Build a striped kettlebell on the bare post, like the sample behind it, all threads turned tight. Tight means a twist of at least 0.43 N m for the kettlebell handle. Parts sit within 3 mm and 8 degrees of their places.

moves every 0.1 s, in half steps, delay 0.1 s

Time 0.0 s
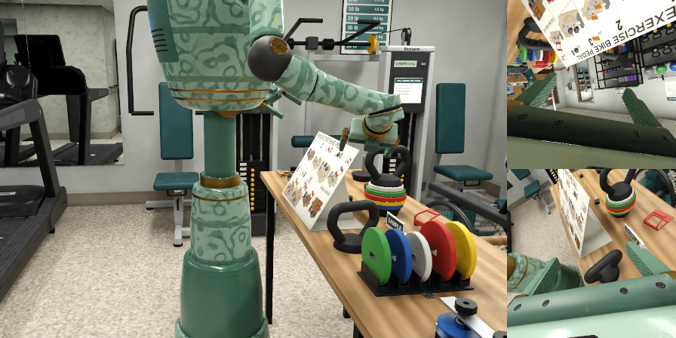C513 R574555536502559581599512489110e509496476 L535538647577545456561465571110e423496666

hold
B500500498
B499500493
B498501487
B498502480
B497502473
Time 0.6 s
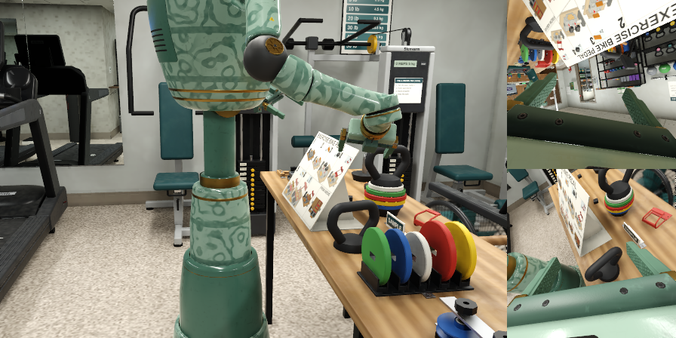C513 R572555532505559581598512485110e504496475 L537538645576545453564465569110e426496668

B496502467
B495502462
B495503456
B495504450
B494504445
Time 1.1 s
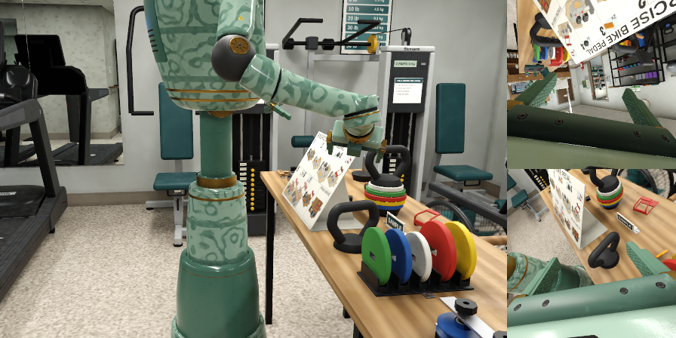C513 R563555519516559579595512472110e490496472 L544538635568545443573465559110e435496673

B493504440
B492504436
B492505431
B492505427
B492505425
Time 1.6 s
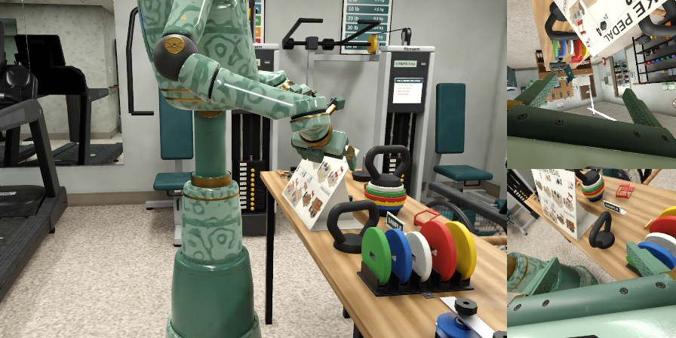C513 R543555500535559573585512449110e461496472 L552538617552545428585465540110e455496680

B491506422
B491506421
B491506419
B491506416
B491506417
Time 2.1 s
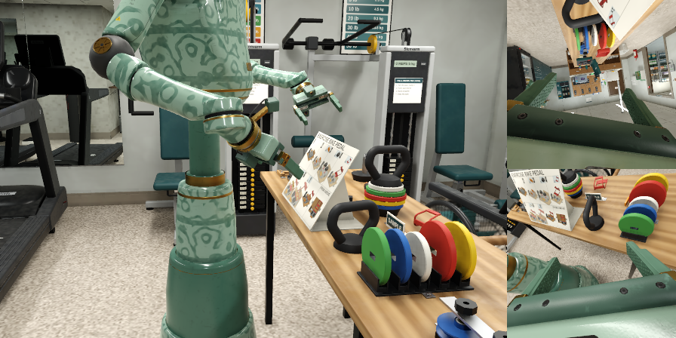C513 R508555482557559557564512424110e419496484 L556538590525545414593465509110e488496681

B490506417
B490506417
B491506419
B491506419
B491505423
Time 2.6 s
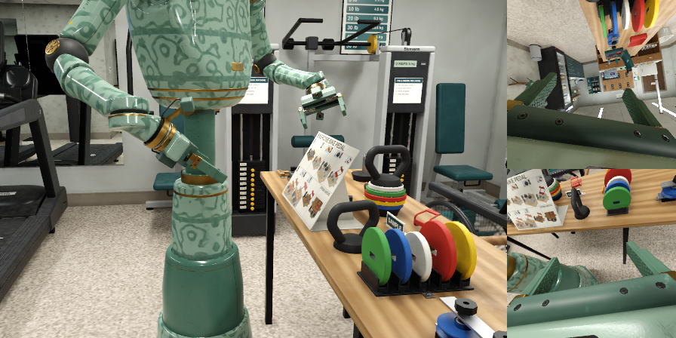C513 R472555478572559536537512408110e388496507 L551538564497545411591465479110e515496672

B492505425
R500500500 B492505428
B492505431
B493505436
B493504440
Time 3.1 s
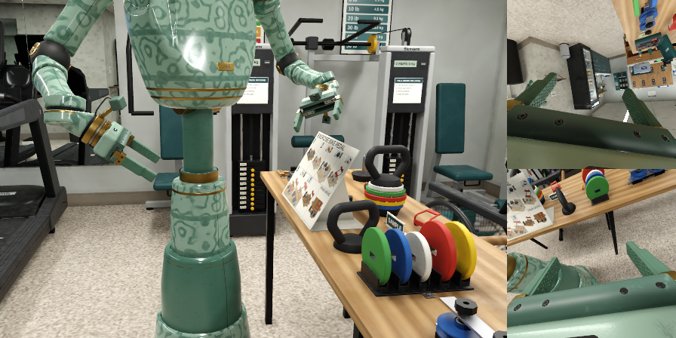C513 R444555481579559517513512402110e371496528 L542538546475545414583465457110e532496661

B494503445
B494503450
B495503455
B496503462
B496503468
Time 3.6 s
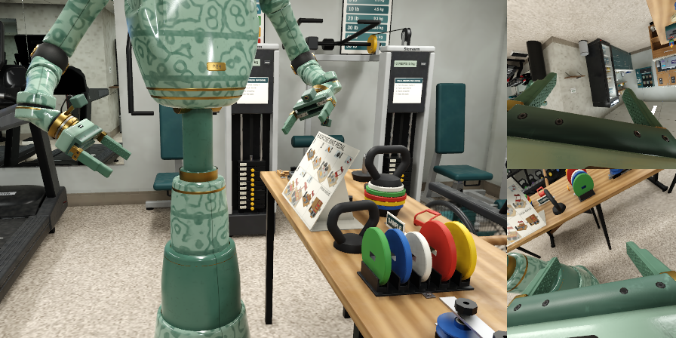C513 R421555490581559501492512401110e359496554 L531538533458545421573465441110e546496646

B497502473
B498501480
B498501487
B499500494
hold
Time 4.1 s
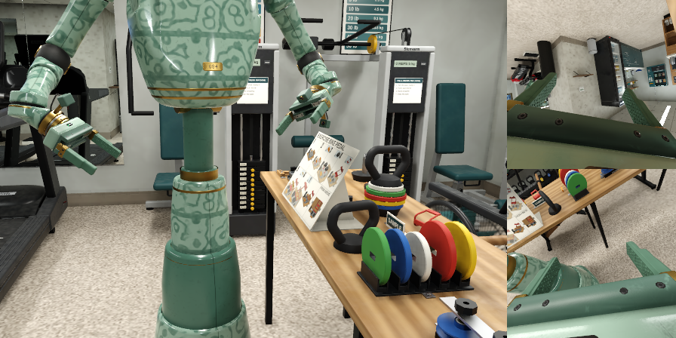C513 R415555494581559495485512402110e357496562 L527538529453545424569465436110e550496641

hold
L503498497499502498460
L521484488496516485460
L543470475490530472460
L561460466487540462463
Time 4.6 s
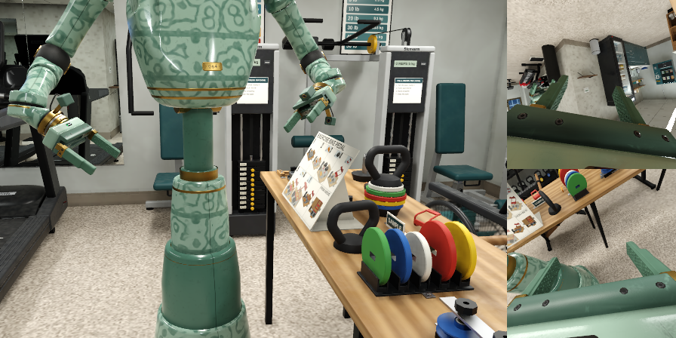C513 R415555494581559495485512402110e357496562 L530536527450547427560458432070e552495639

L570452461485546454500
L573448464483548449500
L568450470482548447500
L566452475482546447500
L566454477484544444500
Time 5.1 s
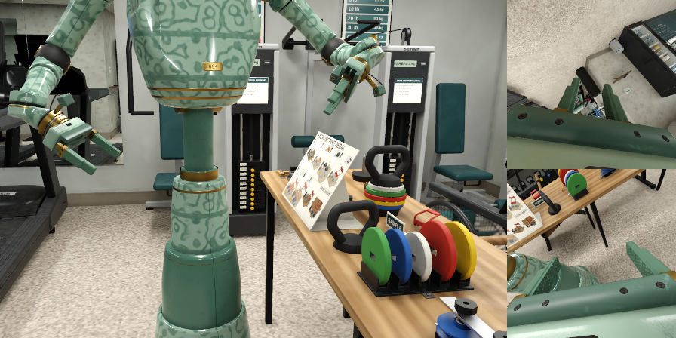C513 R415555494581559495485512402110e357496562 L550522517447563443495431428038e570484620

L564458477486542444500
L562464478486540444500
L563468480487538441500
L561470480490538438500e512480463
L560470478492536438500
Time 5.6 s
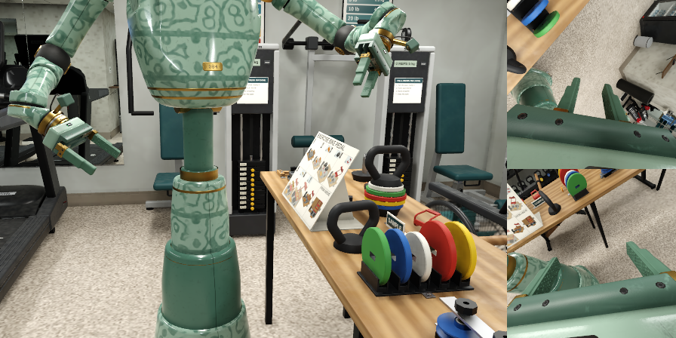C513 R415555494581559495485512402110e357496562 L568512511467581452433444451038e576476609

L558472477494536437500
L555472476495534439500
L551472475495532441500
L544474479498526449500
L533480484499520461500
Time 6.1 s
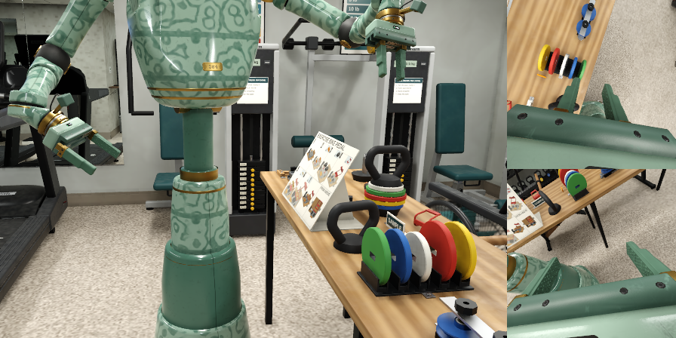C513 R415555494581559495485512402110e357496562 L583505504501588453402490480038e578472601

L518488491498510478500
hold
hold
L500500500500500500500
L500500500
Le505490503
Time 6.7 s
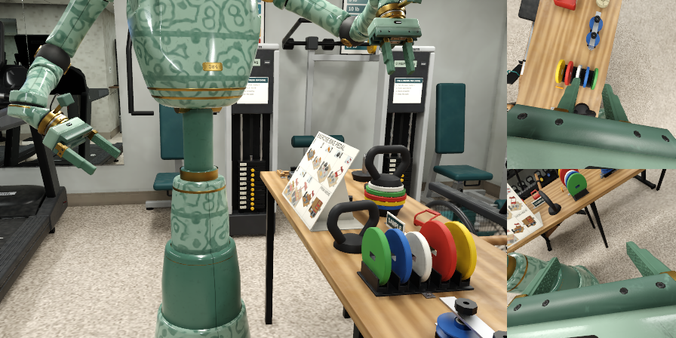C513 R415555494581559495485512402110e357496562 L585503503508587452401500485038e578471600

Le519468509
Le528452511
Le526448509
Le523448506
Le520450505
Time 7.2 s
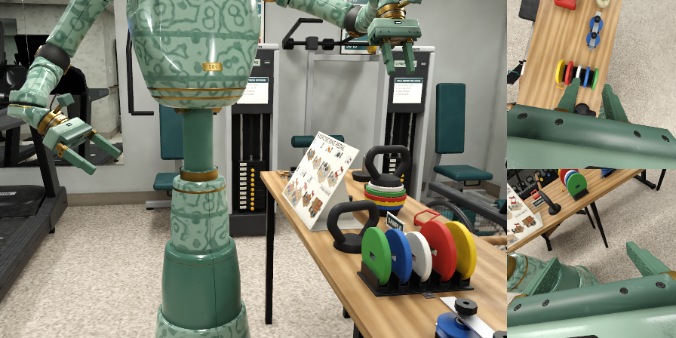C513 R415555494581559495485512402110e357496562 L585503503508587452401501485038e582463601

L499500502e516456504
Le513456502
Le512452499
L500500500501500502500e510454497
Le507456496
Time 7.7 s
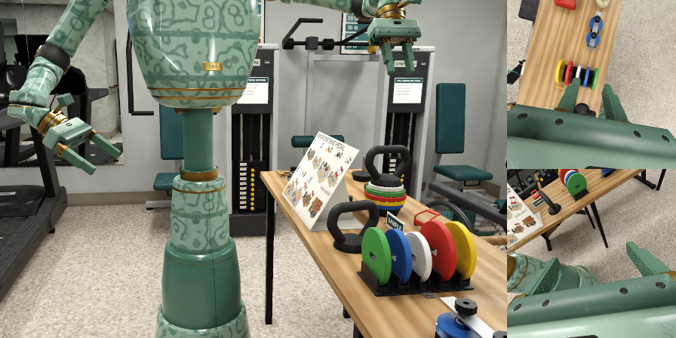C513 R415555494581559495485512402110e357496562 L585503503508587452401500485038e587450602

Le506454492
Le504462493
hold
L499500502
hold
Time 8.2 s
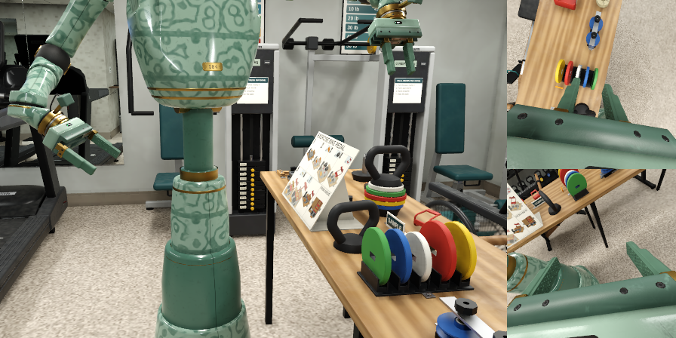C513 R415555494581559495485512402110e357496562 L585503503507587452401500485038e588440600

hold
hold
R500502500
R500506500e493500496 L500506500
R500512500e485502492 L500514500e501522502
R498520501e483508490 L498522501e499534504
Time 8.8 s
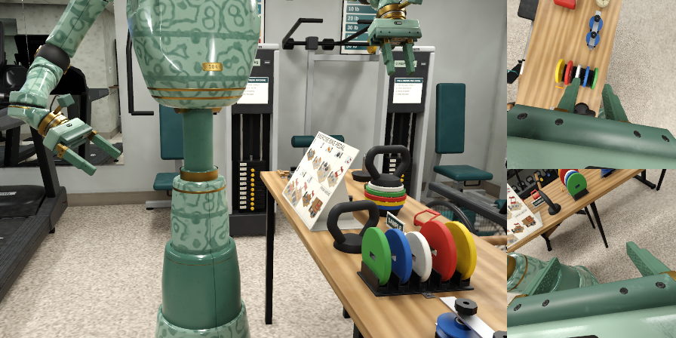C513 R415556494581559495485512402110e356496561 L585504503507588452401500485038e588440600

R500528500e485516492 L500526500e499538504
R500534500e485524492 L501532502e501544502
R501540502e488530493 L500540500e499550502
R498546501e491532492 L500546500e498552501
R498550501e495534491 L500550500e498550501
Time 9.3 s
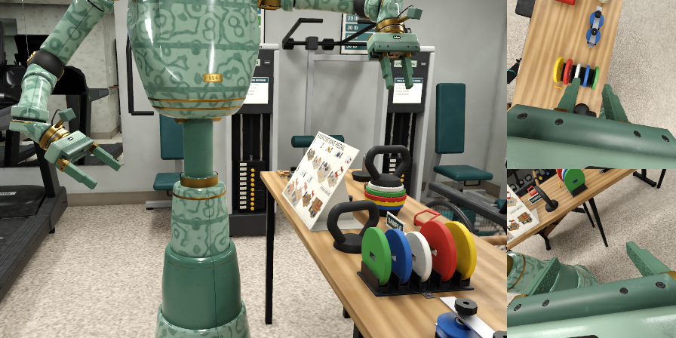C513 R415565494581559495485512402110e353501559 L585513503507588452401500485038e588452601

R500542500e494534493 L500544500e501546502
R500538500e493534496 L500540500e501546502
R501540502e493534496 L499540502e501546502
R501540502e494536495 L498540501e501546502
R500540500e494536495 L500538500e501546502
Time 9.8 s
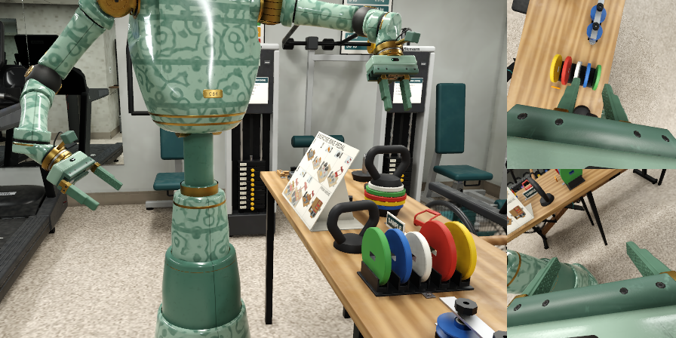C513 R415578494581559495485512402110e351513557 L585526503507588452401500485038e588468601

R498540501e494536495 L500540500e501546502
R498542501e496536495 L500542500e501546502
R500540500e496536495 L500540500e500544500
R500540500e496536495 L500540500e500544500
R500540500e496536495 L500540500e501544502
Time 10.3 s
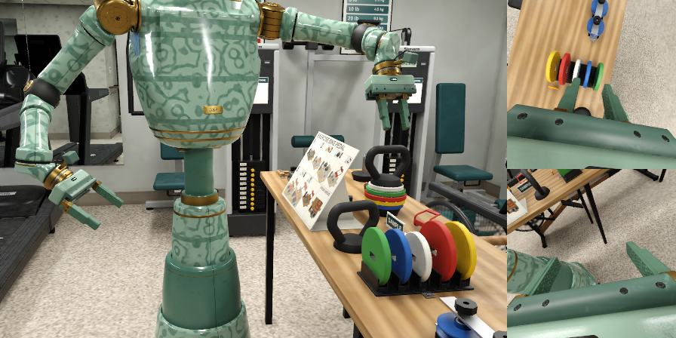C513 R415589494581559495485512402110e350521556 L585537503507588452401500485038e588478601

R500538500e495536497 L500538500e501544502
R500540500e497538497 L501542502e501546502
R501542502e497536497 L501542502e501544502
R500540500e496534495 L500538500e500542500
R500536500e495534497 L500536500e500542500
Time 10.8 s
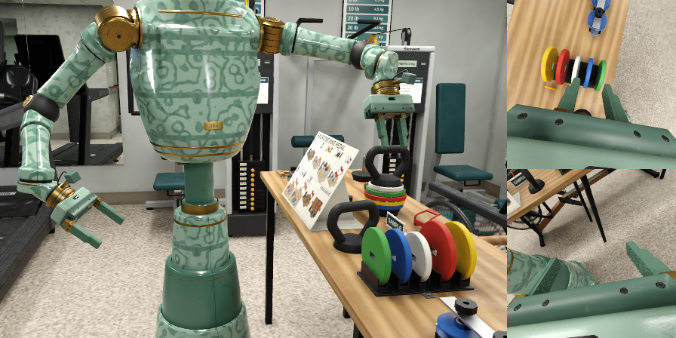C513 R415601494581559495485512402110e349533554 L585549503507588452401500485038e588493601

R498540501e497536497 L498542501e500546500
R498540501e497534497 L500540500e500544500
R500536500e496534495 L500536500e502540499
R500540500e496536495 L501540502e502542501
R500538500e497536497 L500538500e502544501
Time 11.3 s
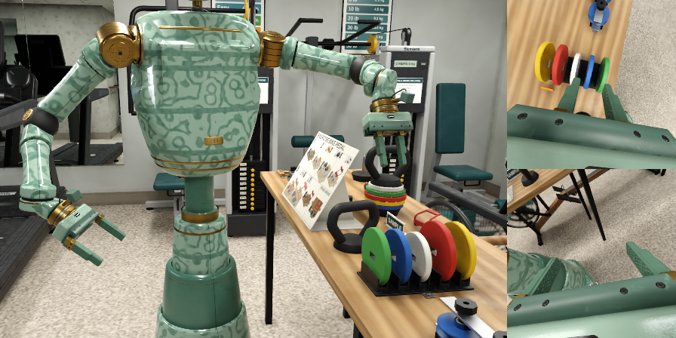C513 R415612494581559495485512402110e348543553 L585560503507588452401500485038e588505601

R500538500e497536497 L498540501e502546499
R500538500e496534495 L498538501e502544501
R501540502e496534495 L501538502e502544501
R500540500e496536495 L501540502e502544499
R500540500e496536495 L500542500e502546499
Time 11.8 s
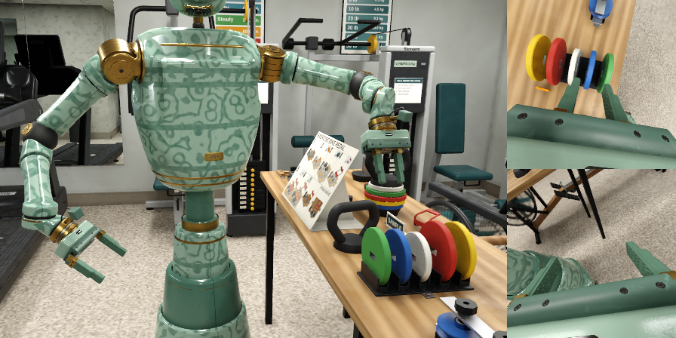C513 R415623494581559495485512402110e347552552 L585571503507588452401500485038e589517601

R500542500e498536494 L500542500e502546499
R500540500e499534496 L500538500e502544499
R500536500e496532495 L500536500e502542499
R501538502e496532495 L500538500e502544499
R500536500e496532495 L500538500e502544499
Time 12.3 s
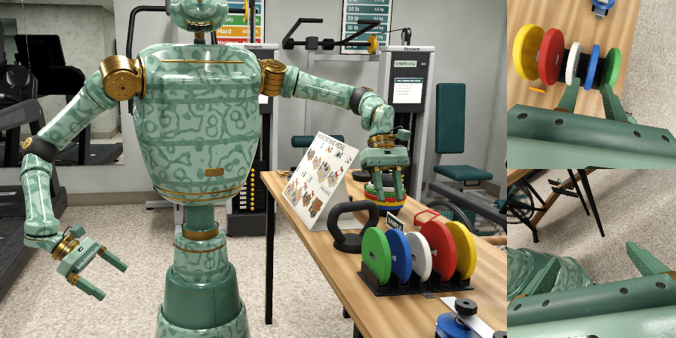C513 R415633494581559495485512402110e346560551 L585581503507588452401500485038e589527601

R498532501e494528493 L500532500e504540501
R498524501e490522495 L500522500e504536501
R501516502e492514494 L498514501e502528501
R500508500e496504495 L499508502e501516502
Re501500496 L501502502
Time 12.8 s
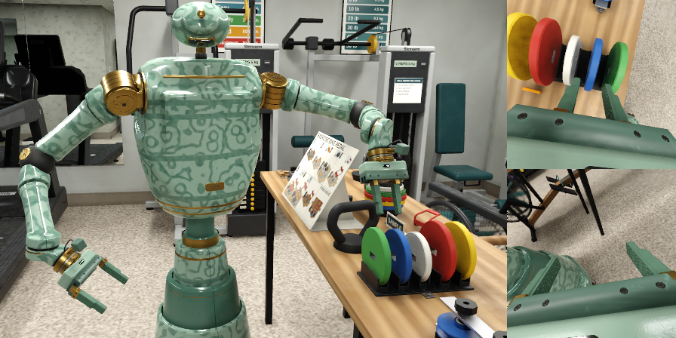C513 R415641494581559495485512402110e344567549 L585589503507587452401500485038e590538602

hold
hold
hold
hold
L500516485
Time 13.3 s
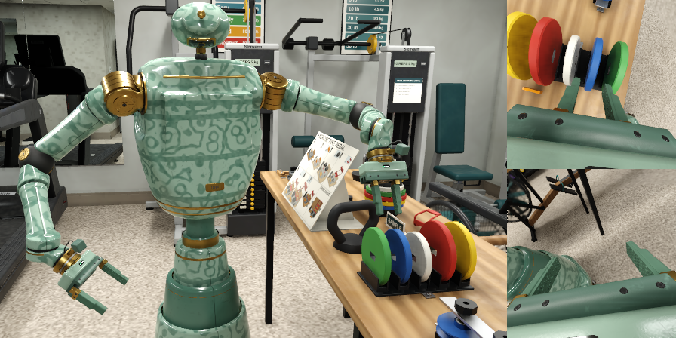C513 R415641494581559495485512402110e344566549 L585589503507588452401500485038e590538602

L501532468500502500500
L503540462
L505542461
L506542463
L505542465
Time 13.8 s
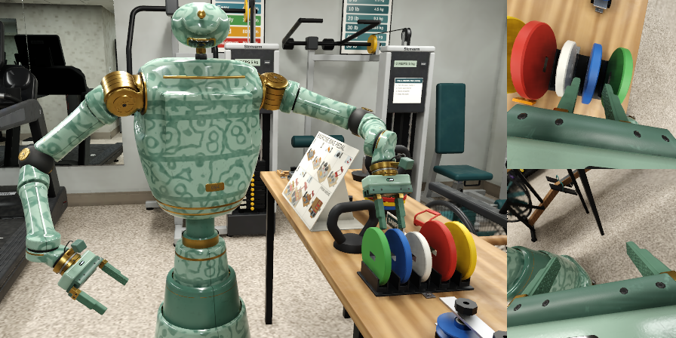C513 R415641494581559495485512402110e344566549 L586598495506588452401500486038e587542594

L504538470498500501500
L503528476
L502514487
hold
hold
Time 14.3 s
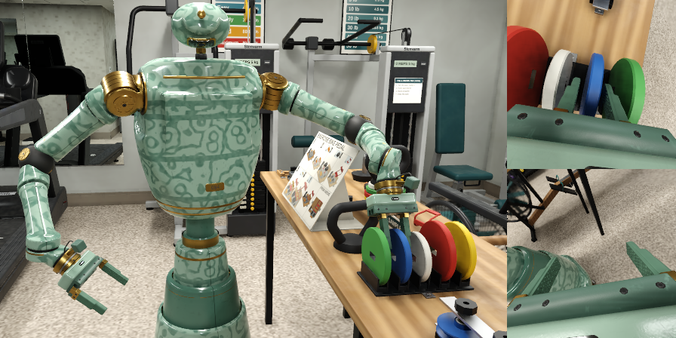C513 R415641494581559495485512402110e344566549 L587606488506587452401499486038e584547586

L500500500500500500462
L500500500
hold
hold
hold
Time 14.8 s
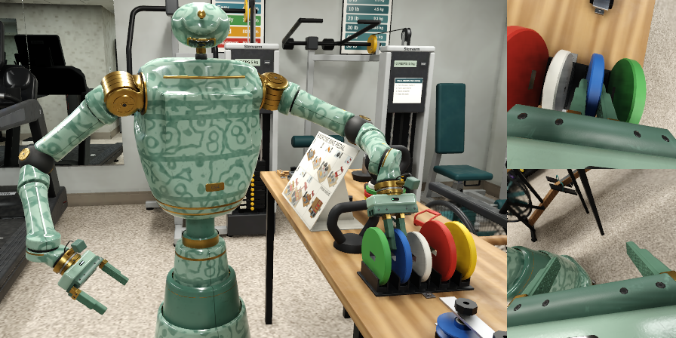C513 R415641494581559495485512402110e344566549 L587606488506587452401499486016e584547586

hold
hold
hold
L496498501
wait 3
Le507482496
Le512466492
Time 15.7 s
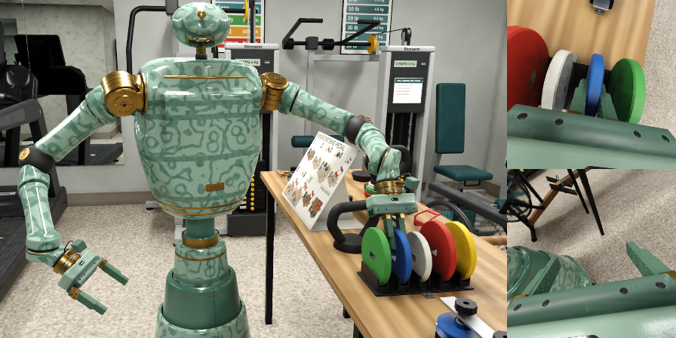C513 R415641494581559495485512402110e344567549 L587606488507587452401500486016e584546586

Le512462490
Le510460491
Le507460490
Le505462488
Le504462486
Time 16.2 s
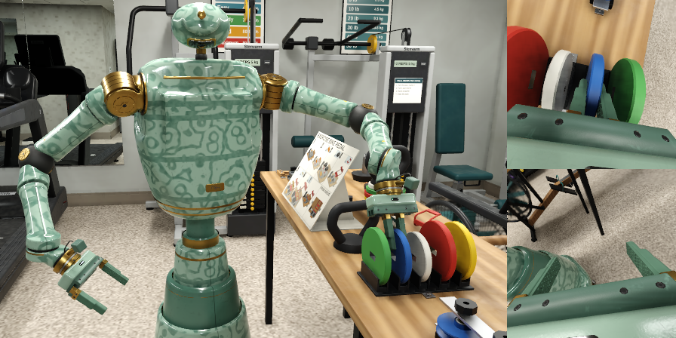C513 R415641494581559495485512402110e344567549 L587606488507587451401500486016e587535584

hold
hold
hold
L498486501
L498470501
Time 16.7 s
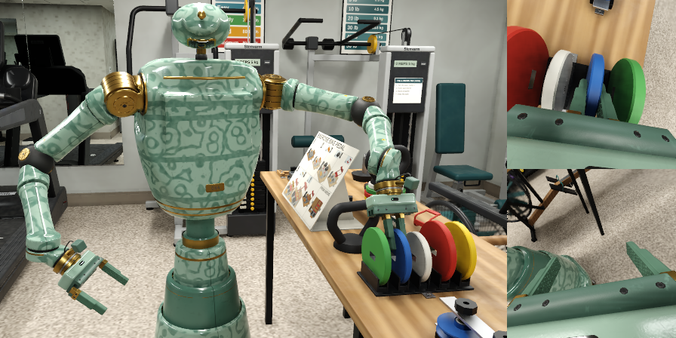C513 R415641494581559495485512402110e344567549 L587606488507587452401500486016e587532583

L501444496
L501422489497500497500e505462503
L501394489495502491500e507452502
L500378485496508485500e506450505
L501378483495514474500e503452497
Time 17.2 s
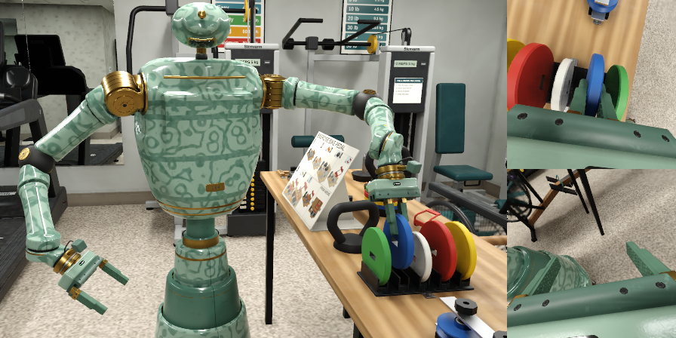C513 R415641494581559495485512402110e344567549 L587593487508588453401502487016e588526583

L501386483494518464500e501456496
L500390485492518459500e499460496
L499388484492520459500e497460497
L498394486492520459500e497462497
L498400486492520459500e495460497
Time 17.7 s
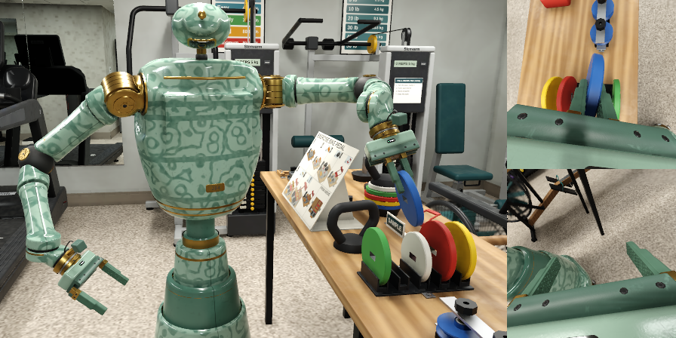C513 R415641494581559495485512402110e344567549 L588566482527581447406533502016e588514582

L497408484492520459500
L497414482490520459500
L500430485490518459500
L501436483488518458500
L501448483488518458500
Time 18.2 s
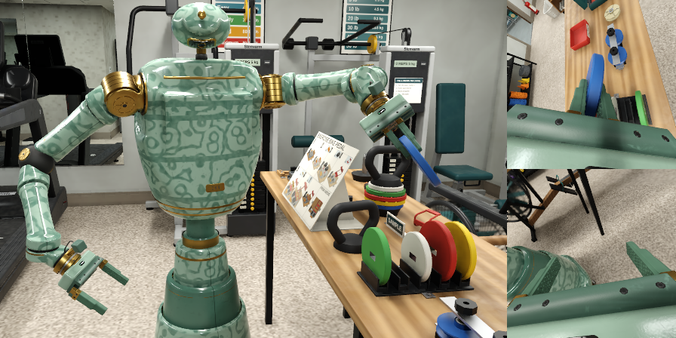C513 R415642494581559495485512402110e344567549 L588544477543562435426566514016e587507582

L501454483486518458500
L503462482484518461500
L503472482484518461500
L505478480484518459500
L505484480482518459500
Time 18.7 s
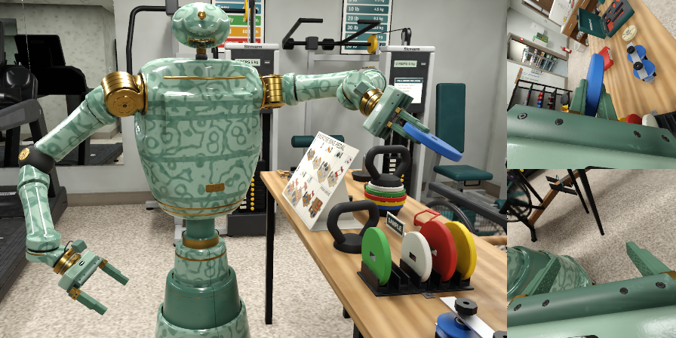C513 R415642494581559495485512402110e344567549 L589535470548533419462591514016e588511583

L505490482480518460500e503524503
L505494482481516462500
L504498484482516466500
L502502487485514471500
L503500495491506482500
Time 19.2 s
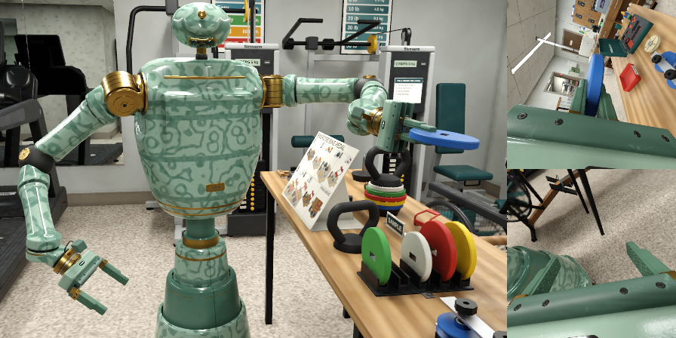C513 R415642494581559495485512402110e344567549 L590535463538504408495600502016e588519583

L501494502493500492500
hold
hold
hold
B498502502
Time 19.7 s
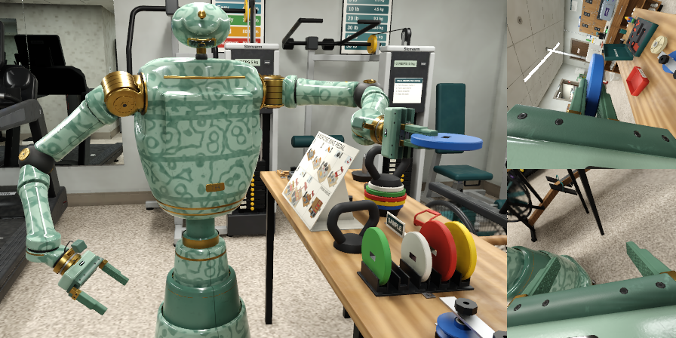C513 R415642494581559495485512402110e344567549 L591536463537501407499600501016e588520583

B495505507
B491509513
B487512518
L500488508 B483515523
B479518527
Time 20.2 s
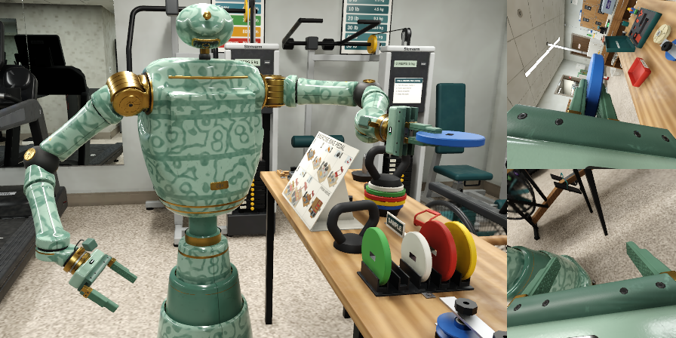C513 R423642499581559500491513401110e349567550 L600536478542501409499600501016e591520598

L497488505496500495500 B476521531
B473524536
L498488507494500495500 B470527540
L497490505 B468529542
L495490504496500495500 B465531546
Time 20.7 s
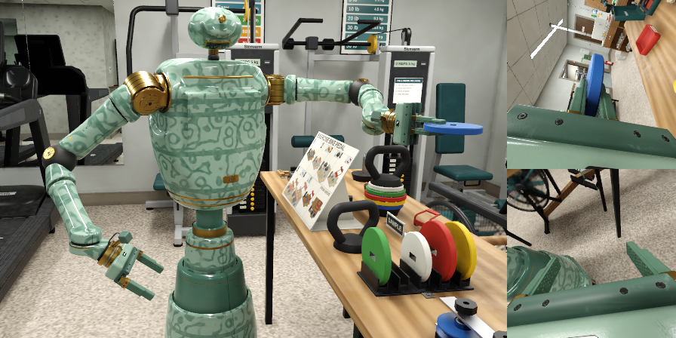C513 R439642513580559510503513401110e358567554 L618536515553500415500600500016e593520628

L495488504496500495500 B463532548
B461533550
L495490506496500495500 B461534551
B460534553
L496490501 B459535554
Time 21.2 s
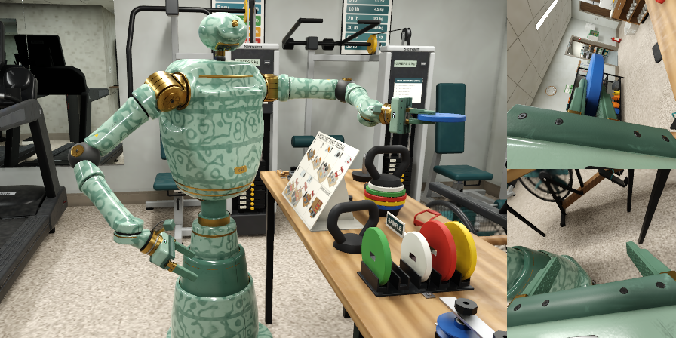C513 R460642539577559525522512403110e373567563 L635536574568499427501600500016e590520680

B460535553
B461534551
B461534551
B462533550
B463532548
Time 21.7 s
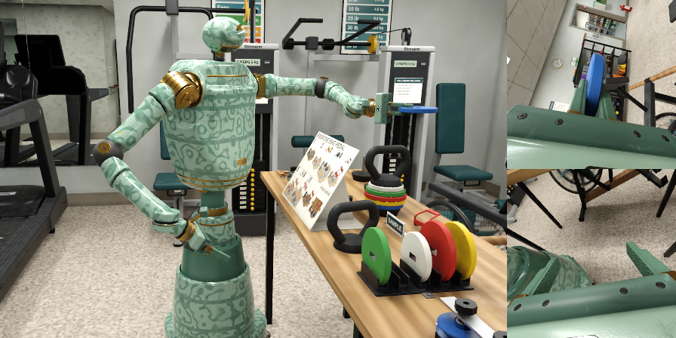C513 R478642573569559541542512410110e388567579 L641536646582499443501600500016e571520744

B465530545
B468528542
B471525539
B474523535
B477521531
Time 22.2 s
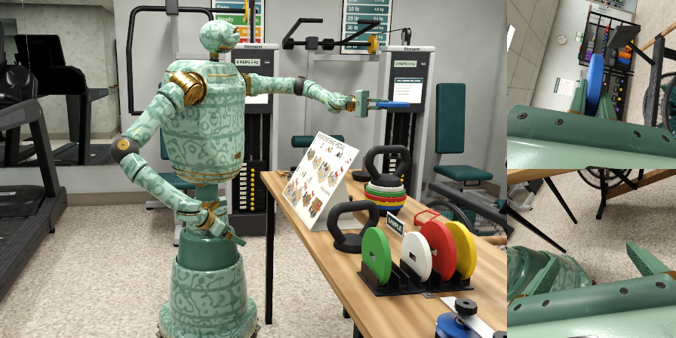C513 R486642599562559551556512418110e396567591 L635536696590499457501600500016e551520783

B481518526
B484515521
B487511517
B491508512
B496504506
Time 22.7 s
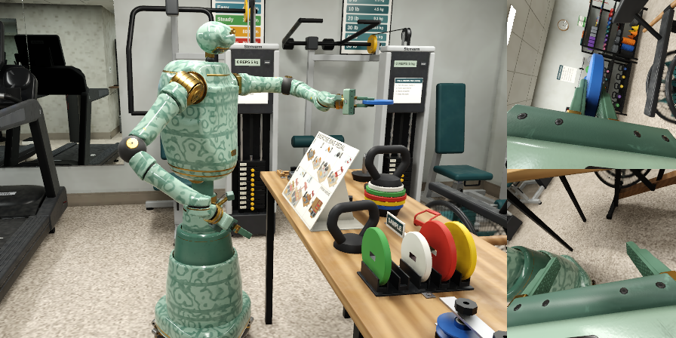C513 R488641612558559556562512423110e400567597 L629536721593499464501600500016e539520800

hold
R499500498
hold
hold
hold
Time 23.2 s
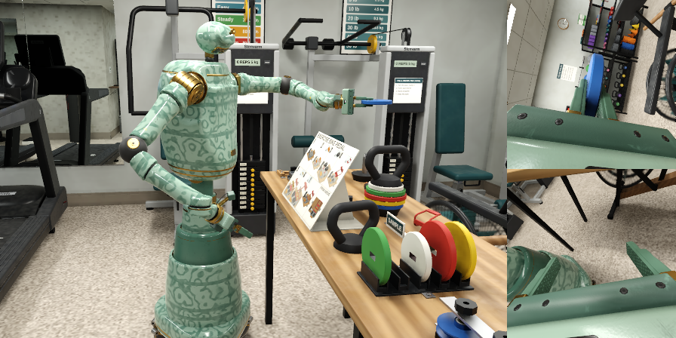C513 R488642612558559556562512423110e400567597 L630536721593499464501600500016e539520800

hold
hold
hold
hold
L493520512
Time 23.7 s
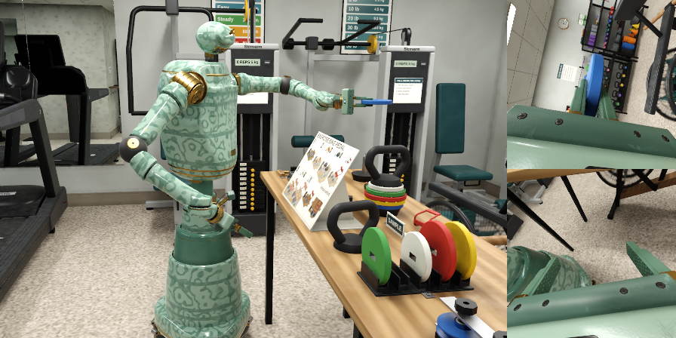C513 R488642612558559556562512423110e400567597 L630536721593499464501600500016e539520800

L492552523
L492574531
L491572534
L489580534e488536510
L489580534
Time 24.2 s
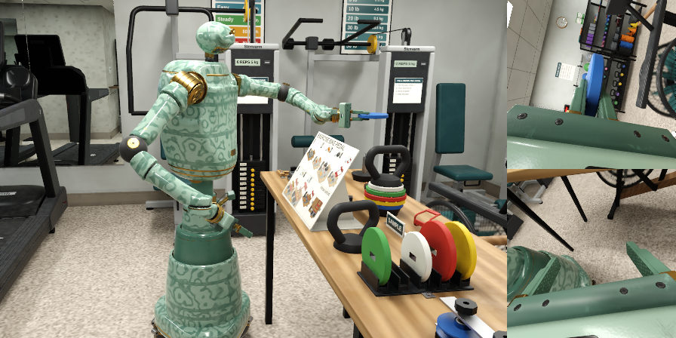C513 R488641612558559556562512423110e400566597 L628557730593499464501600500016e536531804

L489580532
L489580534
L491576534
L491574532e492534494
L489564526
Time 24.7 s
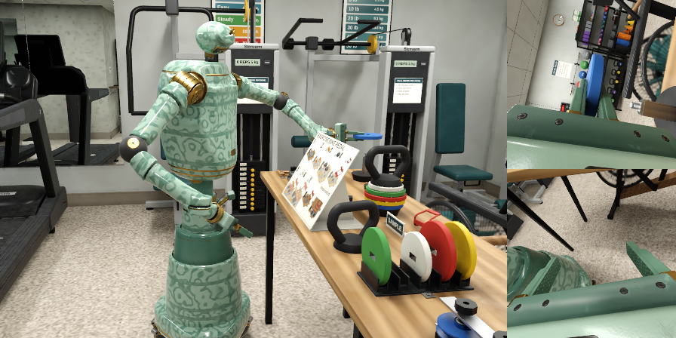C513 R488642612558559556562512423110e400567597 L626582739593499465501600500016e533542804

L492548521
L495522512
hold
hold
L498502494503502495500
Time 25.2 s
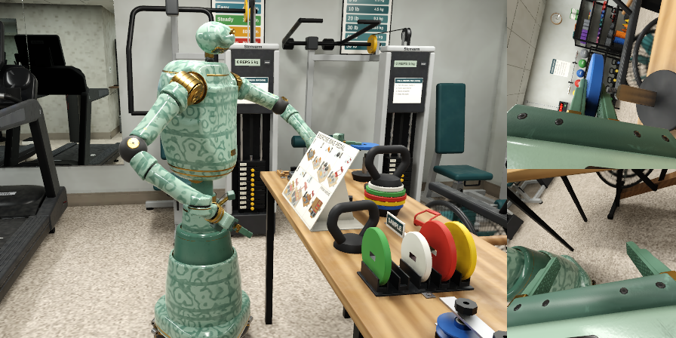C513 R488641612558559556562512423110e400567597 L625589742594499465501600500016e532546803

L500514492
L500520492501502496500
L500518494501502496500
L499520496
L497520497
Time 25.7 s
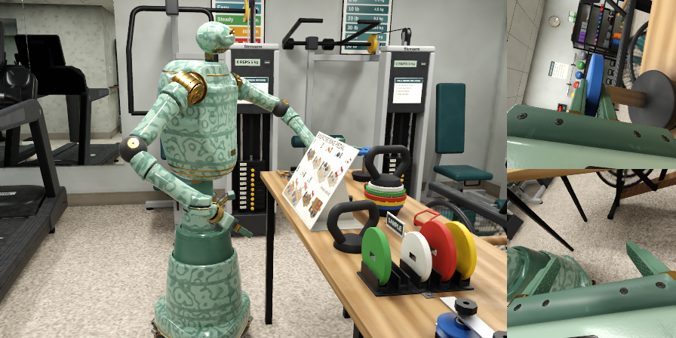C513 R488642612558559556562512423110e400567597 L626597740593500463500600501016e533550798

L498520501
L496524499499500498500
L496530501501500502500
L496536499499500504500
L498534501499500502500e502512477
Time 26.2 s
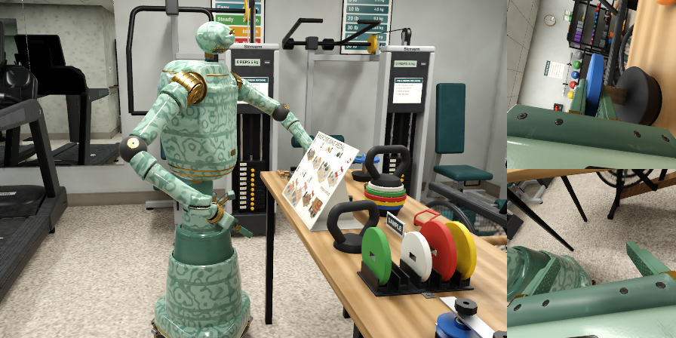C513 R488642612558559556562512423110e400567597 L626606740593504463497600501016e533554794

L498522501498500501500
L498506501
hold
L498492501501500496500
L498490501
hold
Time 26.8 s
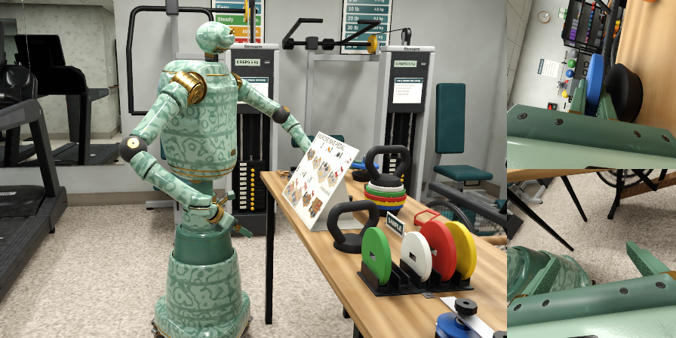C513 R488642612558559556562512423110e400567597 L626612740592507463493600500016e533556791

hold
hold
L498494501500500500510
L498494501500500500507
hold
hold
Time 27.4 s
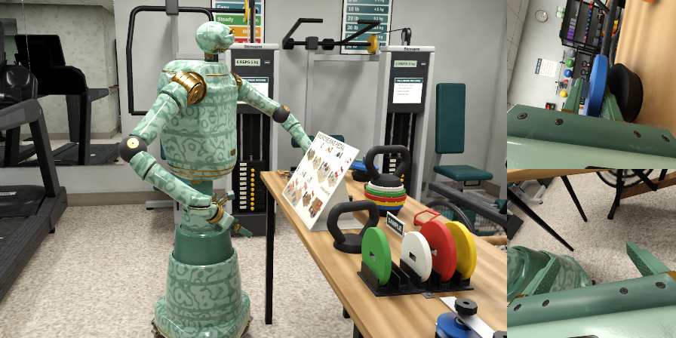C513 R488642612558559556562512423110e400567597 L626612740592508462491600500026e533556791

hold
hold
L498492499499500496504
hold
hold
hold
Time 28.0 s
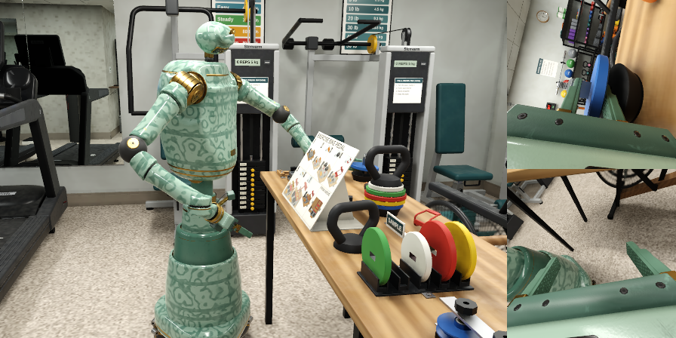C513 R488641612558559556562512423110e400567597 L626612740592507462492600500032e533556791

L487496500
L470494496
L457494494
L450496494501500498500
L450496494
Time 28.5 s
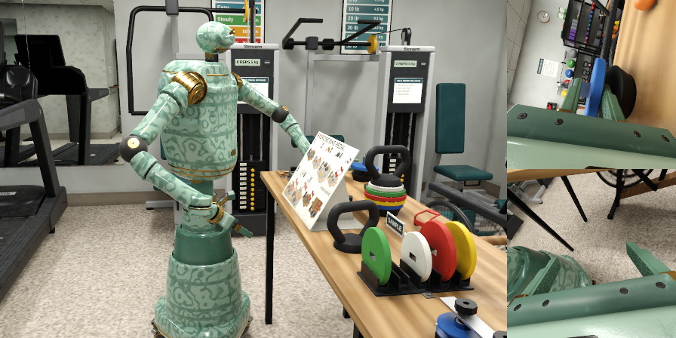C513 R488642612558559556562512423110e400567597 L620612739593507463493600500031e531556795

L450498494
L446492493500500500506
L440482493
L450460494
L479428498e497456540
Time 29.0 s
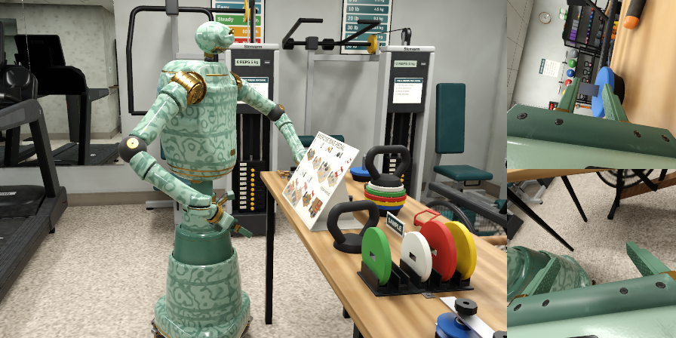C513 R488641612558559556562512423110e400567597 L607608737593507463493600500038e528555802

L496402499e502442541
L498390501e496440543
L498384501e493440540
L500384500e492442536
L500384500e491444532
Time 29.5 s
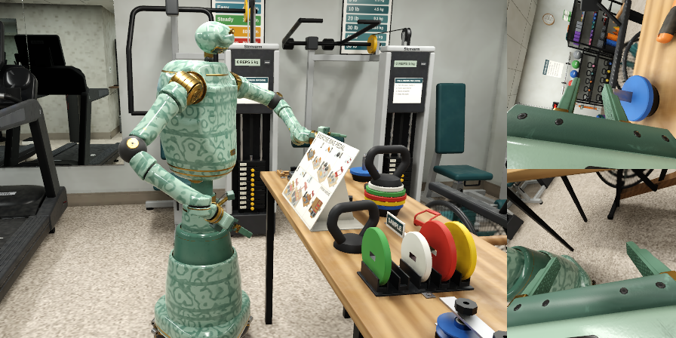C513 R488641612558559556562512423110e400567597 L606576737593507463493600500038e526538815

L499384498
L508384491
L520388484
L537400470
L555418453e542464459
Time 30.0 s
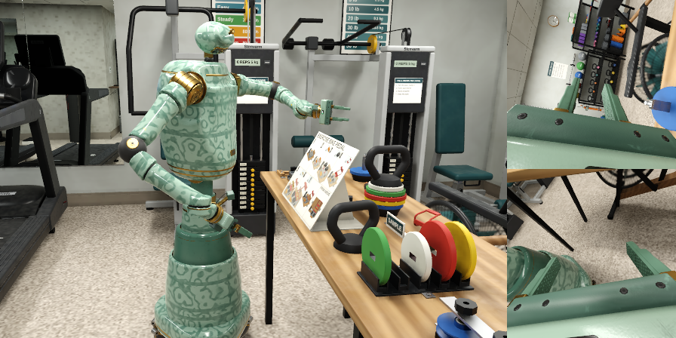C513 R488641612558559556562512423110e400567597 L610546734593507463493600500038e527526817

L567438443
L569462443
L560482449
L549492461
L531498477
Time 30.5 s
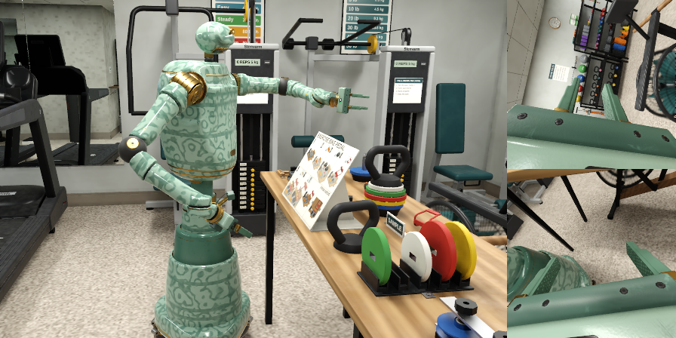C513 R488642612558559556562512423110e400567597 L627536719592506463493600500038e538522801

L512502490
hold
hold
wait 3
L501500502
hold
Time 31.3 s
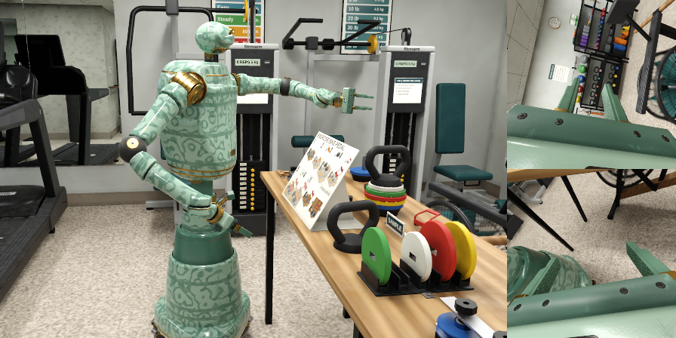C513 R488641612558559556562512423110e400567597 L629537718593506463493600500038e539522799

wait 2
B501499499
B502498497
B505496494
B508493490
B511490486
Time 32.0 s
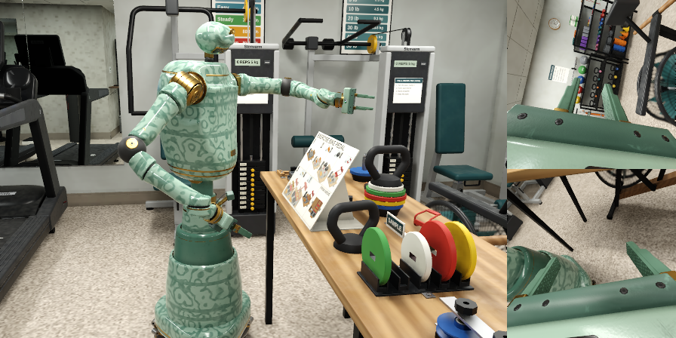C513 R487641611558559556562512422110e399567596 L630537715592506462493600500038e541522797

B513487483
B515485480
B517483477
B520482475
B522480472
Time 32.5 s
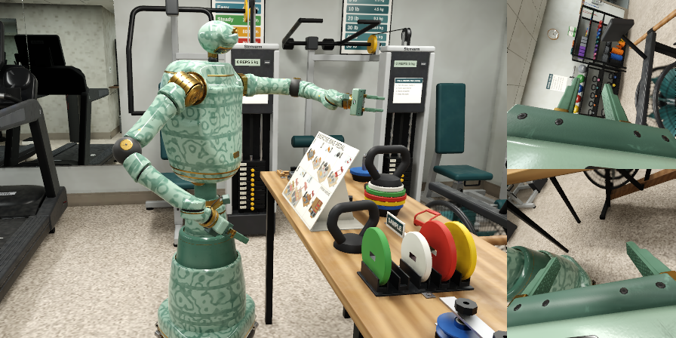C513 R485641597563559551555512418110e396567588 L635537690589506455493600501038e555522776

L500500500 B523477469
B525475467
B527474465
B528473463
B529471461
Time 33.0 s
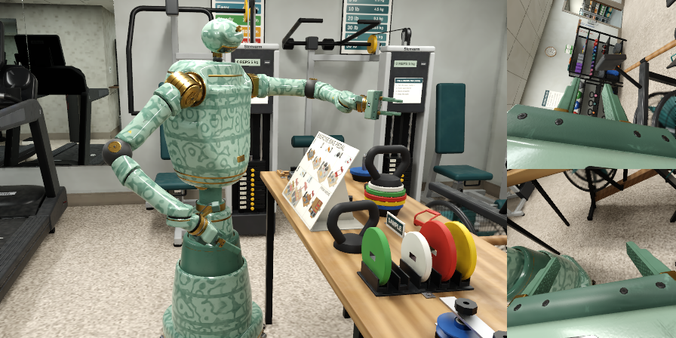C513 R481641578568559544546512412110e392567580 L640537653583506445493600501038e569522751

B530470460
B531470459
B532469458
B532469458
B532468458
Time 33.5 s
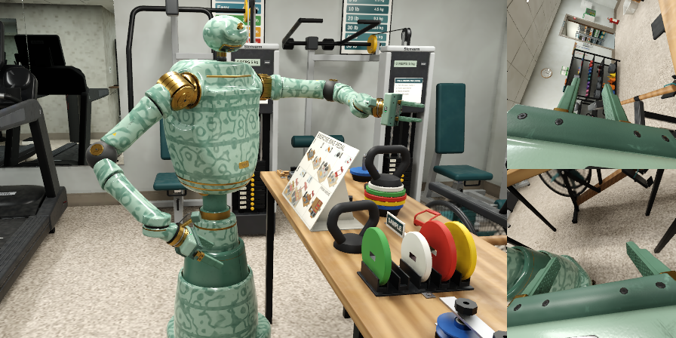C513 R469641550574559531530512405110e381567566 L640537597573506432494600503038e587522701

B532468458
B531469459
B531470459
B531470459
B530471461
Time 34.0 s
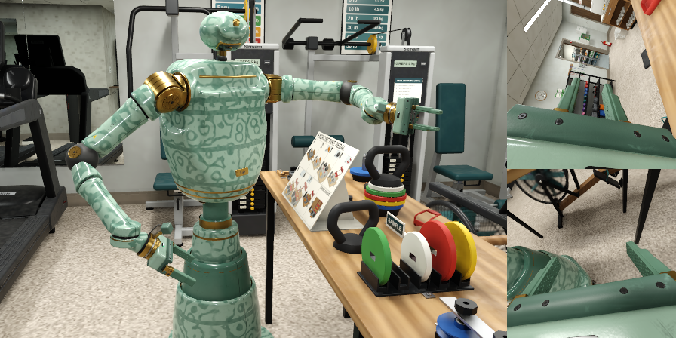C513 R455641525578559519514512402110e370567556 L630537545561506421494600504038e595522656

B528472463
B526474465
B525475466
B524477469
B522479471
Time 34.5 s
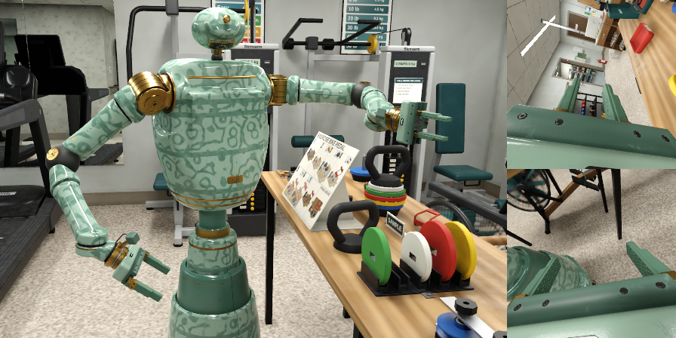C513 R439641507580559508501512401110e359567549 L615537502549506413495600504038e596522618

B520481474
B518483477
B516485480
B514487482
B511490486
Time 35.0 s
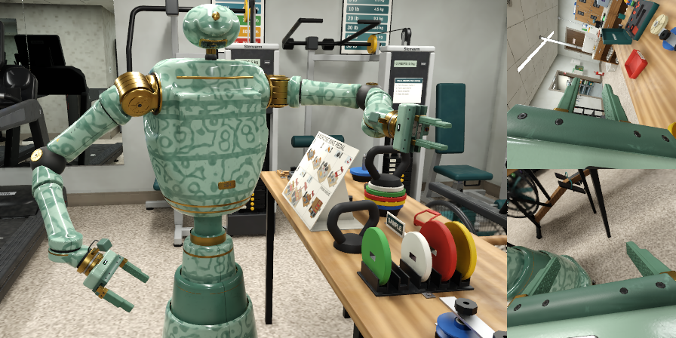C513 R427641495581559501492512401110e352567545 L602537474541506409495600505038e594522593

B508492489
B505495493
B503498496
hold
hold
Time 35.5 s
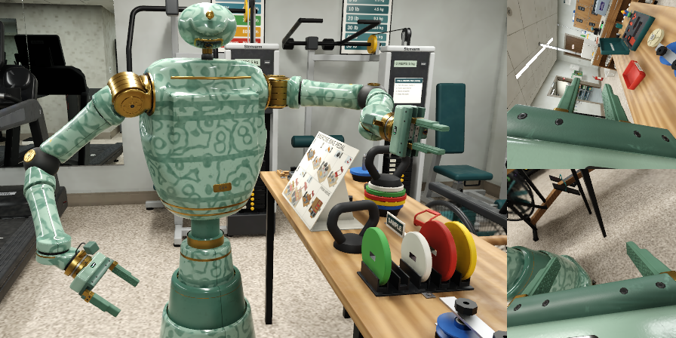C513 R423642492581559498489512401110e350567544 L597537466538506408495600505038e593522587

hold
hold
hold
hold
L512508519507492517500
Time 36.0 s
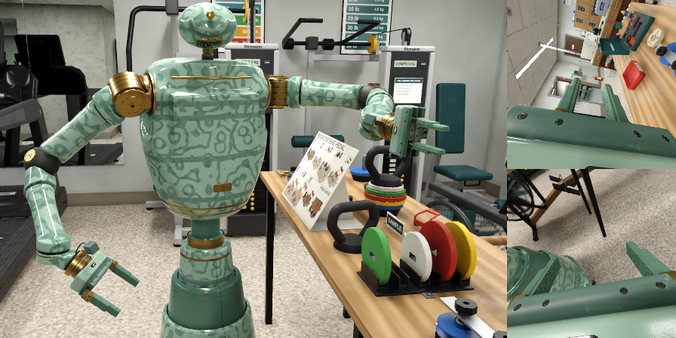C513 R423641492581559498489512401110e350567544 L597537466538506408495600505038e593522587

L524516539514482533500
L530522547516478539500
L531528549517478543500
L532534553518478547500
L530536554518478547500
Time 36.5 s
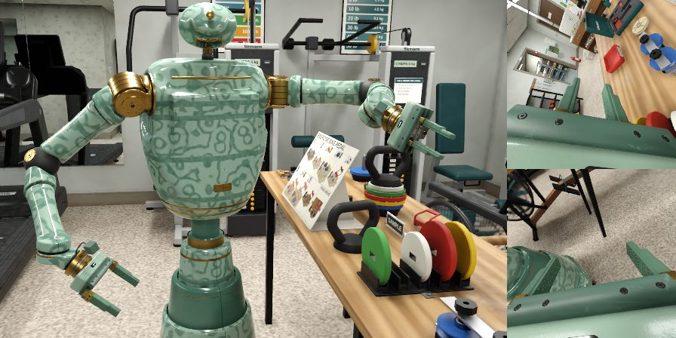C513 R423641492581559498489512401110e350567544 L605544478547536419457589514038e595518594

L528540554515478546500
L528544554515478546500e504484528
L531550556514476548500
L529554556511476547500
L527562557511478547500
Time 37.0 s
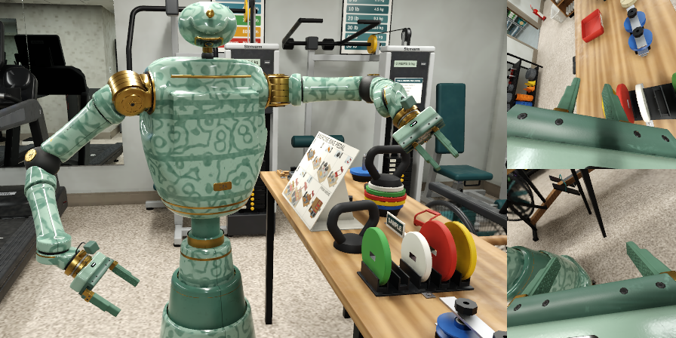C513 R423641492581559498489512401110e351566544 L614557493540565436421560511038e596516601

L526564555510480547500
L527572557508478548500
L527578557508478548500
L526584547505478546500
L523586531502478543500
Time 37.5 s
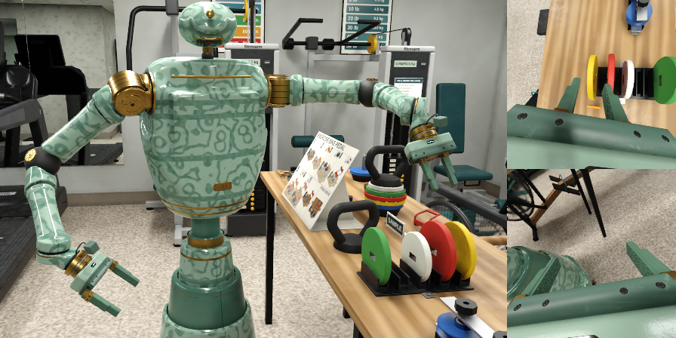C513 R423641492581559498489512401110e351566544 L621577508518583447402518494038e597520607

L516572504499484534500
L508554483498488521500
L502528485499494511500
L501508496
hold
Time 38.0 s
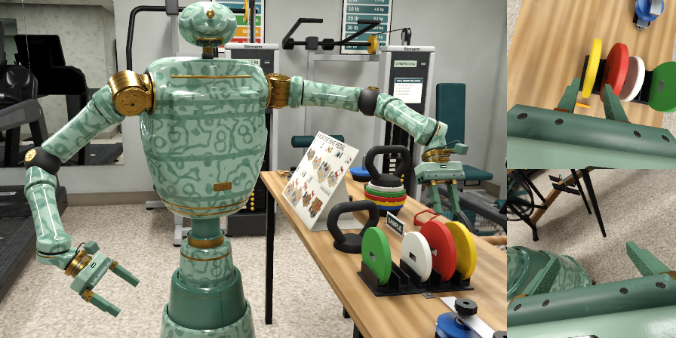C513 R423642492581559498489512401110e351566544 L624590507508585448401500485038e596526602

hold
L503518480
L507538460
L507548452502502499500
L507550454e481526435
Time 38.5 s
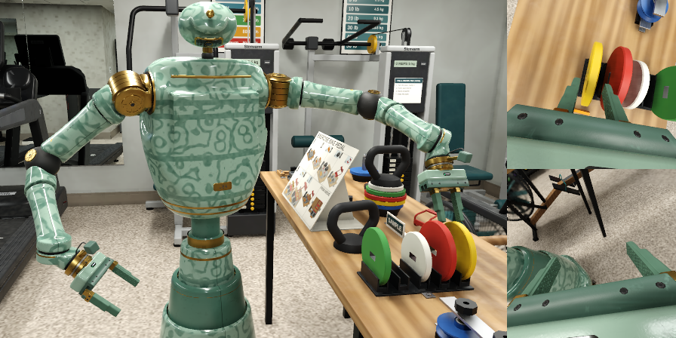C513 R423641492581559498489512401110e351566544 L625597500507585449401500486038e594530593

L507544460499500498500
L505534467
L503518482
hold
hold
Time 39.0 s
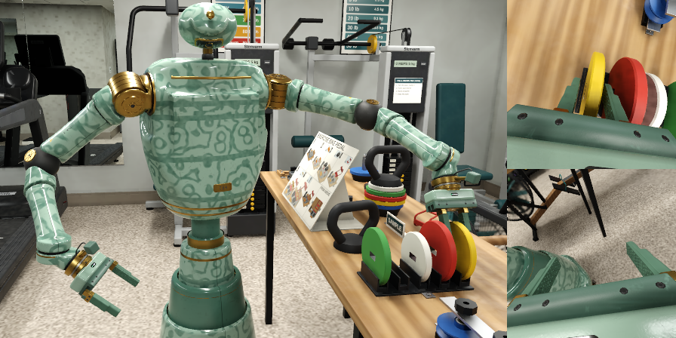C513 R423641492581559498489512401110e350567544 L626605493508585448401500486038e590535583

L498500501500500500462
hold
hold
L500498500
hold
hold
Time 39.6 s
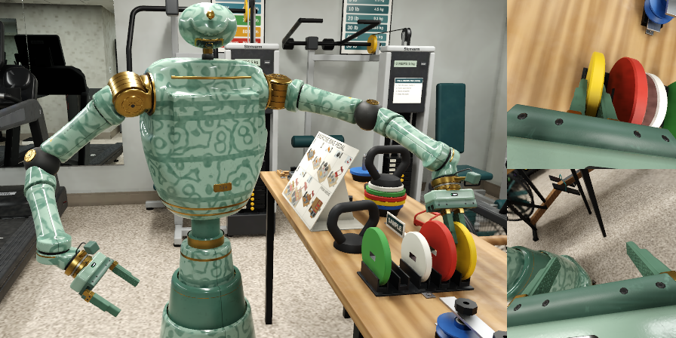C513 R423641492581559498489512401110e350567544 L626605493508585449401500486016e590535583

hold
hold
L500496500
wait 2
L500484500
L500468500
L497444497
L492422494497500497500
L485396492495504489500
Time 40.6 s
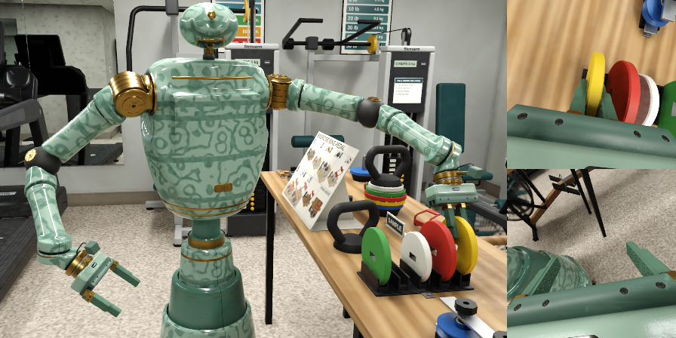C513 R423641492581559498489512401110e350566544 L625597492508586450401501486016e591531584

L483386486494508481500
L480396483494514473500e510444520
L476414482494518464500
L476422482495520460500
L477430484495520460500
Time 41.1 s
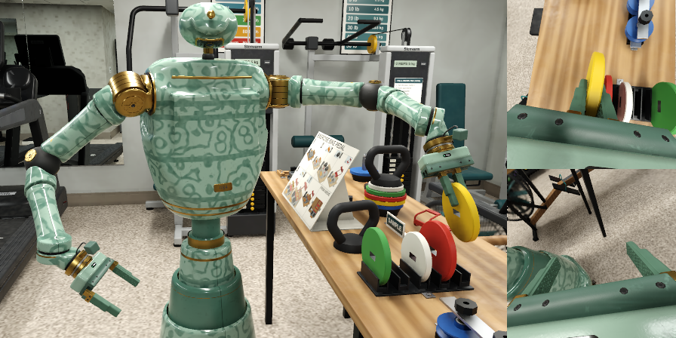C513 R423641492581559498489512401110e351566544 L621575487524579444404528498016e594519589

L477434484493520460500
L476436482493518460500
L476438482491518461500
L474440481490520459500
L474444481490518459500
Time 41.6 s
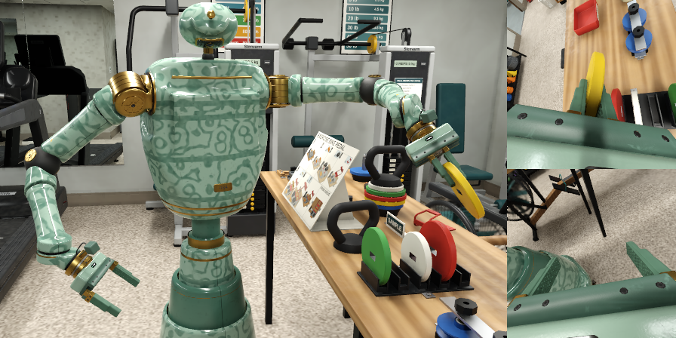C513 R423641492581559498489512401110e351566544 L615561481540563434422561512016e594515591

L475444480490518459500
L475448480488518460500
L475450480486518458500
L473452479486518458500
L473452479486518458500
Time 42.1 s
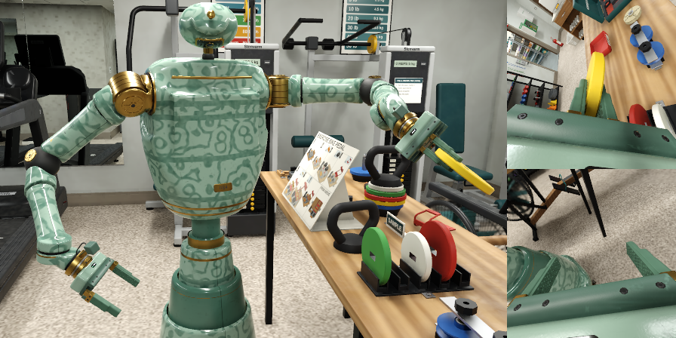C513 R423642492581559498489512401110e351566544 L609550475546542422448584515016e594516590

L471456479484518459500e499510496
L473458479482518459500e499514496
L473462479482518459500e498520494
L473466479482516459500e497522490
L475466480481516462500
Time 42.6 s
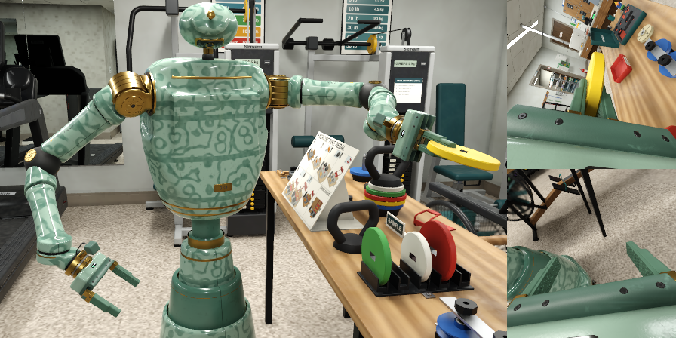C513 R423642492581559498489512401110e350567544 L602542468540514410482598508016e594520589

L478474483483514470500
L488480493490506480500
hold
hold
L499488504494500495500
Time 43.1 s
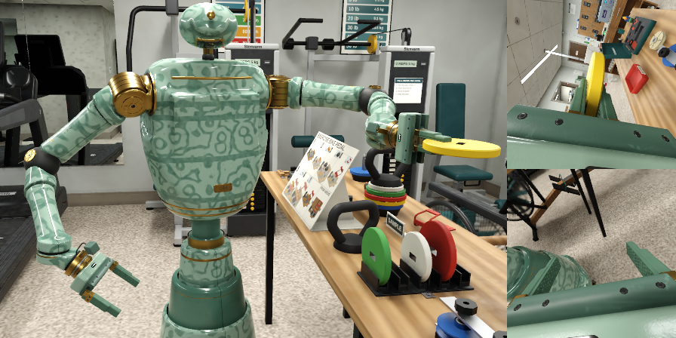C513 R423642492581559498489512401110e350567544 L599540465534502406499600501016e593524587

hold
hold
L497488503
B498502503
B494505507
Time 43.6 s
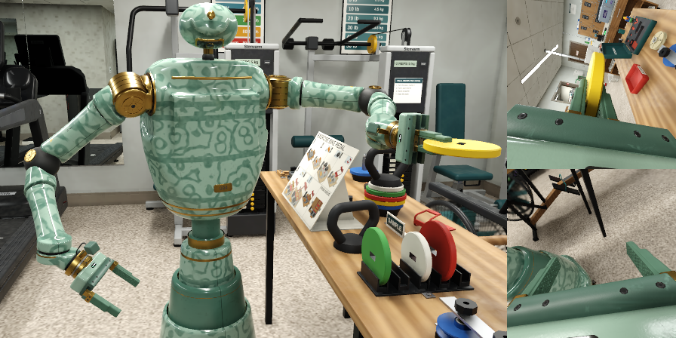C513 R424642492581559498489513401110e351567544 L599540465534501406499600501016e593524588

B490509512
L498486509 B486512517
B482515523
L497486505494500493500 B478518527
B475522531
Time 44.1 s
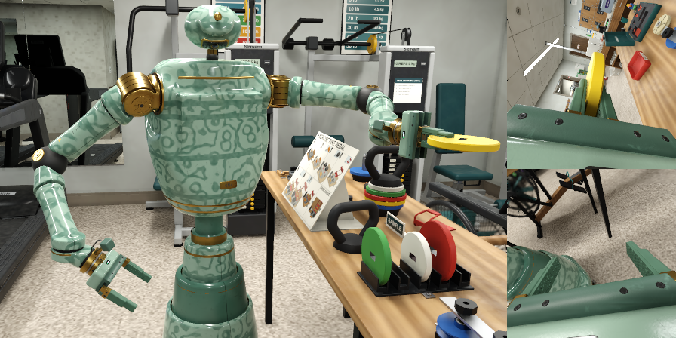C513 R432642499581559503495513401110e355567546 L609540483540501408499600501016e595524602

B472524535
B469526539
L495488506496500493500 B466528542
L493486504 B463530544
B461532546
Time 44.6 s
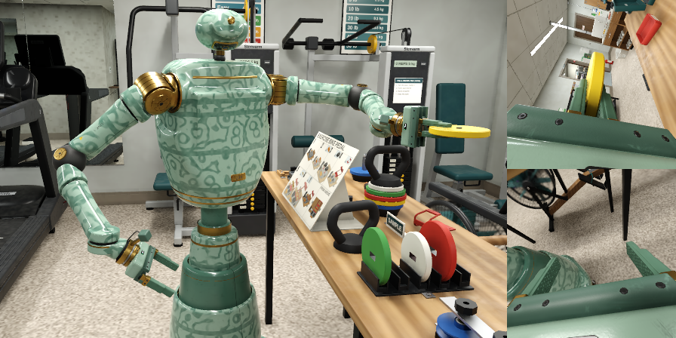C513 R451642521579559517511513401110e368567555 L629540534554500416500600500016e595525652

B460533549
B459533550
L494488502496500493500 B458534551
B458534551
B458534551
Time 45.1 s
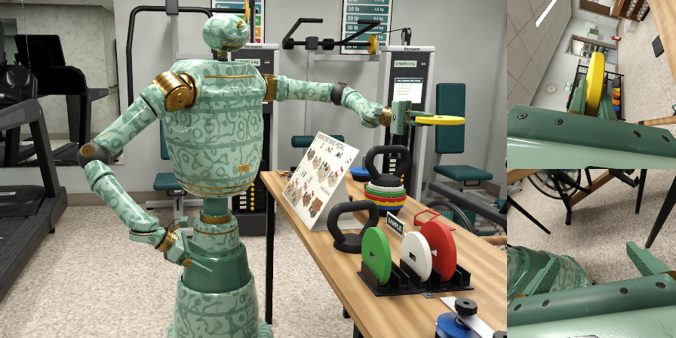C513 R469642550574559531530513405110e381567567 L641539597569499428501600500016e585525706

B459533550
B460533549
B462531546
L496488499498500494500 B464530544
L495488497 B466529542
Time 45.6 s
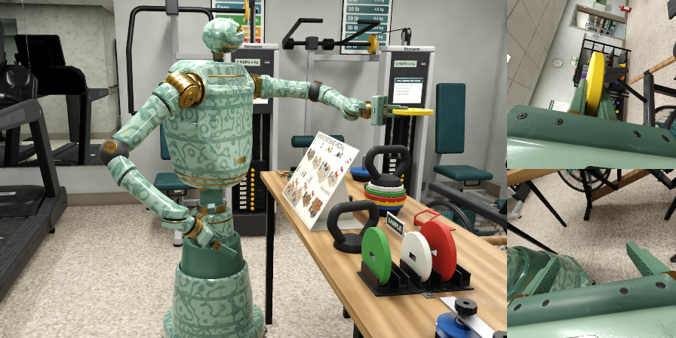C513 R481642580567559544547512413110e391567581 L641540658581499442501600500016e566525755

B468527539
B471524536
L495488497498500494500 B475521531
B478518527
B482515522
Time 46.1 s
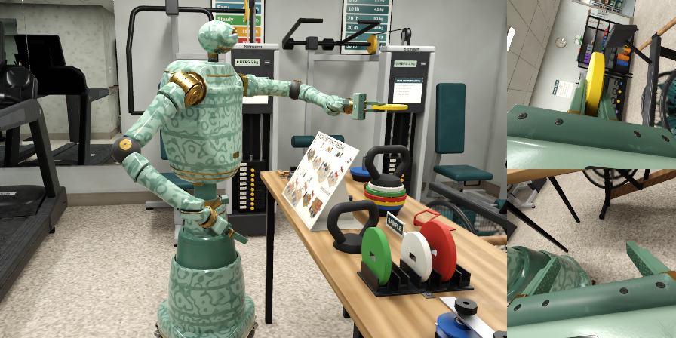C513 R485641601561559552557512419110e396567590 L635539698588499452501600499016e550525782

B486513518
L496488499 B490509513
B494505508
hold
hold
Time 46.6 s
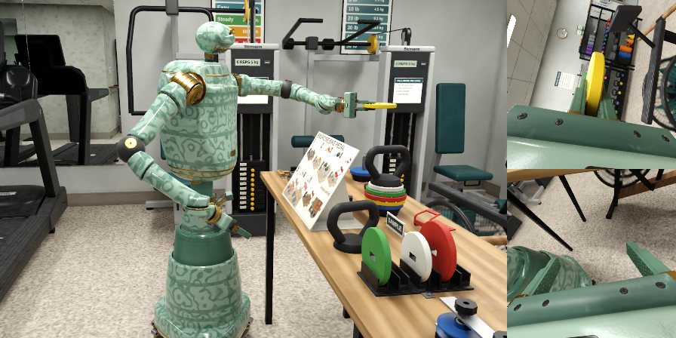C513 R487641610559559555561512422110e398567595 L631539715590499457501600499016e540525797

hold
hold
hold
hold
hold
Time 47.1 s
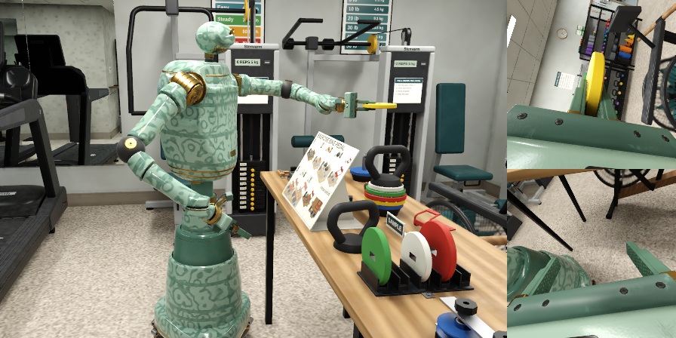C513 R487642610559559555561512422110e398567595 L631539714590499457501600499016e540525797

L494496502
L492520515
L491546528
L490564538500498494500
L489574541
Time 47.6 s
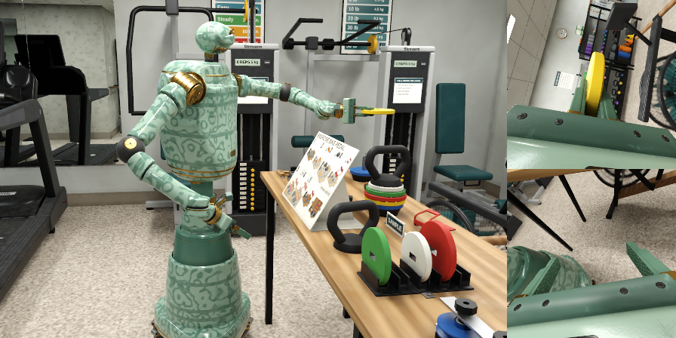C513 R487642610559559555561512422110e398567595 L630548718590498457501600499016e539529798

L487580541501498496500e483536513
L487576541e484532511
L488574539502498493500
L489578541
L489574541
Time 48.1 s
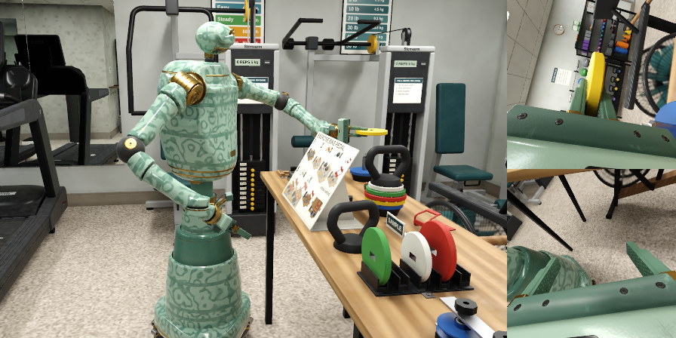C513 R487642610559559555561512422110e398567595 L628575731591499459501600500016e533543802

L488572539
L489560532
L489546526502498493500
L492522515
hold
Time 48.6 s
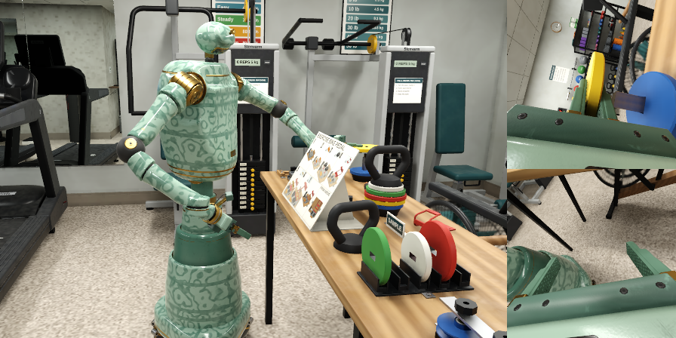C513 R487642610559559555561512422110e398567595 L626593739591499459501600500016e530550801

hold
L498486499
L498490501
L496500501499500496500e505498494
L494512502
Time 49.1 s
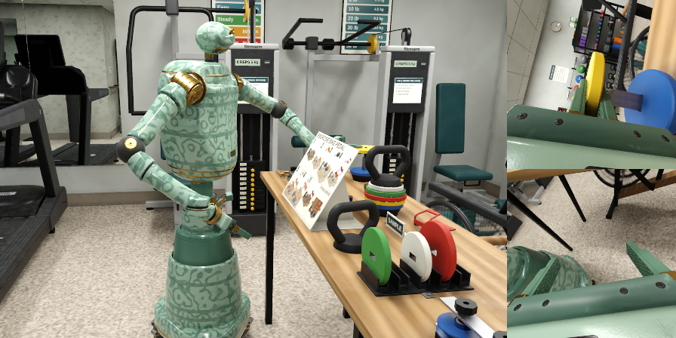C513 R487642610559559555561512422110e398567595 L626593740591499459501600500016e530551801

L496518499
L496518499
L496518499
L498520501499498496500
L498530501500500500500
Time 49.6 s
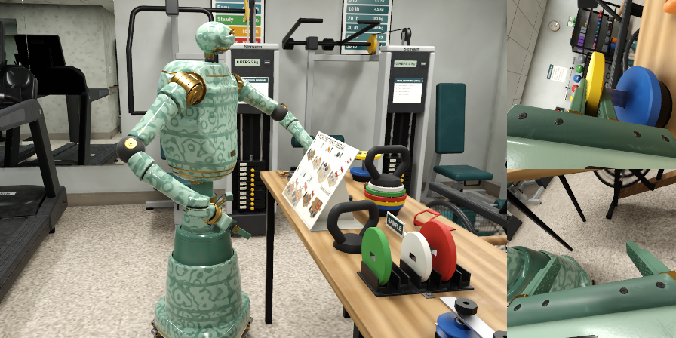C513 R487642610559559555561512422110e398567595 L625601740591500459500600500016e531554797

L496534499499500504500
L496530501499500504500
L498520501500500500500
L496506501
hold
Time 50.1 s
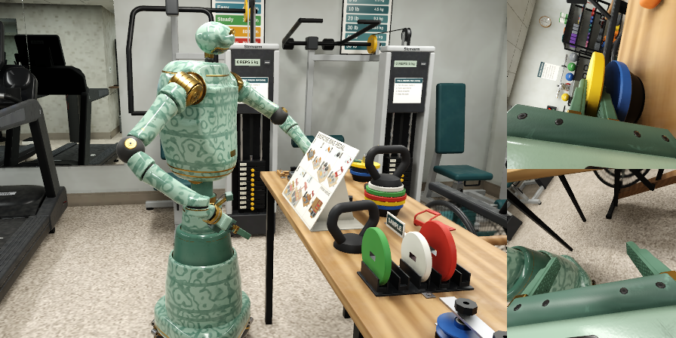C513 R487642610559559555561512422110e398567595 L625611740591506459493600499016e531559792

L498488501
hold
L498492501500500500510
L498490499500500500507
L496492499499500498503
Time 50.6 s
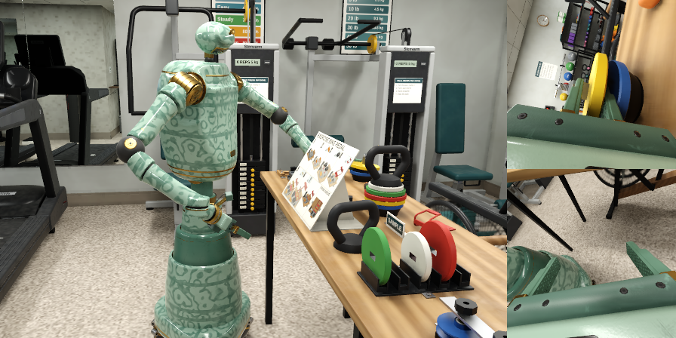C513 R487642610559559555561512422110e398567595 L625611740591508459491600499029e531558793

L496492499
L494492500
L479494498
L461496495
L448496494
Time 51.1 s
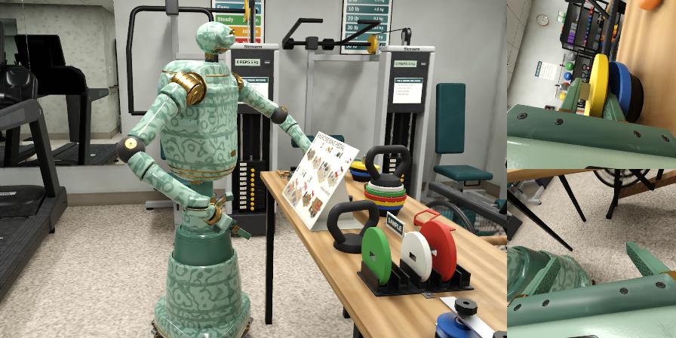C513 R487642610559559555561513422110e398567595 L624611739591508460491600499032e531557794

L446496495
L448498494
L448498494501500498506e487496520
L441494492
L435488490
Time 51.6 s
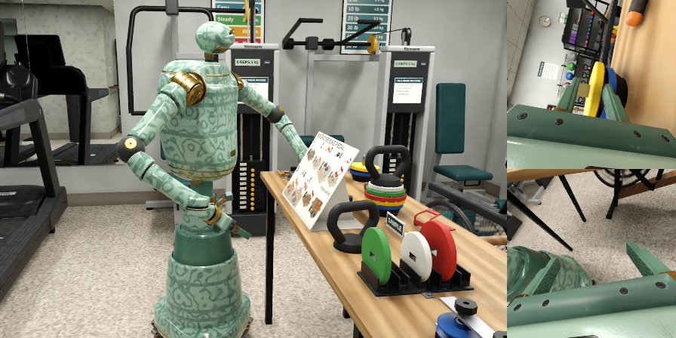C513 R487641610559559555561512422110e398567595 L610609737591506460493600499038e526557802

L455456496
L481422499
L496398499
L498388499e497438540
L498382501498500501500e496438537
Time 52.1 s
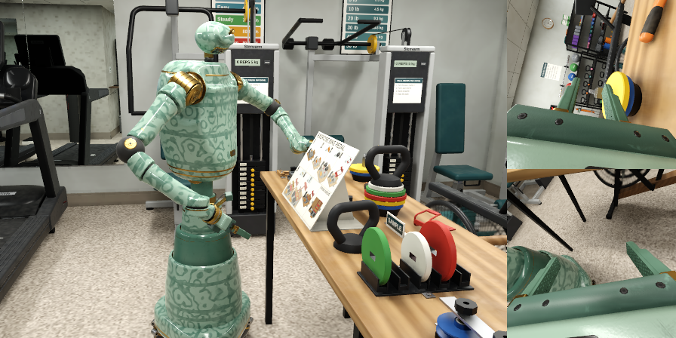C513 R487642610559559555561512422110e398567595 L604591737591506460493600499038e523550811

L498382501e493440533
L499384498
L505382496
L517388487
L530392475
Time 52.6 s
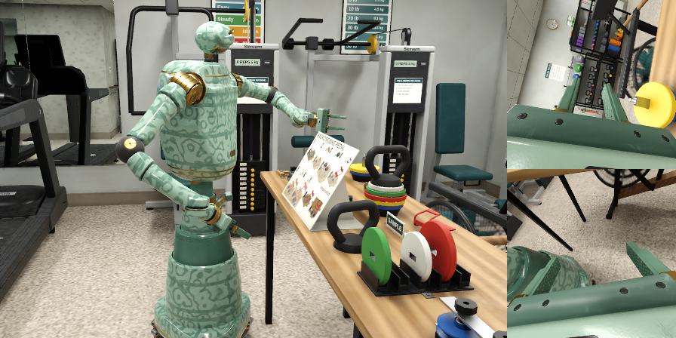C513 R486641610559559555561512422110e398567595 L605555736591506460493600499038e522532819

L550410458500500500500
L568432447e554476449
L573456443
L570476446
L556490457
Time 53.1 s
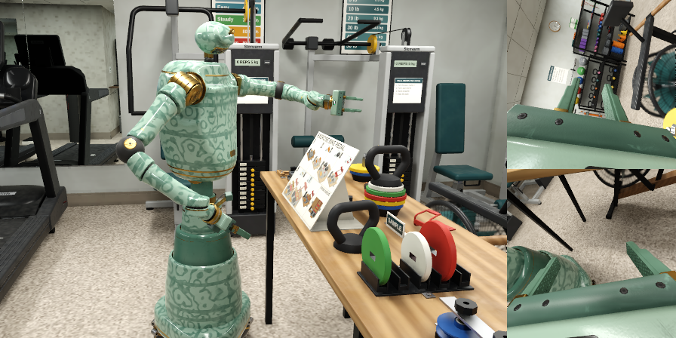C513 R487642609559559555561512422110e398567595 L621539723591506459493600499038e532527809

L539498470
L520502484
L505502496
hold
hold
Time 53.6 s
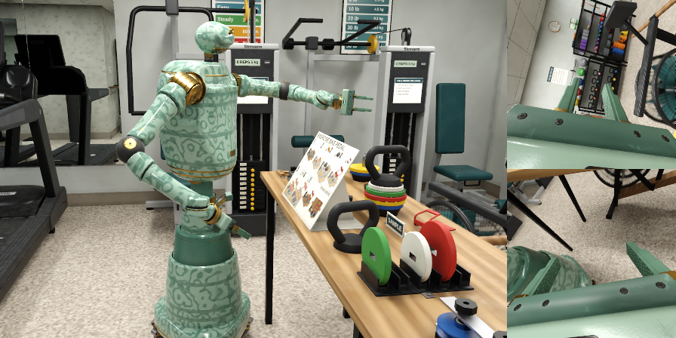C513 R487641610559559555561512422110e398567595 L628538717591506460493600499038e538527800

hold
hold
hold
L501502502
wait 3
L498498501 B501499499
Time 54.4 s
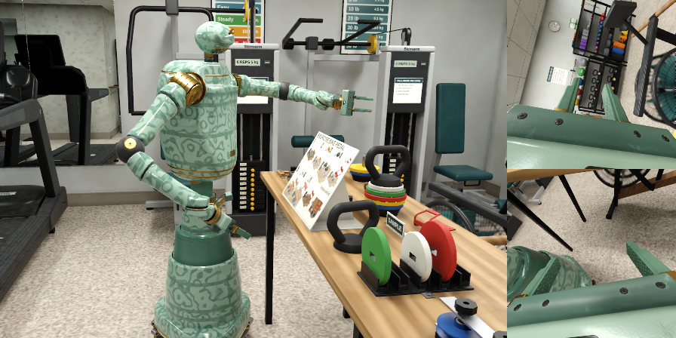C513 R487641610559559555561512422110e398567595 L628539718591506460493600499038e538528800

B503498497
B505495493
B508492489
B511490485
B513488482
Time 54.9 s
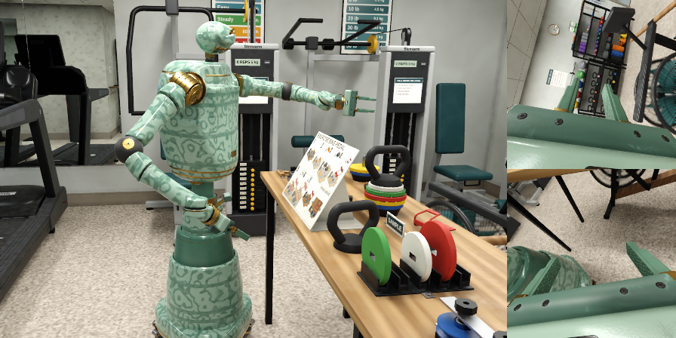C513 R486641605560559554559512420110e398567594 L630539710590506457493600499038e541528796

B516485478
B518482475
B520480472
B522479470
B524477467
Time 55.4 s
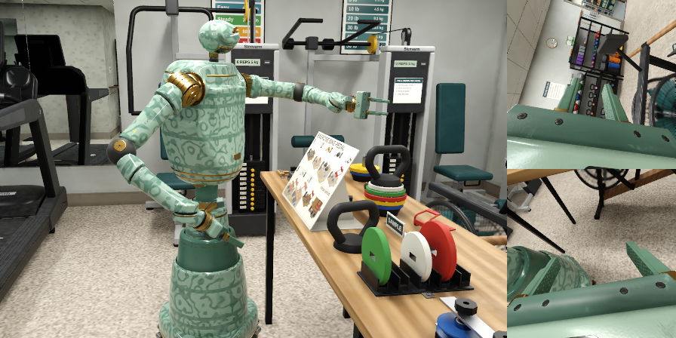C513 R482641589565559548551512415110e394567587 L636539680586506449493600499038e555528775

L500500500 B526475464
B528473462
B529471460
B530470458
B530470457
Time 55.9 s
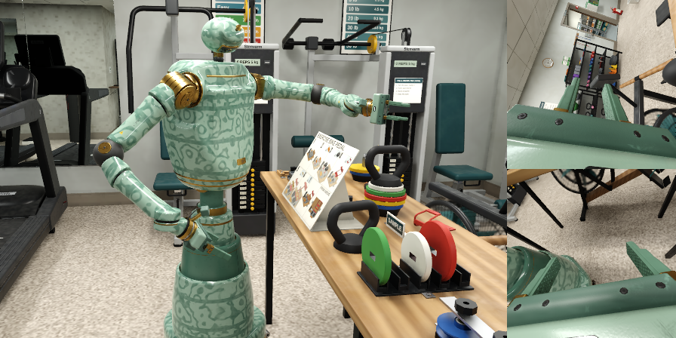C513 R473641563572559537537512408110e385567574 L639539627576506436493600501038e576528732

B531469457
B532469456
B532468455
B532468455
B532469456
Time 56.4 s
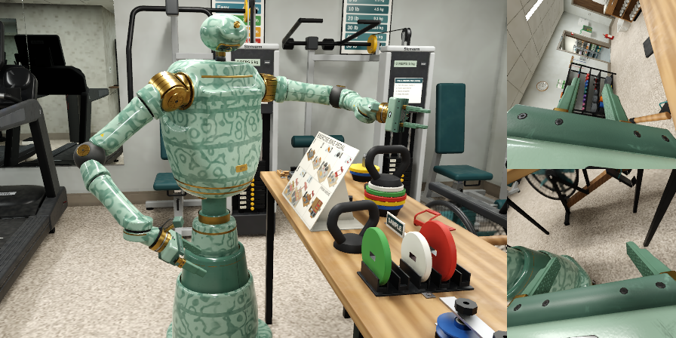C513 R461641540577559525522512403110e376567566 L635539578566506425493600502038e587528696

B531469457
B530470458
B529471459
B529472460
B528473462
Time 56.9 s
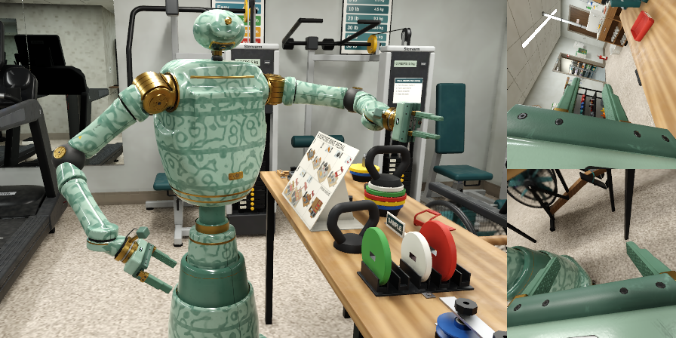C513 R443641518580559512506512401110e364567557 L621539527552506415493600503038e594528650

B526475464
B524476467
B522478469
B520481472
B518483475
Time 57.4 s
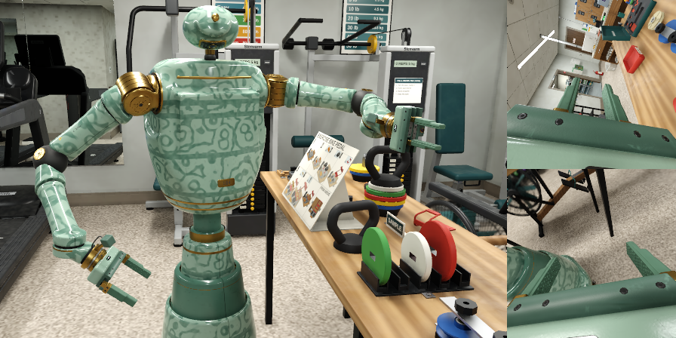C513 R427642502581559502493512401110e353567551 L605539488541506409494600504038e593528613

B516485479
B513487482
B511490485
B508493489
B505495493
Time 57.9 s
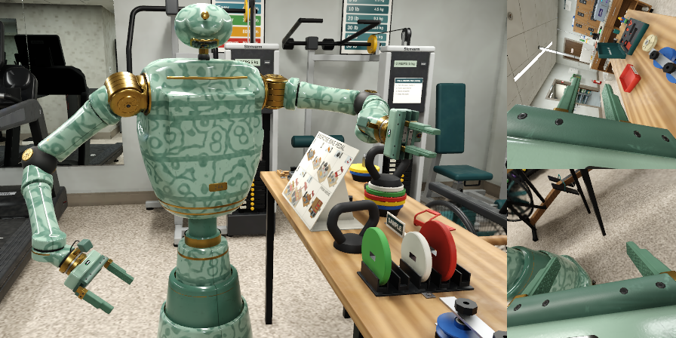C513 R417642494581559496486512402110e346567549 L593539466534506406494600504038e591528589

hold
hold
hold
hold
hold
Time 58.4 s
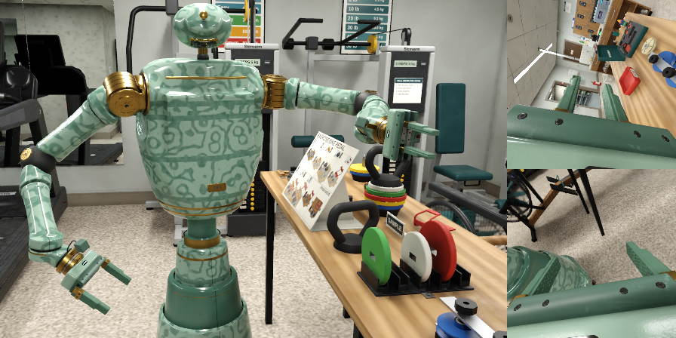C513 R417641494581559495485512402110e346567548 L592539465533506406494600504038e590528588

hold
hold
L509506518507490517500
L519512536515482531500
L522518546519478538500
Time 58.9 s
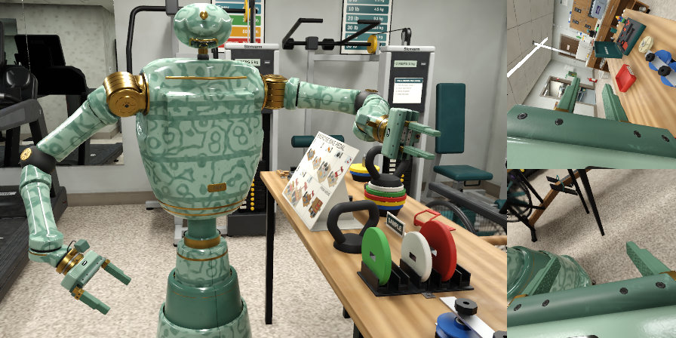C513 R417641494581559495485512402110e346567548 L594540469539515409482598509038e591526590

L525522549519476543500
L523528550519476544500
L521532552520476546500
L521536552519476544500
L521540552517476545500
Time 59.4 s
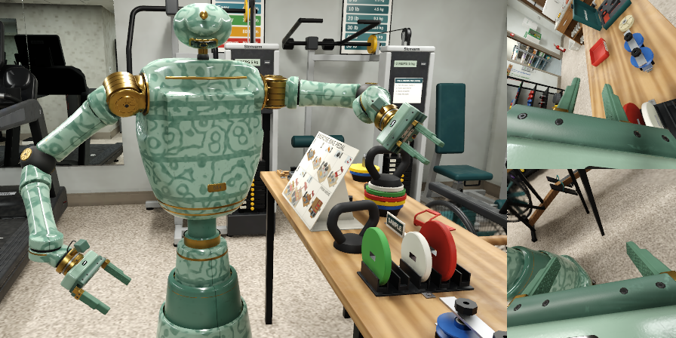C513 R416641494581559495485512402110e346567548 L600547482544545423445582516038e593522594

L520544555515476546500
L520548555513476546500e503490526
L520554555513476546500
L518560553511476547500
L516570556510476547500
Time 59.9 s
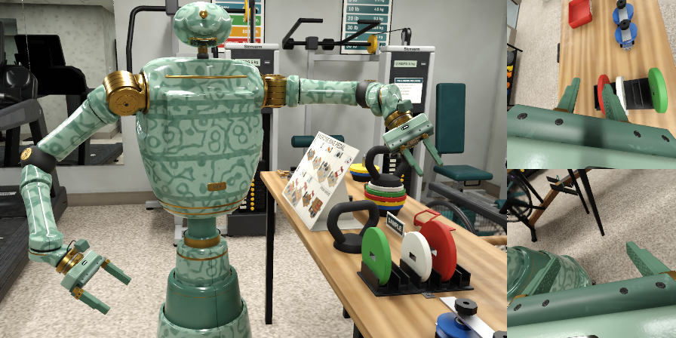C513 R416641494581559495485512402110e346566548 L606563498533574441411545507038e594520603

L518576553508476548500
L517582545505476546500
L515582531502478543500
L512574505502482535500
L508556483500488523500
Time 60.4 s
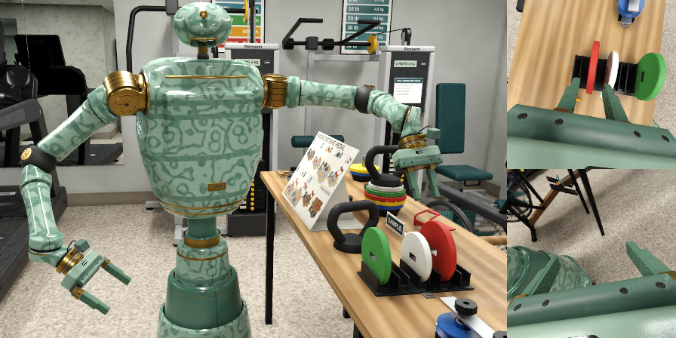C513 R417641494581559495485512402110e346566549 L611584507511586449401505487038e594526606

L502530485499494511500
hold
hold
hold
hold
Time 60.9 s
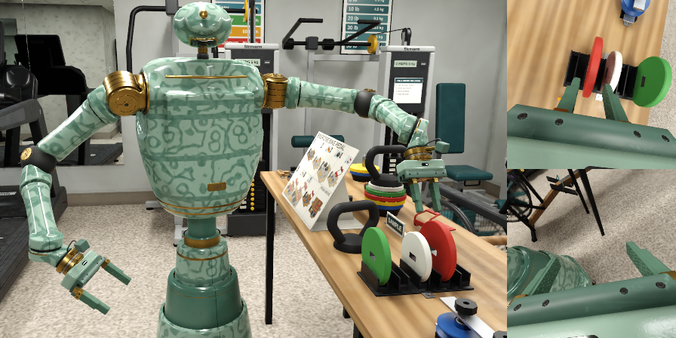C513 R416641494581559495485512402110e346566549 L611588505508586449401500485038e593527603

hold
L500498500
hold
L499498498
hold
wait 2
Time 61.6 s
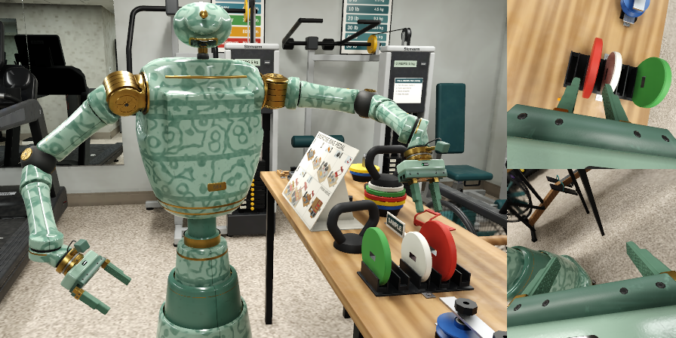C513 R416641494581559495485512402110e346566549 L611588505508586449401500485038e593527603

L501514489500502500500
L503530474
L505538465
L506540465
L505540465e490514453
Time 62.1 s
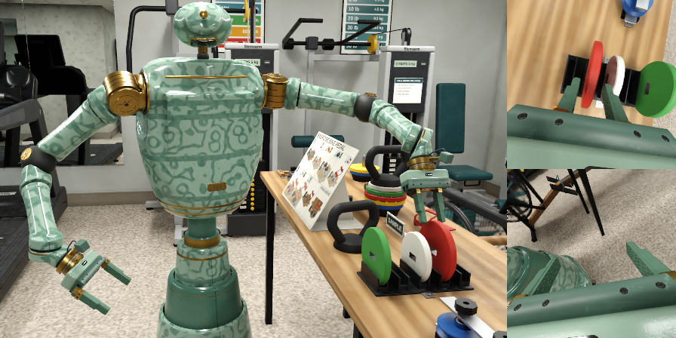C513 R417641494581559495485512402110e346566549 L612595499507586449401500486038e592530597

L505538467e489514453
L504530472
L504524478
L501514489
L499504496
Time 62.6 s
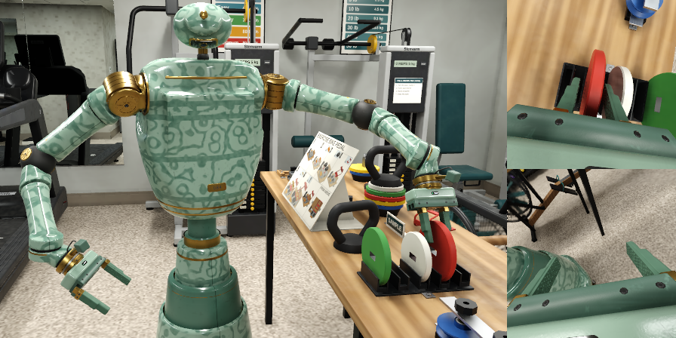C513 R416641494581559495485512402110e346566548 L613604491507586450401500486038e589535586

hold
L501498502500500500462
hold
L500498500
hold
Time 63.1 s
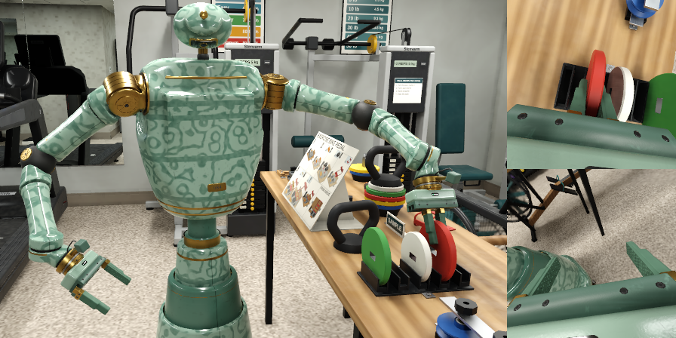C513 R417641494581559495485512402110e346567548 L613604491507586449401500486016e588535586

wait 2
L500486500
L500470500
L497446497
L493420492497502497500
L488400487497506488500
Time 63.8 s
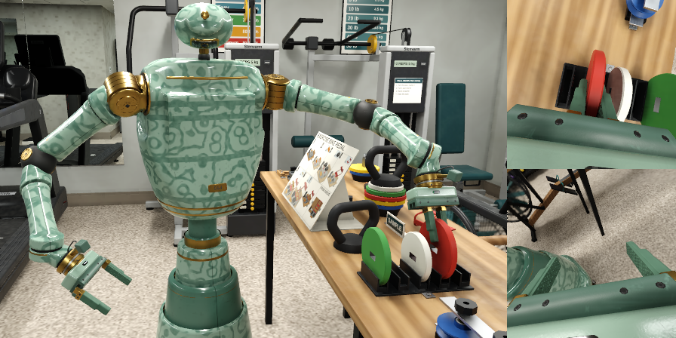C513 R417641494580559495485512402110e346567548 L613599491507587451401500486016e589532586

L485380484494508481500
L482386480492514471500
L482404480492518465500
L480422481493520462500
L480428481493520460500e502476501
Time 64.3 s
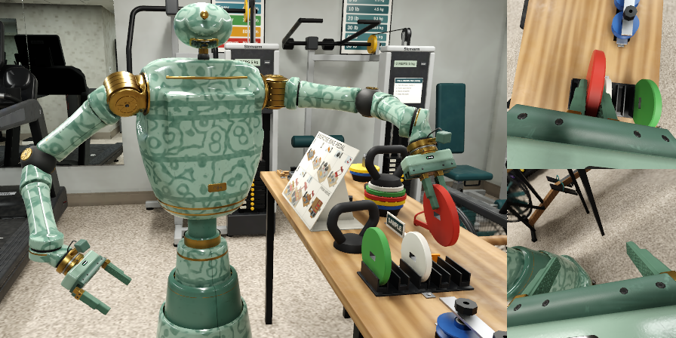C513 R417641494581559495485512402110e346567548 L609576486521582446403524498016e591523588

L478434481492520459500e501480498
L478434481492520459500e501484502
L478436483491518461500e501488502
L478442483490518459500e501492502
L480444481490520459500e500496500
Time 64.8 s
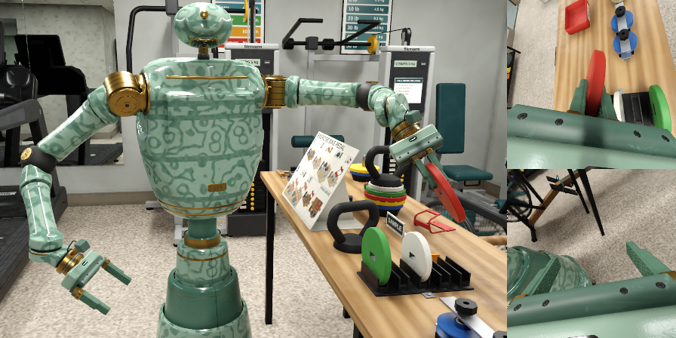C513 R417641494581559496485512402110e346566548 L605563480537568437417555510016e591520588

L479444479488520460500e500498500
L477444479486518458500e499500498
L475448480486518458500e499502496
L477450478486518458500e499506496
L479454477484518459500e499508496
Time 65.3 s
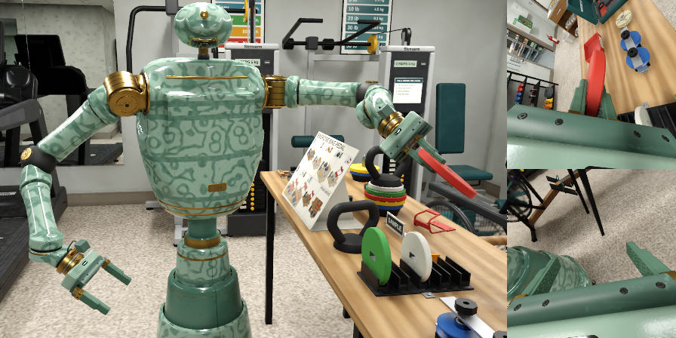C513 R417641494581559496485512402110e346567548 L599550473545543422448584516016e591521587

L479456477482520459500e499512496
L477458479482518459500e499512496
L477462479482518459500
L477464478480518460500
L482468480481516462500
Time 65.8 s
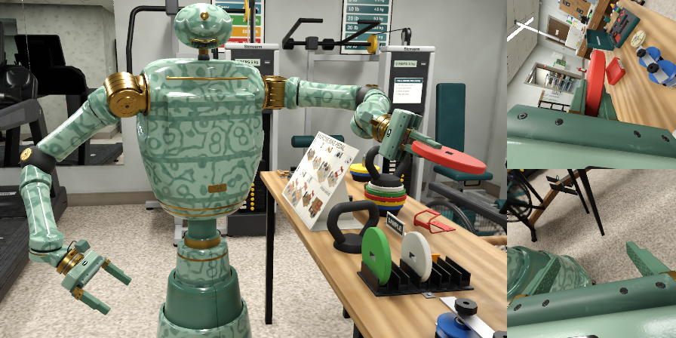C513 R417641494580559495485512402110e345567548 L593542465539515409483598508016e590524585

L483474484482512468500
L490480493488506481500
L494486502493502492500
hold
hold
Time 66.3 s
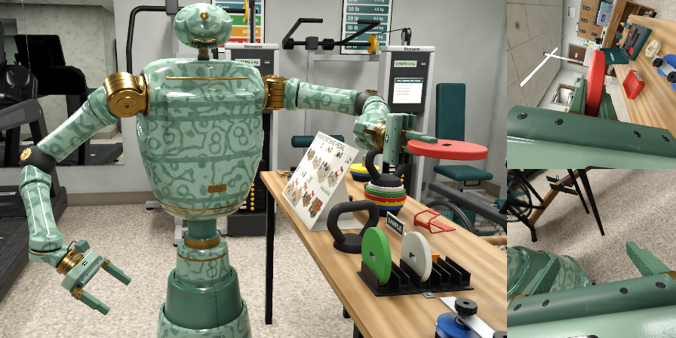C513 R417642494581559496485512402110e345567548 L590540462532501405499600501016e589527584

hold
L499486502 B498502503
B494505507
B490509512
B487512517
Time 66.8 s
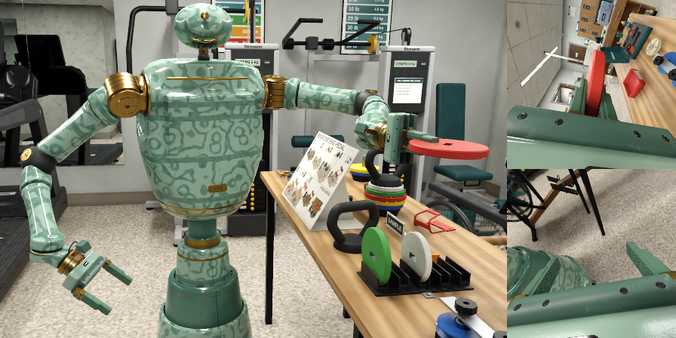C513 R419642495581559497487513402110e347567549 L593540465534502406499600501016e590527590

L498486509 B483515523
B479518527
L495486506494500493500 B475521531
B472524535
B469527539
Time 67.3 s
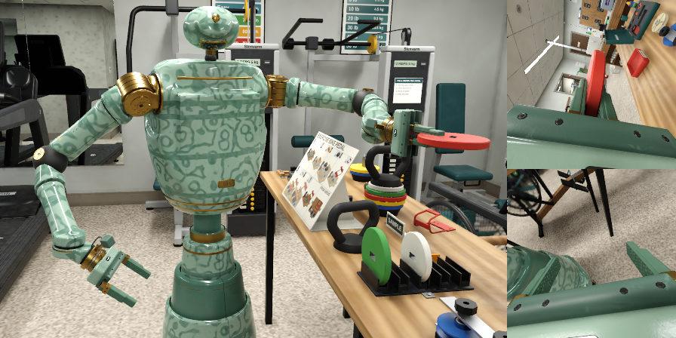C513 R430642505581559504495513401110e354567552 L606539490542501409499600501016e593527612

L498486507494498493500 B467528542
B465530544
L494486502496500493500 B462531547
B460533549
B459534551
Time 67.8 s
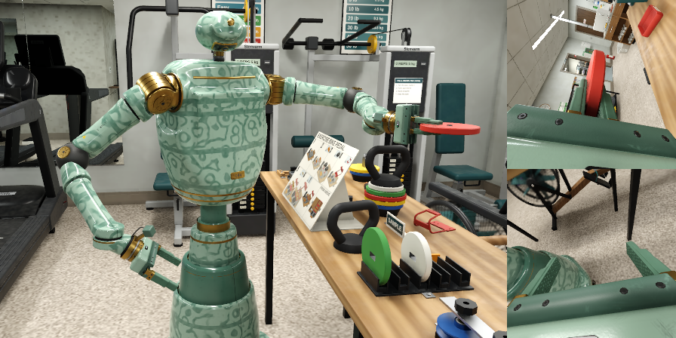C513 R450642526579559517512513401110e367567560 L626539540557500418500600500016e593528658

B459534551
B459534552
B458535552
L493486504496500493500 B459534551
B460533550
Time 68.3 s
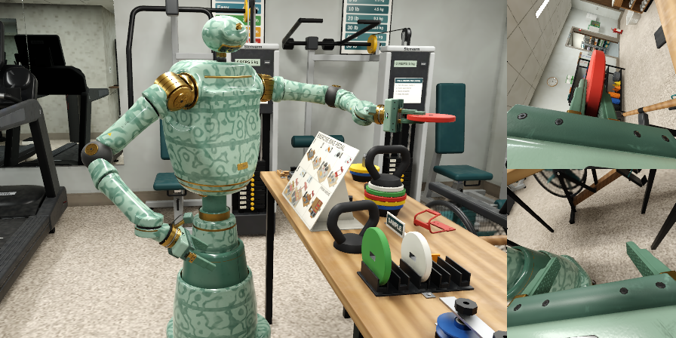C513 R470642558573559534533513406110e383567575 L639539611573500432501600500016e579528724

B461532549
B463531546
B465530544
B468528541
B470526538
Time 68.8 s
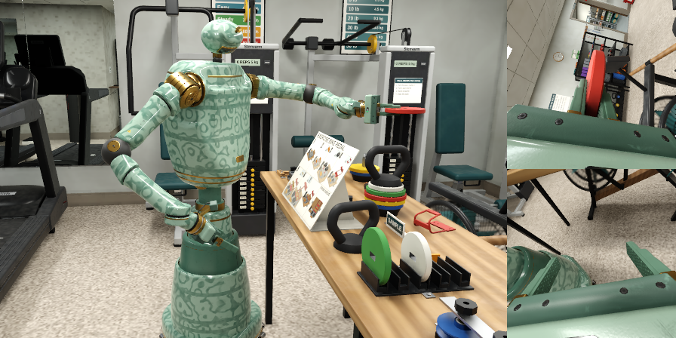C513 R480641585567559545548512413110e391567586 L638539665583499445501600499016e563528761

B473523533
B476520529
B480517525
B484514521
B488511516
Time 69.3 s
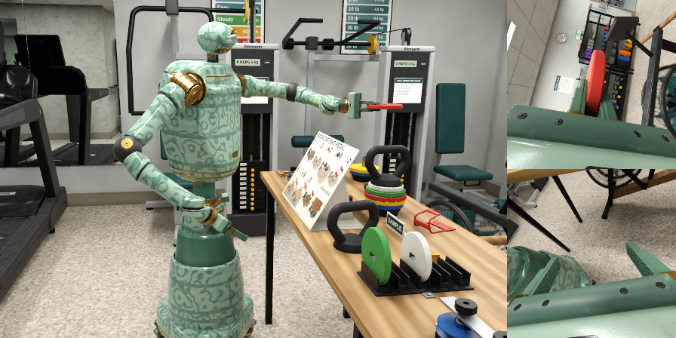C513 R485641608560559553559512420110e397567597 L631539708590499456501600499016e543528795

L497488497498500494500 B492507511
B496504505
L496488495
hold
L498488499502500493500
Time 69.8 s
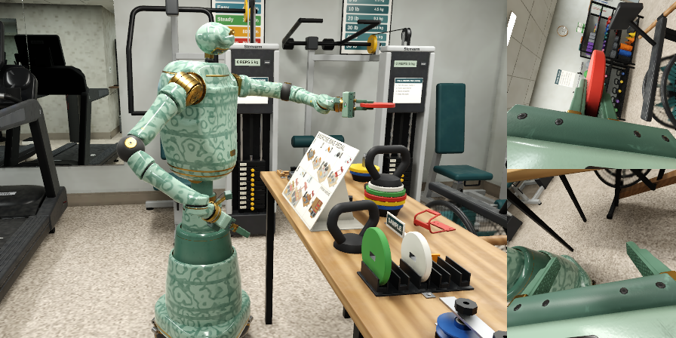C513 R486641613559559555561512422110e397567599 L629539716591499459501600499016e540528800

hold
hold
hold
hold
L493520512
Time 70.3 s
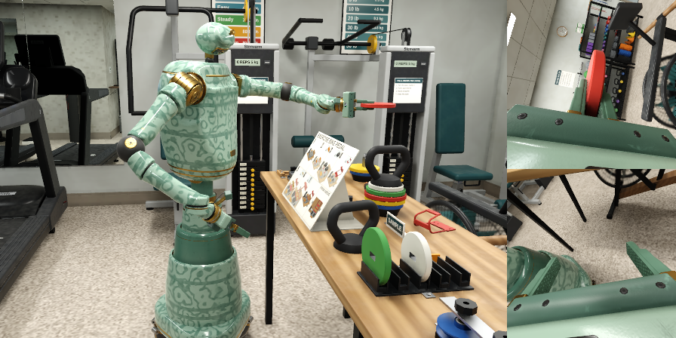C513 R486642613559559555561512422110e397567599 L630539716591499459501600500016e540528800

L491548526
L490572536
L490570538500498494500
L488580539e483536513
L488576539e482532511
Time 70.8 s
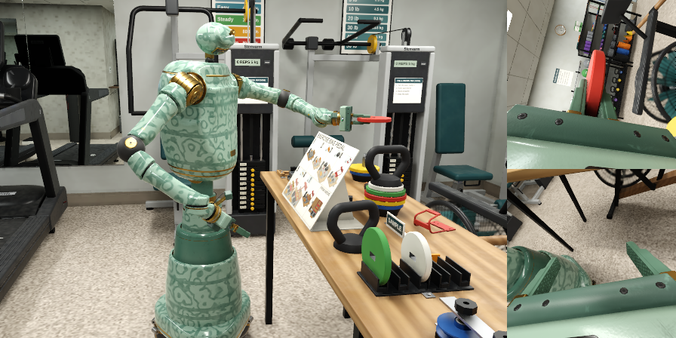C513 R486642613559559555561512422110e397567599 L628558724591499459501600499016e537537803

L488576539502498493500e481538507
L490576538e482540503
L490576536
L489570534
L490560530
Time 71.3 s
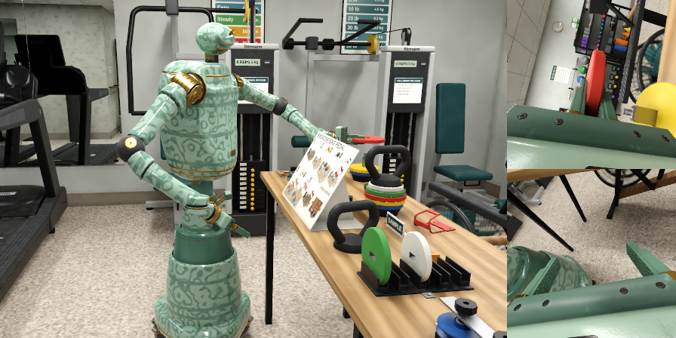C513 R486642613559559555561512422110e397567599 L626583735592499460501600500016e532547804

L491544526
L493520512
hold
hold
L496486499
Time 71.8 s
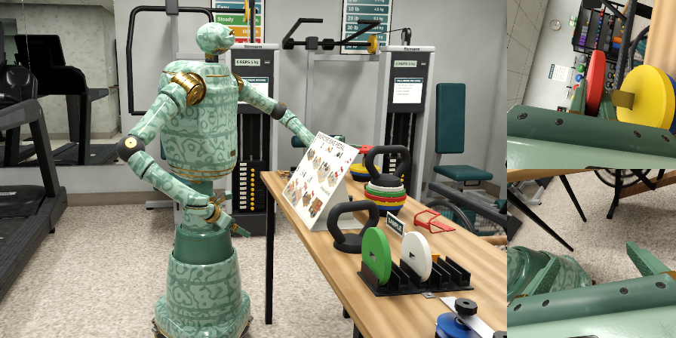C513 R486642613559559555561512422110e397567599 L625593739592499460501600500016e530553803

L496490501
L497500503500498494500
L494510502
L494514500
L496514499
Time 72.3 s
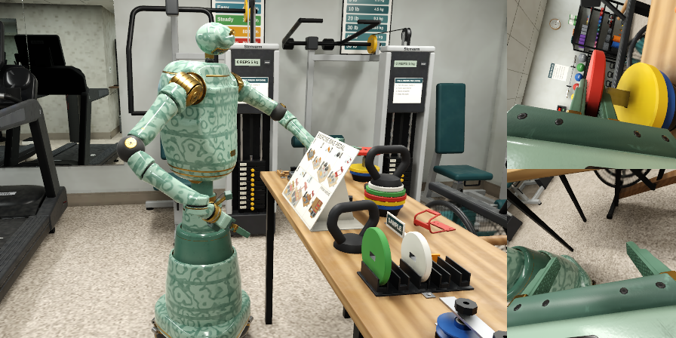C513 R486642613559559555561512422110e397567599 L625596740592500461501600500016e530554802

L496514499
L496514499501500496500
L498518499500500500500
L498522501499500502500
L496520501499500502500
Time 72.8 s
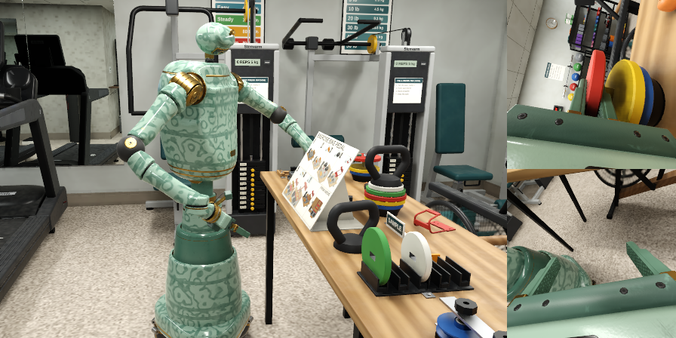C513 R486642613559559555561512422110e397567599 L625604740592502461497600500016e530558799

L496512499500500500500
L496500499
L496490501500500494500
hold
hold
hold
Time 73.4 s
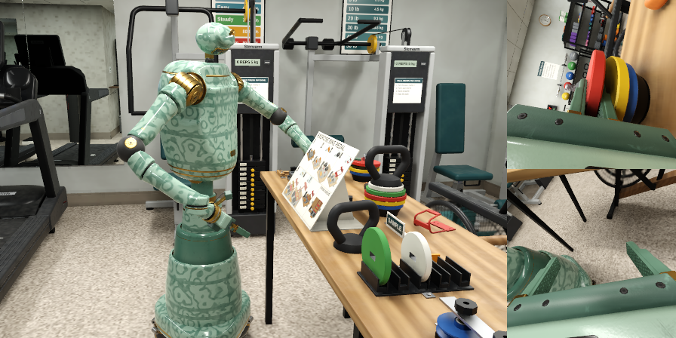C513 R486642613559559555561512422110e397567599 L625608740592506460493600499016e530559797

hold
L496486499
L494482500
L492482500
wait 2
L494486500499500498510
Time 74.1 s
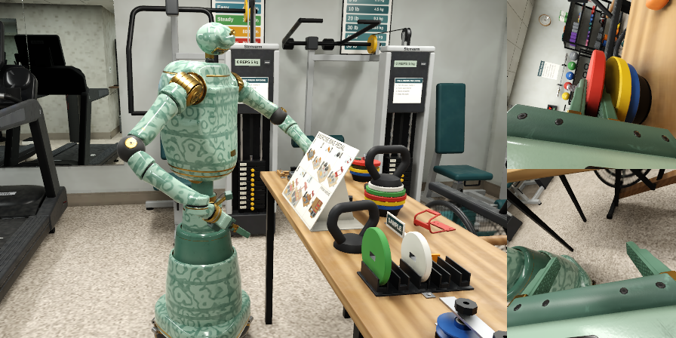C513 R486642613559559555561513422110e397567599 L625608740592506460493600499016e530559798

L494482500499500498514
hold
L489492499e501496502
L475492499
L457494496
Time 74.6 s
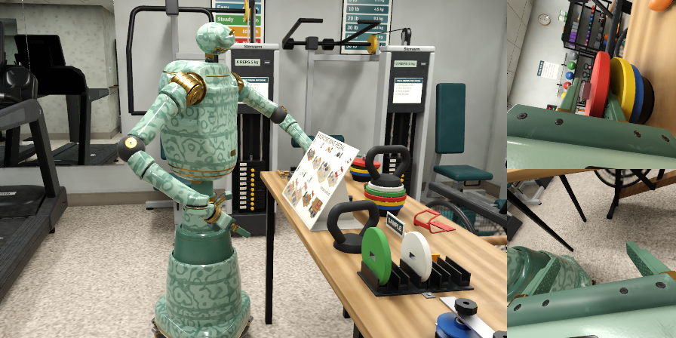C513 R486642613559559555561513422110e397567599 L625606740592507461492600499034e530557799

L446494495499500498507
L441494492
L446496493
L448498494
L440500494
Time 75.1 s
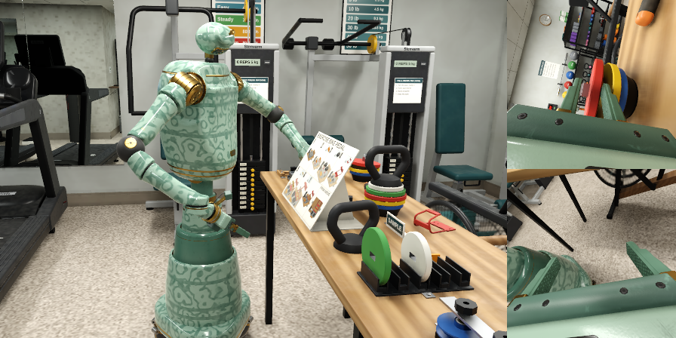C513 R486642613559559555561512422110e397567599 L612605738592506461493600499032e525558805

L438494493500502500510
L451470496501500502507e490480530
L476436497
L489410497
L494394500
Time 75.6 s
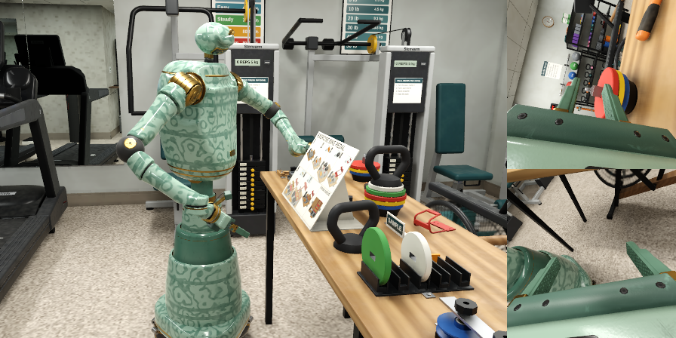C513 R486642613559559555561512422110e397567599 L602591737592506461493600499038e522551814

L496386499
L498386499e500442527
L501384498
L507384496
L519388486
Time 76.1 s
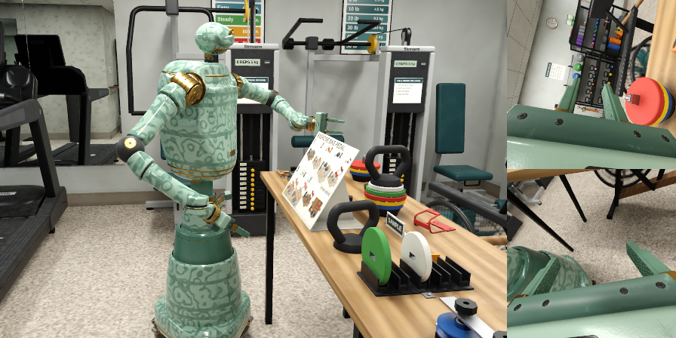C513 R486642613559559555561512422110e397567599 L603563737592506461493600499038e522539820

L534398473
L554416457e544470464
L570434446e553480447
L573458443e554488436
L570478446e548496436
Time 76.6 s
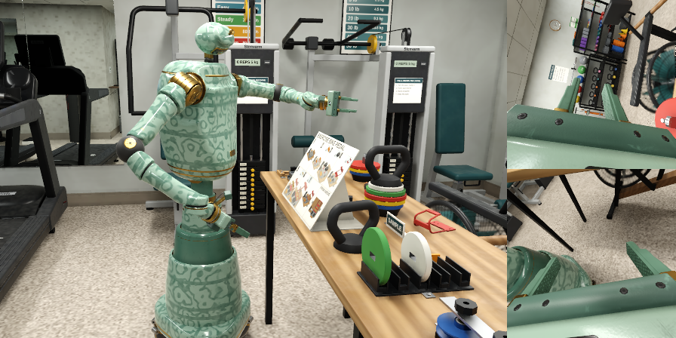C513 R486642613559559555561512422110e397567599 L618539725592506460493600499038e533530810

L557494459
L540500472
L519500486
hold
L500500500
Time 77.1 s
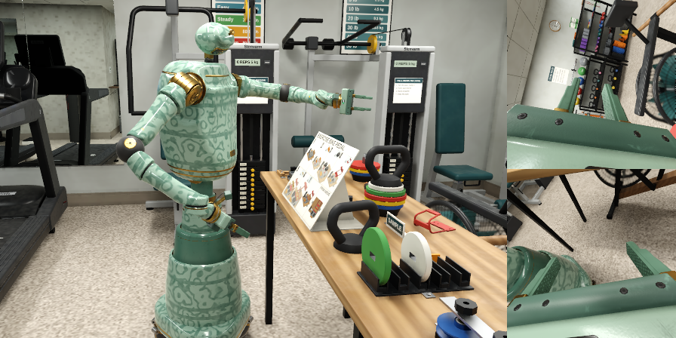C513 R486641613559559555561512422110e397567599 L627538718592506461493600499038e539530801

hold
hold
B501499498
B504496495
B507494492
B510491488
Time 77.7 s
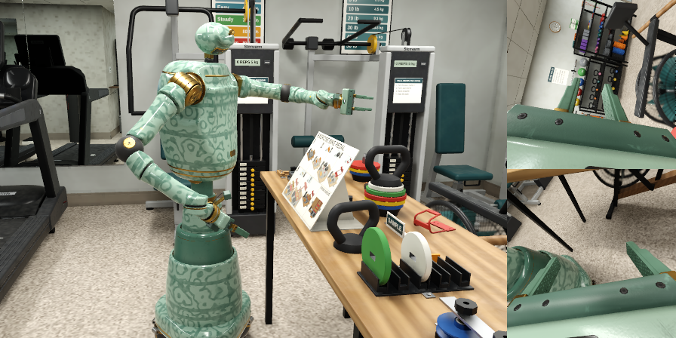C513 R485641611560559554560512421110e397567598 L628538715591506460493600499038e540530800

B512488484
B514486481
B517484478
B519482475
B521480473
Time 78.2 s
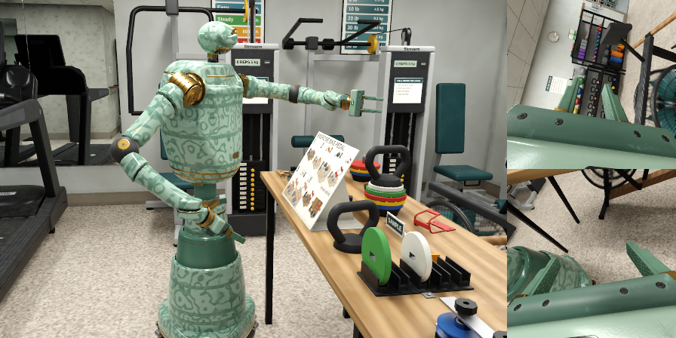C513 R483641597564559549553512416110e394567591 L634538688588506452493600500038e553530780

B523477470
B525475467
B527474465
B528473464
B529472462
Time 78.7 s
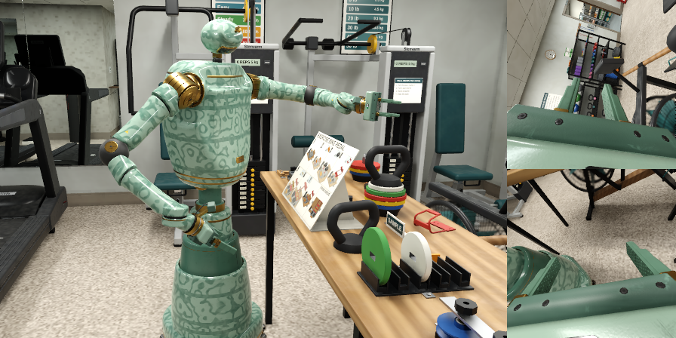C513 R477641575570559541542512410110e388567580 L638538646581506442493600500038e570530747

B530470460
B531469459
B531469458
B532468458
B532468458
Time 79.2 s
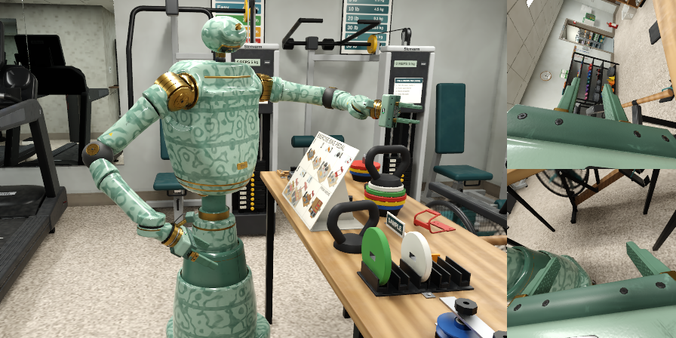C513 R466641549575559529528512405110e378567569 L636538594571506429493600502038e585530705

B532468458
B532469458
B531469459
B530470460
B530471461
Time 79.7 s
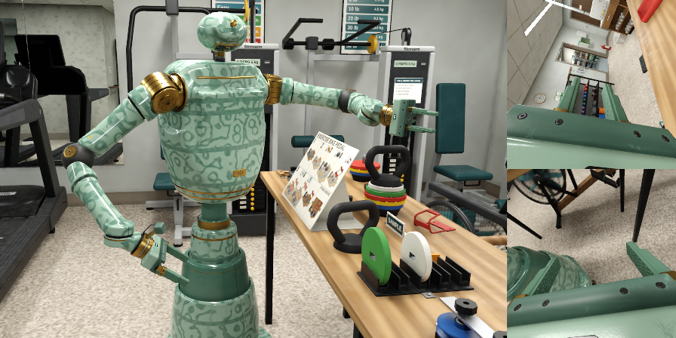C513 R450641525579559517512512401110e367567558 L626538542558506419494600503038e593530659

B529472463
B527473464
B525475467
B524477469
B522479471
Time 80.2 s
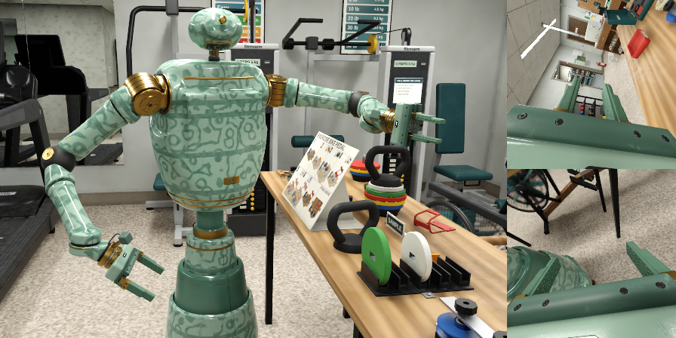C513 R434641507581559506499512401110e357567551 L611538501547506412494600503038e594530621

B520481474
B517483477
L499498504 B515485480
B513488483
B511490487
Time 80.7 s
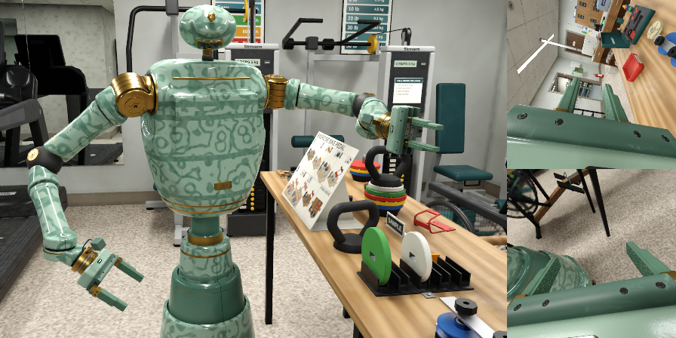C513 R423642497581559499490512401110e349567548 L598538475539506408495600504038e592530597

B508493490
B505495494
hold
hold
hold
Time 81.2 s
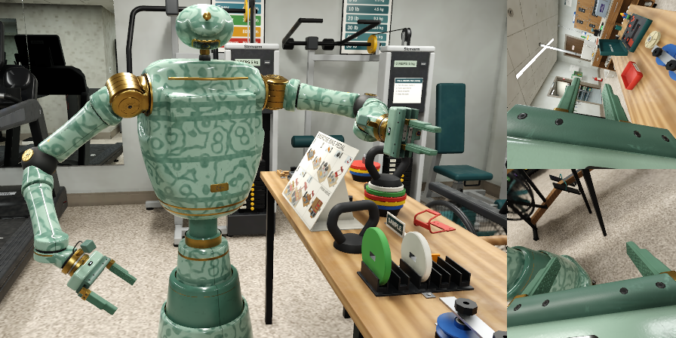C513 R420642494581559498488512401110e348567547 L595538469538506408495600504038e591530591

hold
hold
hold
hold
L510508520508492514500
L519516536515482529500
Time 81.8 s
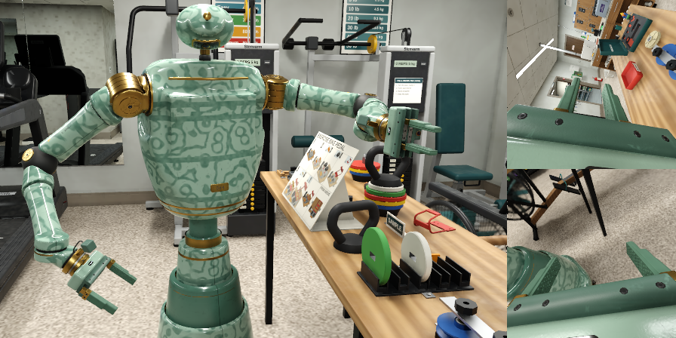C513 R420641495581559498488512401110e348567547 L595538470538507408493600505038e591529592

L520522546519478538500
L515530550521476542500
L506536548521476542500
L499544548521476544500
L491548546519476544500
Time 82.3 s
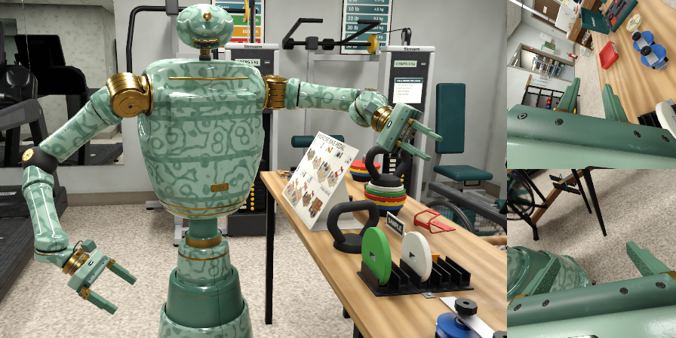C513 R420641495581559498488512401110e348567547 L599545482548536420459590516038e592526596

L482550545517476543500
L471556544515476546500e500494500
L462562540513474546500
L452566537511474547500
L444574535511476547500
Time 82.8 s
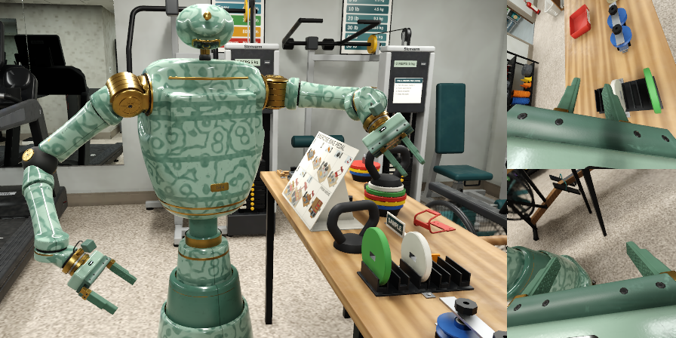C513 R420641495581559498488512401110e348567547 L591562495540569440420558512038e593526597

L437576533509476545500
L431580528507476546500
L439578513505476546500
L456570498502478543500
L475556486500482537500
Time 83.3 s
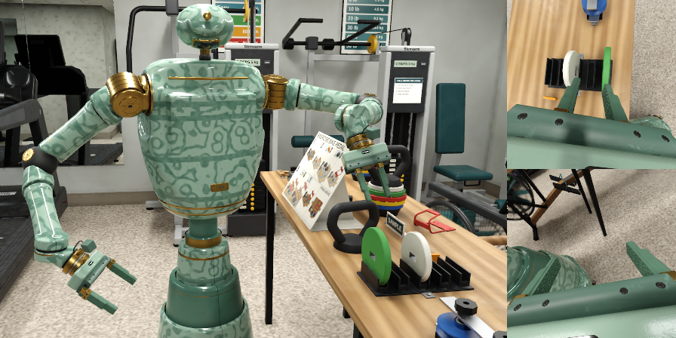C513 R420641495581559498488512401110e348567547 L576581501521585451402522496038e592531595

L488540481498486530500
L496520487499492517500
hold
L500498500
hold
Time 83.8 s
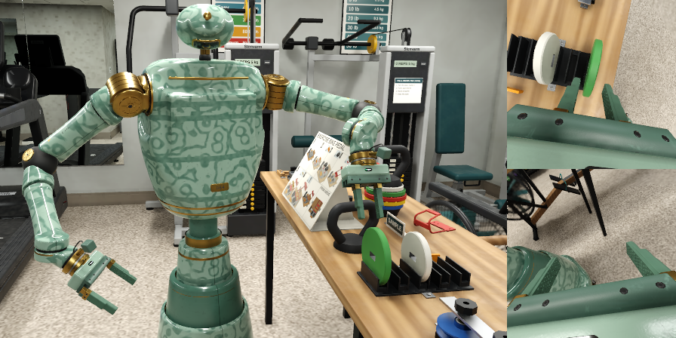C513 R420641495581559498488512401110e348567547 L572590498507588453401500485038e590536593

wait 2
L500500500
L502504499
hold
L500502500
L500500500
hold
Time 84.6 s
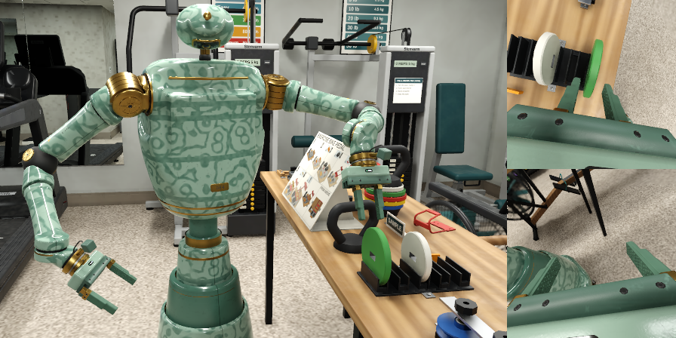C513 R420641495581559498488512401110e348567547 L573591498507588453401500485038e590536593

L500500500
L501512489
L503530474500502500500
L502544464e486516465
L505548459
L506542463
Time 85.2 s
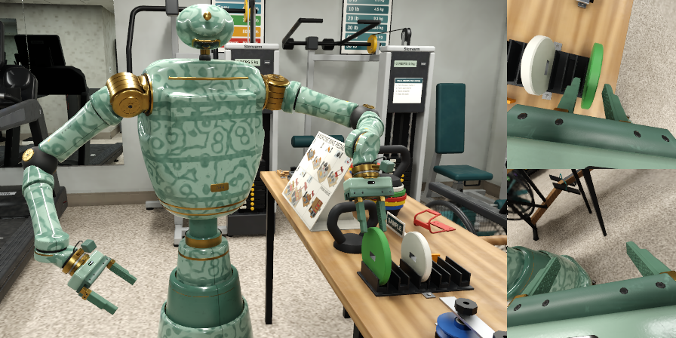C513 R420641494581559498488512401110e348567547 L573600490506588453401500486038e587540586

L504538470
L503522482
L500508494
hold
L501498502500500500462
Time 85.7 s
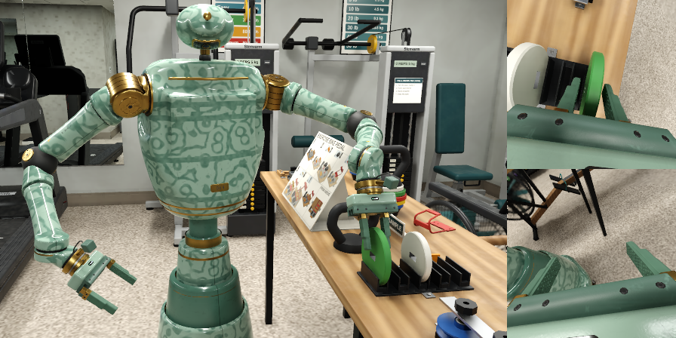C513 R420641495581559498488512401110e348567547 L574605486506588453401500486038e584543582

hold
hold
hold
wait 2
L500486500
L500470500
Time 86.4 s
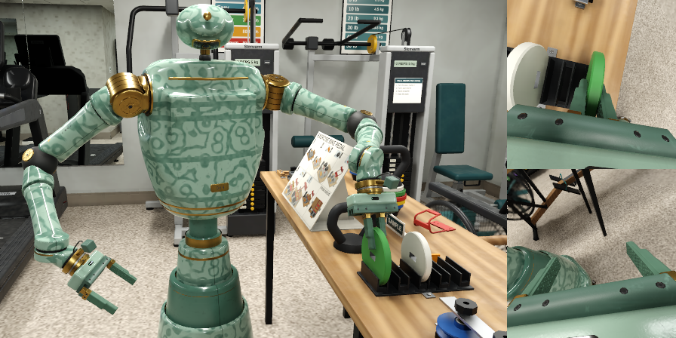C513 R420641495581559498488512401110e348567547 L574605486506588453401500486016e584543582

L503446497
L504424493497500497500
L508396493495504489500
L514382490494510479500
L515390487495514468500
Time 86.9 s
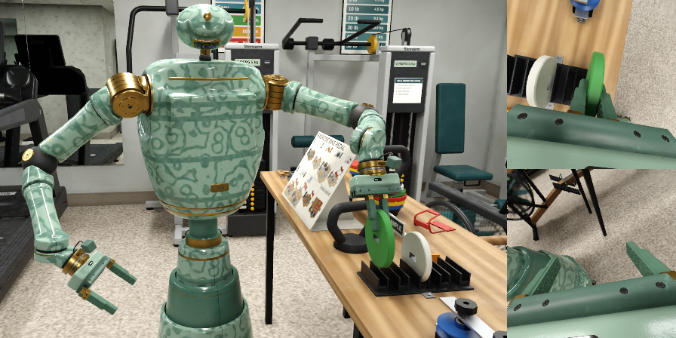C513 R421641494581559498488512401110e348567547 L576587485511588453401507489016e586535582

L511412486494516464500
L511424486493518460500
L511428488493520460500
L511432488492520459500
L511436488492518459500e501478498
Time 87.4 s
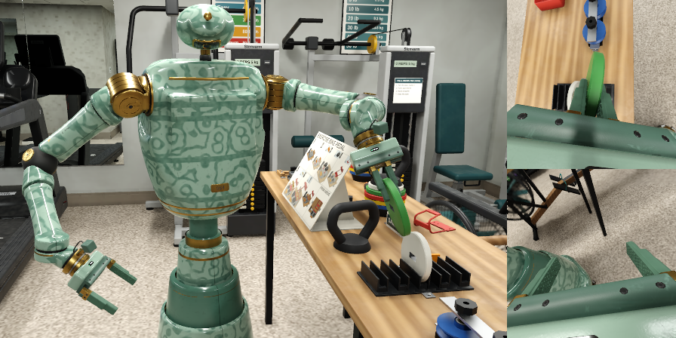C513 R421641494581559498488512401110e348567547 L580570481532577445409542505016e587528580

L511440488492518459500e502480499
L513440488490518459500e502486501
L516444489490518459500e504490505
L516446489490518459500e505490509
L516448489488516460500e505492511
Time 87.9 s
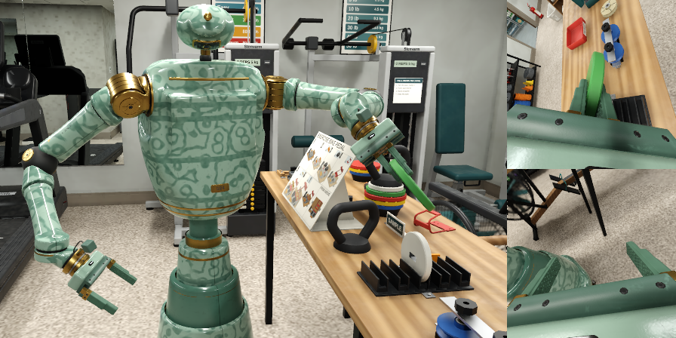C513 R421641494581559498488512401110e348567547 L585557476547557432433572515016e587525580

L516450489486516460500
L518452489486516458500
L519454488486516458500
L519458488484518459500
L521460488482518459500
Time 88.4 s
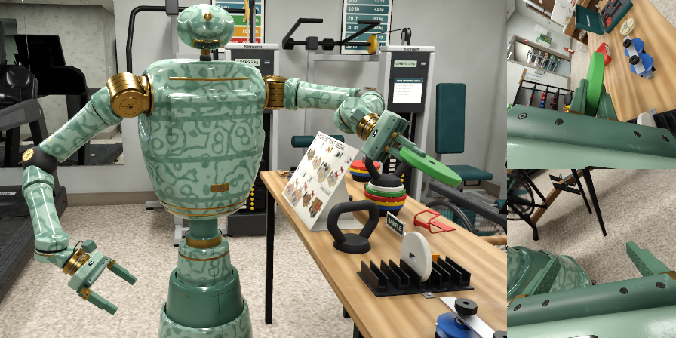C513 R421642494581559498488512401110e348567547 L590547471549530418465593513016e589525584

L521464488482516459500
L521466488483514461500
L519468488482514466500
L517474493483512470500
L510482499490506480500
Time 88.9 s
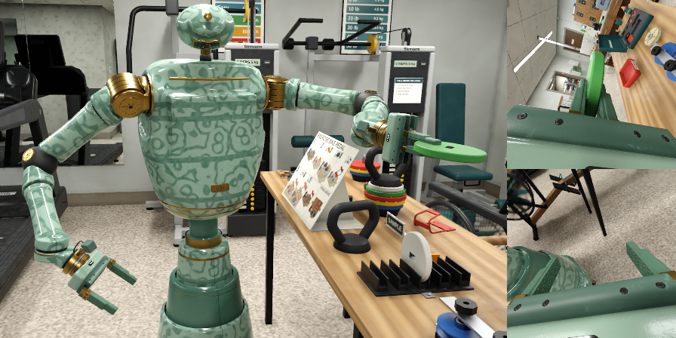C513 R421642494581559498488512401110e348567547 L596541467540503408497600502016e590528588

hold
hold
L497490503494500495500
hold
hold
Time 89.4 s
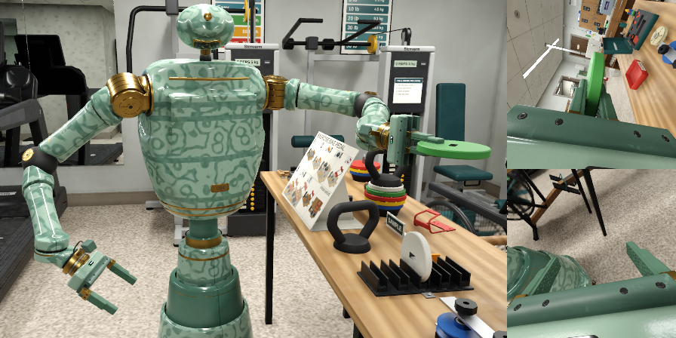C513 R421642494581559498488512401110e348567547 L596541467540501408499600501016e590529588

hold
B498502503
B494505508
B490509513
L501486510 B486513518
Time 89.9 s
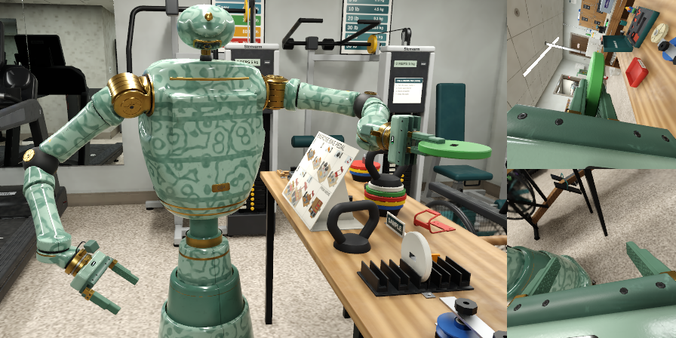C513 R423642496581559500491513401110e349567547 L600541472542501409499600501016e591529594

B482516523
B479519529
B476522533
L497488505494500493500 B472525537
B468527540
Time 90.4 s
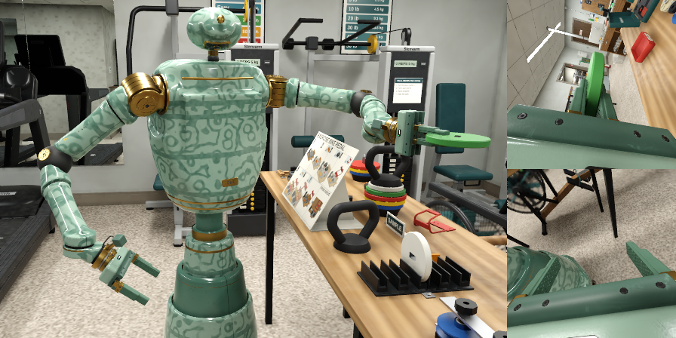C513 R437642508580559508500513401110e357567550 L615541501551501414499600501016e593529617

B466529544
B464531547
B462532549
L494488502496500493500 B460533551
B459534553
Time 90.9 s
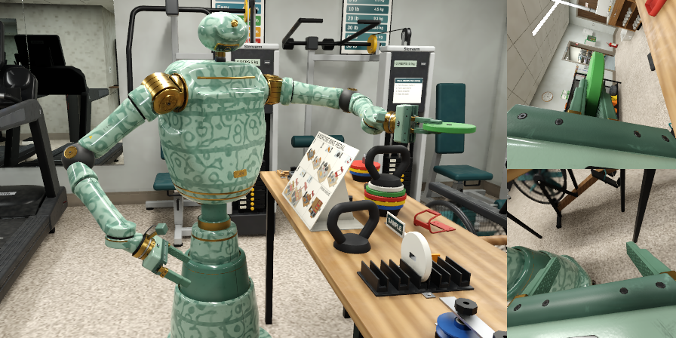C513 R457642531578559522518513402110e370567558 L633541556565500424500600500016e592529665

B459535553
B459535554
L496488501 B459535553
B460534552
B461533551
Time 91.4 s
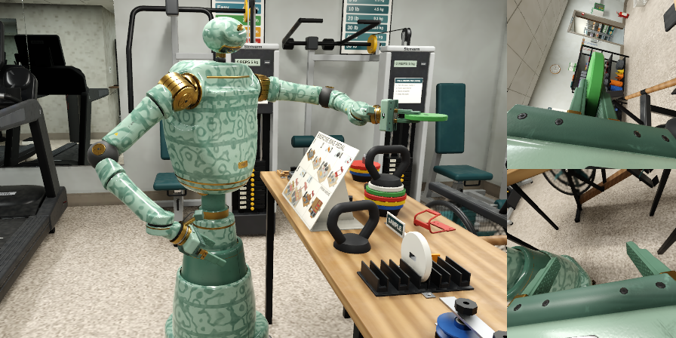C513 R476642565571559539539512409110e386567573 L642541629580499440501600500016e575529730

B462532549
B464531546
B467529543
B470526540
B473523536
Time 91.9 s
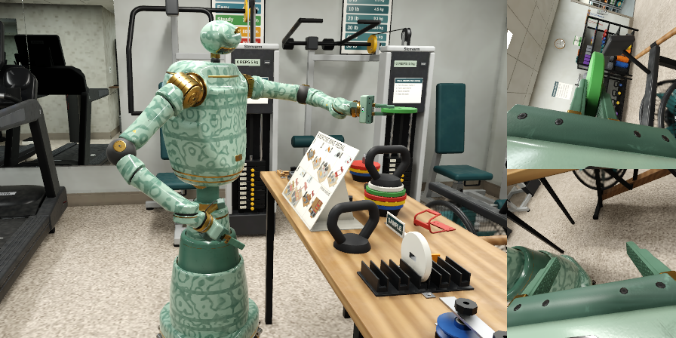C513 R485641593563559550555512417110e395567586 L637541686590499455501600500016e554529774

L495488497498500494500 B476521531
B480518526
B484515522
B488511517
B491508511
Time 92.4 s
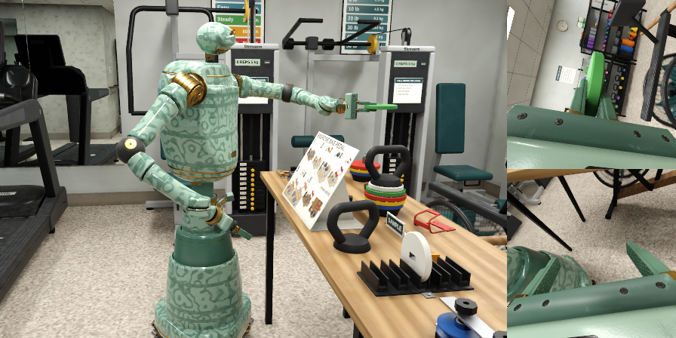C513 R488641609558559556562512422110e399567593 L631541715593499464501600499016e541530793

B495504506
hold
hold
hold
hold
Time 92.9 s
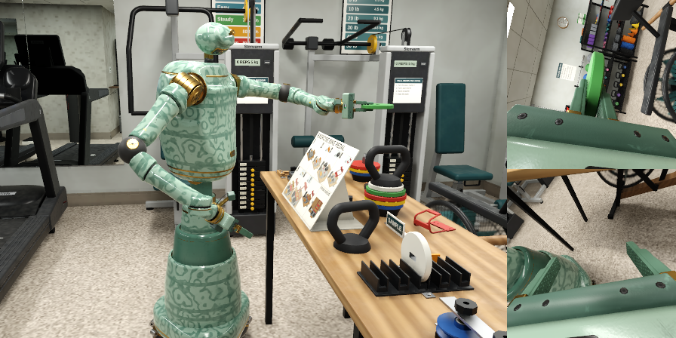C513 R488642611557559557563513423110e400567595 L630541719594499465501600499016e538530798

hold
L496488501502500493500
hold
L496490499
hold
hold
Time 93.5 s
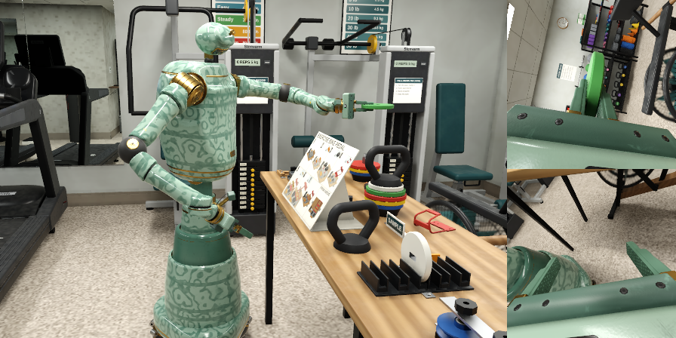C513 R488642611557559557563512423110e400567595 L630541719594499465501600500016e538530798

L493518512
L492548523
L491570532
L489570534
L488578537e483534513
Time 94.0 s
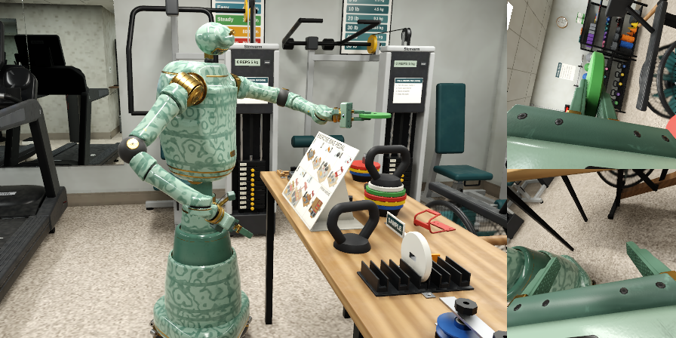C513 R488642611557559557563512423110e400567595 L629554724594499465501600500016e536535800

L488576537e484534509
L489576534
L489576534
L489574534502502493500
L489570532
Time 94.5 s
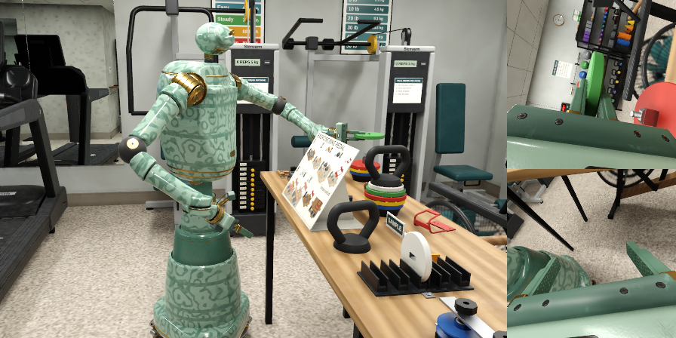C513 R488642611557559557563512423110e400567595 L626580735593498464502600500016e530548802

L489560528
L490546524
L493520512
hold
hold
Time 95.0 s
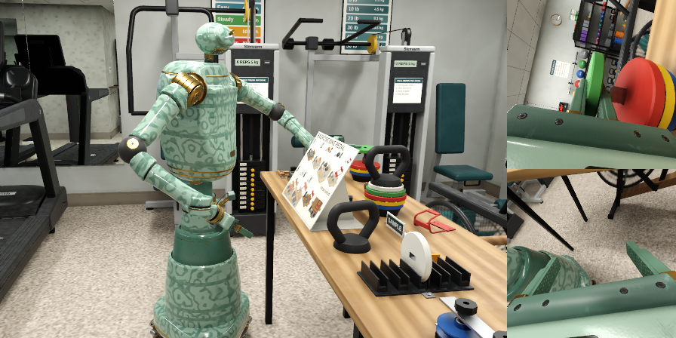C513 R488641611557559557563512423110e400567595 L625593740593499464501600500016e528554801

hold
L498502499499502496500e505494494
L498514499499502498500e505502490
L498520499
L498520499
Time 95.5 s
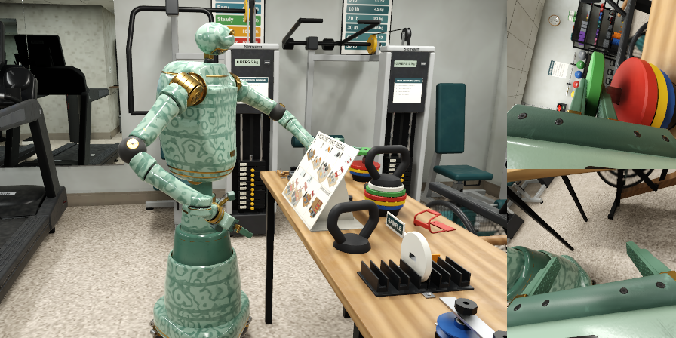C513 R488642611557559557563512423110e400567595 L625597740593501463500600500016e529555799

L496518499499500496500
L496516499498500501500
L496510501499500502500
L496506499499500504500
hold
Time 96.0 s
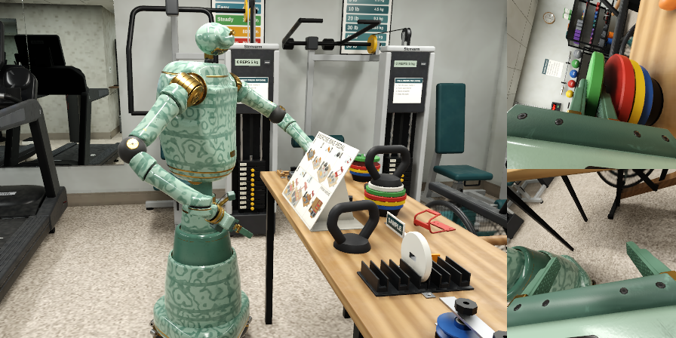C513 R488642611557559557563512423110e400567595 L625603740593505463495600499016e528557797

hold
hold
L498490501500500500510
L498486501500500500514
L496482501
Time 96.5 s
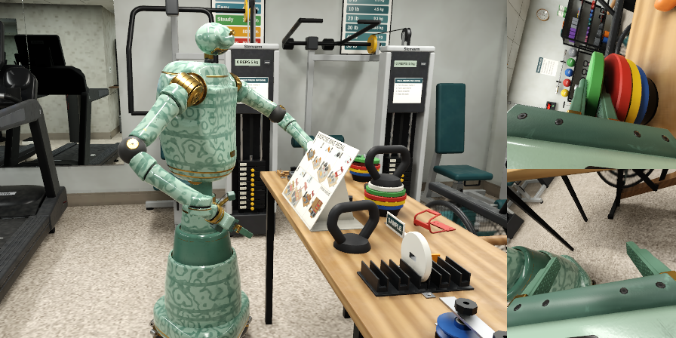C513 R488641611557559557563512423110e400567595 L625602740593508463491600499033e529555798

L492496500
L477496498
L457496496
L444496493
L441496492
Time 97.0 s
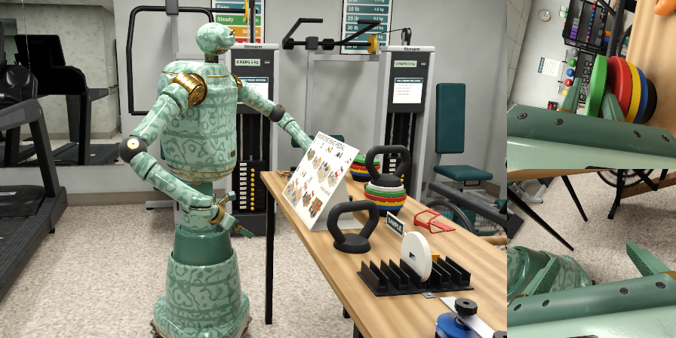C513 R488642611557559557563513423110e400567595 L621602739593507464492600499032e527556800

L444498493
L446498493500500500506
L440492493e484492525
L433480492
L457448496
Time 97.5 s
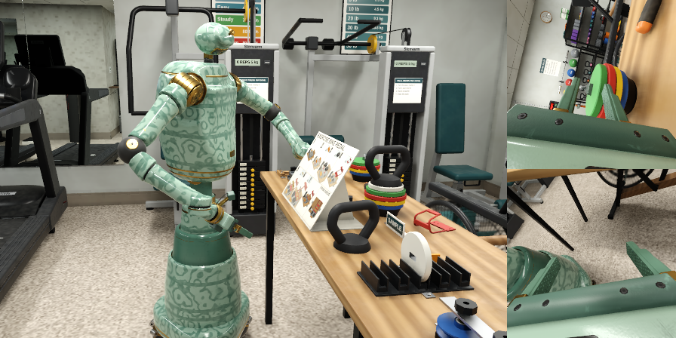C513 R488641611557559557563512423110e400567595 L604599737593506464493600499038e522554808

L485414500
L498392501
L498380499e499440532
L499376498e500438527
L503378497e498446521
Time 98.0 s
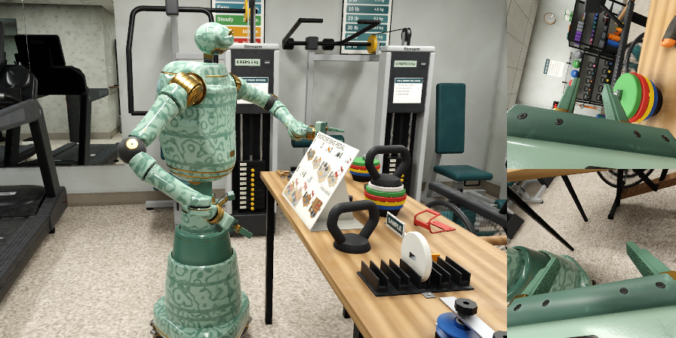C513 R488641611557559557563512423110e400567595 L603573737593507464492600499038e520544816

L514382490e505456509
L527386478e519458494
L549404461
L568424447
L577450442
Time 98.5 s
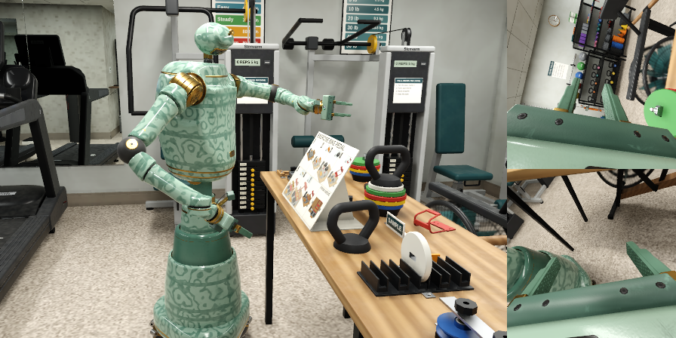C513 R488641611557559557563512423110e400567595 L613542729593507463493600499038e528530813

L575474443
L561490453
L542498467
L522502483e514496475
hold
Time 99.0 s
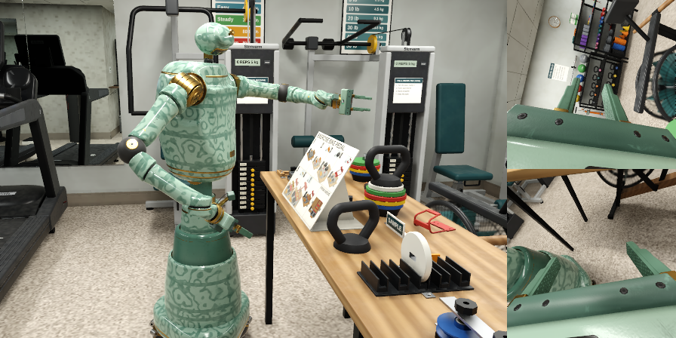C513 R488642611557559557563512423110e400567595 L628538718593506463493600499038e537530800

hold
hold
hold
B501499498
B504496495
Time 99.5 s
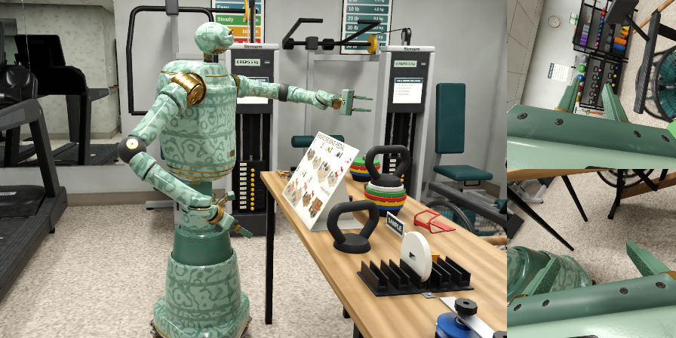C513 R488641611558559557563512423110e400567595 L628539717593506463493600499038e538530799

B507493491
B510490487
B512488483
L500498500 B515485479
B517482476
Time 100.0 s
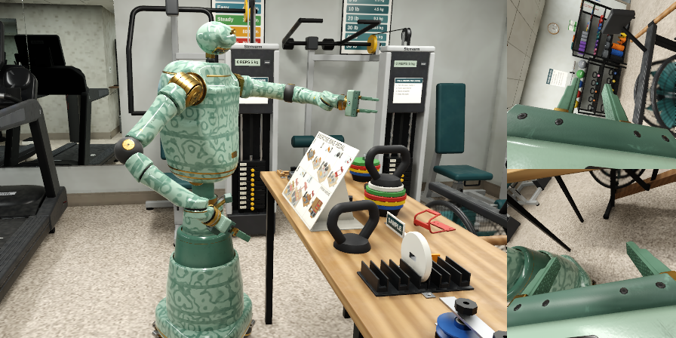C513 R487641603560559554559512420110e398567591 L631539703591506459493600499038e544530790

B519480473
B522478470
B524475467
B525473464
B526472462
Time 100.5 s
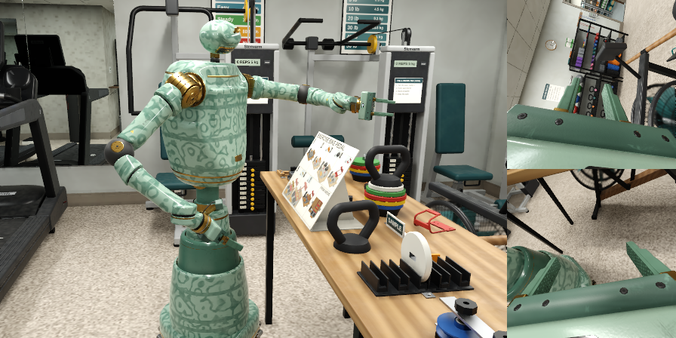C513 R481641581567559546548512413110e391567580 L638539661585506447493600500038e563529757

B528471460
B529469459
B530467457
B531467456
B531467455
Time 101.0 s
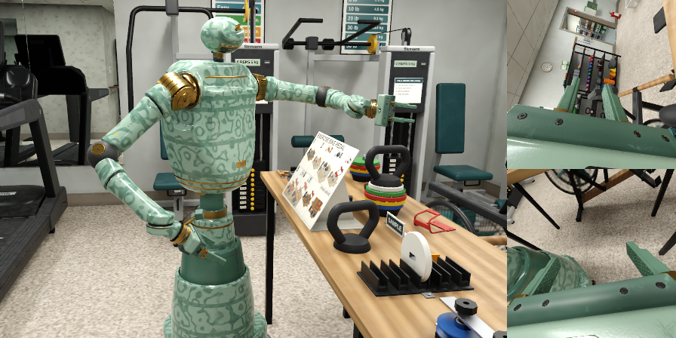C513 R470642554573559534534512407110e382567568 L638539608575506434493600501038e579529715

B532466455
B532466455
B531467455
B531467455
B530467457
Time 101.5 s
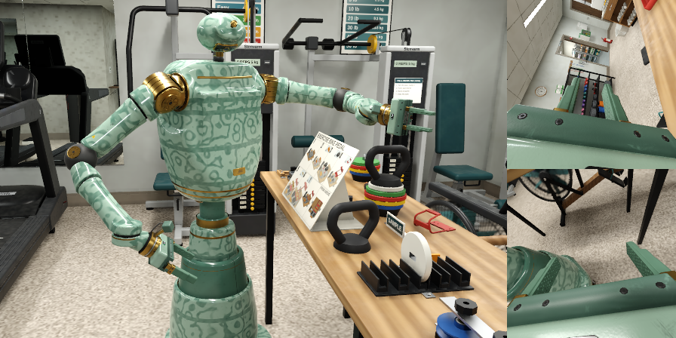C513 R456642531578559522519512403110e372567560 L630539558564506423493600503038e588529677

B529469459
B528470460
B527471461
B526473464
B525475466
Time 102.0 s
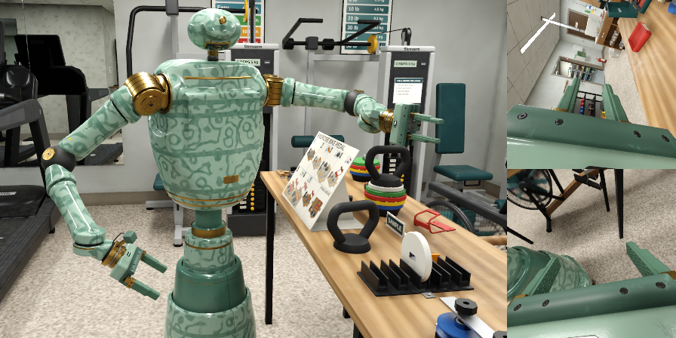C513 R436641508580559509502512401110e357567550 L612539505550506414494600504038e591529625

B522477468
B520479472
B518481475
B515484478
B513487481
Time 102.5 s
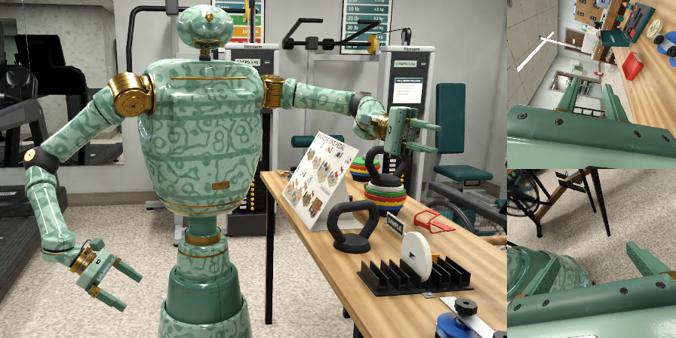C513 R423642497581559501492512401110e349567546 L598539477541506409494600504038e589529600

B511490486
B508492490
B505495493
hold
hold
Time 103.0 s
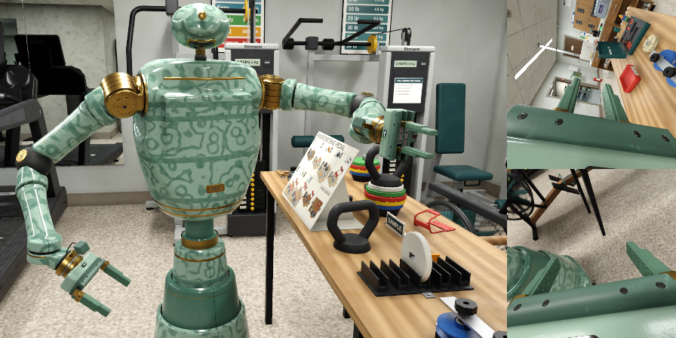C513 R417642492581559498488512402110e345567545 L591539464537506407494600505038e587529586

hold
hold
hold
hold
hold
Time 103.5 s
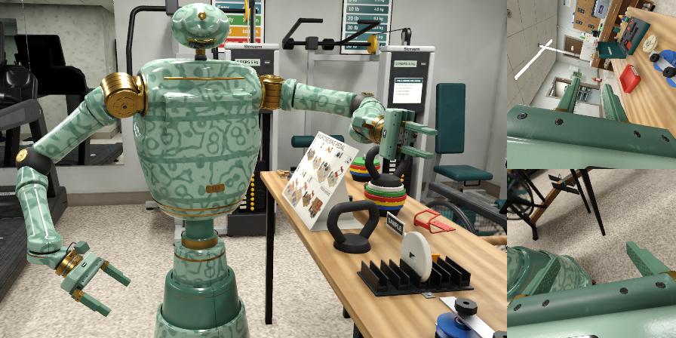C513 R417642492581559498488512401110e345567545 L591539465537506407494600505038e587529586

L505506517507492517500
L510514535514482533500
L513518544517478539500
L511524547519476543500
L510532547519476544500
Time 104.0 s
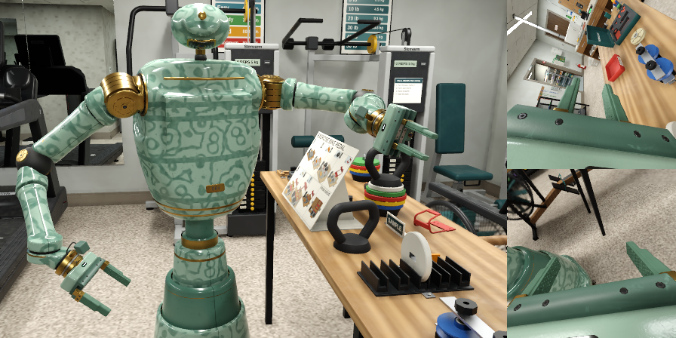C513 R417641492581559498488512401110e345567545 L593542472545525414470595512038e588527589

L510536547519476544500
L508540550517476545500
L506546550516478547500
L509552552516478547500e505488517
L509558552514476548500
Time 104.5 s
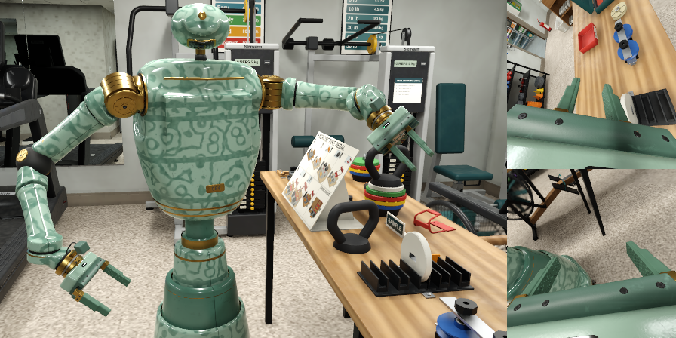C513 R417641492581559498488512401110e345567545 L596555487543561433427566514038e590524594

L507564552511476547500
L504570551511476547500
L505580553510476547500
L504588551508476548500
L503594541505478546500
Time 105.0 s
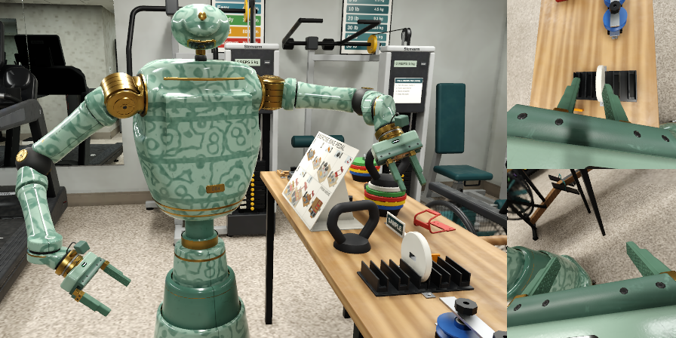C513 R417641492581559498488512401110e344567545 L597573500526581447405531500038e591526600

L503594526502478543500
L504578501499484532500
L503556482500490521500
L500530485501494510500
hold
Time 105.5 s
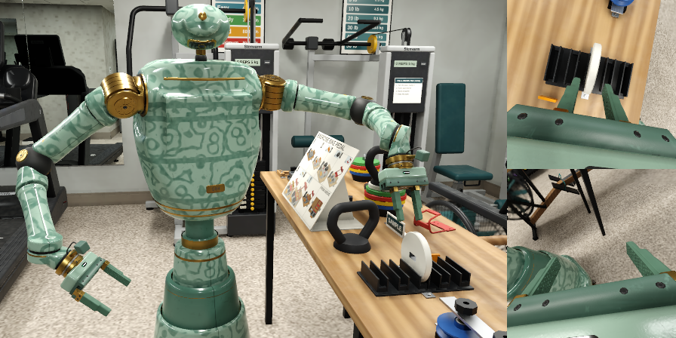C513 R417641492581559498488512401110e344567545 L598594502508587451401500485038e590533601

L501498502
hold
hold
hold
L500516485498502501500
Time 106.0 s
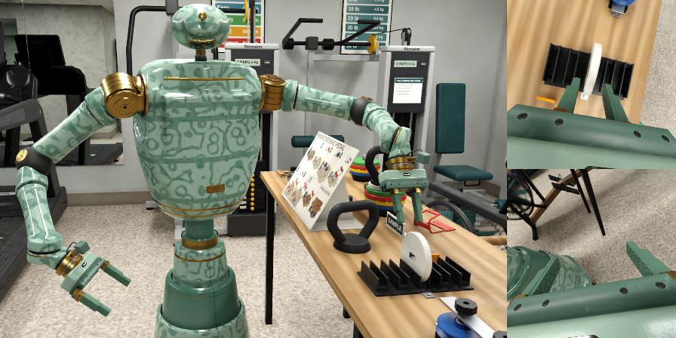C513 R417641492581559498488512401110e344567545 L598594502508587451401500485038e590534600

L502534470
L505542461
L505542461
L505536467
L503528476
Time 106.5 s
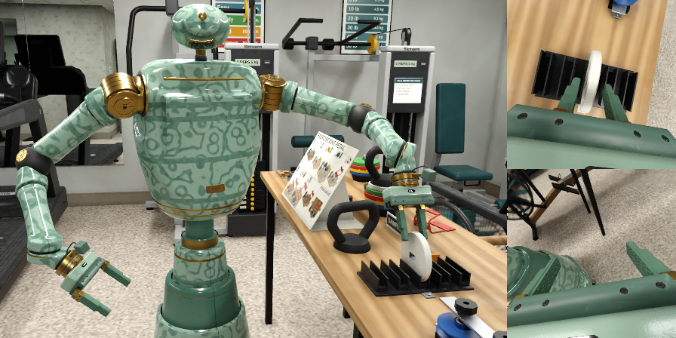C513 R417641492581559498488512401110e344567545 L599605492507587450401500486038e586540590

L502516487e493502481
hold
hold
L499500502500500500462
hold
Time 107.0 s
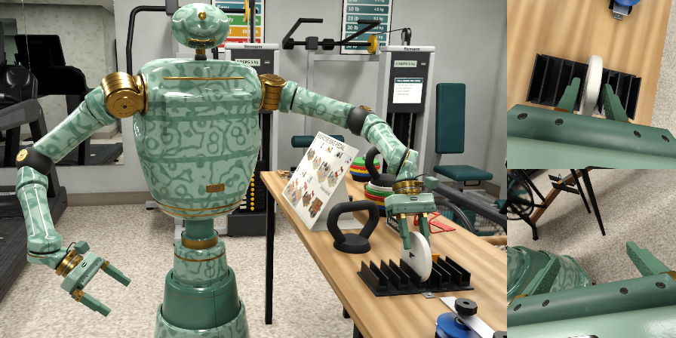C513 R417642492581559498488512401110e345567545 L600607491507586450401500486037e585540587

hold
hold
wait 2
L498486501
L500470500
L501446496
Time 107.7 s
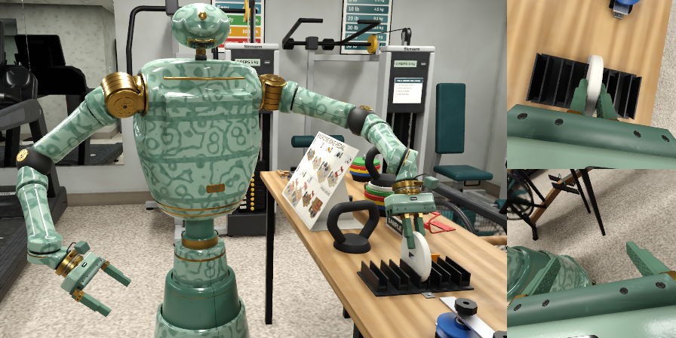C513 R417642492581559498488512401110e345567545 L599607491507587451401500486016e585540588

L497426490
L494402487495504491500
L495388483494508481500
L494394481494514471500
L493412483494518464500
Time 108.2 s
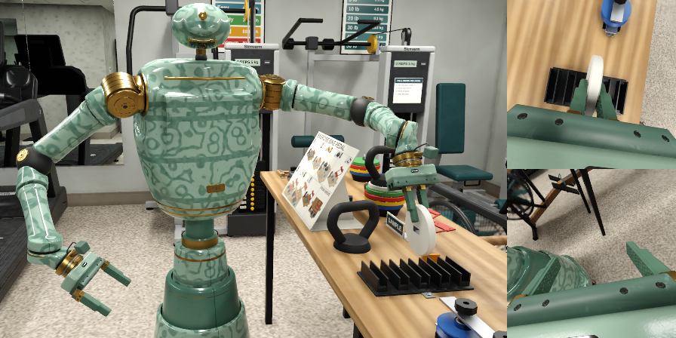C513 R417641492581559498488512401110e345567545 L599586488513586450401509490016e587532588

L493422483495518460500
L491426484494518458500
L489434484493518460500
L491438484493518460500e502482499
L493440483493518460500e501482496
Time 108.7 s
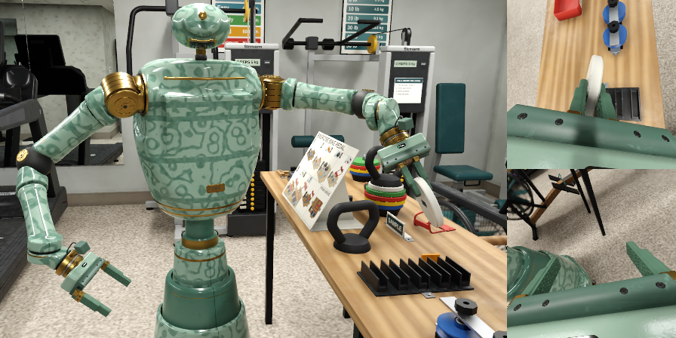C513 R417641492581559498488512401110e345567545 L597569483534574442411545505016e588527587

L491440484491518461500e501490502
L491442484490518459500e500494500
L491446484490518459500e500496500
L491450482488518460500e500500500
L493450481486518460500
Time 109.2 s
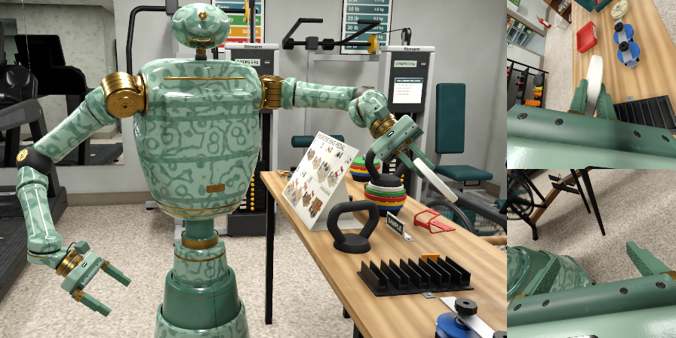C513 R417641492581559498488512401110e345567545 L595554476548551428439578514016e588524586

L493456481486516460500
L493456481486516458500
L492460479486518458500
L492460479484518461500
L493466481483516461500
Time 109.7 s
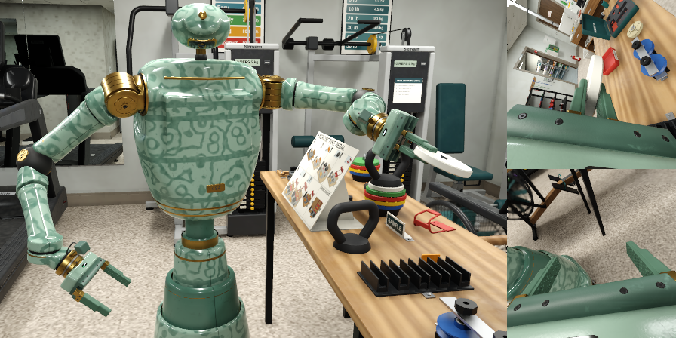C513 R417642492581559498488512402110e345567545 L594545470548526416469595512016e588526587

L494468481483516461500
L495472483482514466500
L494478485483512472500e498514499
L496486493491508482500e499504496
hold
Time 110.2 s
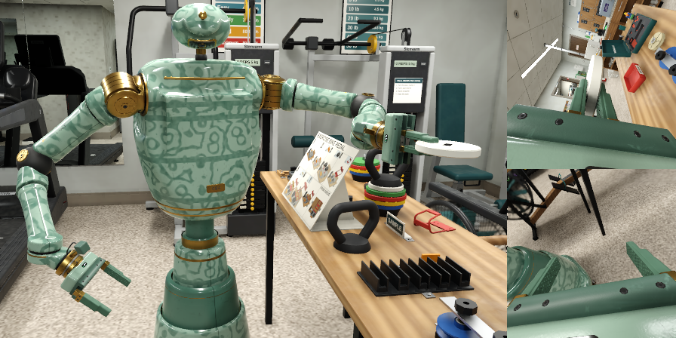C513 R417642492581559498488512402110e345567545 L592540465538501408499600501016e587529586

hold
hold
hold
B498502503
B495505507
B491509513
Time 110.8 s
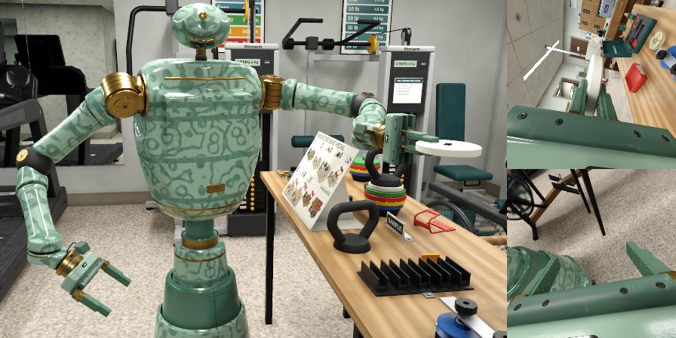C513 R418642492581559498489513401110e345567545 L593540466539501408499600501016e588529589

B486513518
L500488506 B482516523
L498488507494500495500 B479519528
B477522532
B473524536
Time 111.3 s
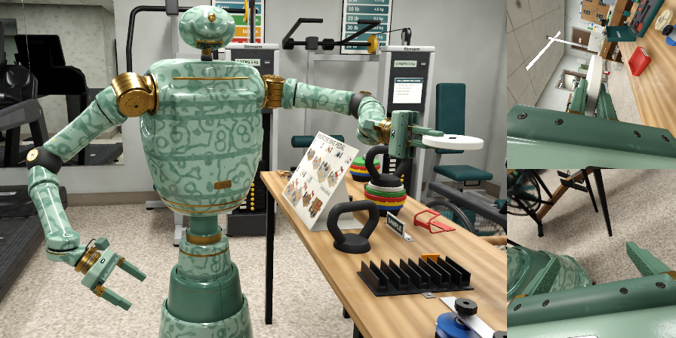C513 R430642502581559505497513401110e354567548 L607540491547500412500600500016e591530615

L499490502496500495500 B470527540
B468529544
B465531546
B463533549
B462534551
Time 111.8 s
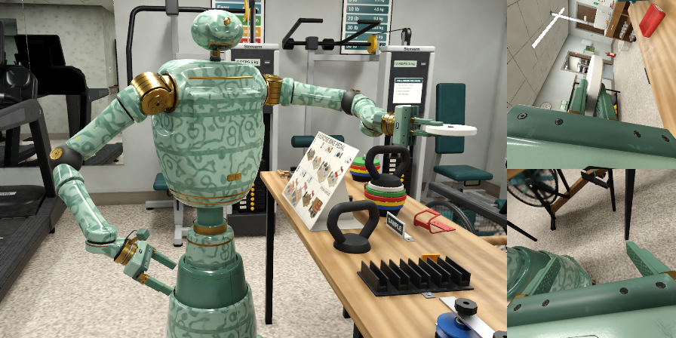C513 R448642520579559517512513401110e365567554 L625540534559500419501600500016e590530651

B461535552
L495490504496500495500 B460535552
B459535553
B460535554
B461535552
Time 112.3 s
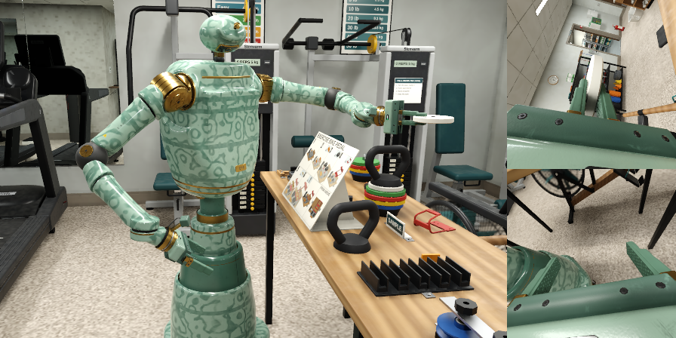C513 R468642549574559532531513406110e379567565 L638540599574499433501600500016e581530706

L498492499 B461534551
B463533550
B465531547
B467529544
B470527540
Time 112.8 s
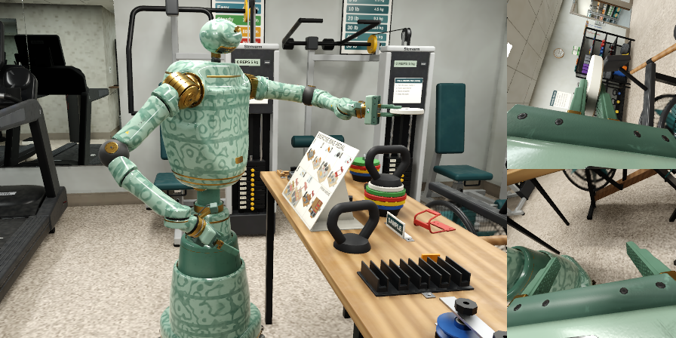C513 R481641580566559546549512414110e391567579 L638540662586499448501600500016e562530756

B472525537
B476523533
B479520529
B482517524
B486513519
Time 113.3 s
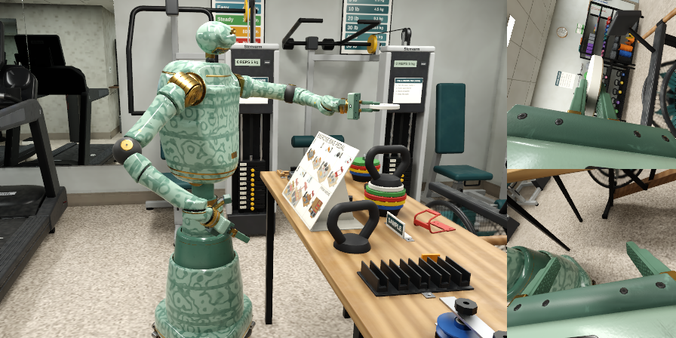C513 R487641605559559555561512422110e399567591 L631540709592499462501600500016e540530793

B490509514
L497492497499500496500 B494505508
B498502503
hold
hold
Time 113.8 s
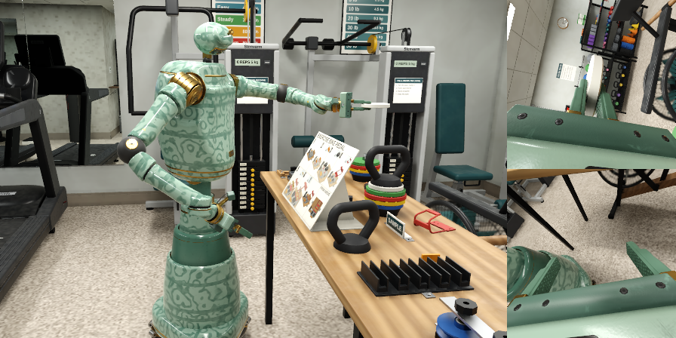C513 R488641611557559557564512424110e400567593 L627540720594499465501600500016e535530799

L498490501
hold
hold
hold
L495522510
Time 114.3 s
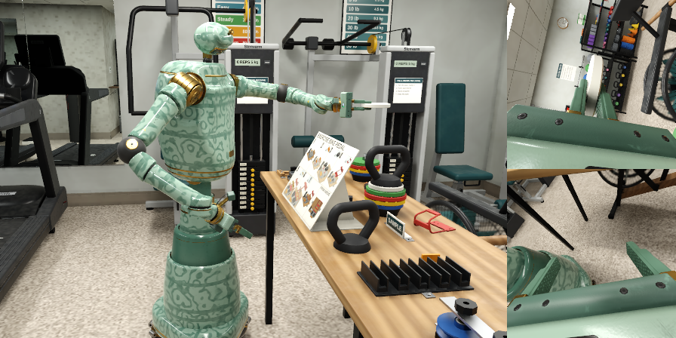C513 R488642610557559557564512424110e400567593 L628540720594499465501600500016e535530799

L494552523
L493572533
L494572535501500496500
L494582535
L493580533501502496500e483534507
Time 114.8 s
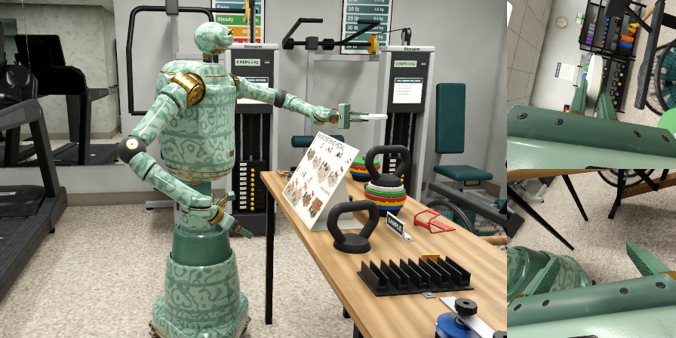C513 R488642611557559557564512424110e400567593 L627555726593499464501600500016e532538801

L491582534
L492578536
L493578533501500496500
L494572531
L493562527
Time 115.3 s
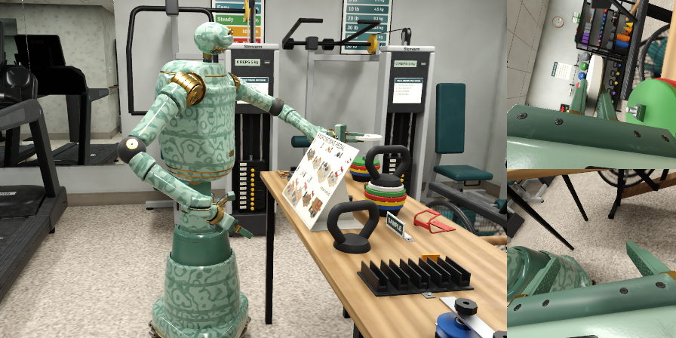C513 R488641611557559557564512424110e400567593 L626582736593499463501600500016e527551801

L492548521501500496500
L495522512
L497500503501500496500
hold
hold
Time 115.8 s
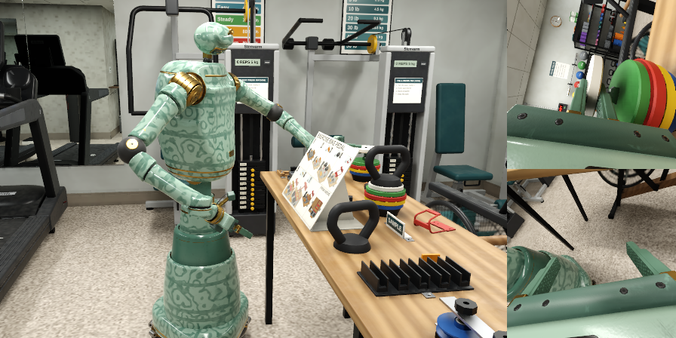C513 R488641610557559557564512424110e400567593 L625593740593499463501600500016e525555800

L497502503499502498500
L495512506500502500500
L495516506501500502500
L496514501499500502500e505498494
L498514499499500502500e506498492
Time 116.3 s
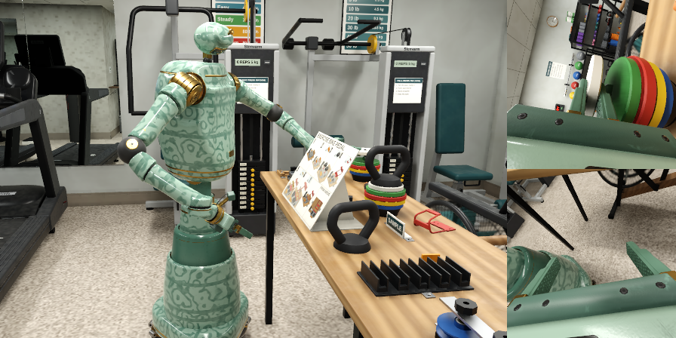C513 R488641611557559557564512424110e400567593 L625597741593503462497600500016e526555799

L498512499499500502500e503502495
Le499504498
L498494501
hold
hold
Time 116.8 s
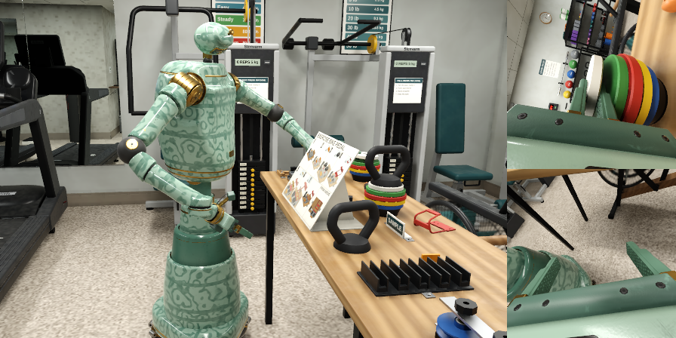C513 R488641610557559557564512424110e400567593 L625600741592507462493600499016e526555798

hold
hold
L496488499
L494486500
L496488499
hold
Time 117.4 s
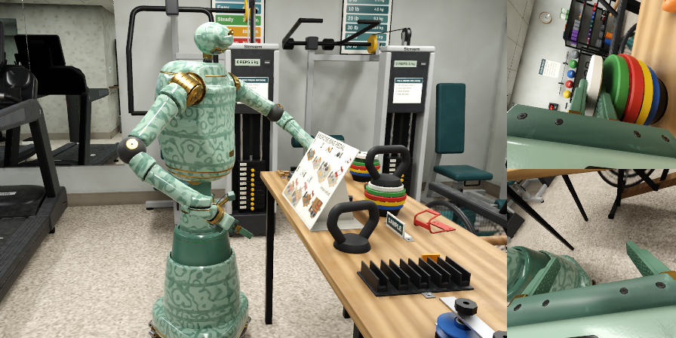C513 R488642611557559557564512424110e400567593 L624600741592507462493600499016e526555799

hold
L496486499499500496510
L496486499500500500514
L496488499
L494496500
L479496498
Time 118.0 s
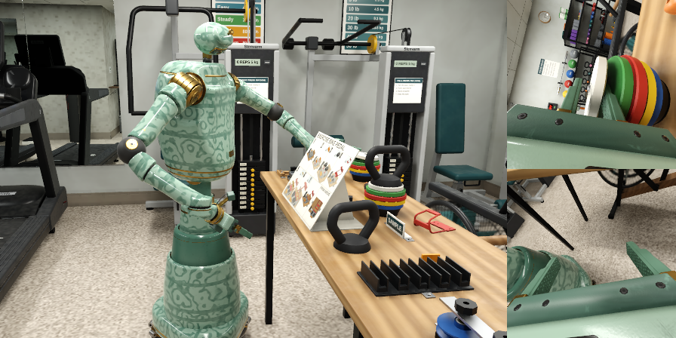C513 R488642610557559557564512424110e400567593 L625598741592508462491600499032e526554800

L461496495
L450498494
L446498493
L446498493
L445496491500502500538
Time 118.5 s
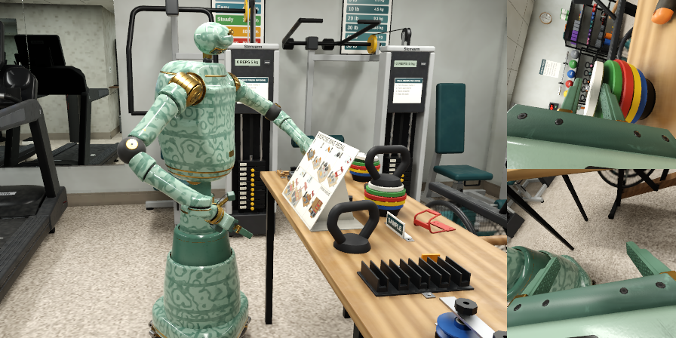C513 R488642610557559557564512424110e400567593 L616598740592507462492600499032e523554804

L451484481
L466472468501500504500
L492446452505500509500e518472499
L516422441506502513500e536454487
L518410441510502520500e540440486
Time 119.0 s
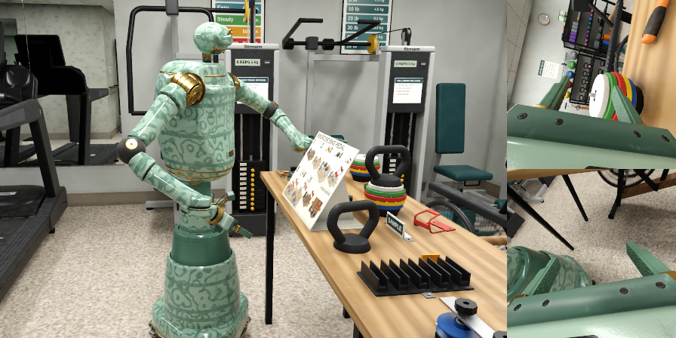C513 R488641611557559557564512424110e400567593 L607591732592510462489599501070e522551808

L509404443514502525500e542426486
L491406448518504532500e540410486
L480406454519506538500e535398484
L473414458521506544500
L467422459524504547500
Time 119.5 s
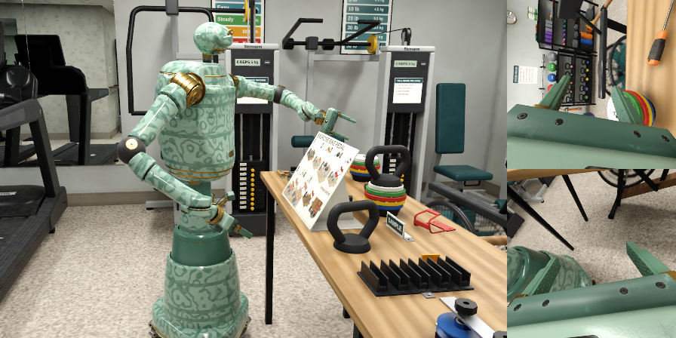C513 R488641610557559557564512424110e400567593 L607565717585538462465593515070e532530804

L465436460524506547500
L465444460524506547500
L464454461524504547500
L462462461524504547500
L462468461524506547500
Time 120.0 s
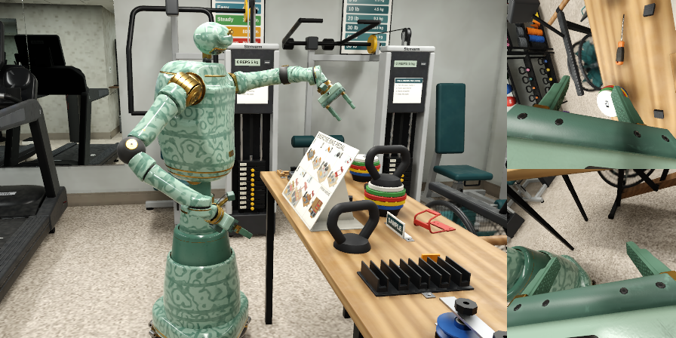C513 R488641610557559557564512424110e400567593 L598547706558577472433564536070e539506789

L462474463524506545500
L466480468521504542500
L471486473516504533500
L483492484509502518500
hold
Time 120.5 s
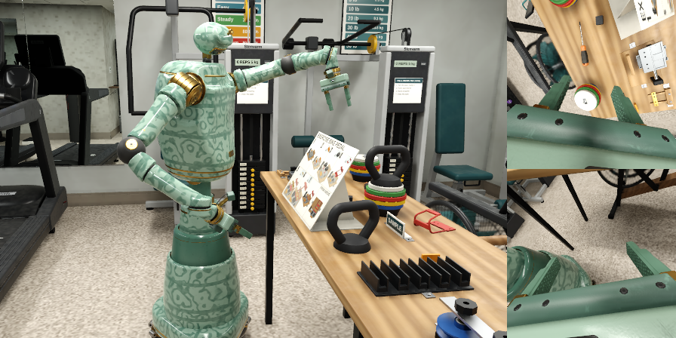C513 R488642610557559557564512424110e400567593 L589541697522597488417525550070e541495767

hold
hold
hold
hold
L500502500
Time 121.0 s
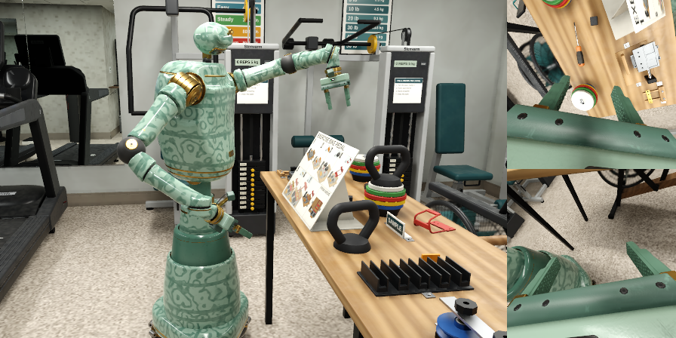C513 R488642610557559557564512424110e400567593 L589540696520597490416522550070e541494765

L502504499
hold
hold
hold
B500500499
B503498496
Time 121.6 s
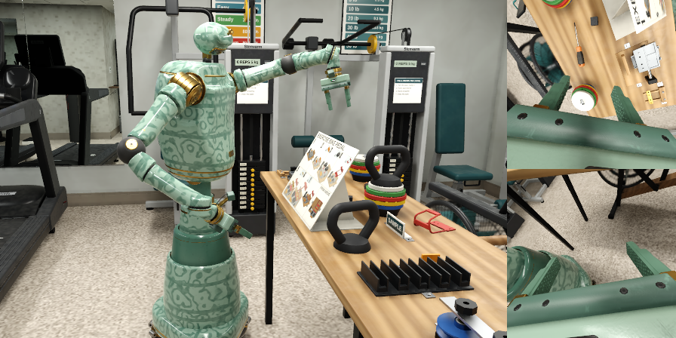C513 R488641610557559557564512424110e400567593 L589541696520597490416522550070e541495765

B506495489
B510491482
B514488476
L499500498 B517485470
B520482464
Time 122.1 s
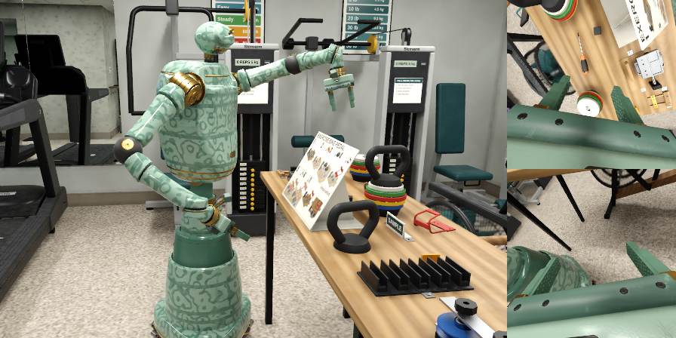C513 R485641602560559554559512420110e396567590 L592541681520597489420523555070e550495750

B522479459
B525477455
B527476451
B528475449
B528473447
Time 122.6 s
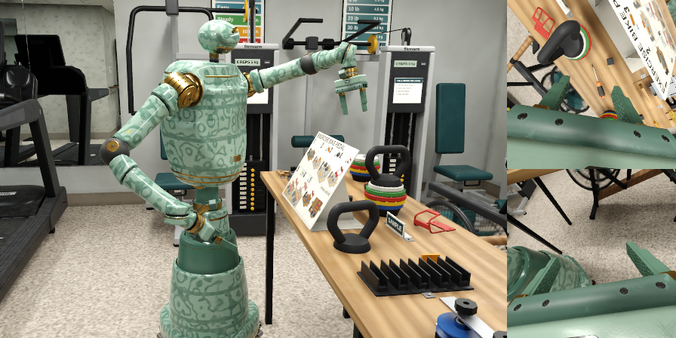C513 R476642580569559543544512411110e385567583 L594541640517597486430522568070e565495714

B529472446
B529473446
B529474447
B528474449
B526476453
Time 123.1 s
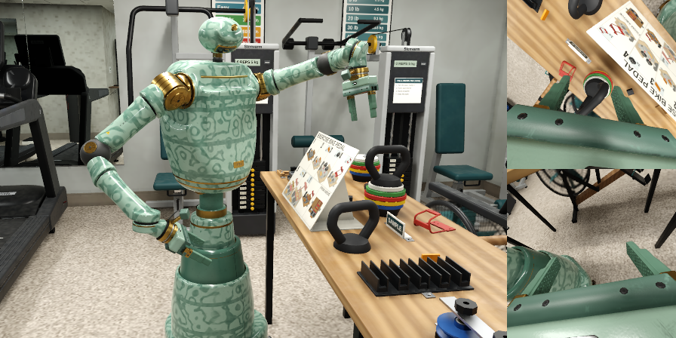C513 R460642556576559528525512404110e372567578 L588541591514597482446522581070e575495669

B524477456
B522480460
B520482464
B516486470
B513489477
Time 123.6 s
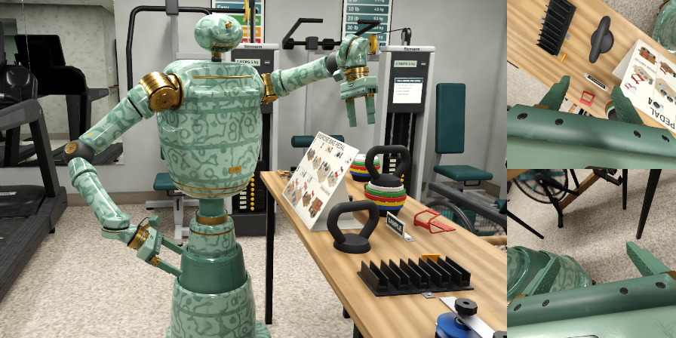C513 R445642540579559516510512401110e362567576 L577541555511597481459522588070e576495636

B509492483
B506495490
hold
hold
hold
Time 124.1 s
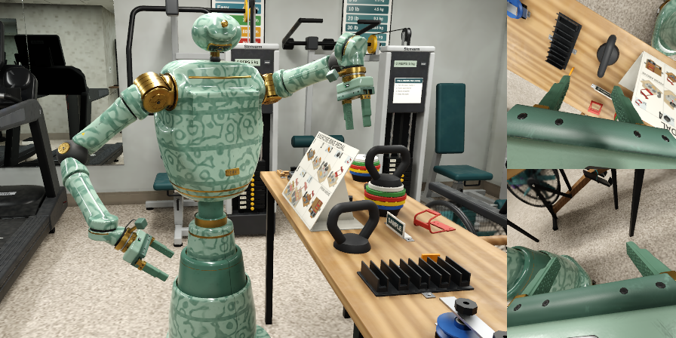C513 R440642536580559512506512401110e359567575 L572541545510597480463522590070e575495628

hold
hold
hold
hold
L501504502
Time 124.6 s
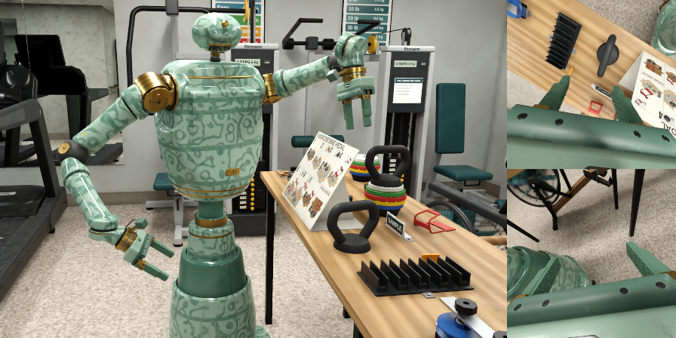C513 R440642537580559512506512401110e359567575 L573541545510597480463522590070e575495628

L501528502504500501500
L501556502507500504500
L501580502510502505500
L499594504512502507500
L499600504514500506500
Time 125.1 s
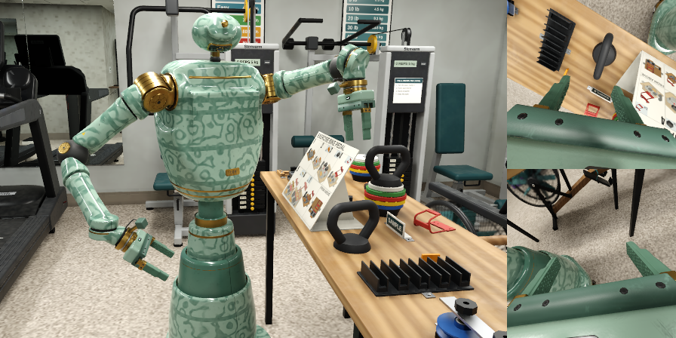C513 R440641537580559512506512401110e359567575 L573552545508599485463517591070e576501626

L499600504512500507500
L499596504512502505500
L501588502510502505500e488542481
L501572502507500504500e489536482
L499556502507500502500
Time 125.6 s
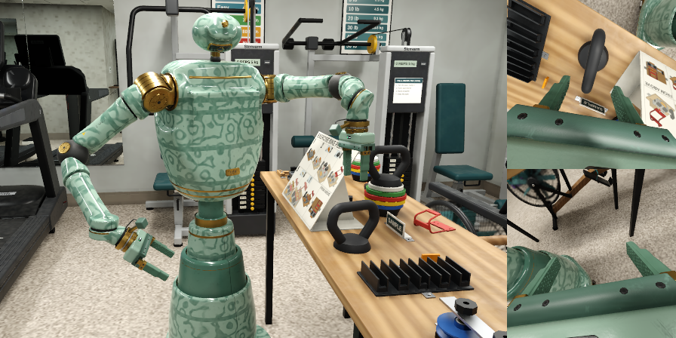C513 R440641537580559512506512401110e359567575 L573579546501600497463503593070e574515620

L499532502
L501508502
hold
hold
hold
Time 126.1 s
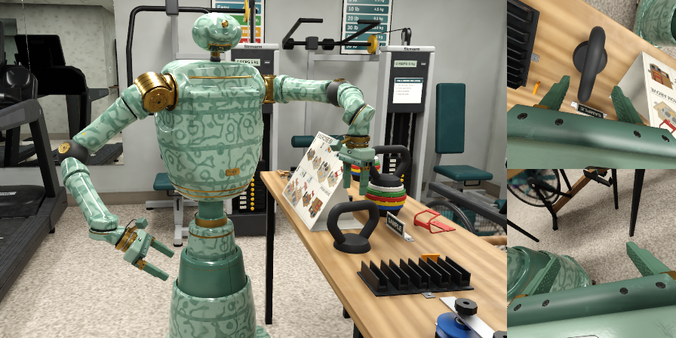C513 R440641537580559512506512401110e359567575 L573587547500600500463500593070e573520619

hold
L503522497499502502500
L507548496
L505562496
L504560499
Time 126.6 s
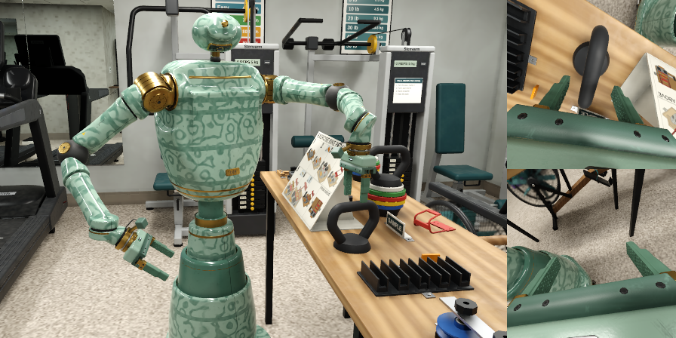C513 R440641537580559512506512401110e359567575 L574594546499600500464500593070e572523618

L502552499
L500542500498500501500
L498524501
hold
L501498502
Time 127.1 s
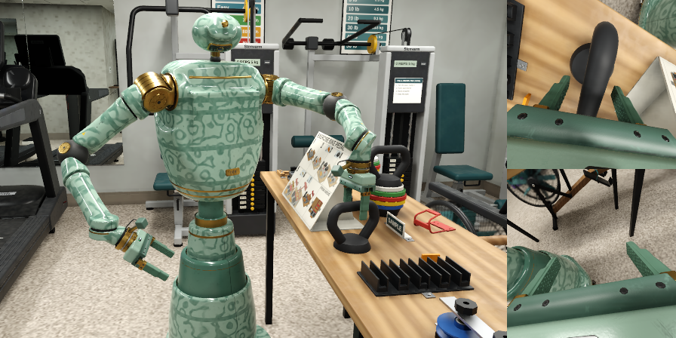C513 R440641537580559512506512401110e359567575 L574605546499600499464501593070e570531617

L501498502500500500460
L501498502500500500460
L500500500500500500460
L500500500500500500469
hold
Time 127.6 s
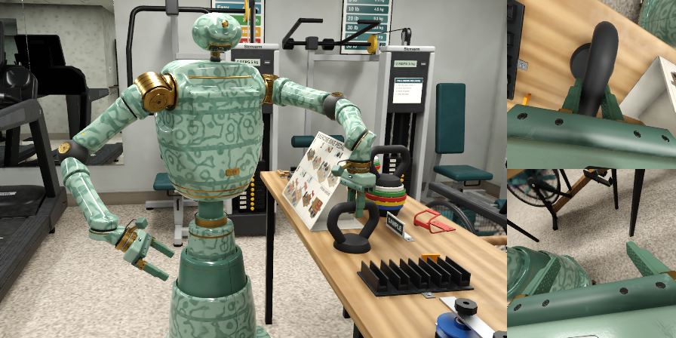C513 R440641537580559512506512401110e359567575 L574605546499600499464501593030e570531617

hold
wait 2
L501470502
L501438502e512458505
L499400498
L496370499
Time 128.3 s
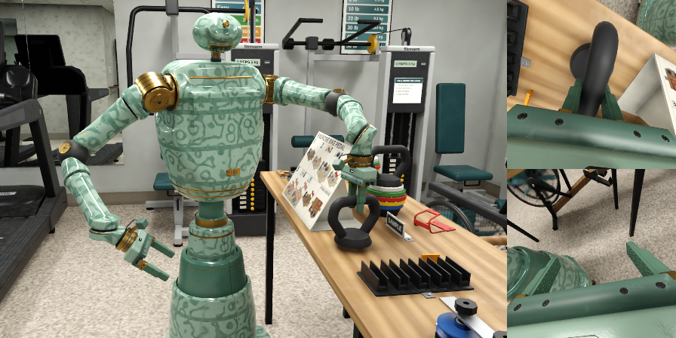C513 R440641536580559512506512401110e359567575 L574596546499600500464500593030e572525618

L498364499
L499368498
L498374499
L498370499
Re499500498 L496370499e485432500
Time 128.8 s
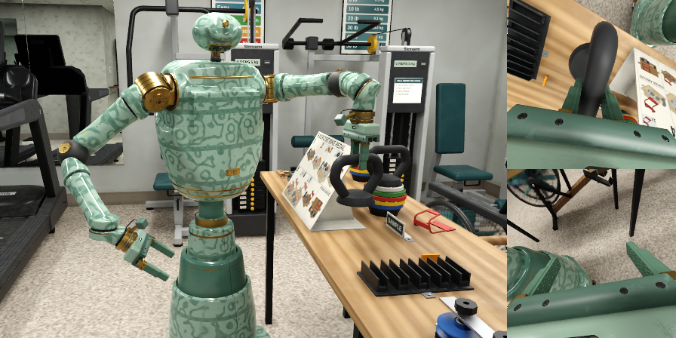C513 R440642537580559512506512401110e359567575 L574564546499600500464499593030e573508619

L496370499e477426498
L499370502498498499500
L505374511498496499500
L524400539498486499500
L544428566498474501500
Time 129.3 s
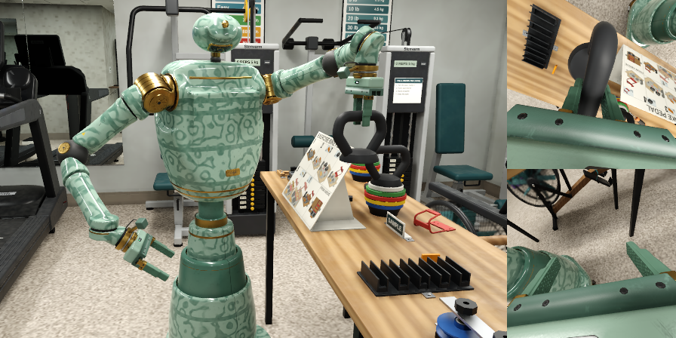C513 R440642536580559512506513401110e359567575 L576535549499600500459500591030e569493621

L562454586498468501500
L567472593498464501500
L565480594498464501500
L560482593498464501500
L562482592498464501500
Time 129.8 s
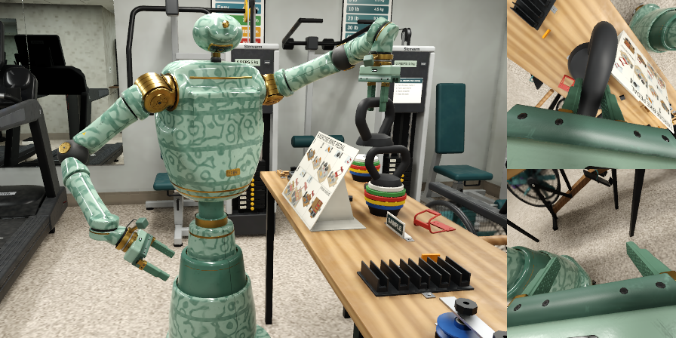C513 R440641537580559512506512401110e359567575 L594531574499600499432500573030e582489645

L562484592498464501500e522494583
L564484592498464501500e517496578
L564484592500464500500e511500574
L562484592500462500500e508506571
L562484592498462499500e506506569
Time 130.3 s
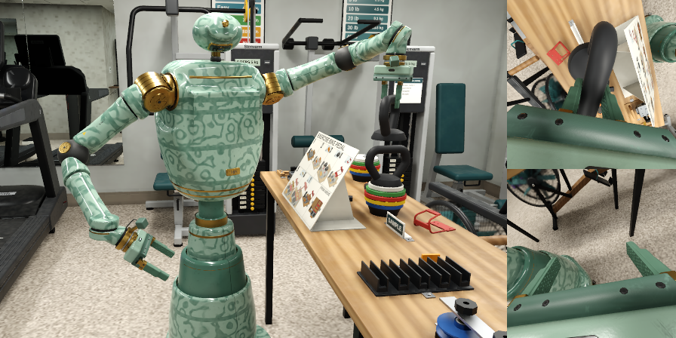C513 R440641537580559512506512401110e359567575 L611531596498600500413499549030e586490661

L564486592498464499500e503508562
L564488592498464501500e500510556
L562490592500464500500e499510548
L561490588499464498500e498508542
L561490587499466498500e495508535
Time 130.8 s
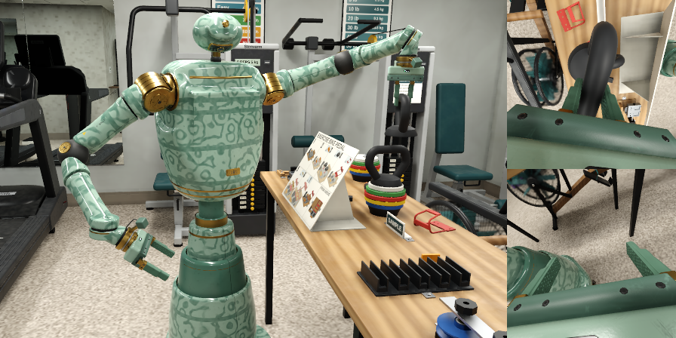C513 R440641537580559512506512401110e359567575 L629531621499600499401499515030e587494678

L558490583498468501500e497508524
L545490568498474501500e498504515
L530488547499480498500e498500509
L513488523499488498500e499498502
L502486506e499498498
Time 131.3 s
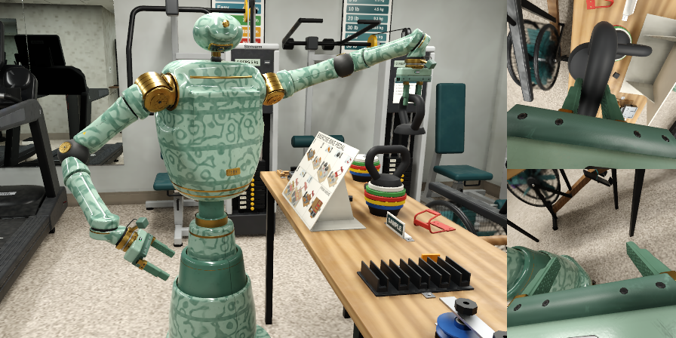C513 R440641537580559512506512401110e359567575 L643532640499600499401499490030e587496684

Le499496496
hold
hold
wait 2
L494488500
L494486500
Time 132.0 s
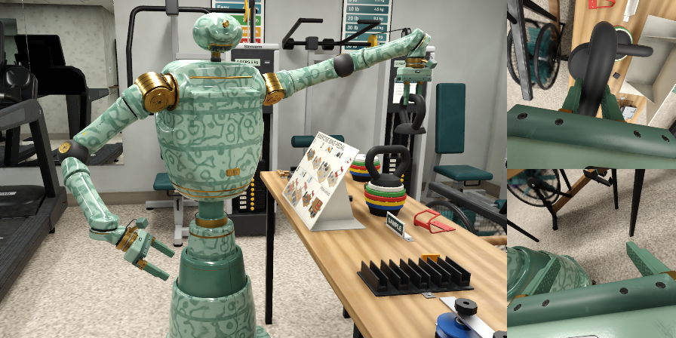C513 R440641537580559512506512401110e359567575 L643532640499600499401499490030e587496684

L494486500
hold
hold
hold
B499501500
B495503502
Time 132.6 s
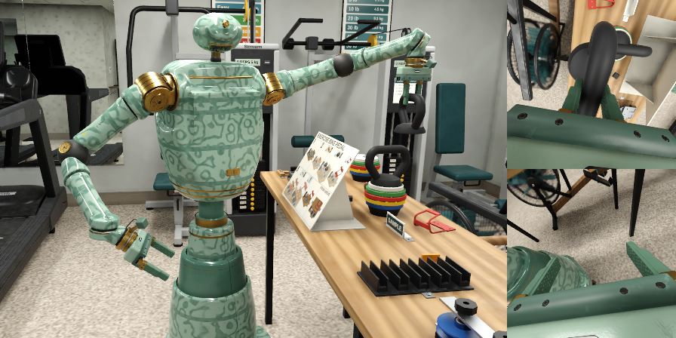C513 R440641537580559512506512401110e359567575 L642532640499600499401499490030e587496684

B489507504
B483511506
B478515508
B473518509
B468521511
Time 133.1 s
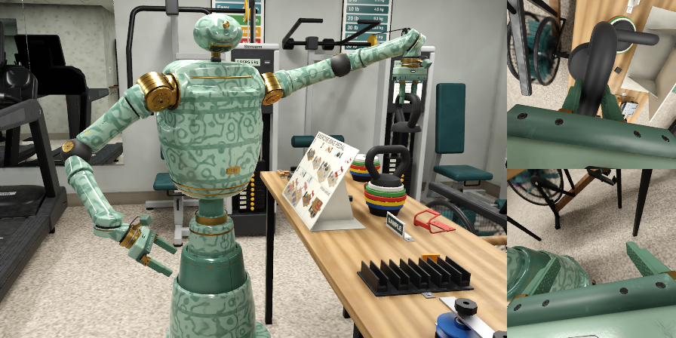C513 R442641546579559514508512401110e360567585 L641532653499600499401499487030e585496699

B464523512
B462525513
B459527514
B458528515
B458528515
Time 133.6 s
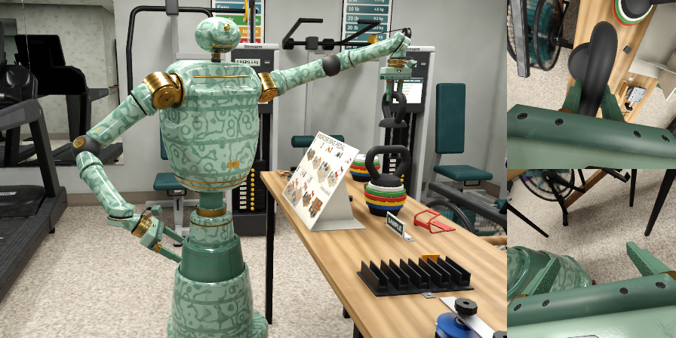C513 R444642570579559518513512402110e360567605 L638532687499600499402499483030e579496731

B458527514
B460526514
B462525513
B465522512
B470520511
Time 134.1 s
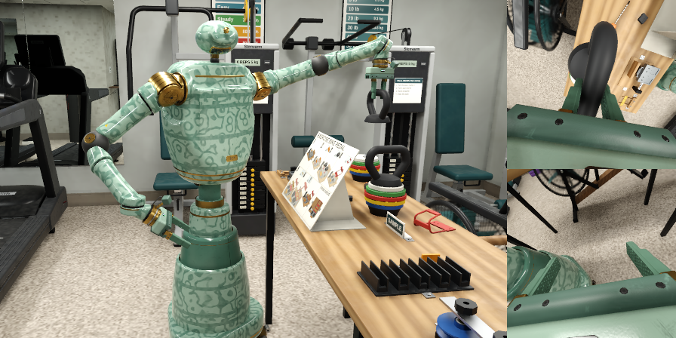C513 R445641594578559521517512402110e360567622 L633531720499600498403499478030e573496758

B474517509
B479514507
B484510505
B490506503
hold
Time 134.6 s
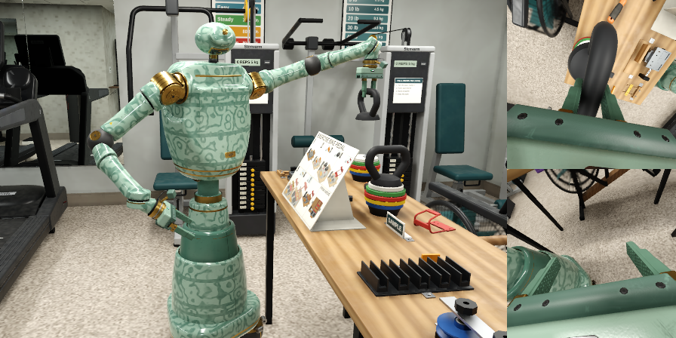C513 R445641610577559524521512403110e359567635 L629532742499600498403499475030e568496777

hold
hold
hold
hold
L497510503
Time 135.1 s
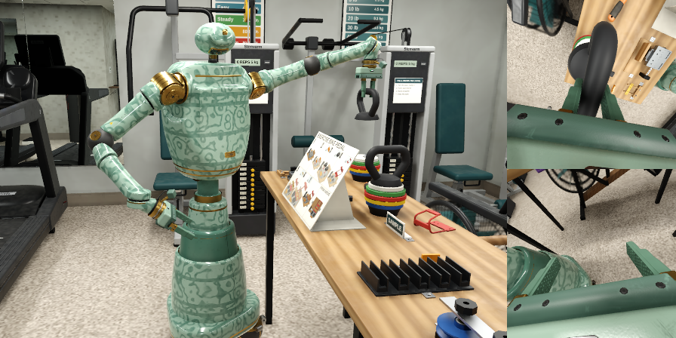C513 R445641610577559524521512403110e359567636 L629532743499600498403499475030e568496778

L496536501
L496558501
L497568505
L498576507
L497578505
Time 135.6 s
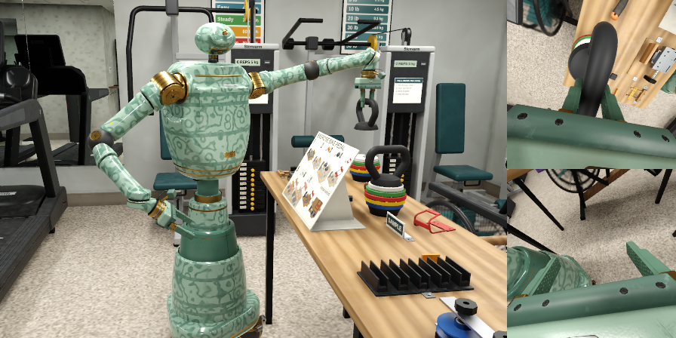C513 R445641610577559524521512403110e359567636 L629545743500600498403500475030e568503783

L497570503
L497560503
L497544503
L497528503
L496510501
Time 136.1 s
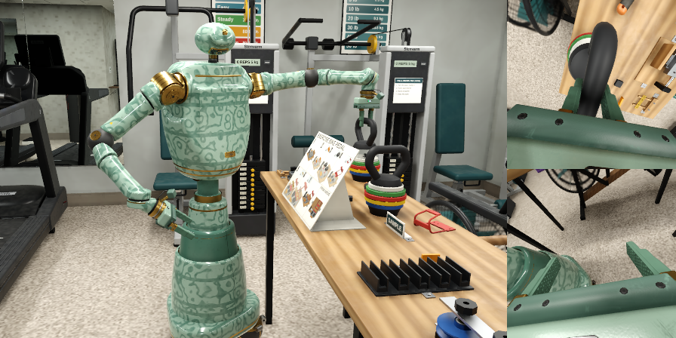C513 R445641610577559524521512403110e359567636 L629567744500600498403499475030e568511785

hold
hold
hold
L503492497499500502500
L508498493499500504500
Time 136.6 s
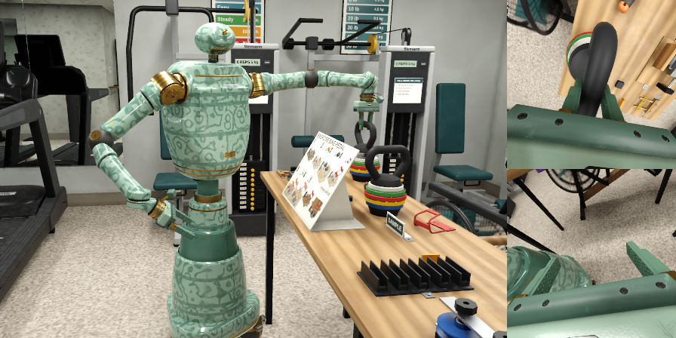C513 R445641610577559524521512403110e359567636 L629569745499600498403499475030e569512784

L507500496
L499498498500500500500
hold
hold
hold
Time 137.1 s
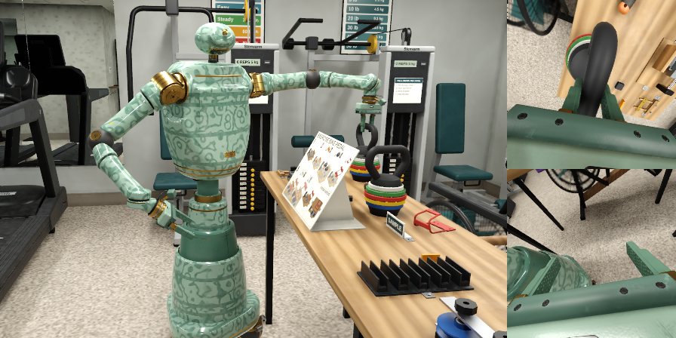C513 R445641610577559524521512403110e359567636 L631572744497600498403497475030e569512782

hold
L498492501
L498496501
L498500499
L498500499
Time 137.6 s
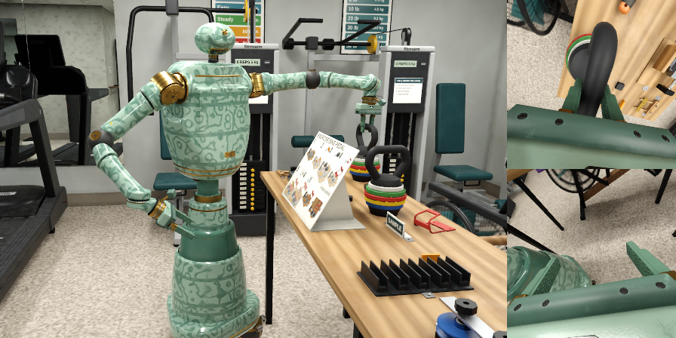C513 R445641610577559524521512403110e359567636 L631573744497600498403497475030e570512782

L496500501
L496498499
L498498499
L498502501
hold
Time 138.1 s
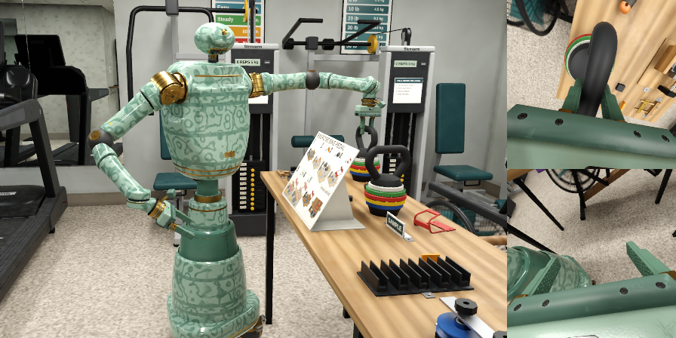C513 R445641610577559524521512403110e359567636 L631575744498600498403497475030e570513782

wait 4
L498500501
hold
hold
L498498501500528500500
L498494501500558500500
L498494499500580500500
L498494499500596500500
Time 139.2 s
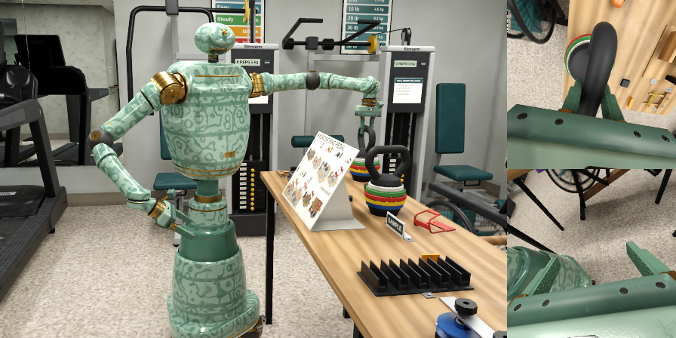C513 R445641610577559524521512403110e359567636 L631575744497600498400497496030e570514782

L496494499500604500500
L496494499500604500500
L494494500500604500500e503502497
L494494500500602500500
L492494500500586500500
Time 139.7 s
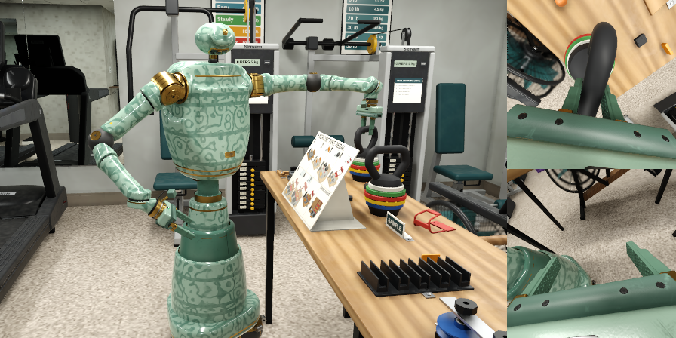C513 R445641610577559524521512403110e359567636 L631575744497600501440497580030e570516781

L492502500502566499514
L490500503502538499500
L494492502500512500500
L502476501
L502458501
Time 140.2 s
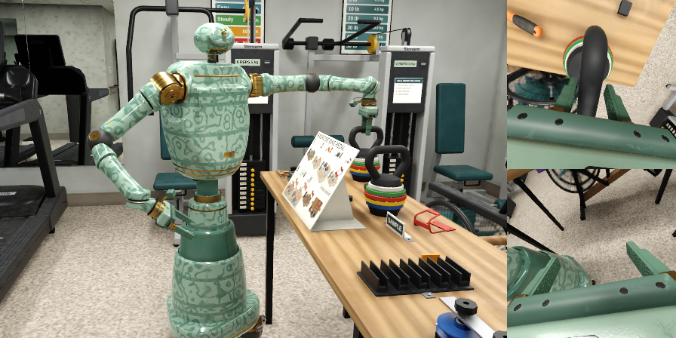C513 R445641610577559524521512403110e359567636 L630574744498600503487496599044e570516781

L498440507498500499500
Re501500502 L494436514494498495460e490478522
L493458533495488497460
L493488546498476499476
L500514544500470500500
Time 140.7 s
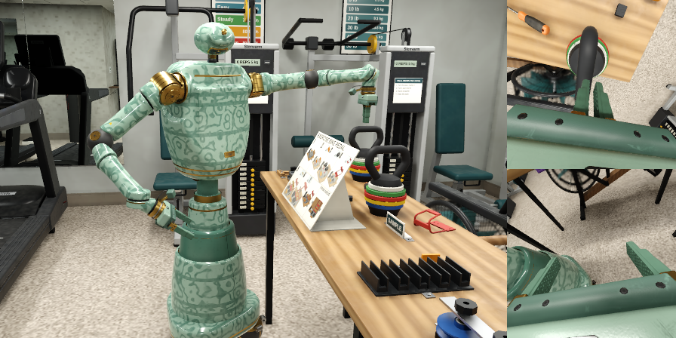C513 R445641610577559524521512403110e359567636 L630561748500600500483500599000e568513786

L506528534500472500500
L506522519500482500500
hold
hold
hold
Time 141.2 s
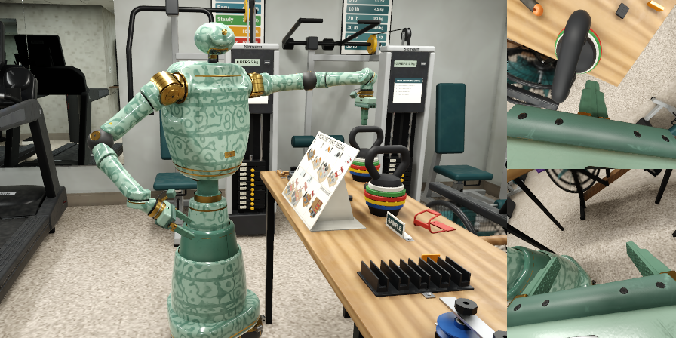C513 R445641610577559524521512403110e359567636 L630565755500600500465500594000e566514790

hold
L500500500
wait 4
L500500500
L502502499
hold
hold
hold
L516514499500488500500
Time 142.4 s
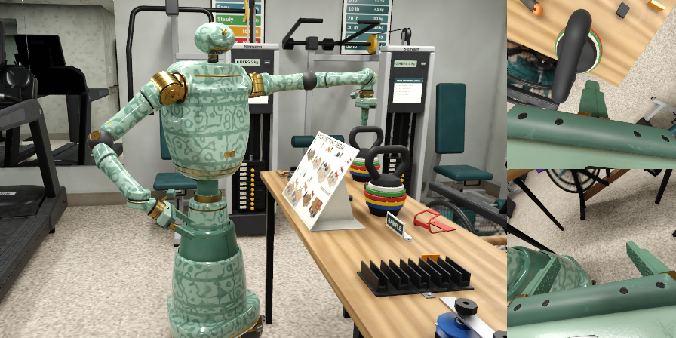C513 R445641610577559524521512403110e359567636 L631566755500600500465500594000e567514789

L534528494500474500500
L541522482500470500500
L538510472500470500500
L532502451502470499500
L523498429501468498500
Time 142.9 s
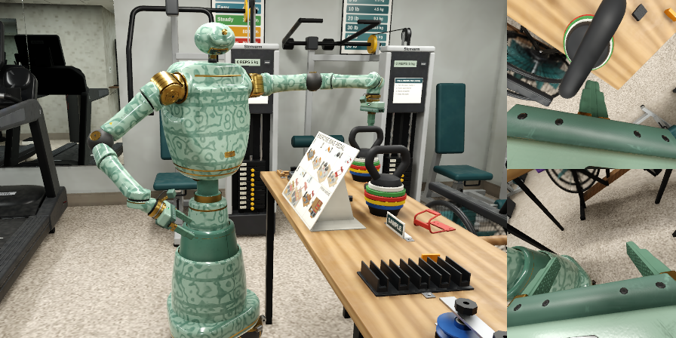C513 R445641610577559524521512403110e359567636 L638570752499600500446499584000e571515778

L499498417499468498500
L470500425499470498500e499488502
L442498450498470499500e491484540
L423498479498470501500
L422500512498470501500
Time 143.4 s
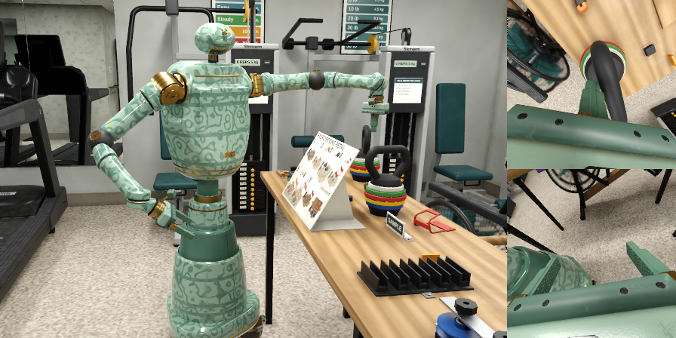C513 R445642610577559524521512403110e359567636 L635570734500600501424499565000e573513772

L429502542501470502500
L452500566501470502500
L483498578498470501500
L520500575501470502500
L547502568501468502500
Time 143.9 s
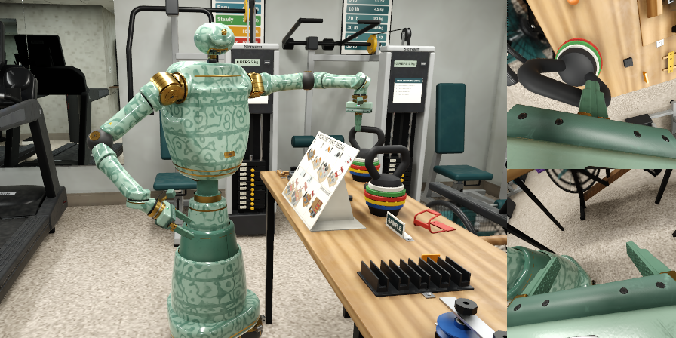C513 R445642610577559524521512403110e359567636 L621570745501600500409501541000e565515792

L567500537500470500500
L576500505502470499500
L575498470502470499500
L559500445502470499500
L527500428501470498500e519490424
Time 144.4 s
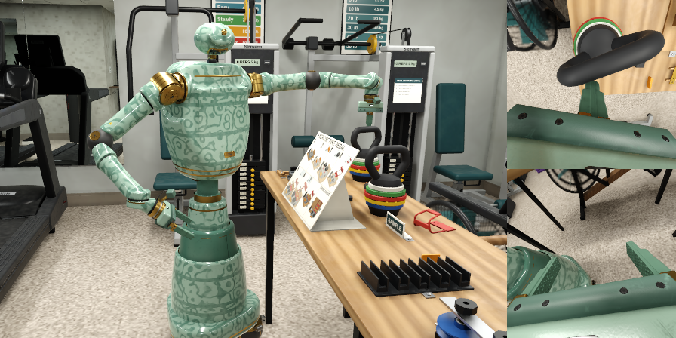C513 R445641610577559524521512403110e359567636 L637570752499600500401499513000e571513779

L496498420499470498500e507486458
L464498427499470498500
L440500451499470498500
L425500486499470498500
L419498515500470500500
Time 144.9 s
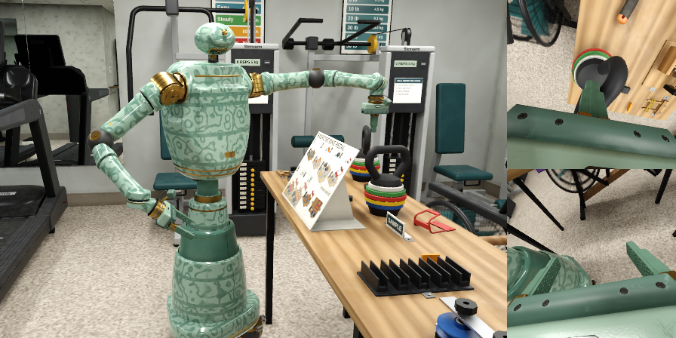C513 R445642610577559524521512403110e359567636 L634571734500600501401500484000e573511773

L434500544499470502500
L458500564499470502500
L489502578499470502500
L520500577501470502500
L550500558501470502500
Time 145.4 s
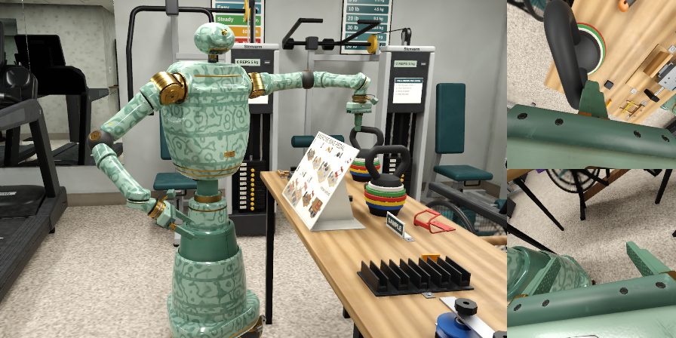C513 R445641610577559524521512403110e359567636 L621571748500600500411500454000e564514793

L571500536500470500500
L577500500500470500500e533480422
L572498469502470499500
L554496441501470498500
L526500424501470498500
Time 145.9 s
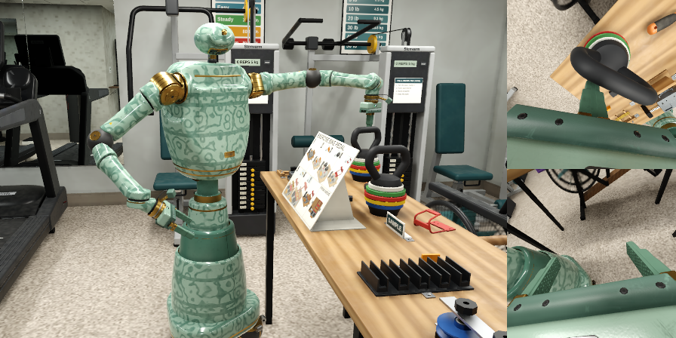C513 R445641611577559524521512403110e359567636 L638571752499600500427499432000e571511778

L492500421501470498500
L462498432499472498500
L434498452498472499500
L423500485500470500500
L425502520500470500500
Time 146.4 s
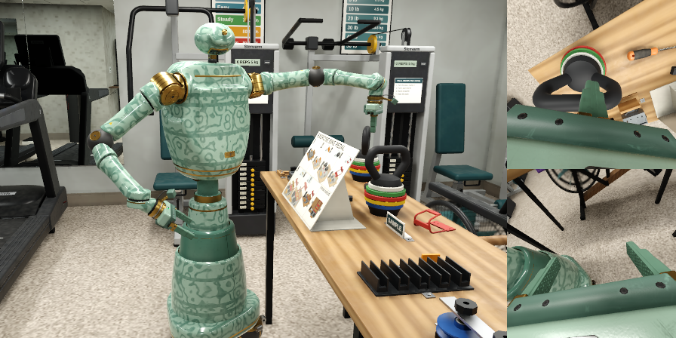C513 R445642610577559524521512403110e359567636 L633571734500600501449501414000e572508773

L433500549499470502500
L458500571499470502500
L491500578501470502500
L526502576502470501500
L553502560500470500500
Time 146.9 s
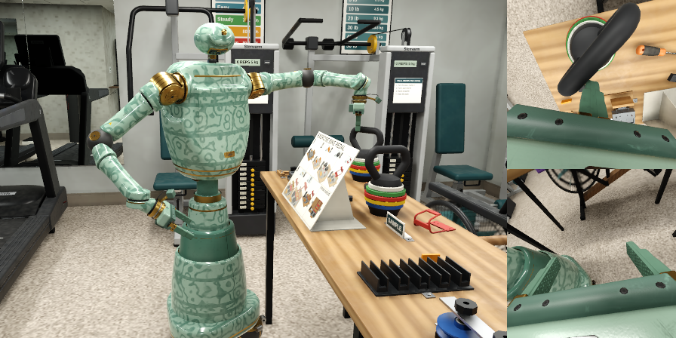C513 R445642610577559524521512403110e359567636 L621571746500600501476501403000e565511792

L571500529500470500500
L579498500500470500500e539494420
L569500465500470500500e541500403
L549500440502470499500
L518498424501470498500
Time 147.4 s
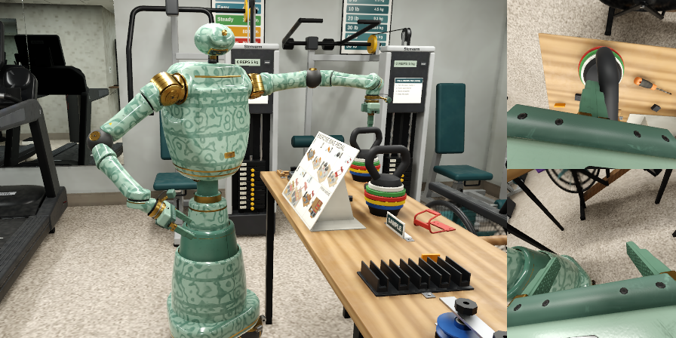C513 R445641610577559524521512403110e359567636 L640571750499600501507501400000e573511772

L491498417499470498500
L470500434499470498500e501496504
L459500458499470498500
L455500480498470501500
L456500492498470501500
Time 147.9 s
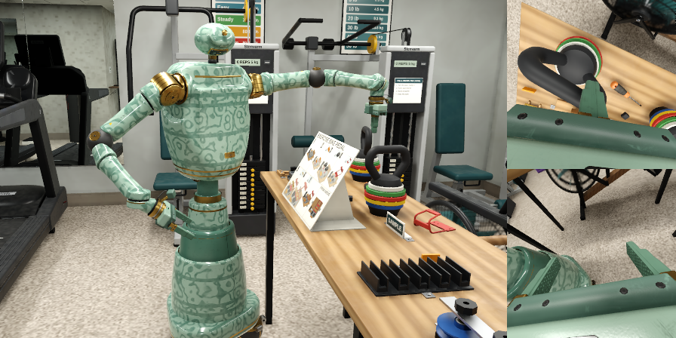C513 R445641610577559524521512403110e359567636 L634571733500600501536501407000e572509772

L462498499500472500500
L470500503500474500500
L482500503500482500500
hold
hold
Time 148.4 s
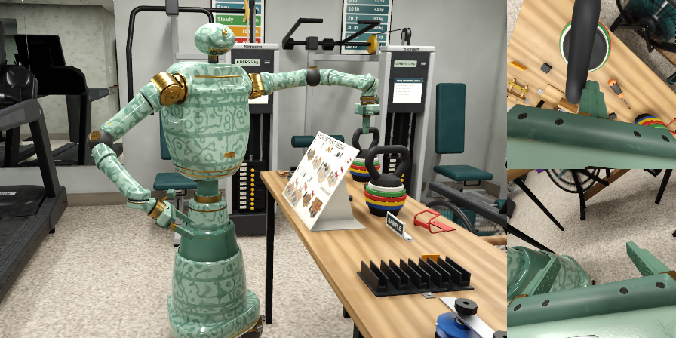C513 R445641610577559524521512403110e359567636 L627571733500600501555500417000e570509779

hold
L501478502
L501458502
L500452508
L505462517500502500500
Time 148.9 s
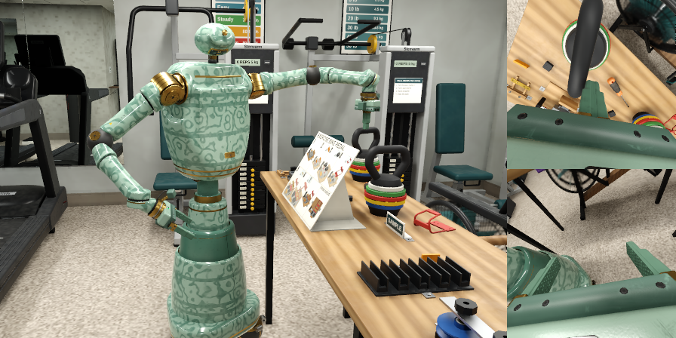C513 R445641610577559524521512403110e359567636 L627564734500600501555501417000e570507779

L510476528
L513488538500504500540
L513494538500504500540
L511498532500502500540
L506506519500500500514
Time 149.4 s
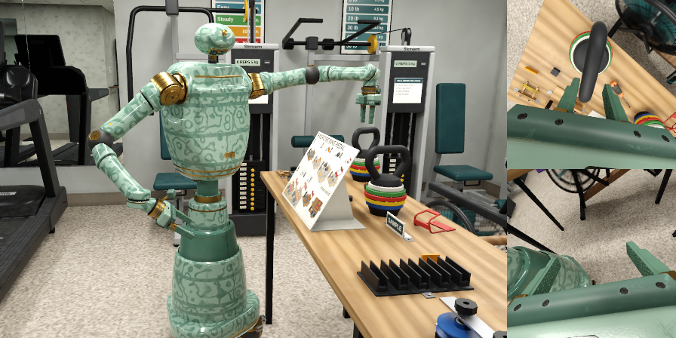C513 R445641610577559524521512403110e359567636 L630561742500600500553500415048e569507781

L502512506
L500518500
L500528500
L500542500
L500550500
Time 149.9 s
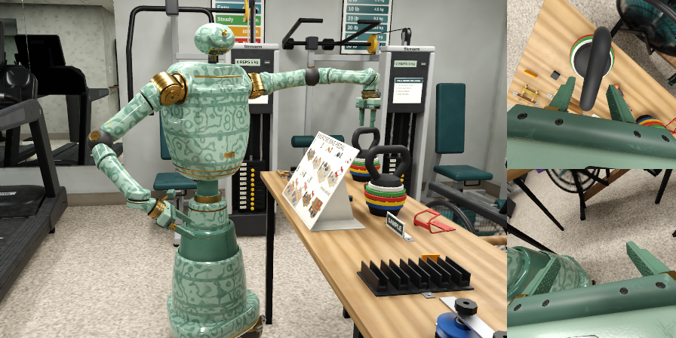C513 R445641610577559524521512403110e359567636 L631568743500600500553500415053e569510782

L500546500
L498538501500500500460
L498520501500500500460
L500504500500500500460
L499500502500500500490
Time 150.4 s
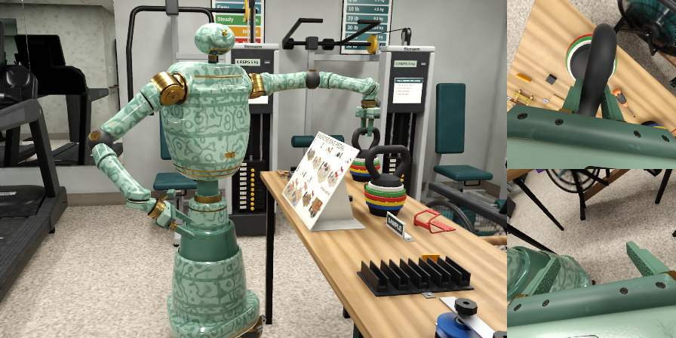C513 R445641610577559524521512403110e359567636 L631576743500600500553500415030e570512782

L499500502500506500490
L499500502500528500490
L499500504500554500500e499498502
L499500504500578500500
L499500504500594500500
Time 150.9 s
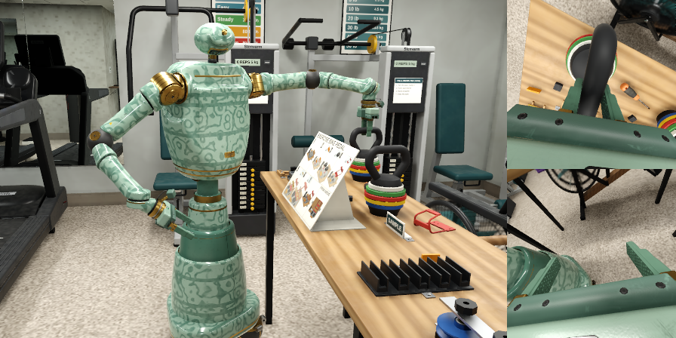C513 R445641610577559524521512403110e359567636 L631576743500600500526500403030e570512782

L499500504501600502500
L501500504501598502500
L501500504500598500500
L501500504500598500500
L501500504500588500500e499500502
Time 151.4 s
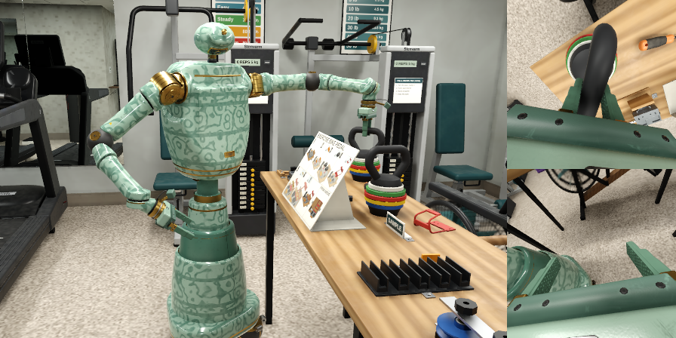C513 R445642610577559524521512403110e359567636 L631576743500600500429500430030e570515782

L501500502500578500500
L501500502500564500500
L501500502500554500500
L501500502500542500500
L501500502500534500500
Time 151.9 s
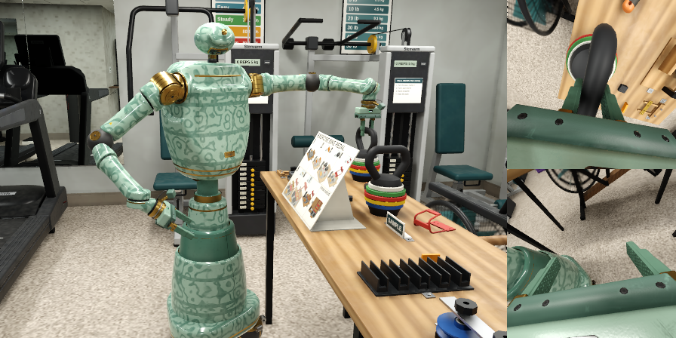C513 R445641610577559524521512403110e359567636 L631576743500600500402500481030e570516783

L501500502502530499500
L501500502502524499500
L501500502500516500500
hold
hold
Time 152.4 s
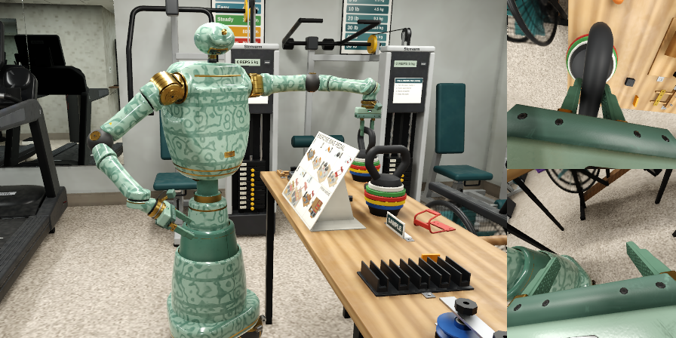C513 R445641610577559524521512403110e359567636 L631576743500600500400500496031e570516783

L501500502500506500525
hold
hold
L499498498
L499494498
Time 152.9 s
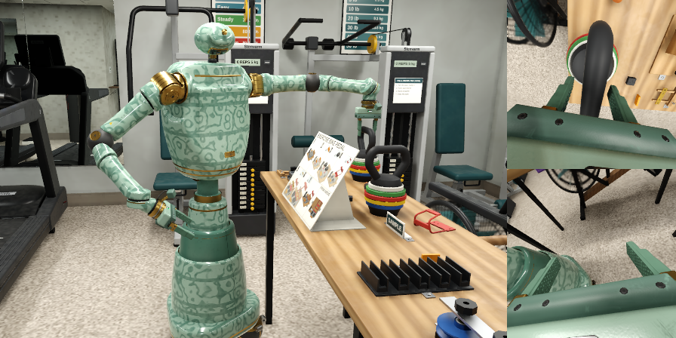C513 R445641610577559524521512403110e359567636 L631577744500600500400500498056e570516783

L499474498
L499452498500498500500
L494432495502496499500
L490426488505496496500
L477434469512498492500e498468492
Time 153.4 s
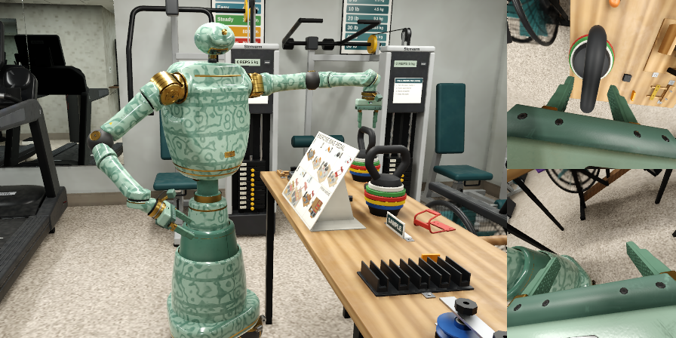C513 R445641610577559524521512403110e359567636 L630563742501600502400501496056e570512782

L465450450518498489500
L460460443519498486500
L462468449519500486500
L469476459516500489500
L479484471510500493500
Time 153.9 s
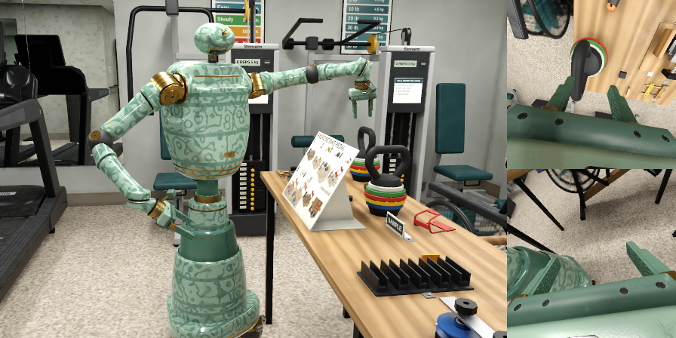C513 R445641610577559524521512403110e359567636 L621553730513598517401513497056e570506779

L489492484
hold
hold
hold
hold
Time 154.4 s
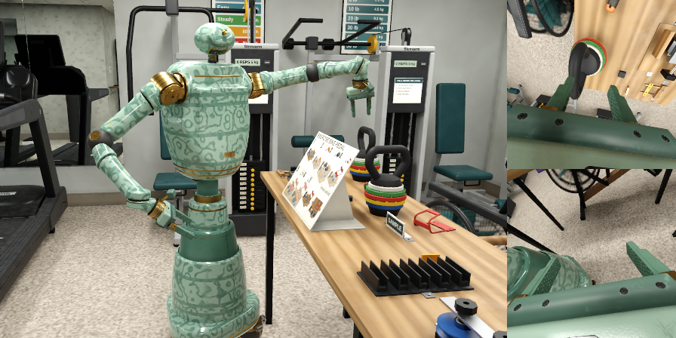C513 R445641610577559524521512403110e359567636 L619551727514597520401515497056e571504776

hold
hold
hold
hold
hold
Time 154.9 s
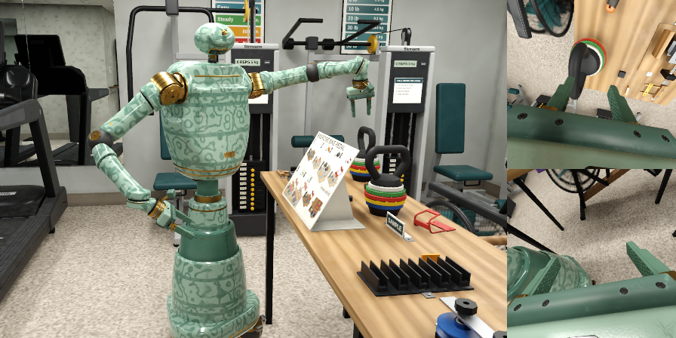C513 R445641610577559524521512403110e359567636 L619551727514597520401515497056e571504776

hold
hold
hold
hold
hold
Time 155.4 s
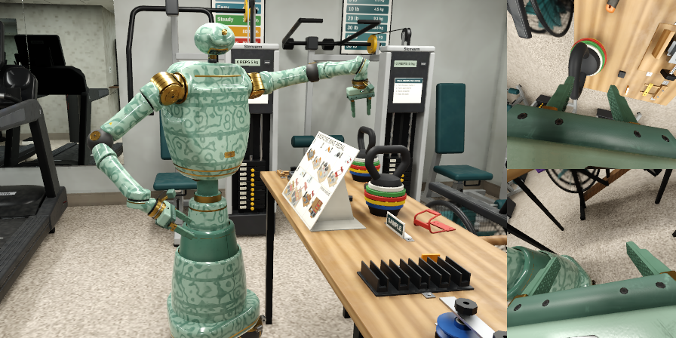C513 R445641610577559524521512403110e359567636 L619551727514597520401515497056e571504776

done
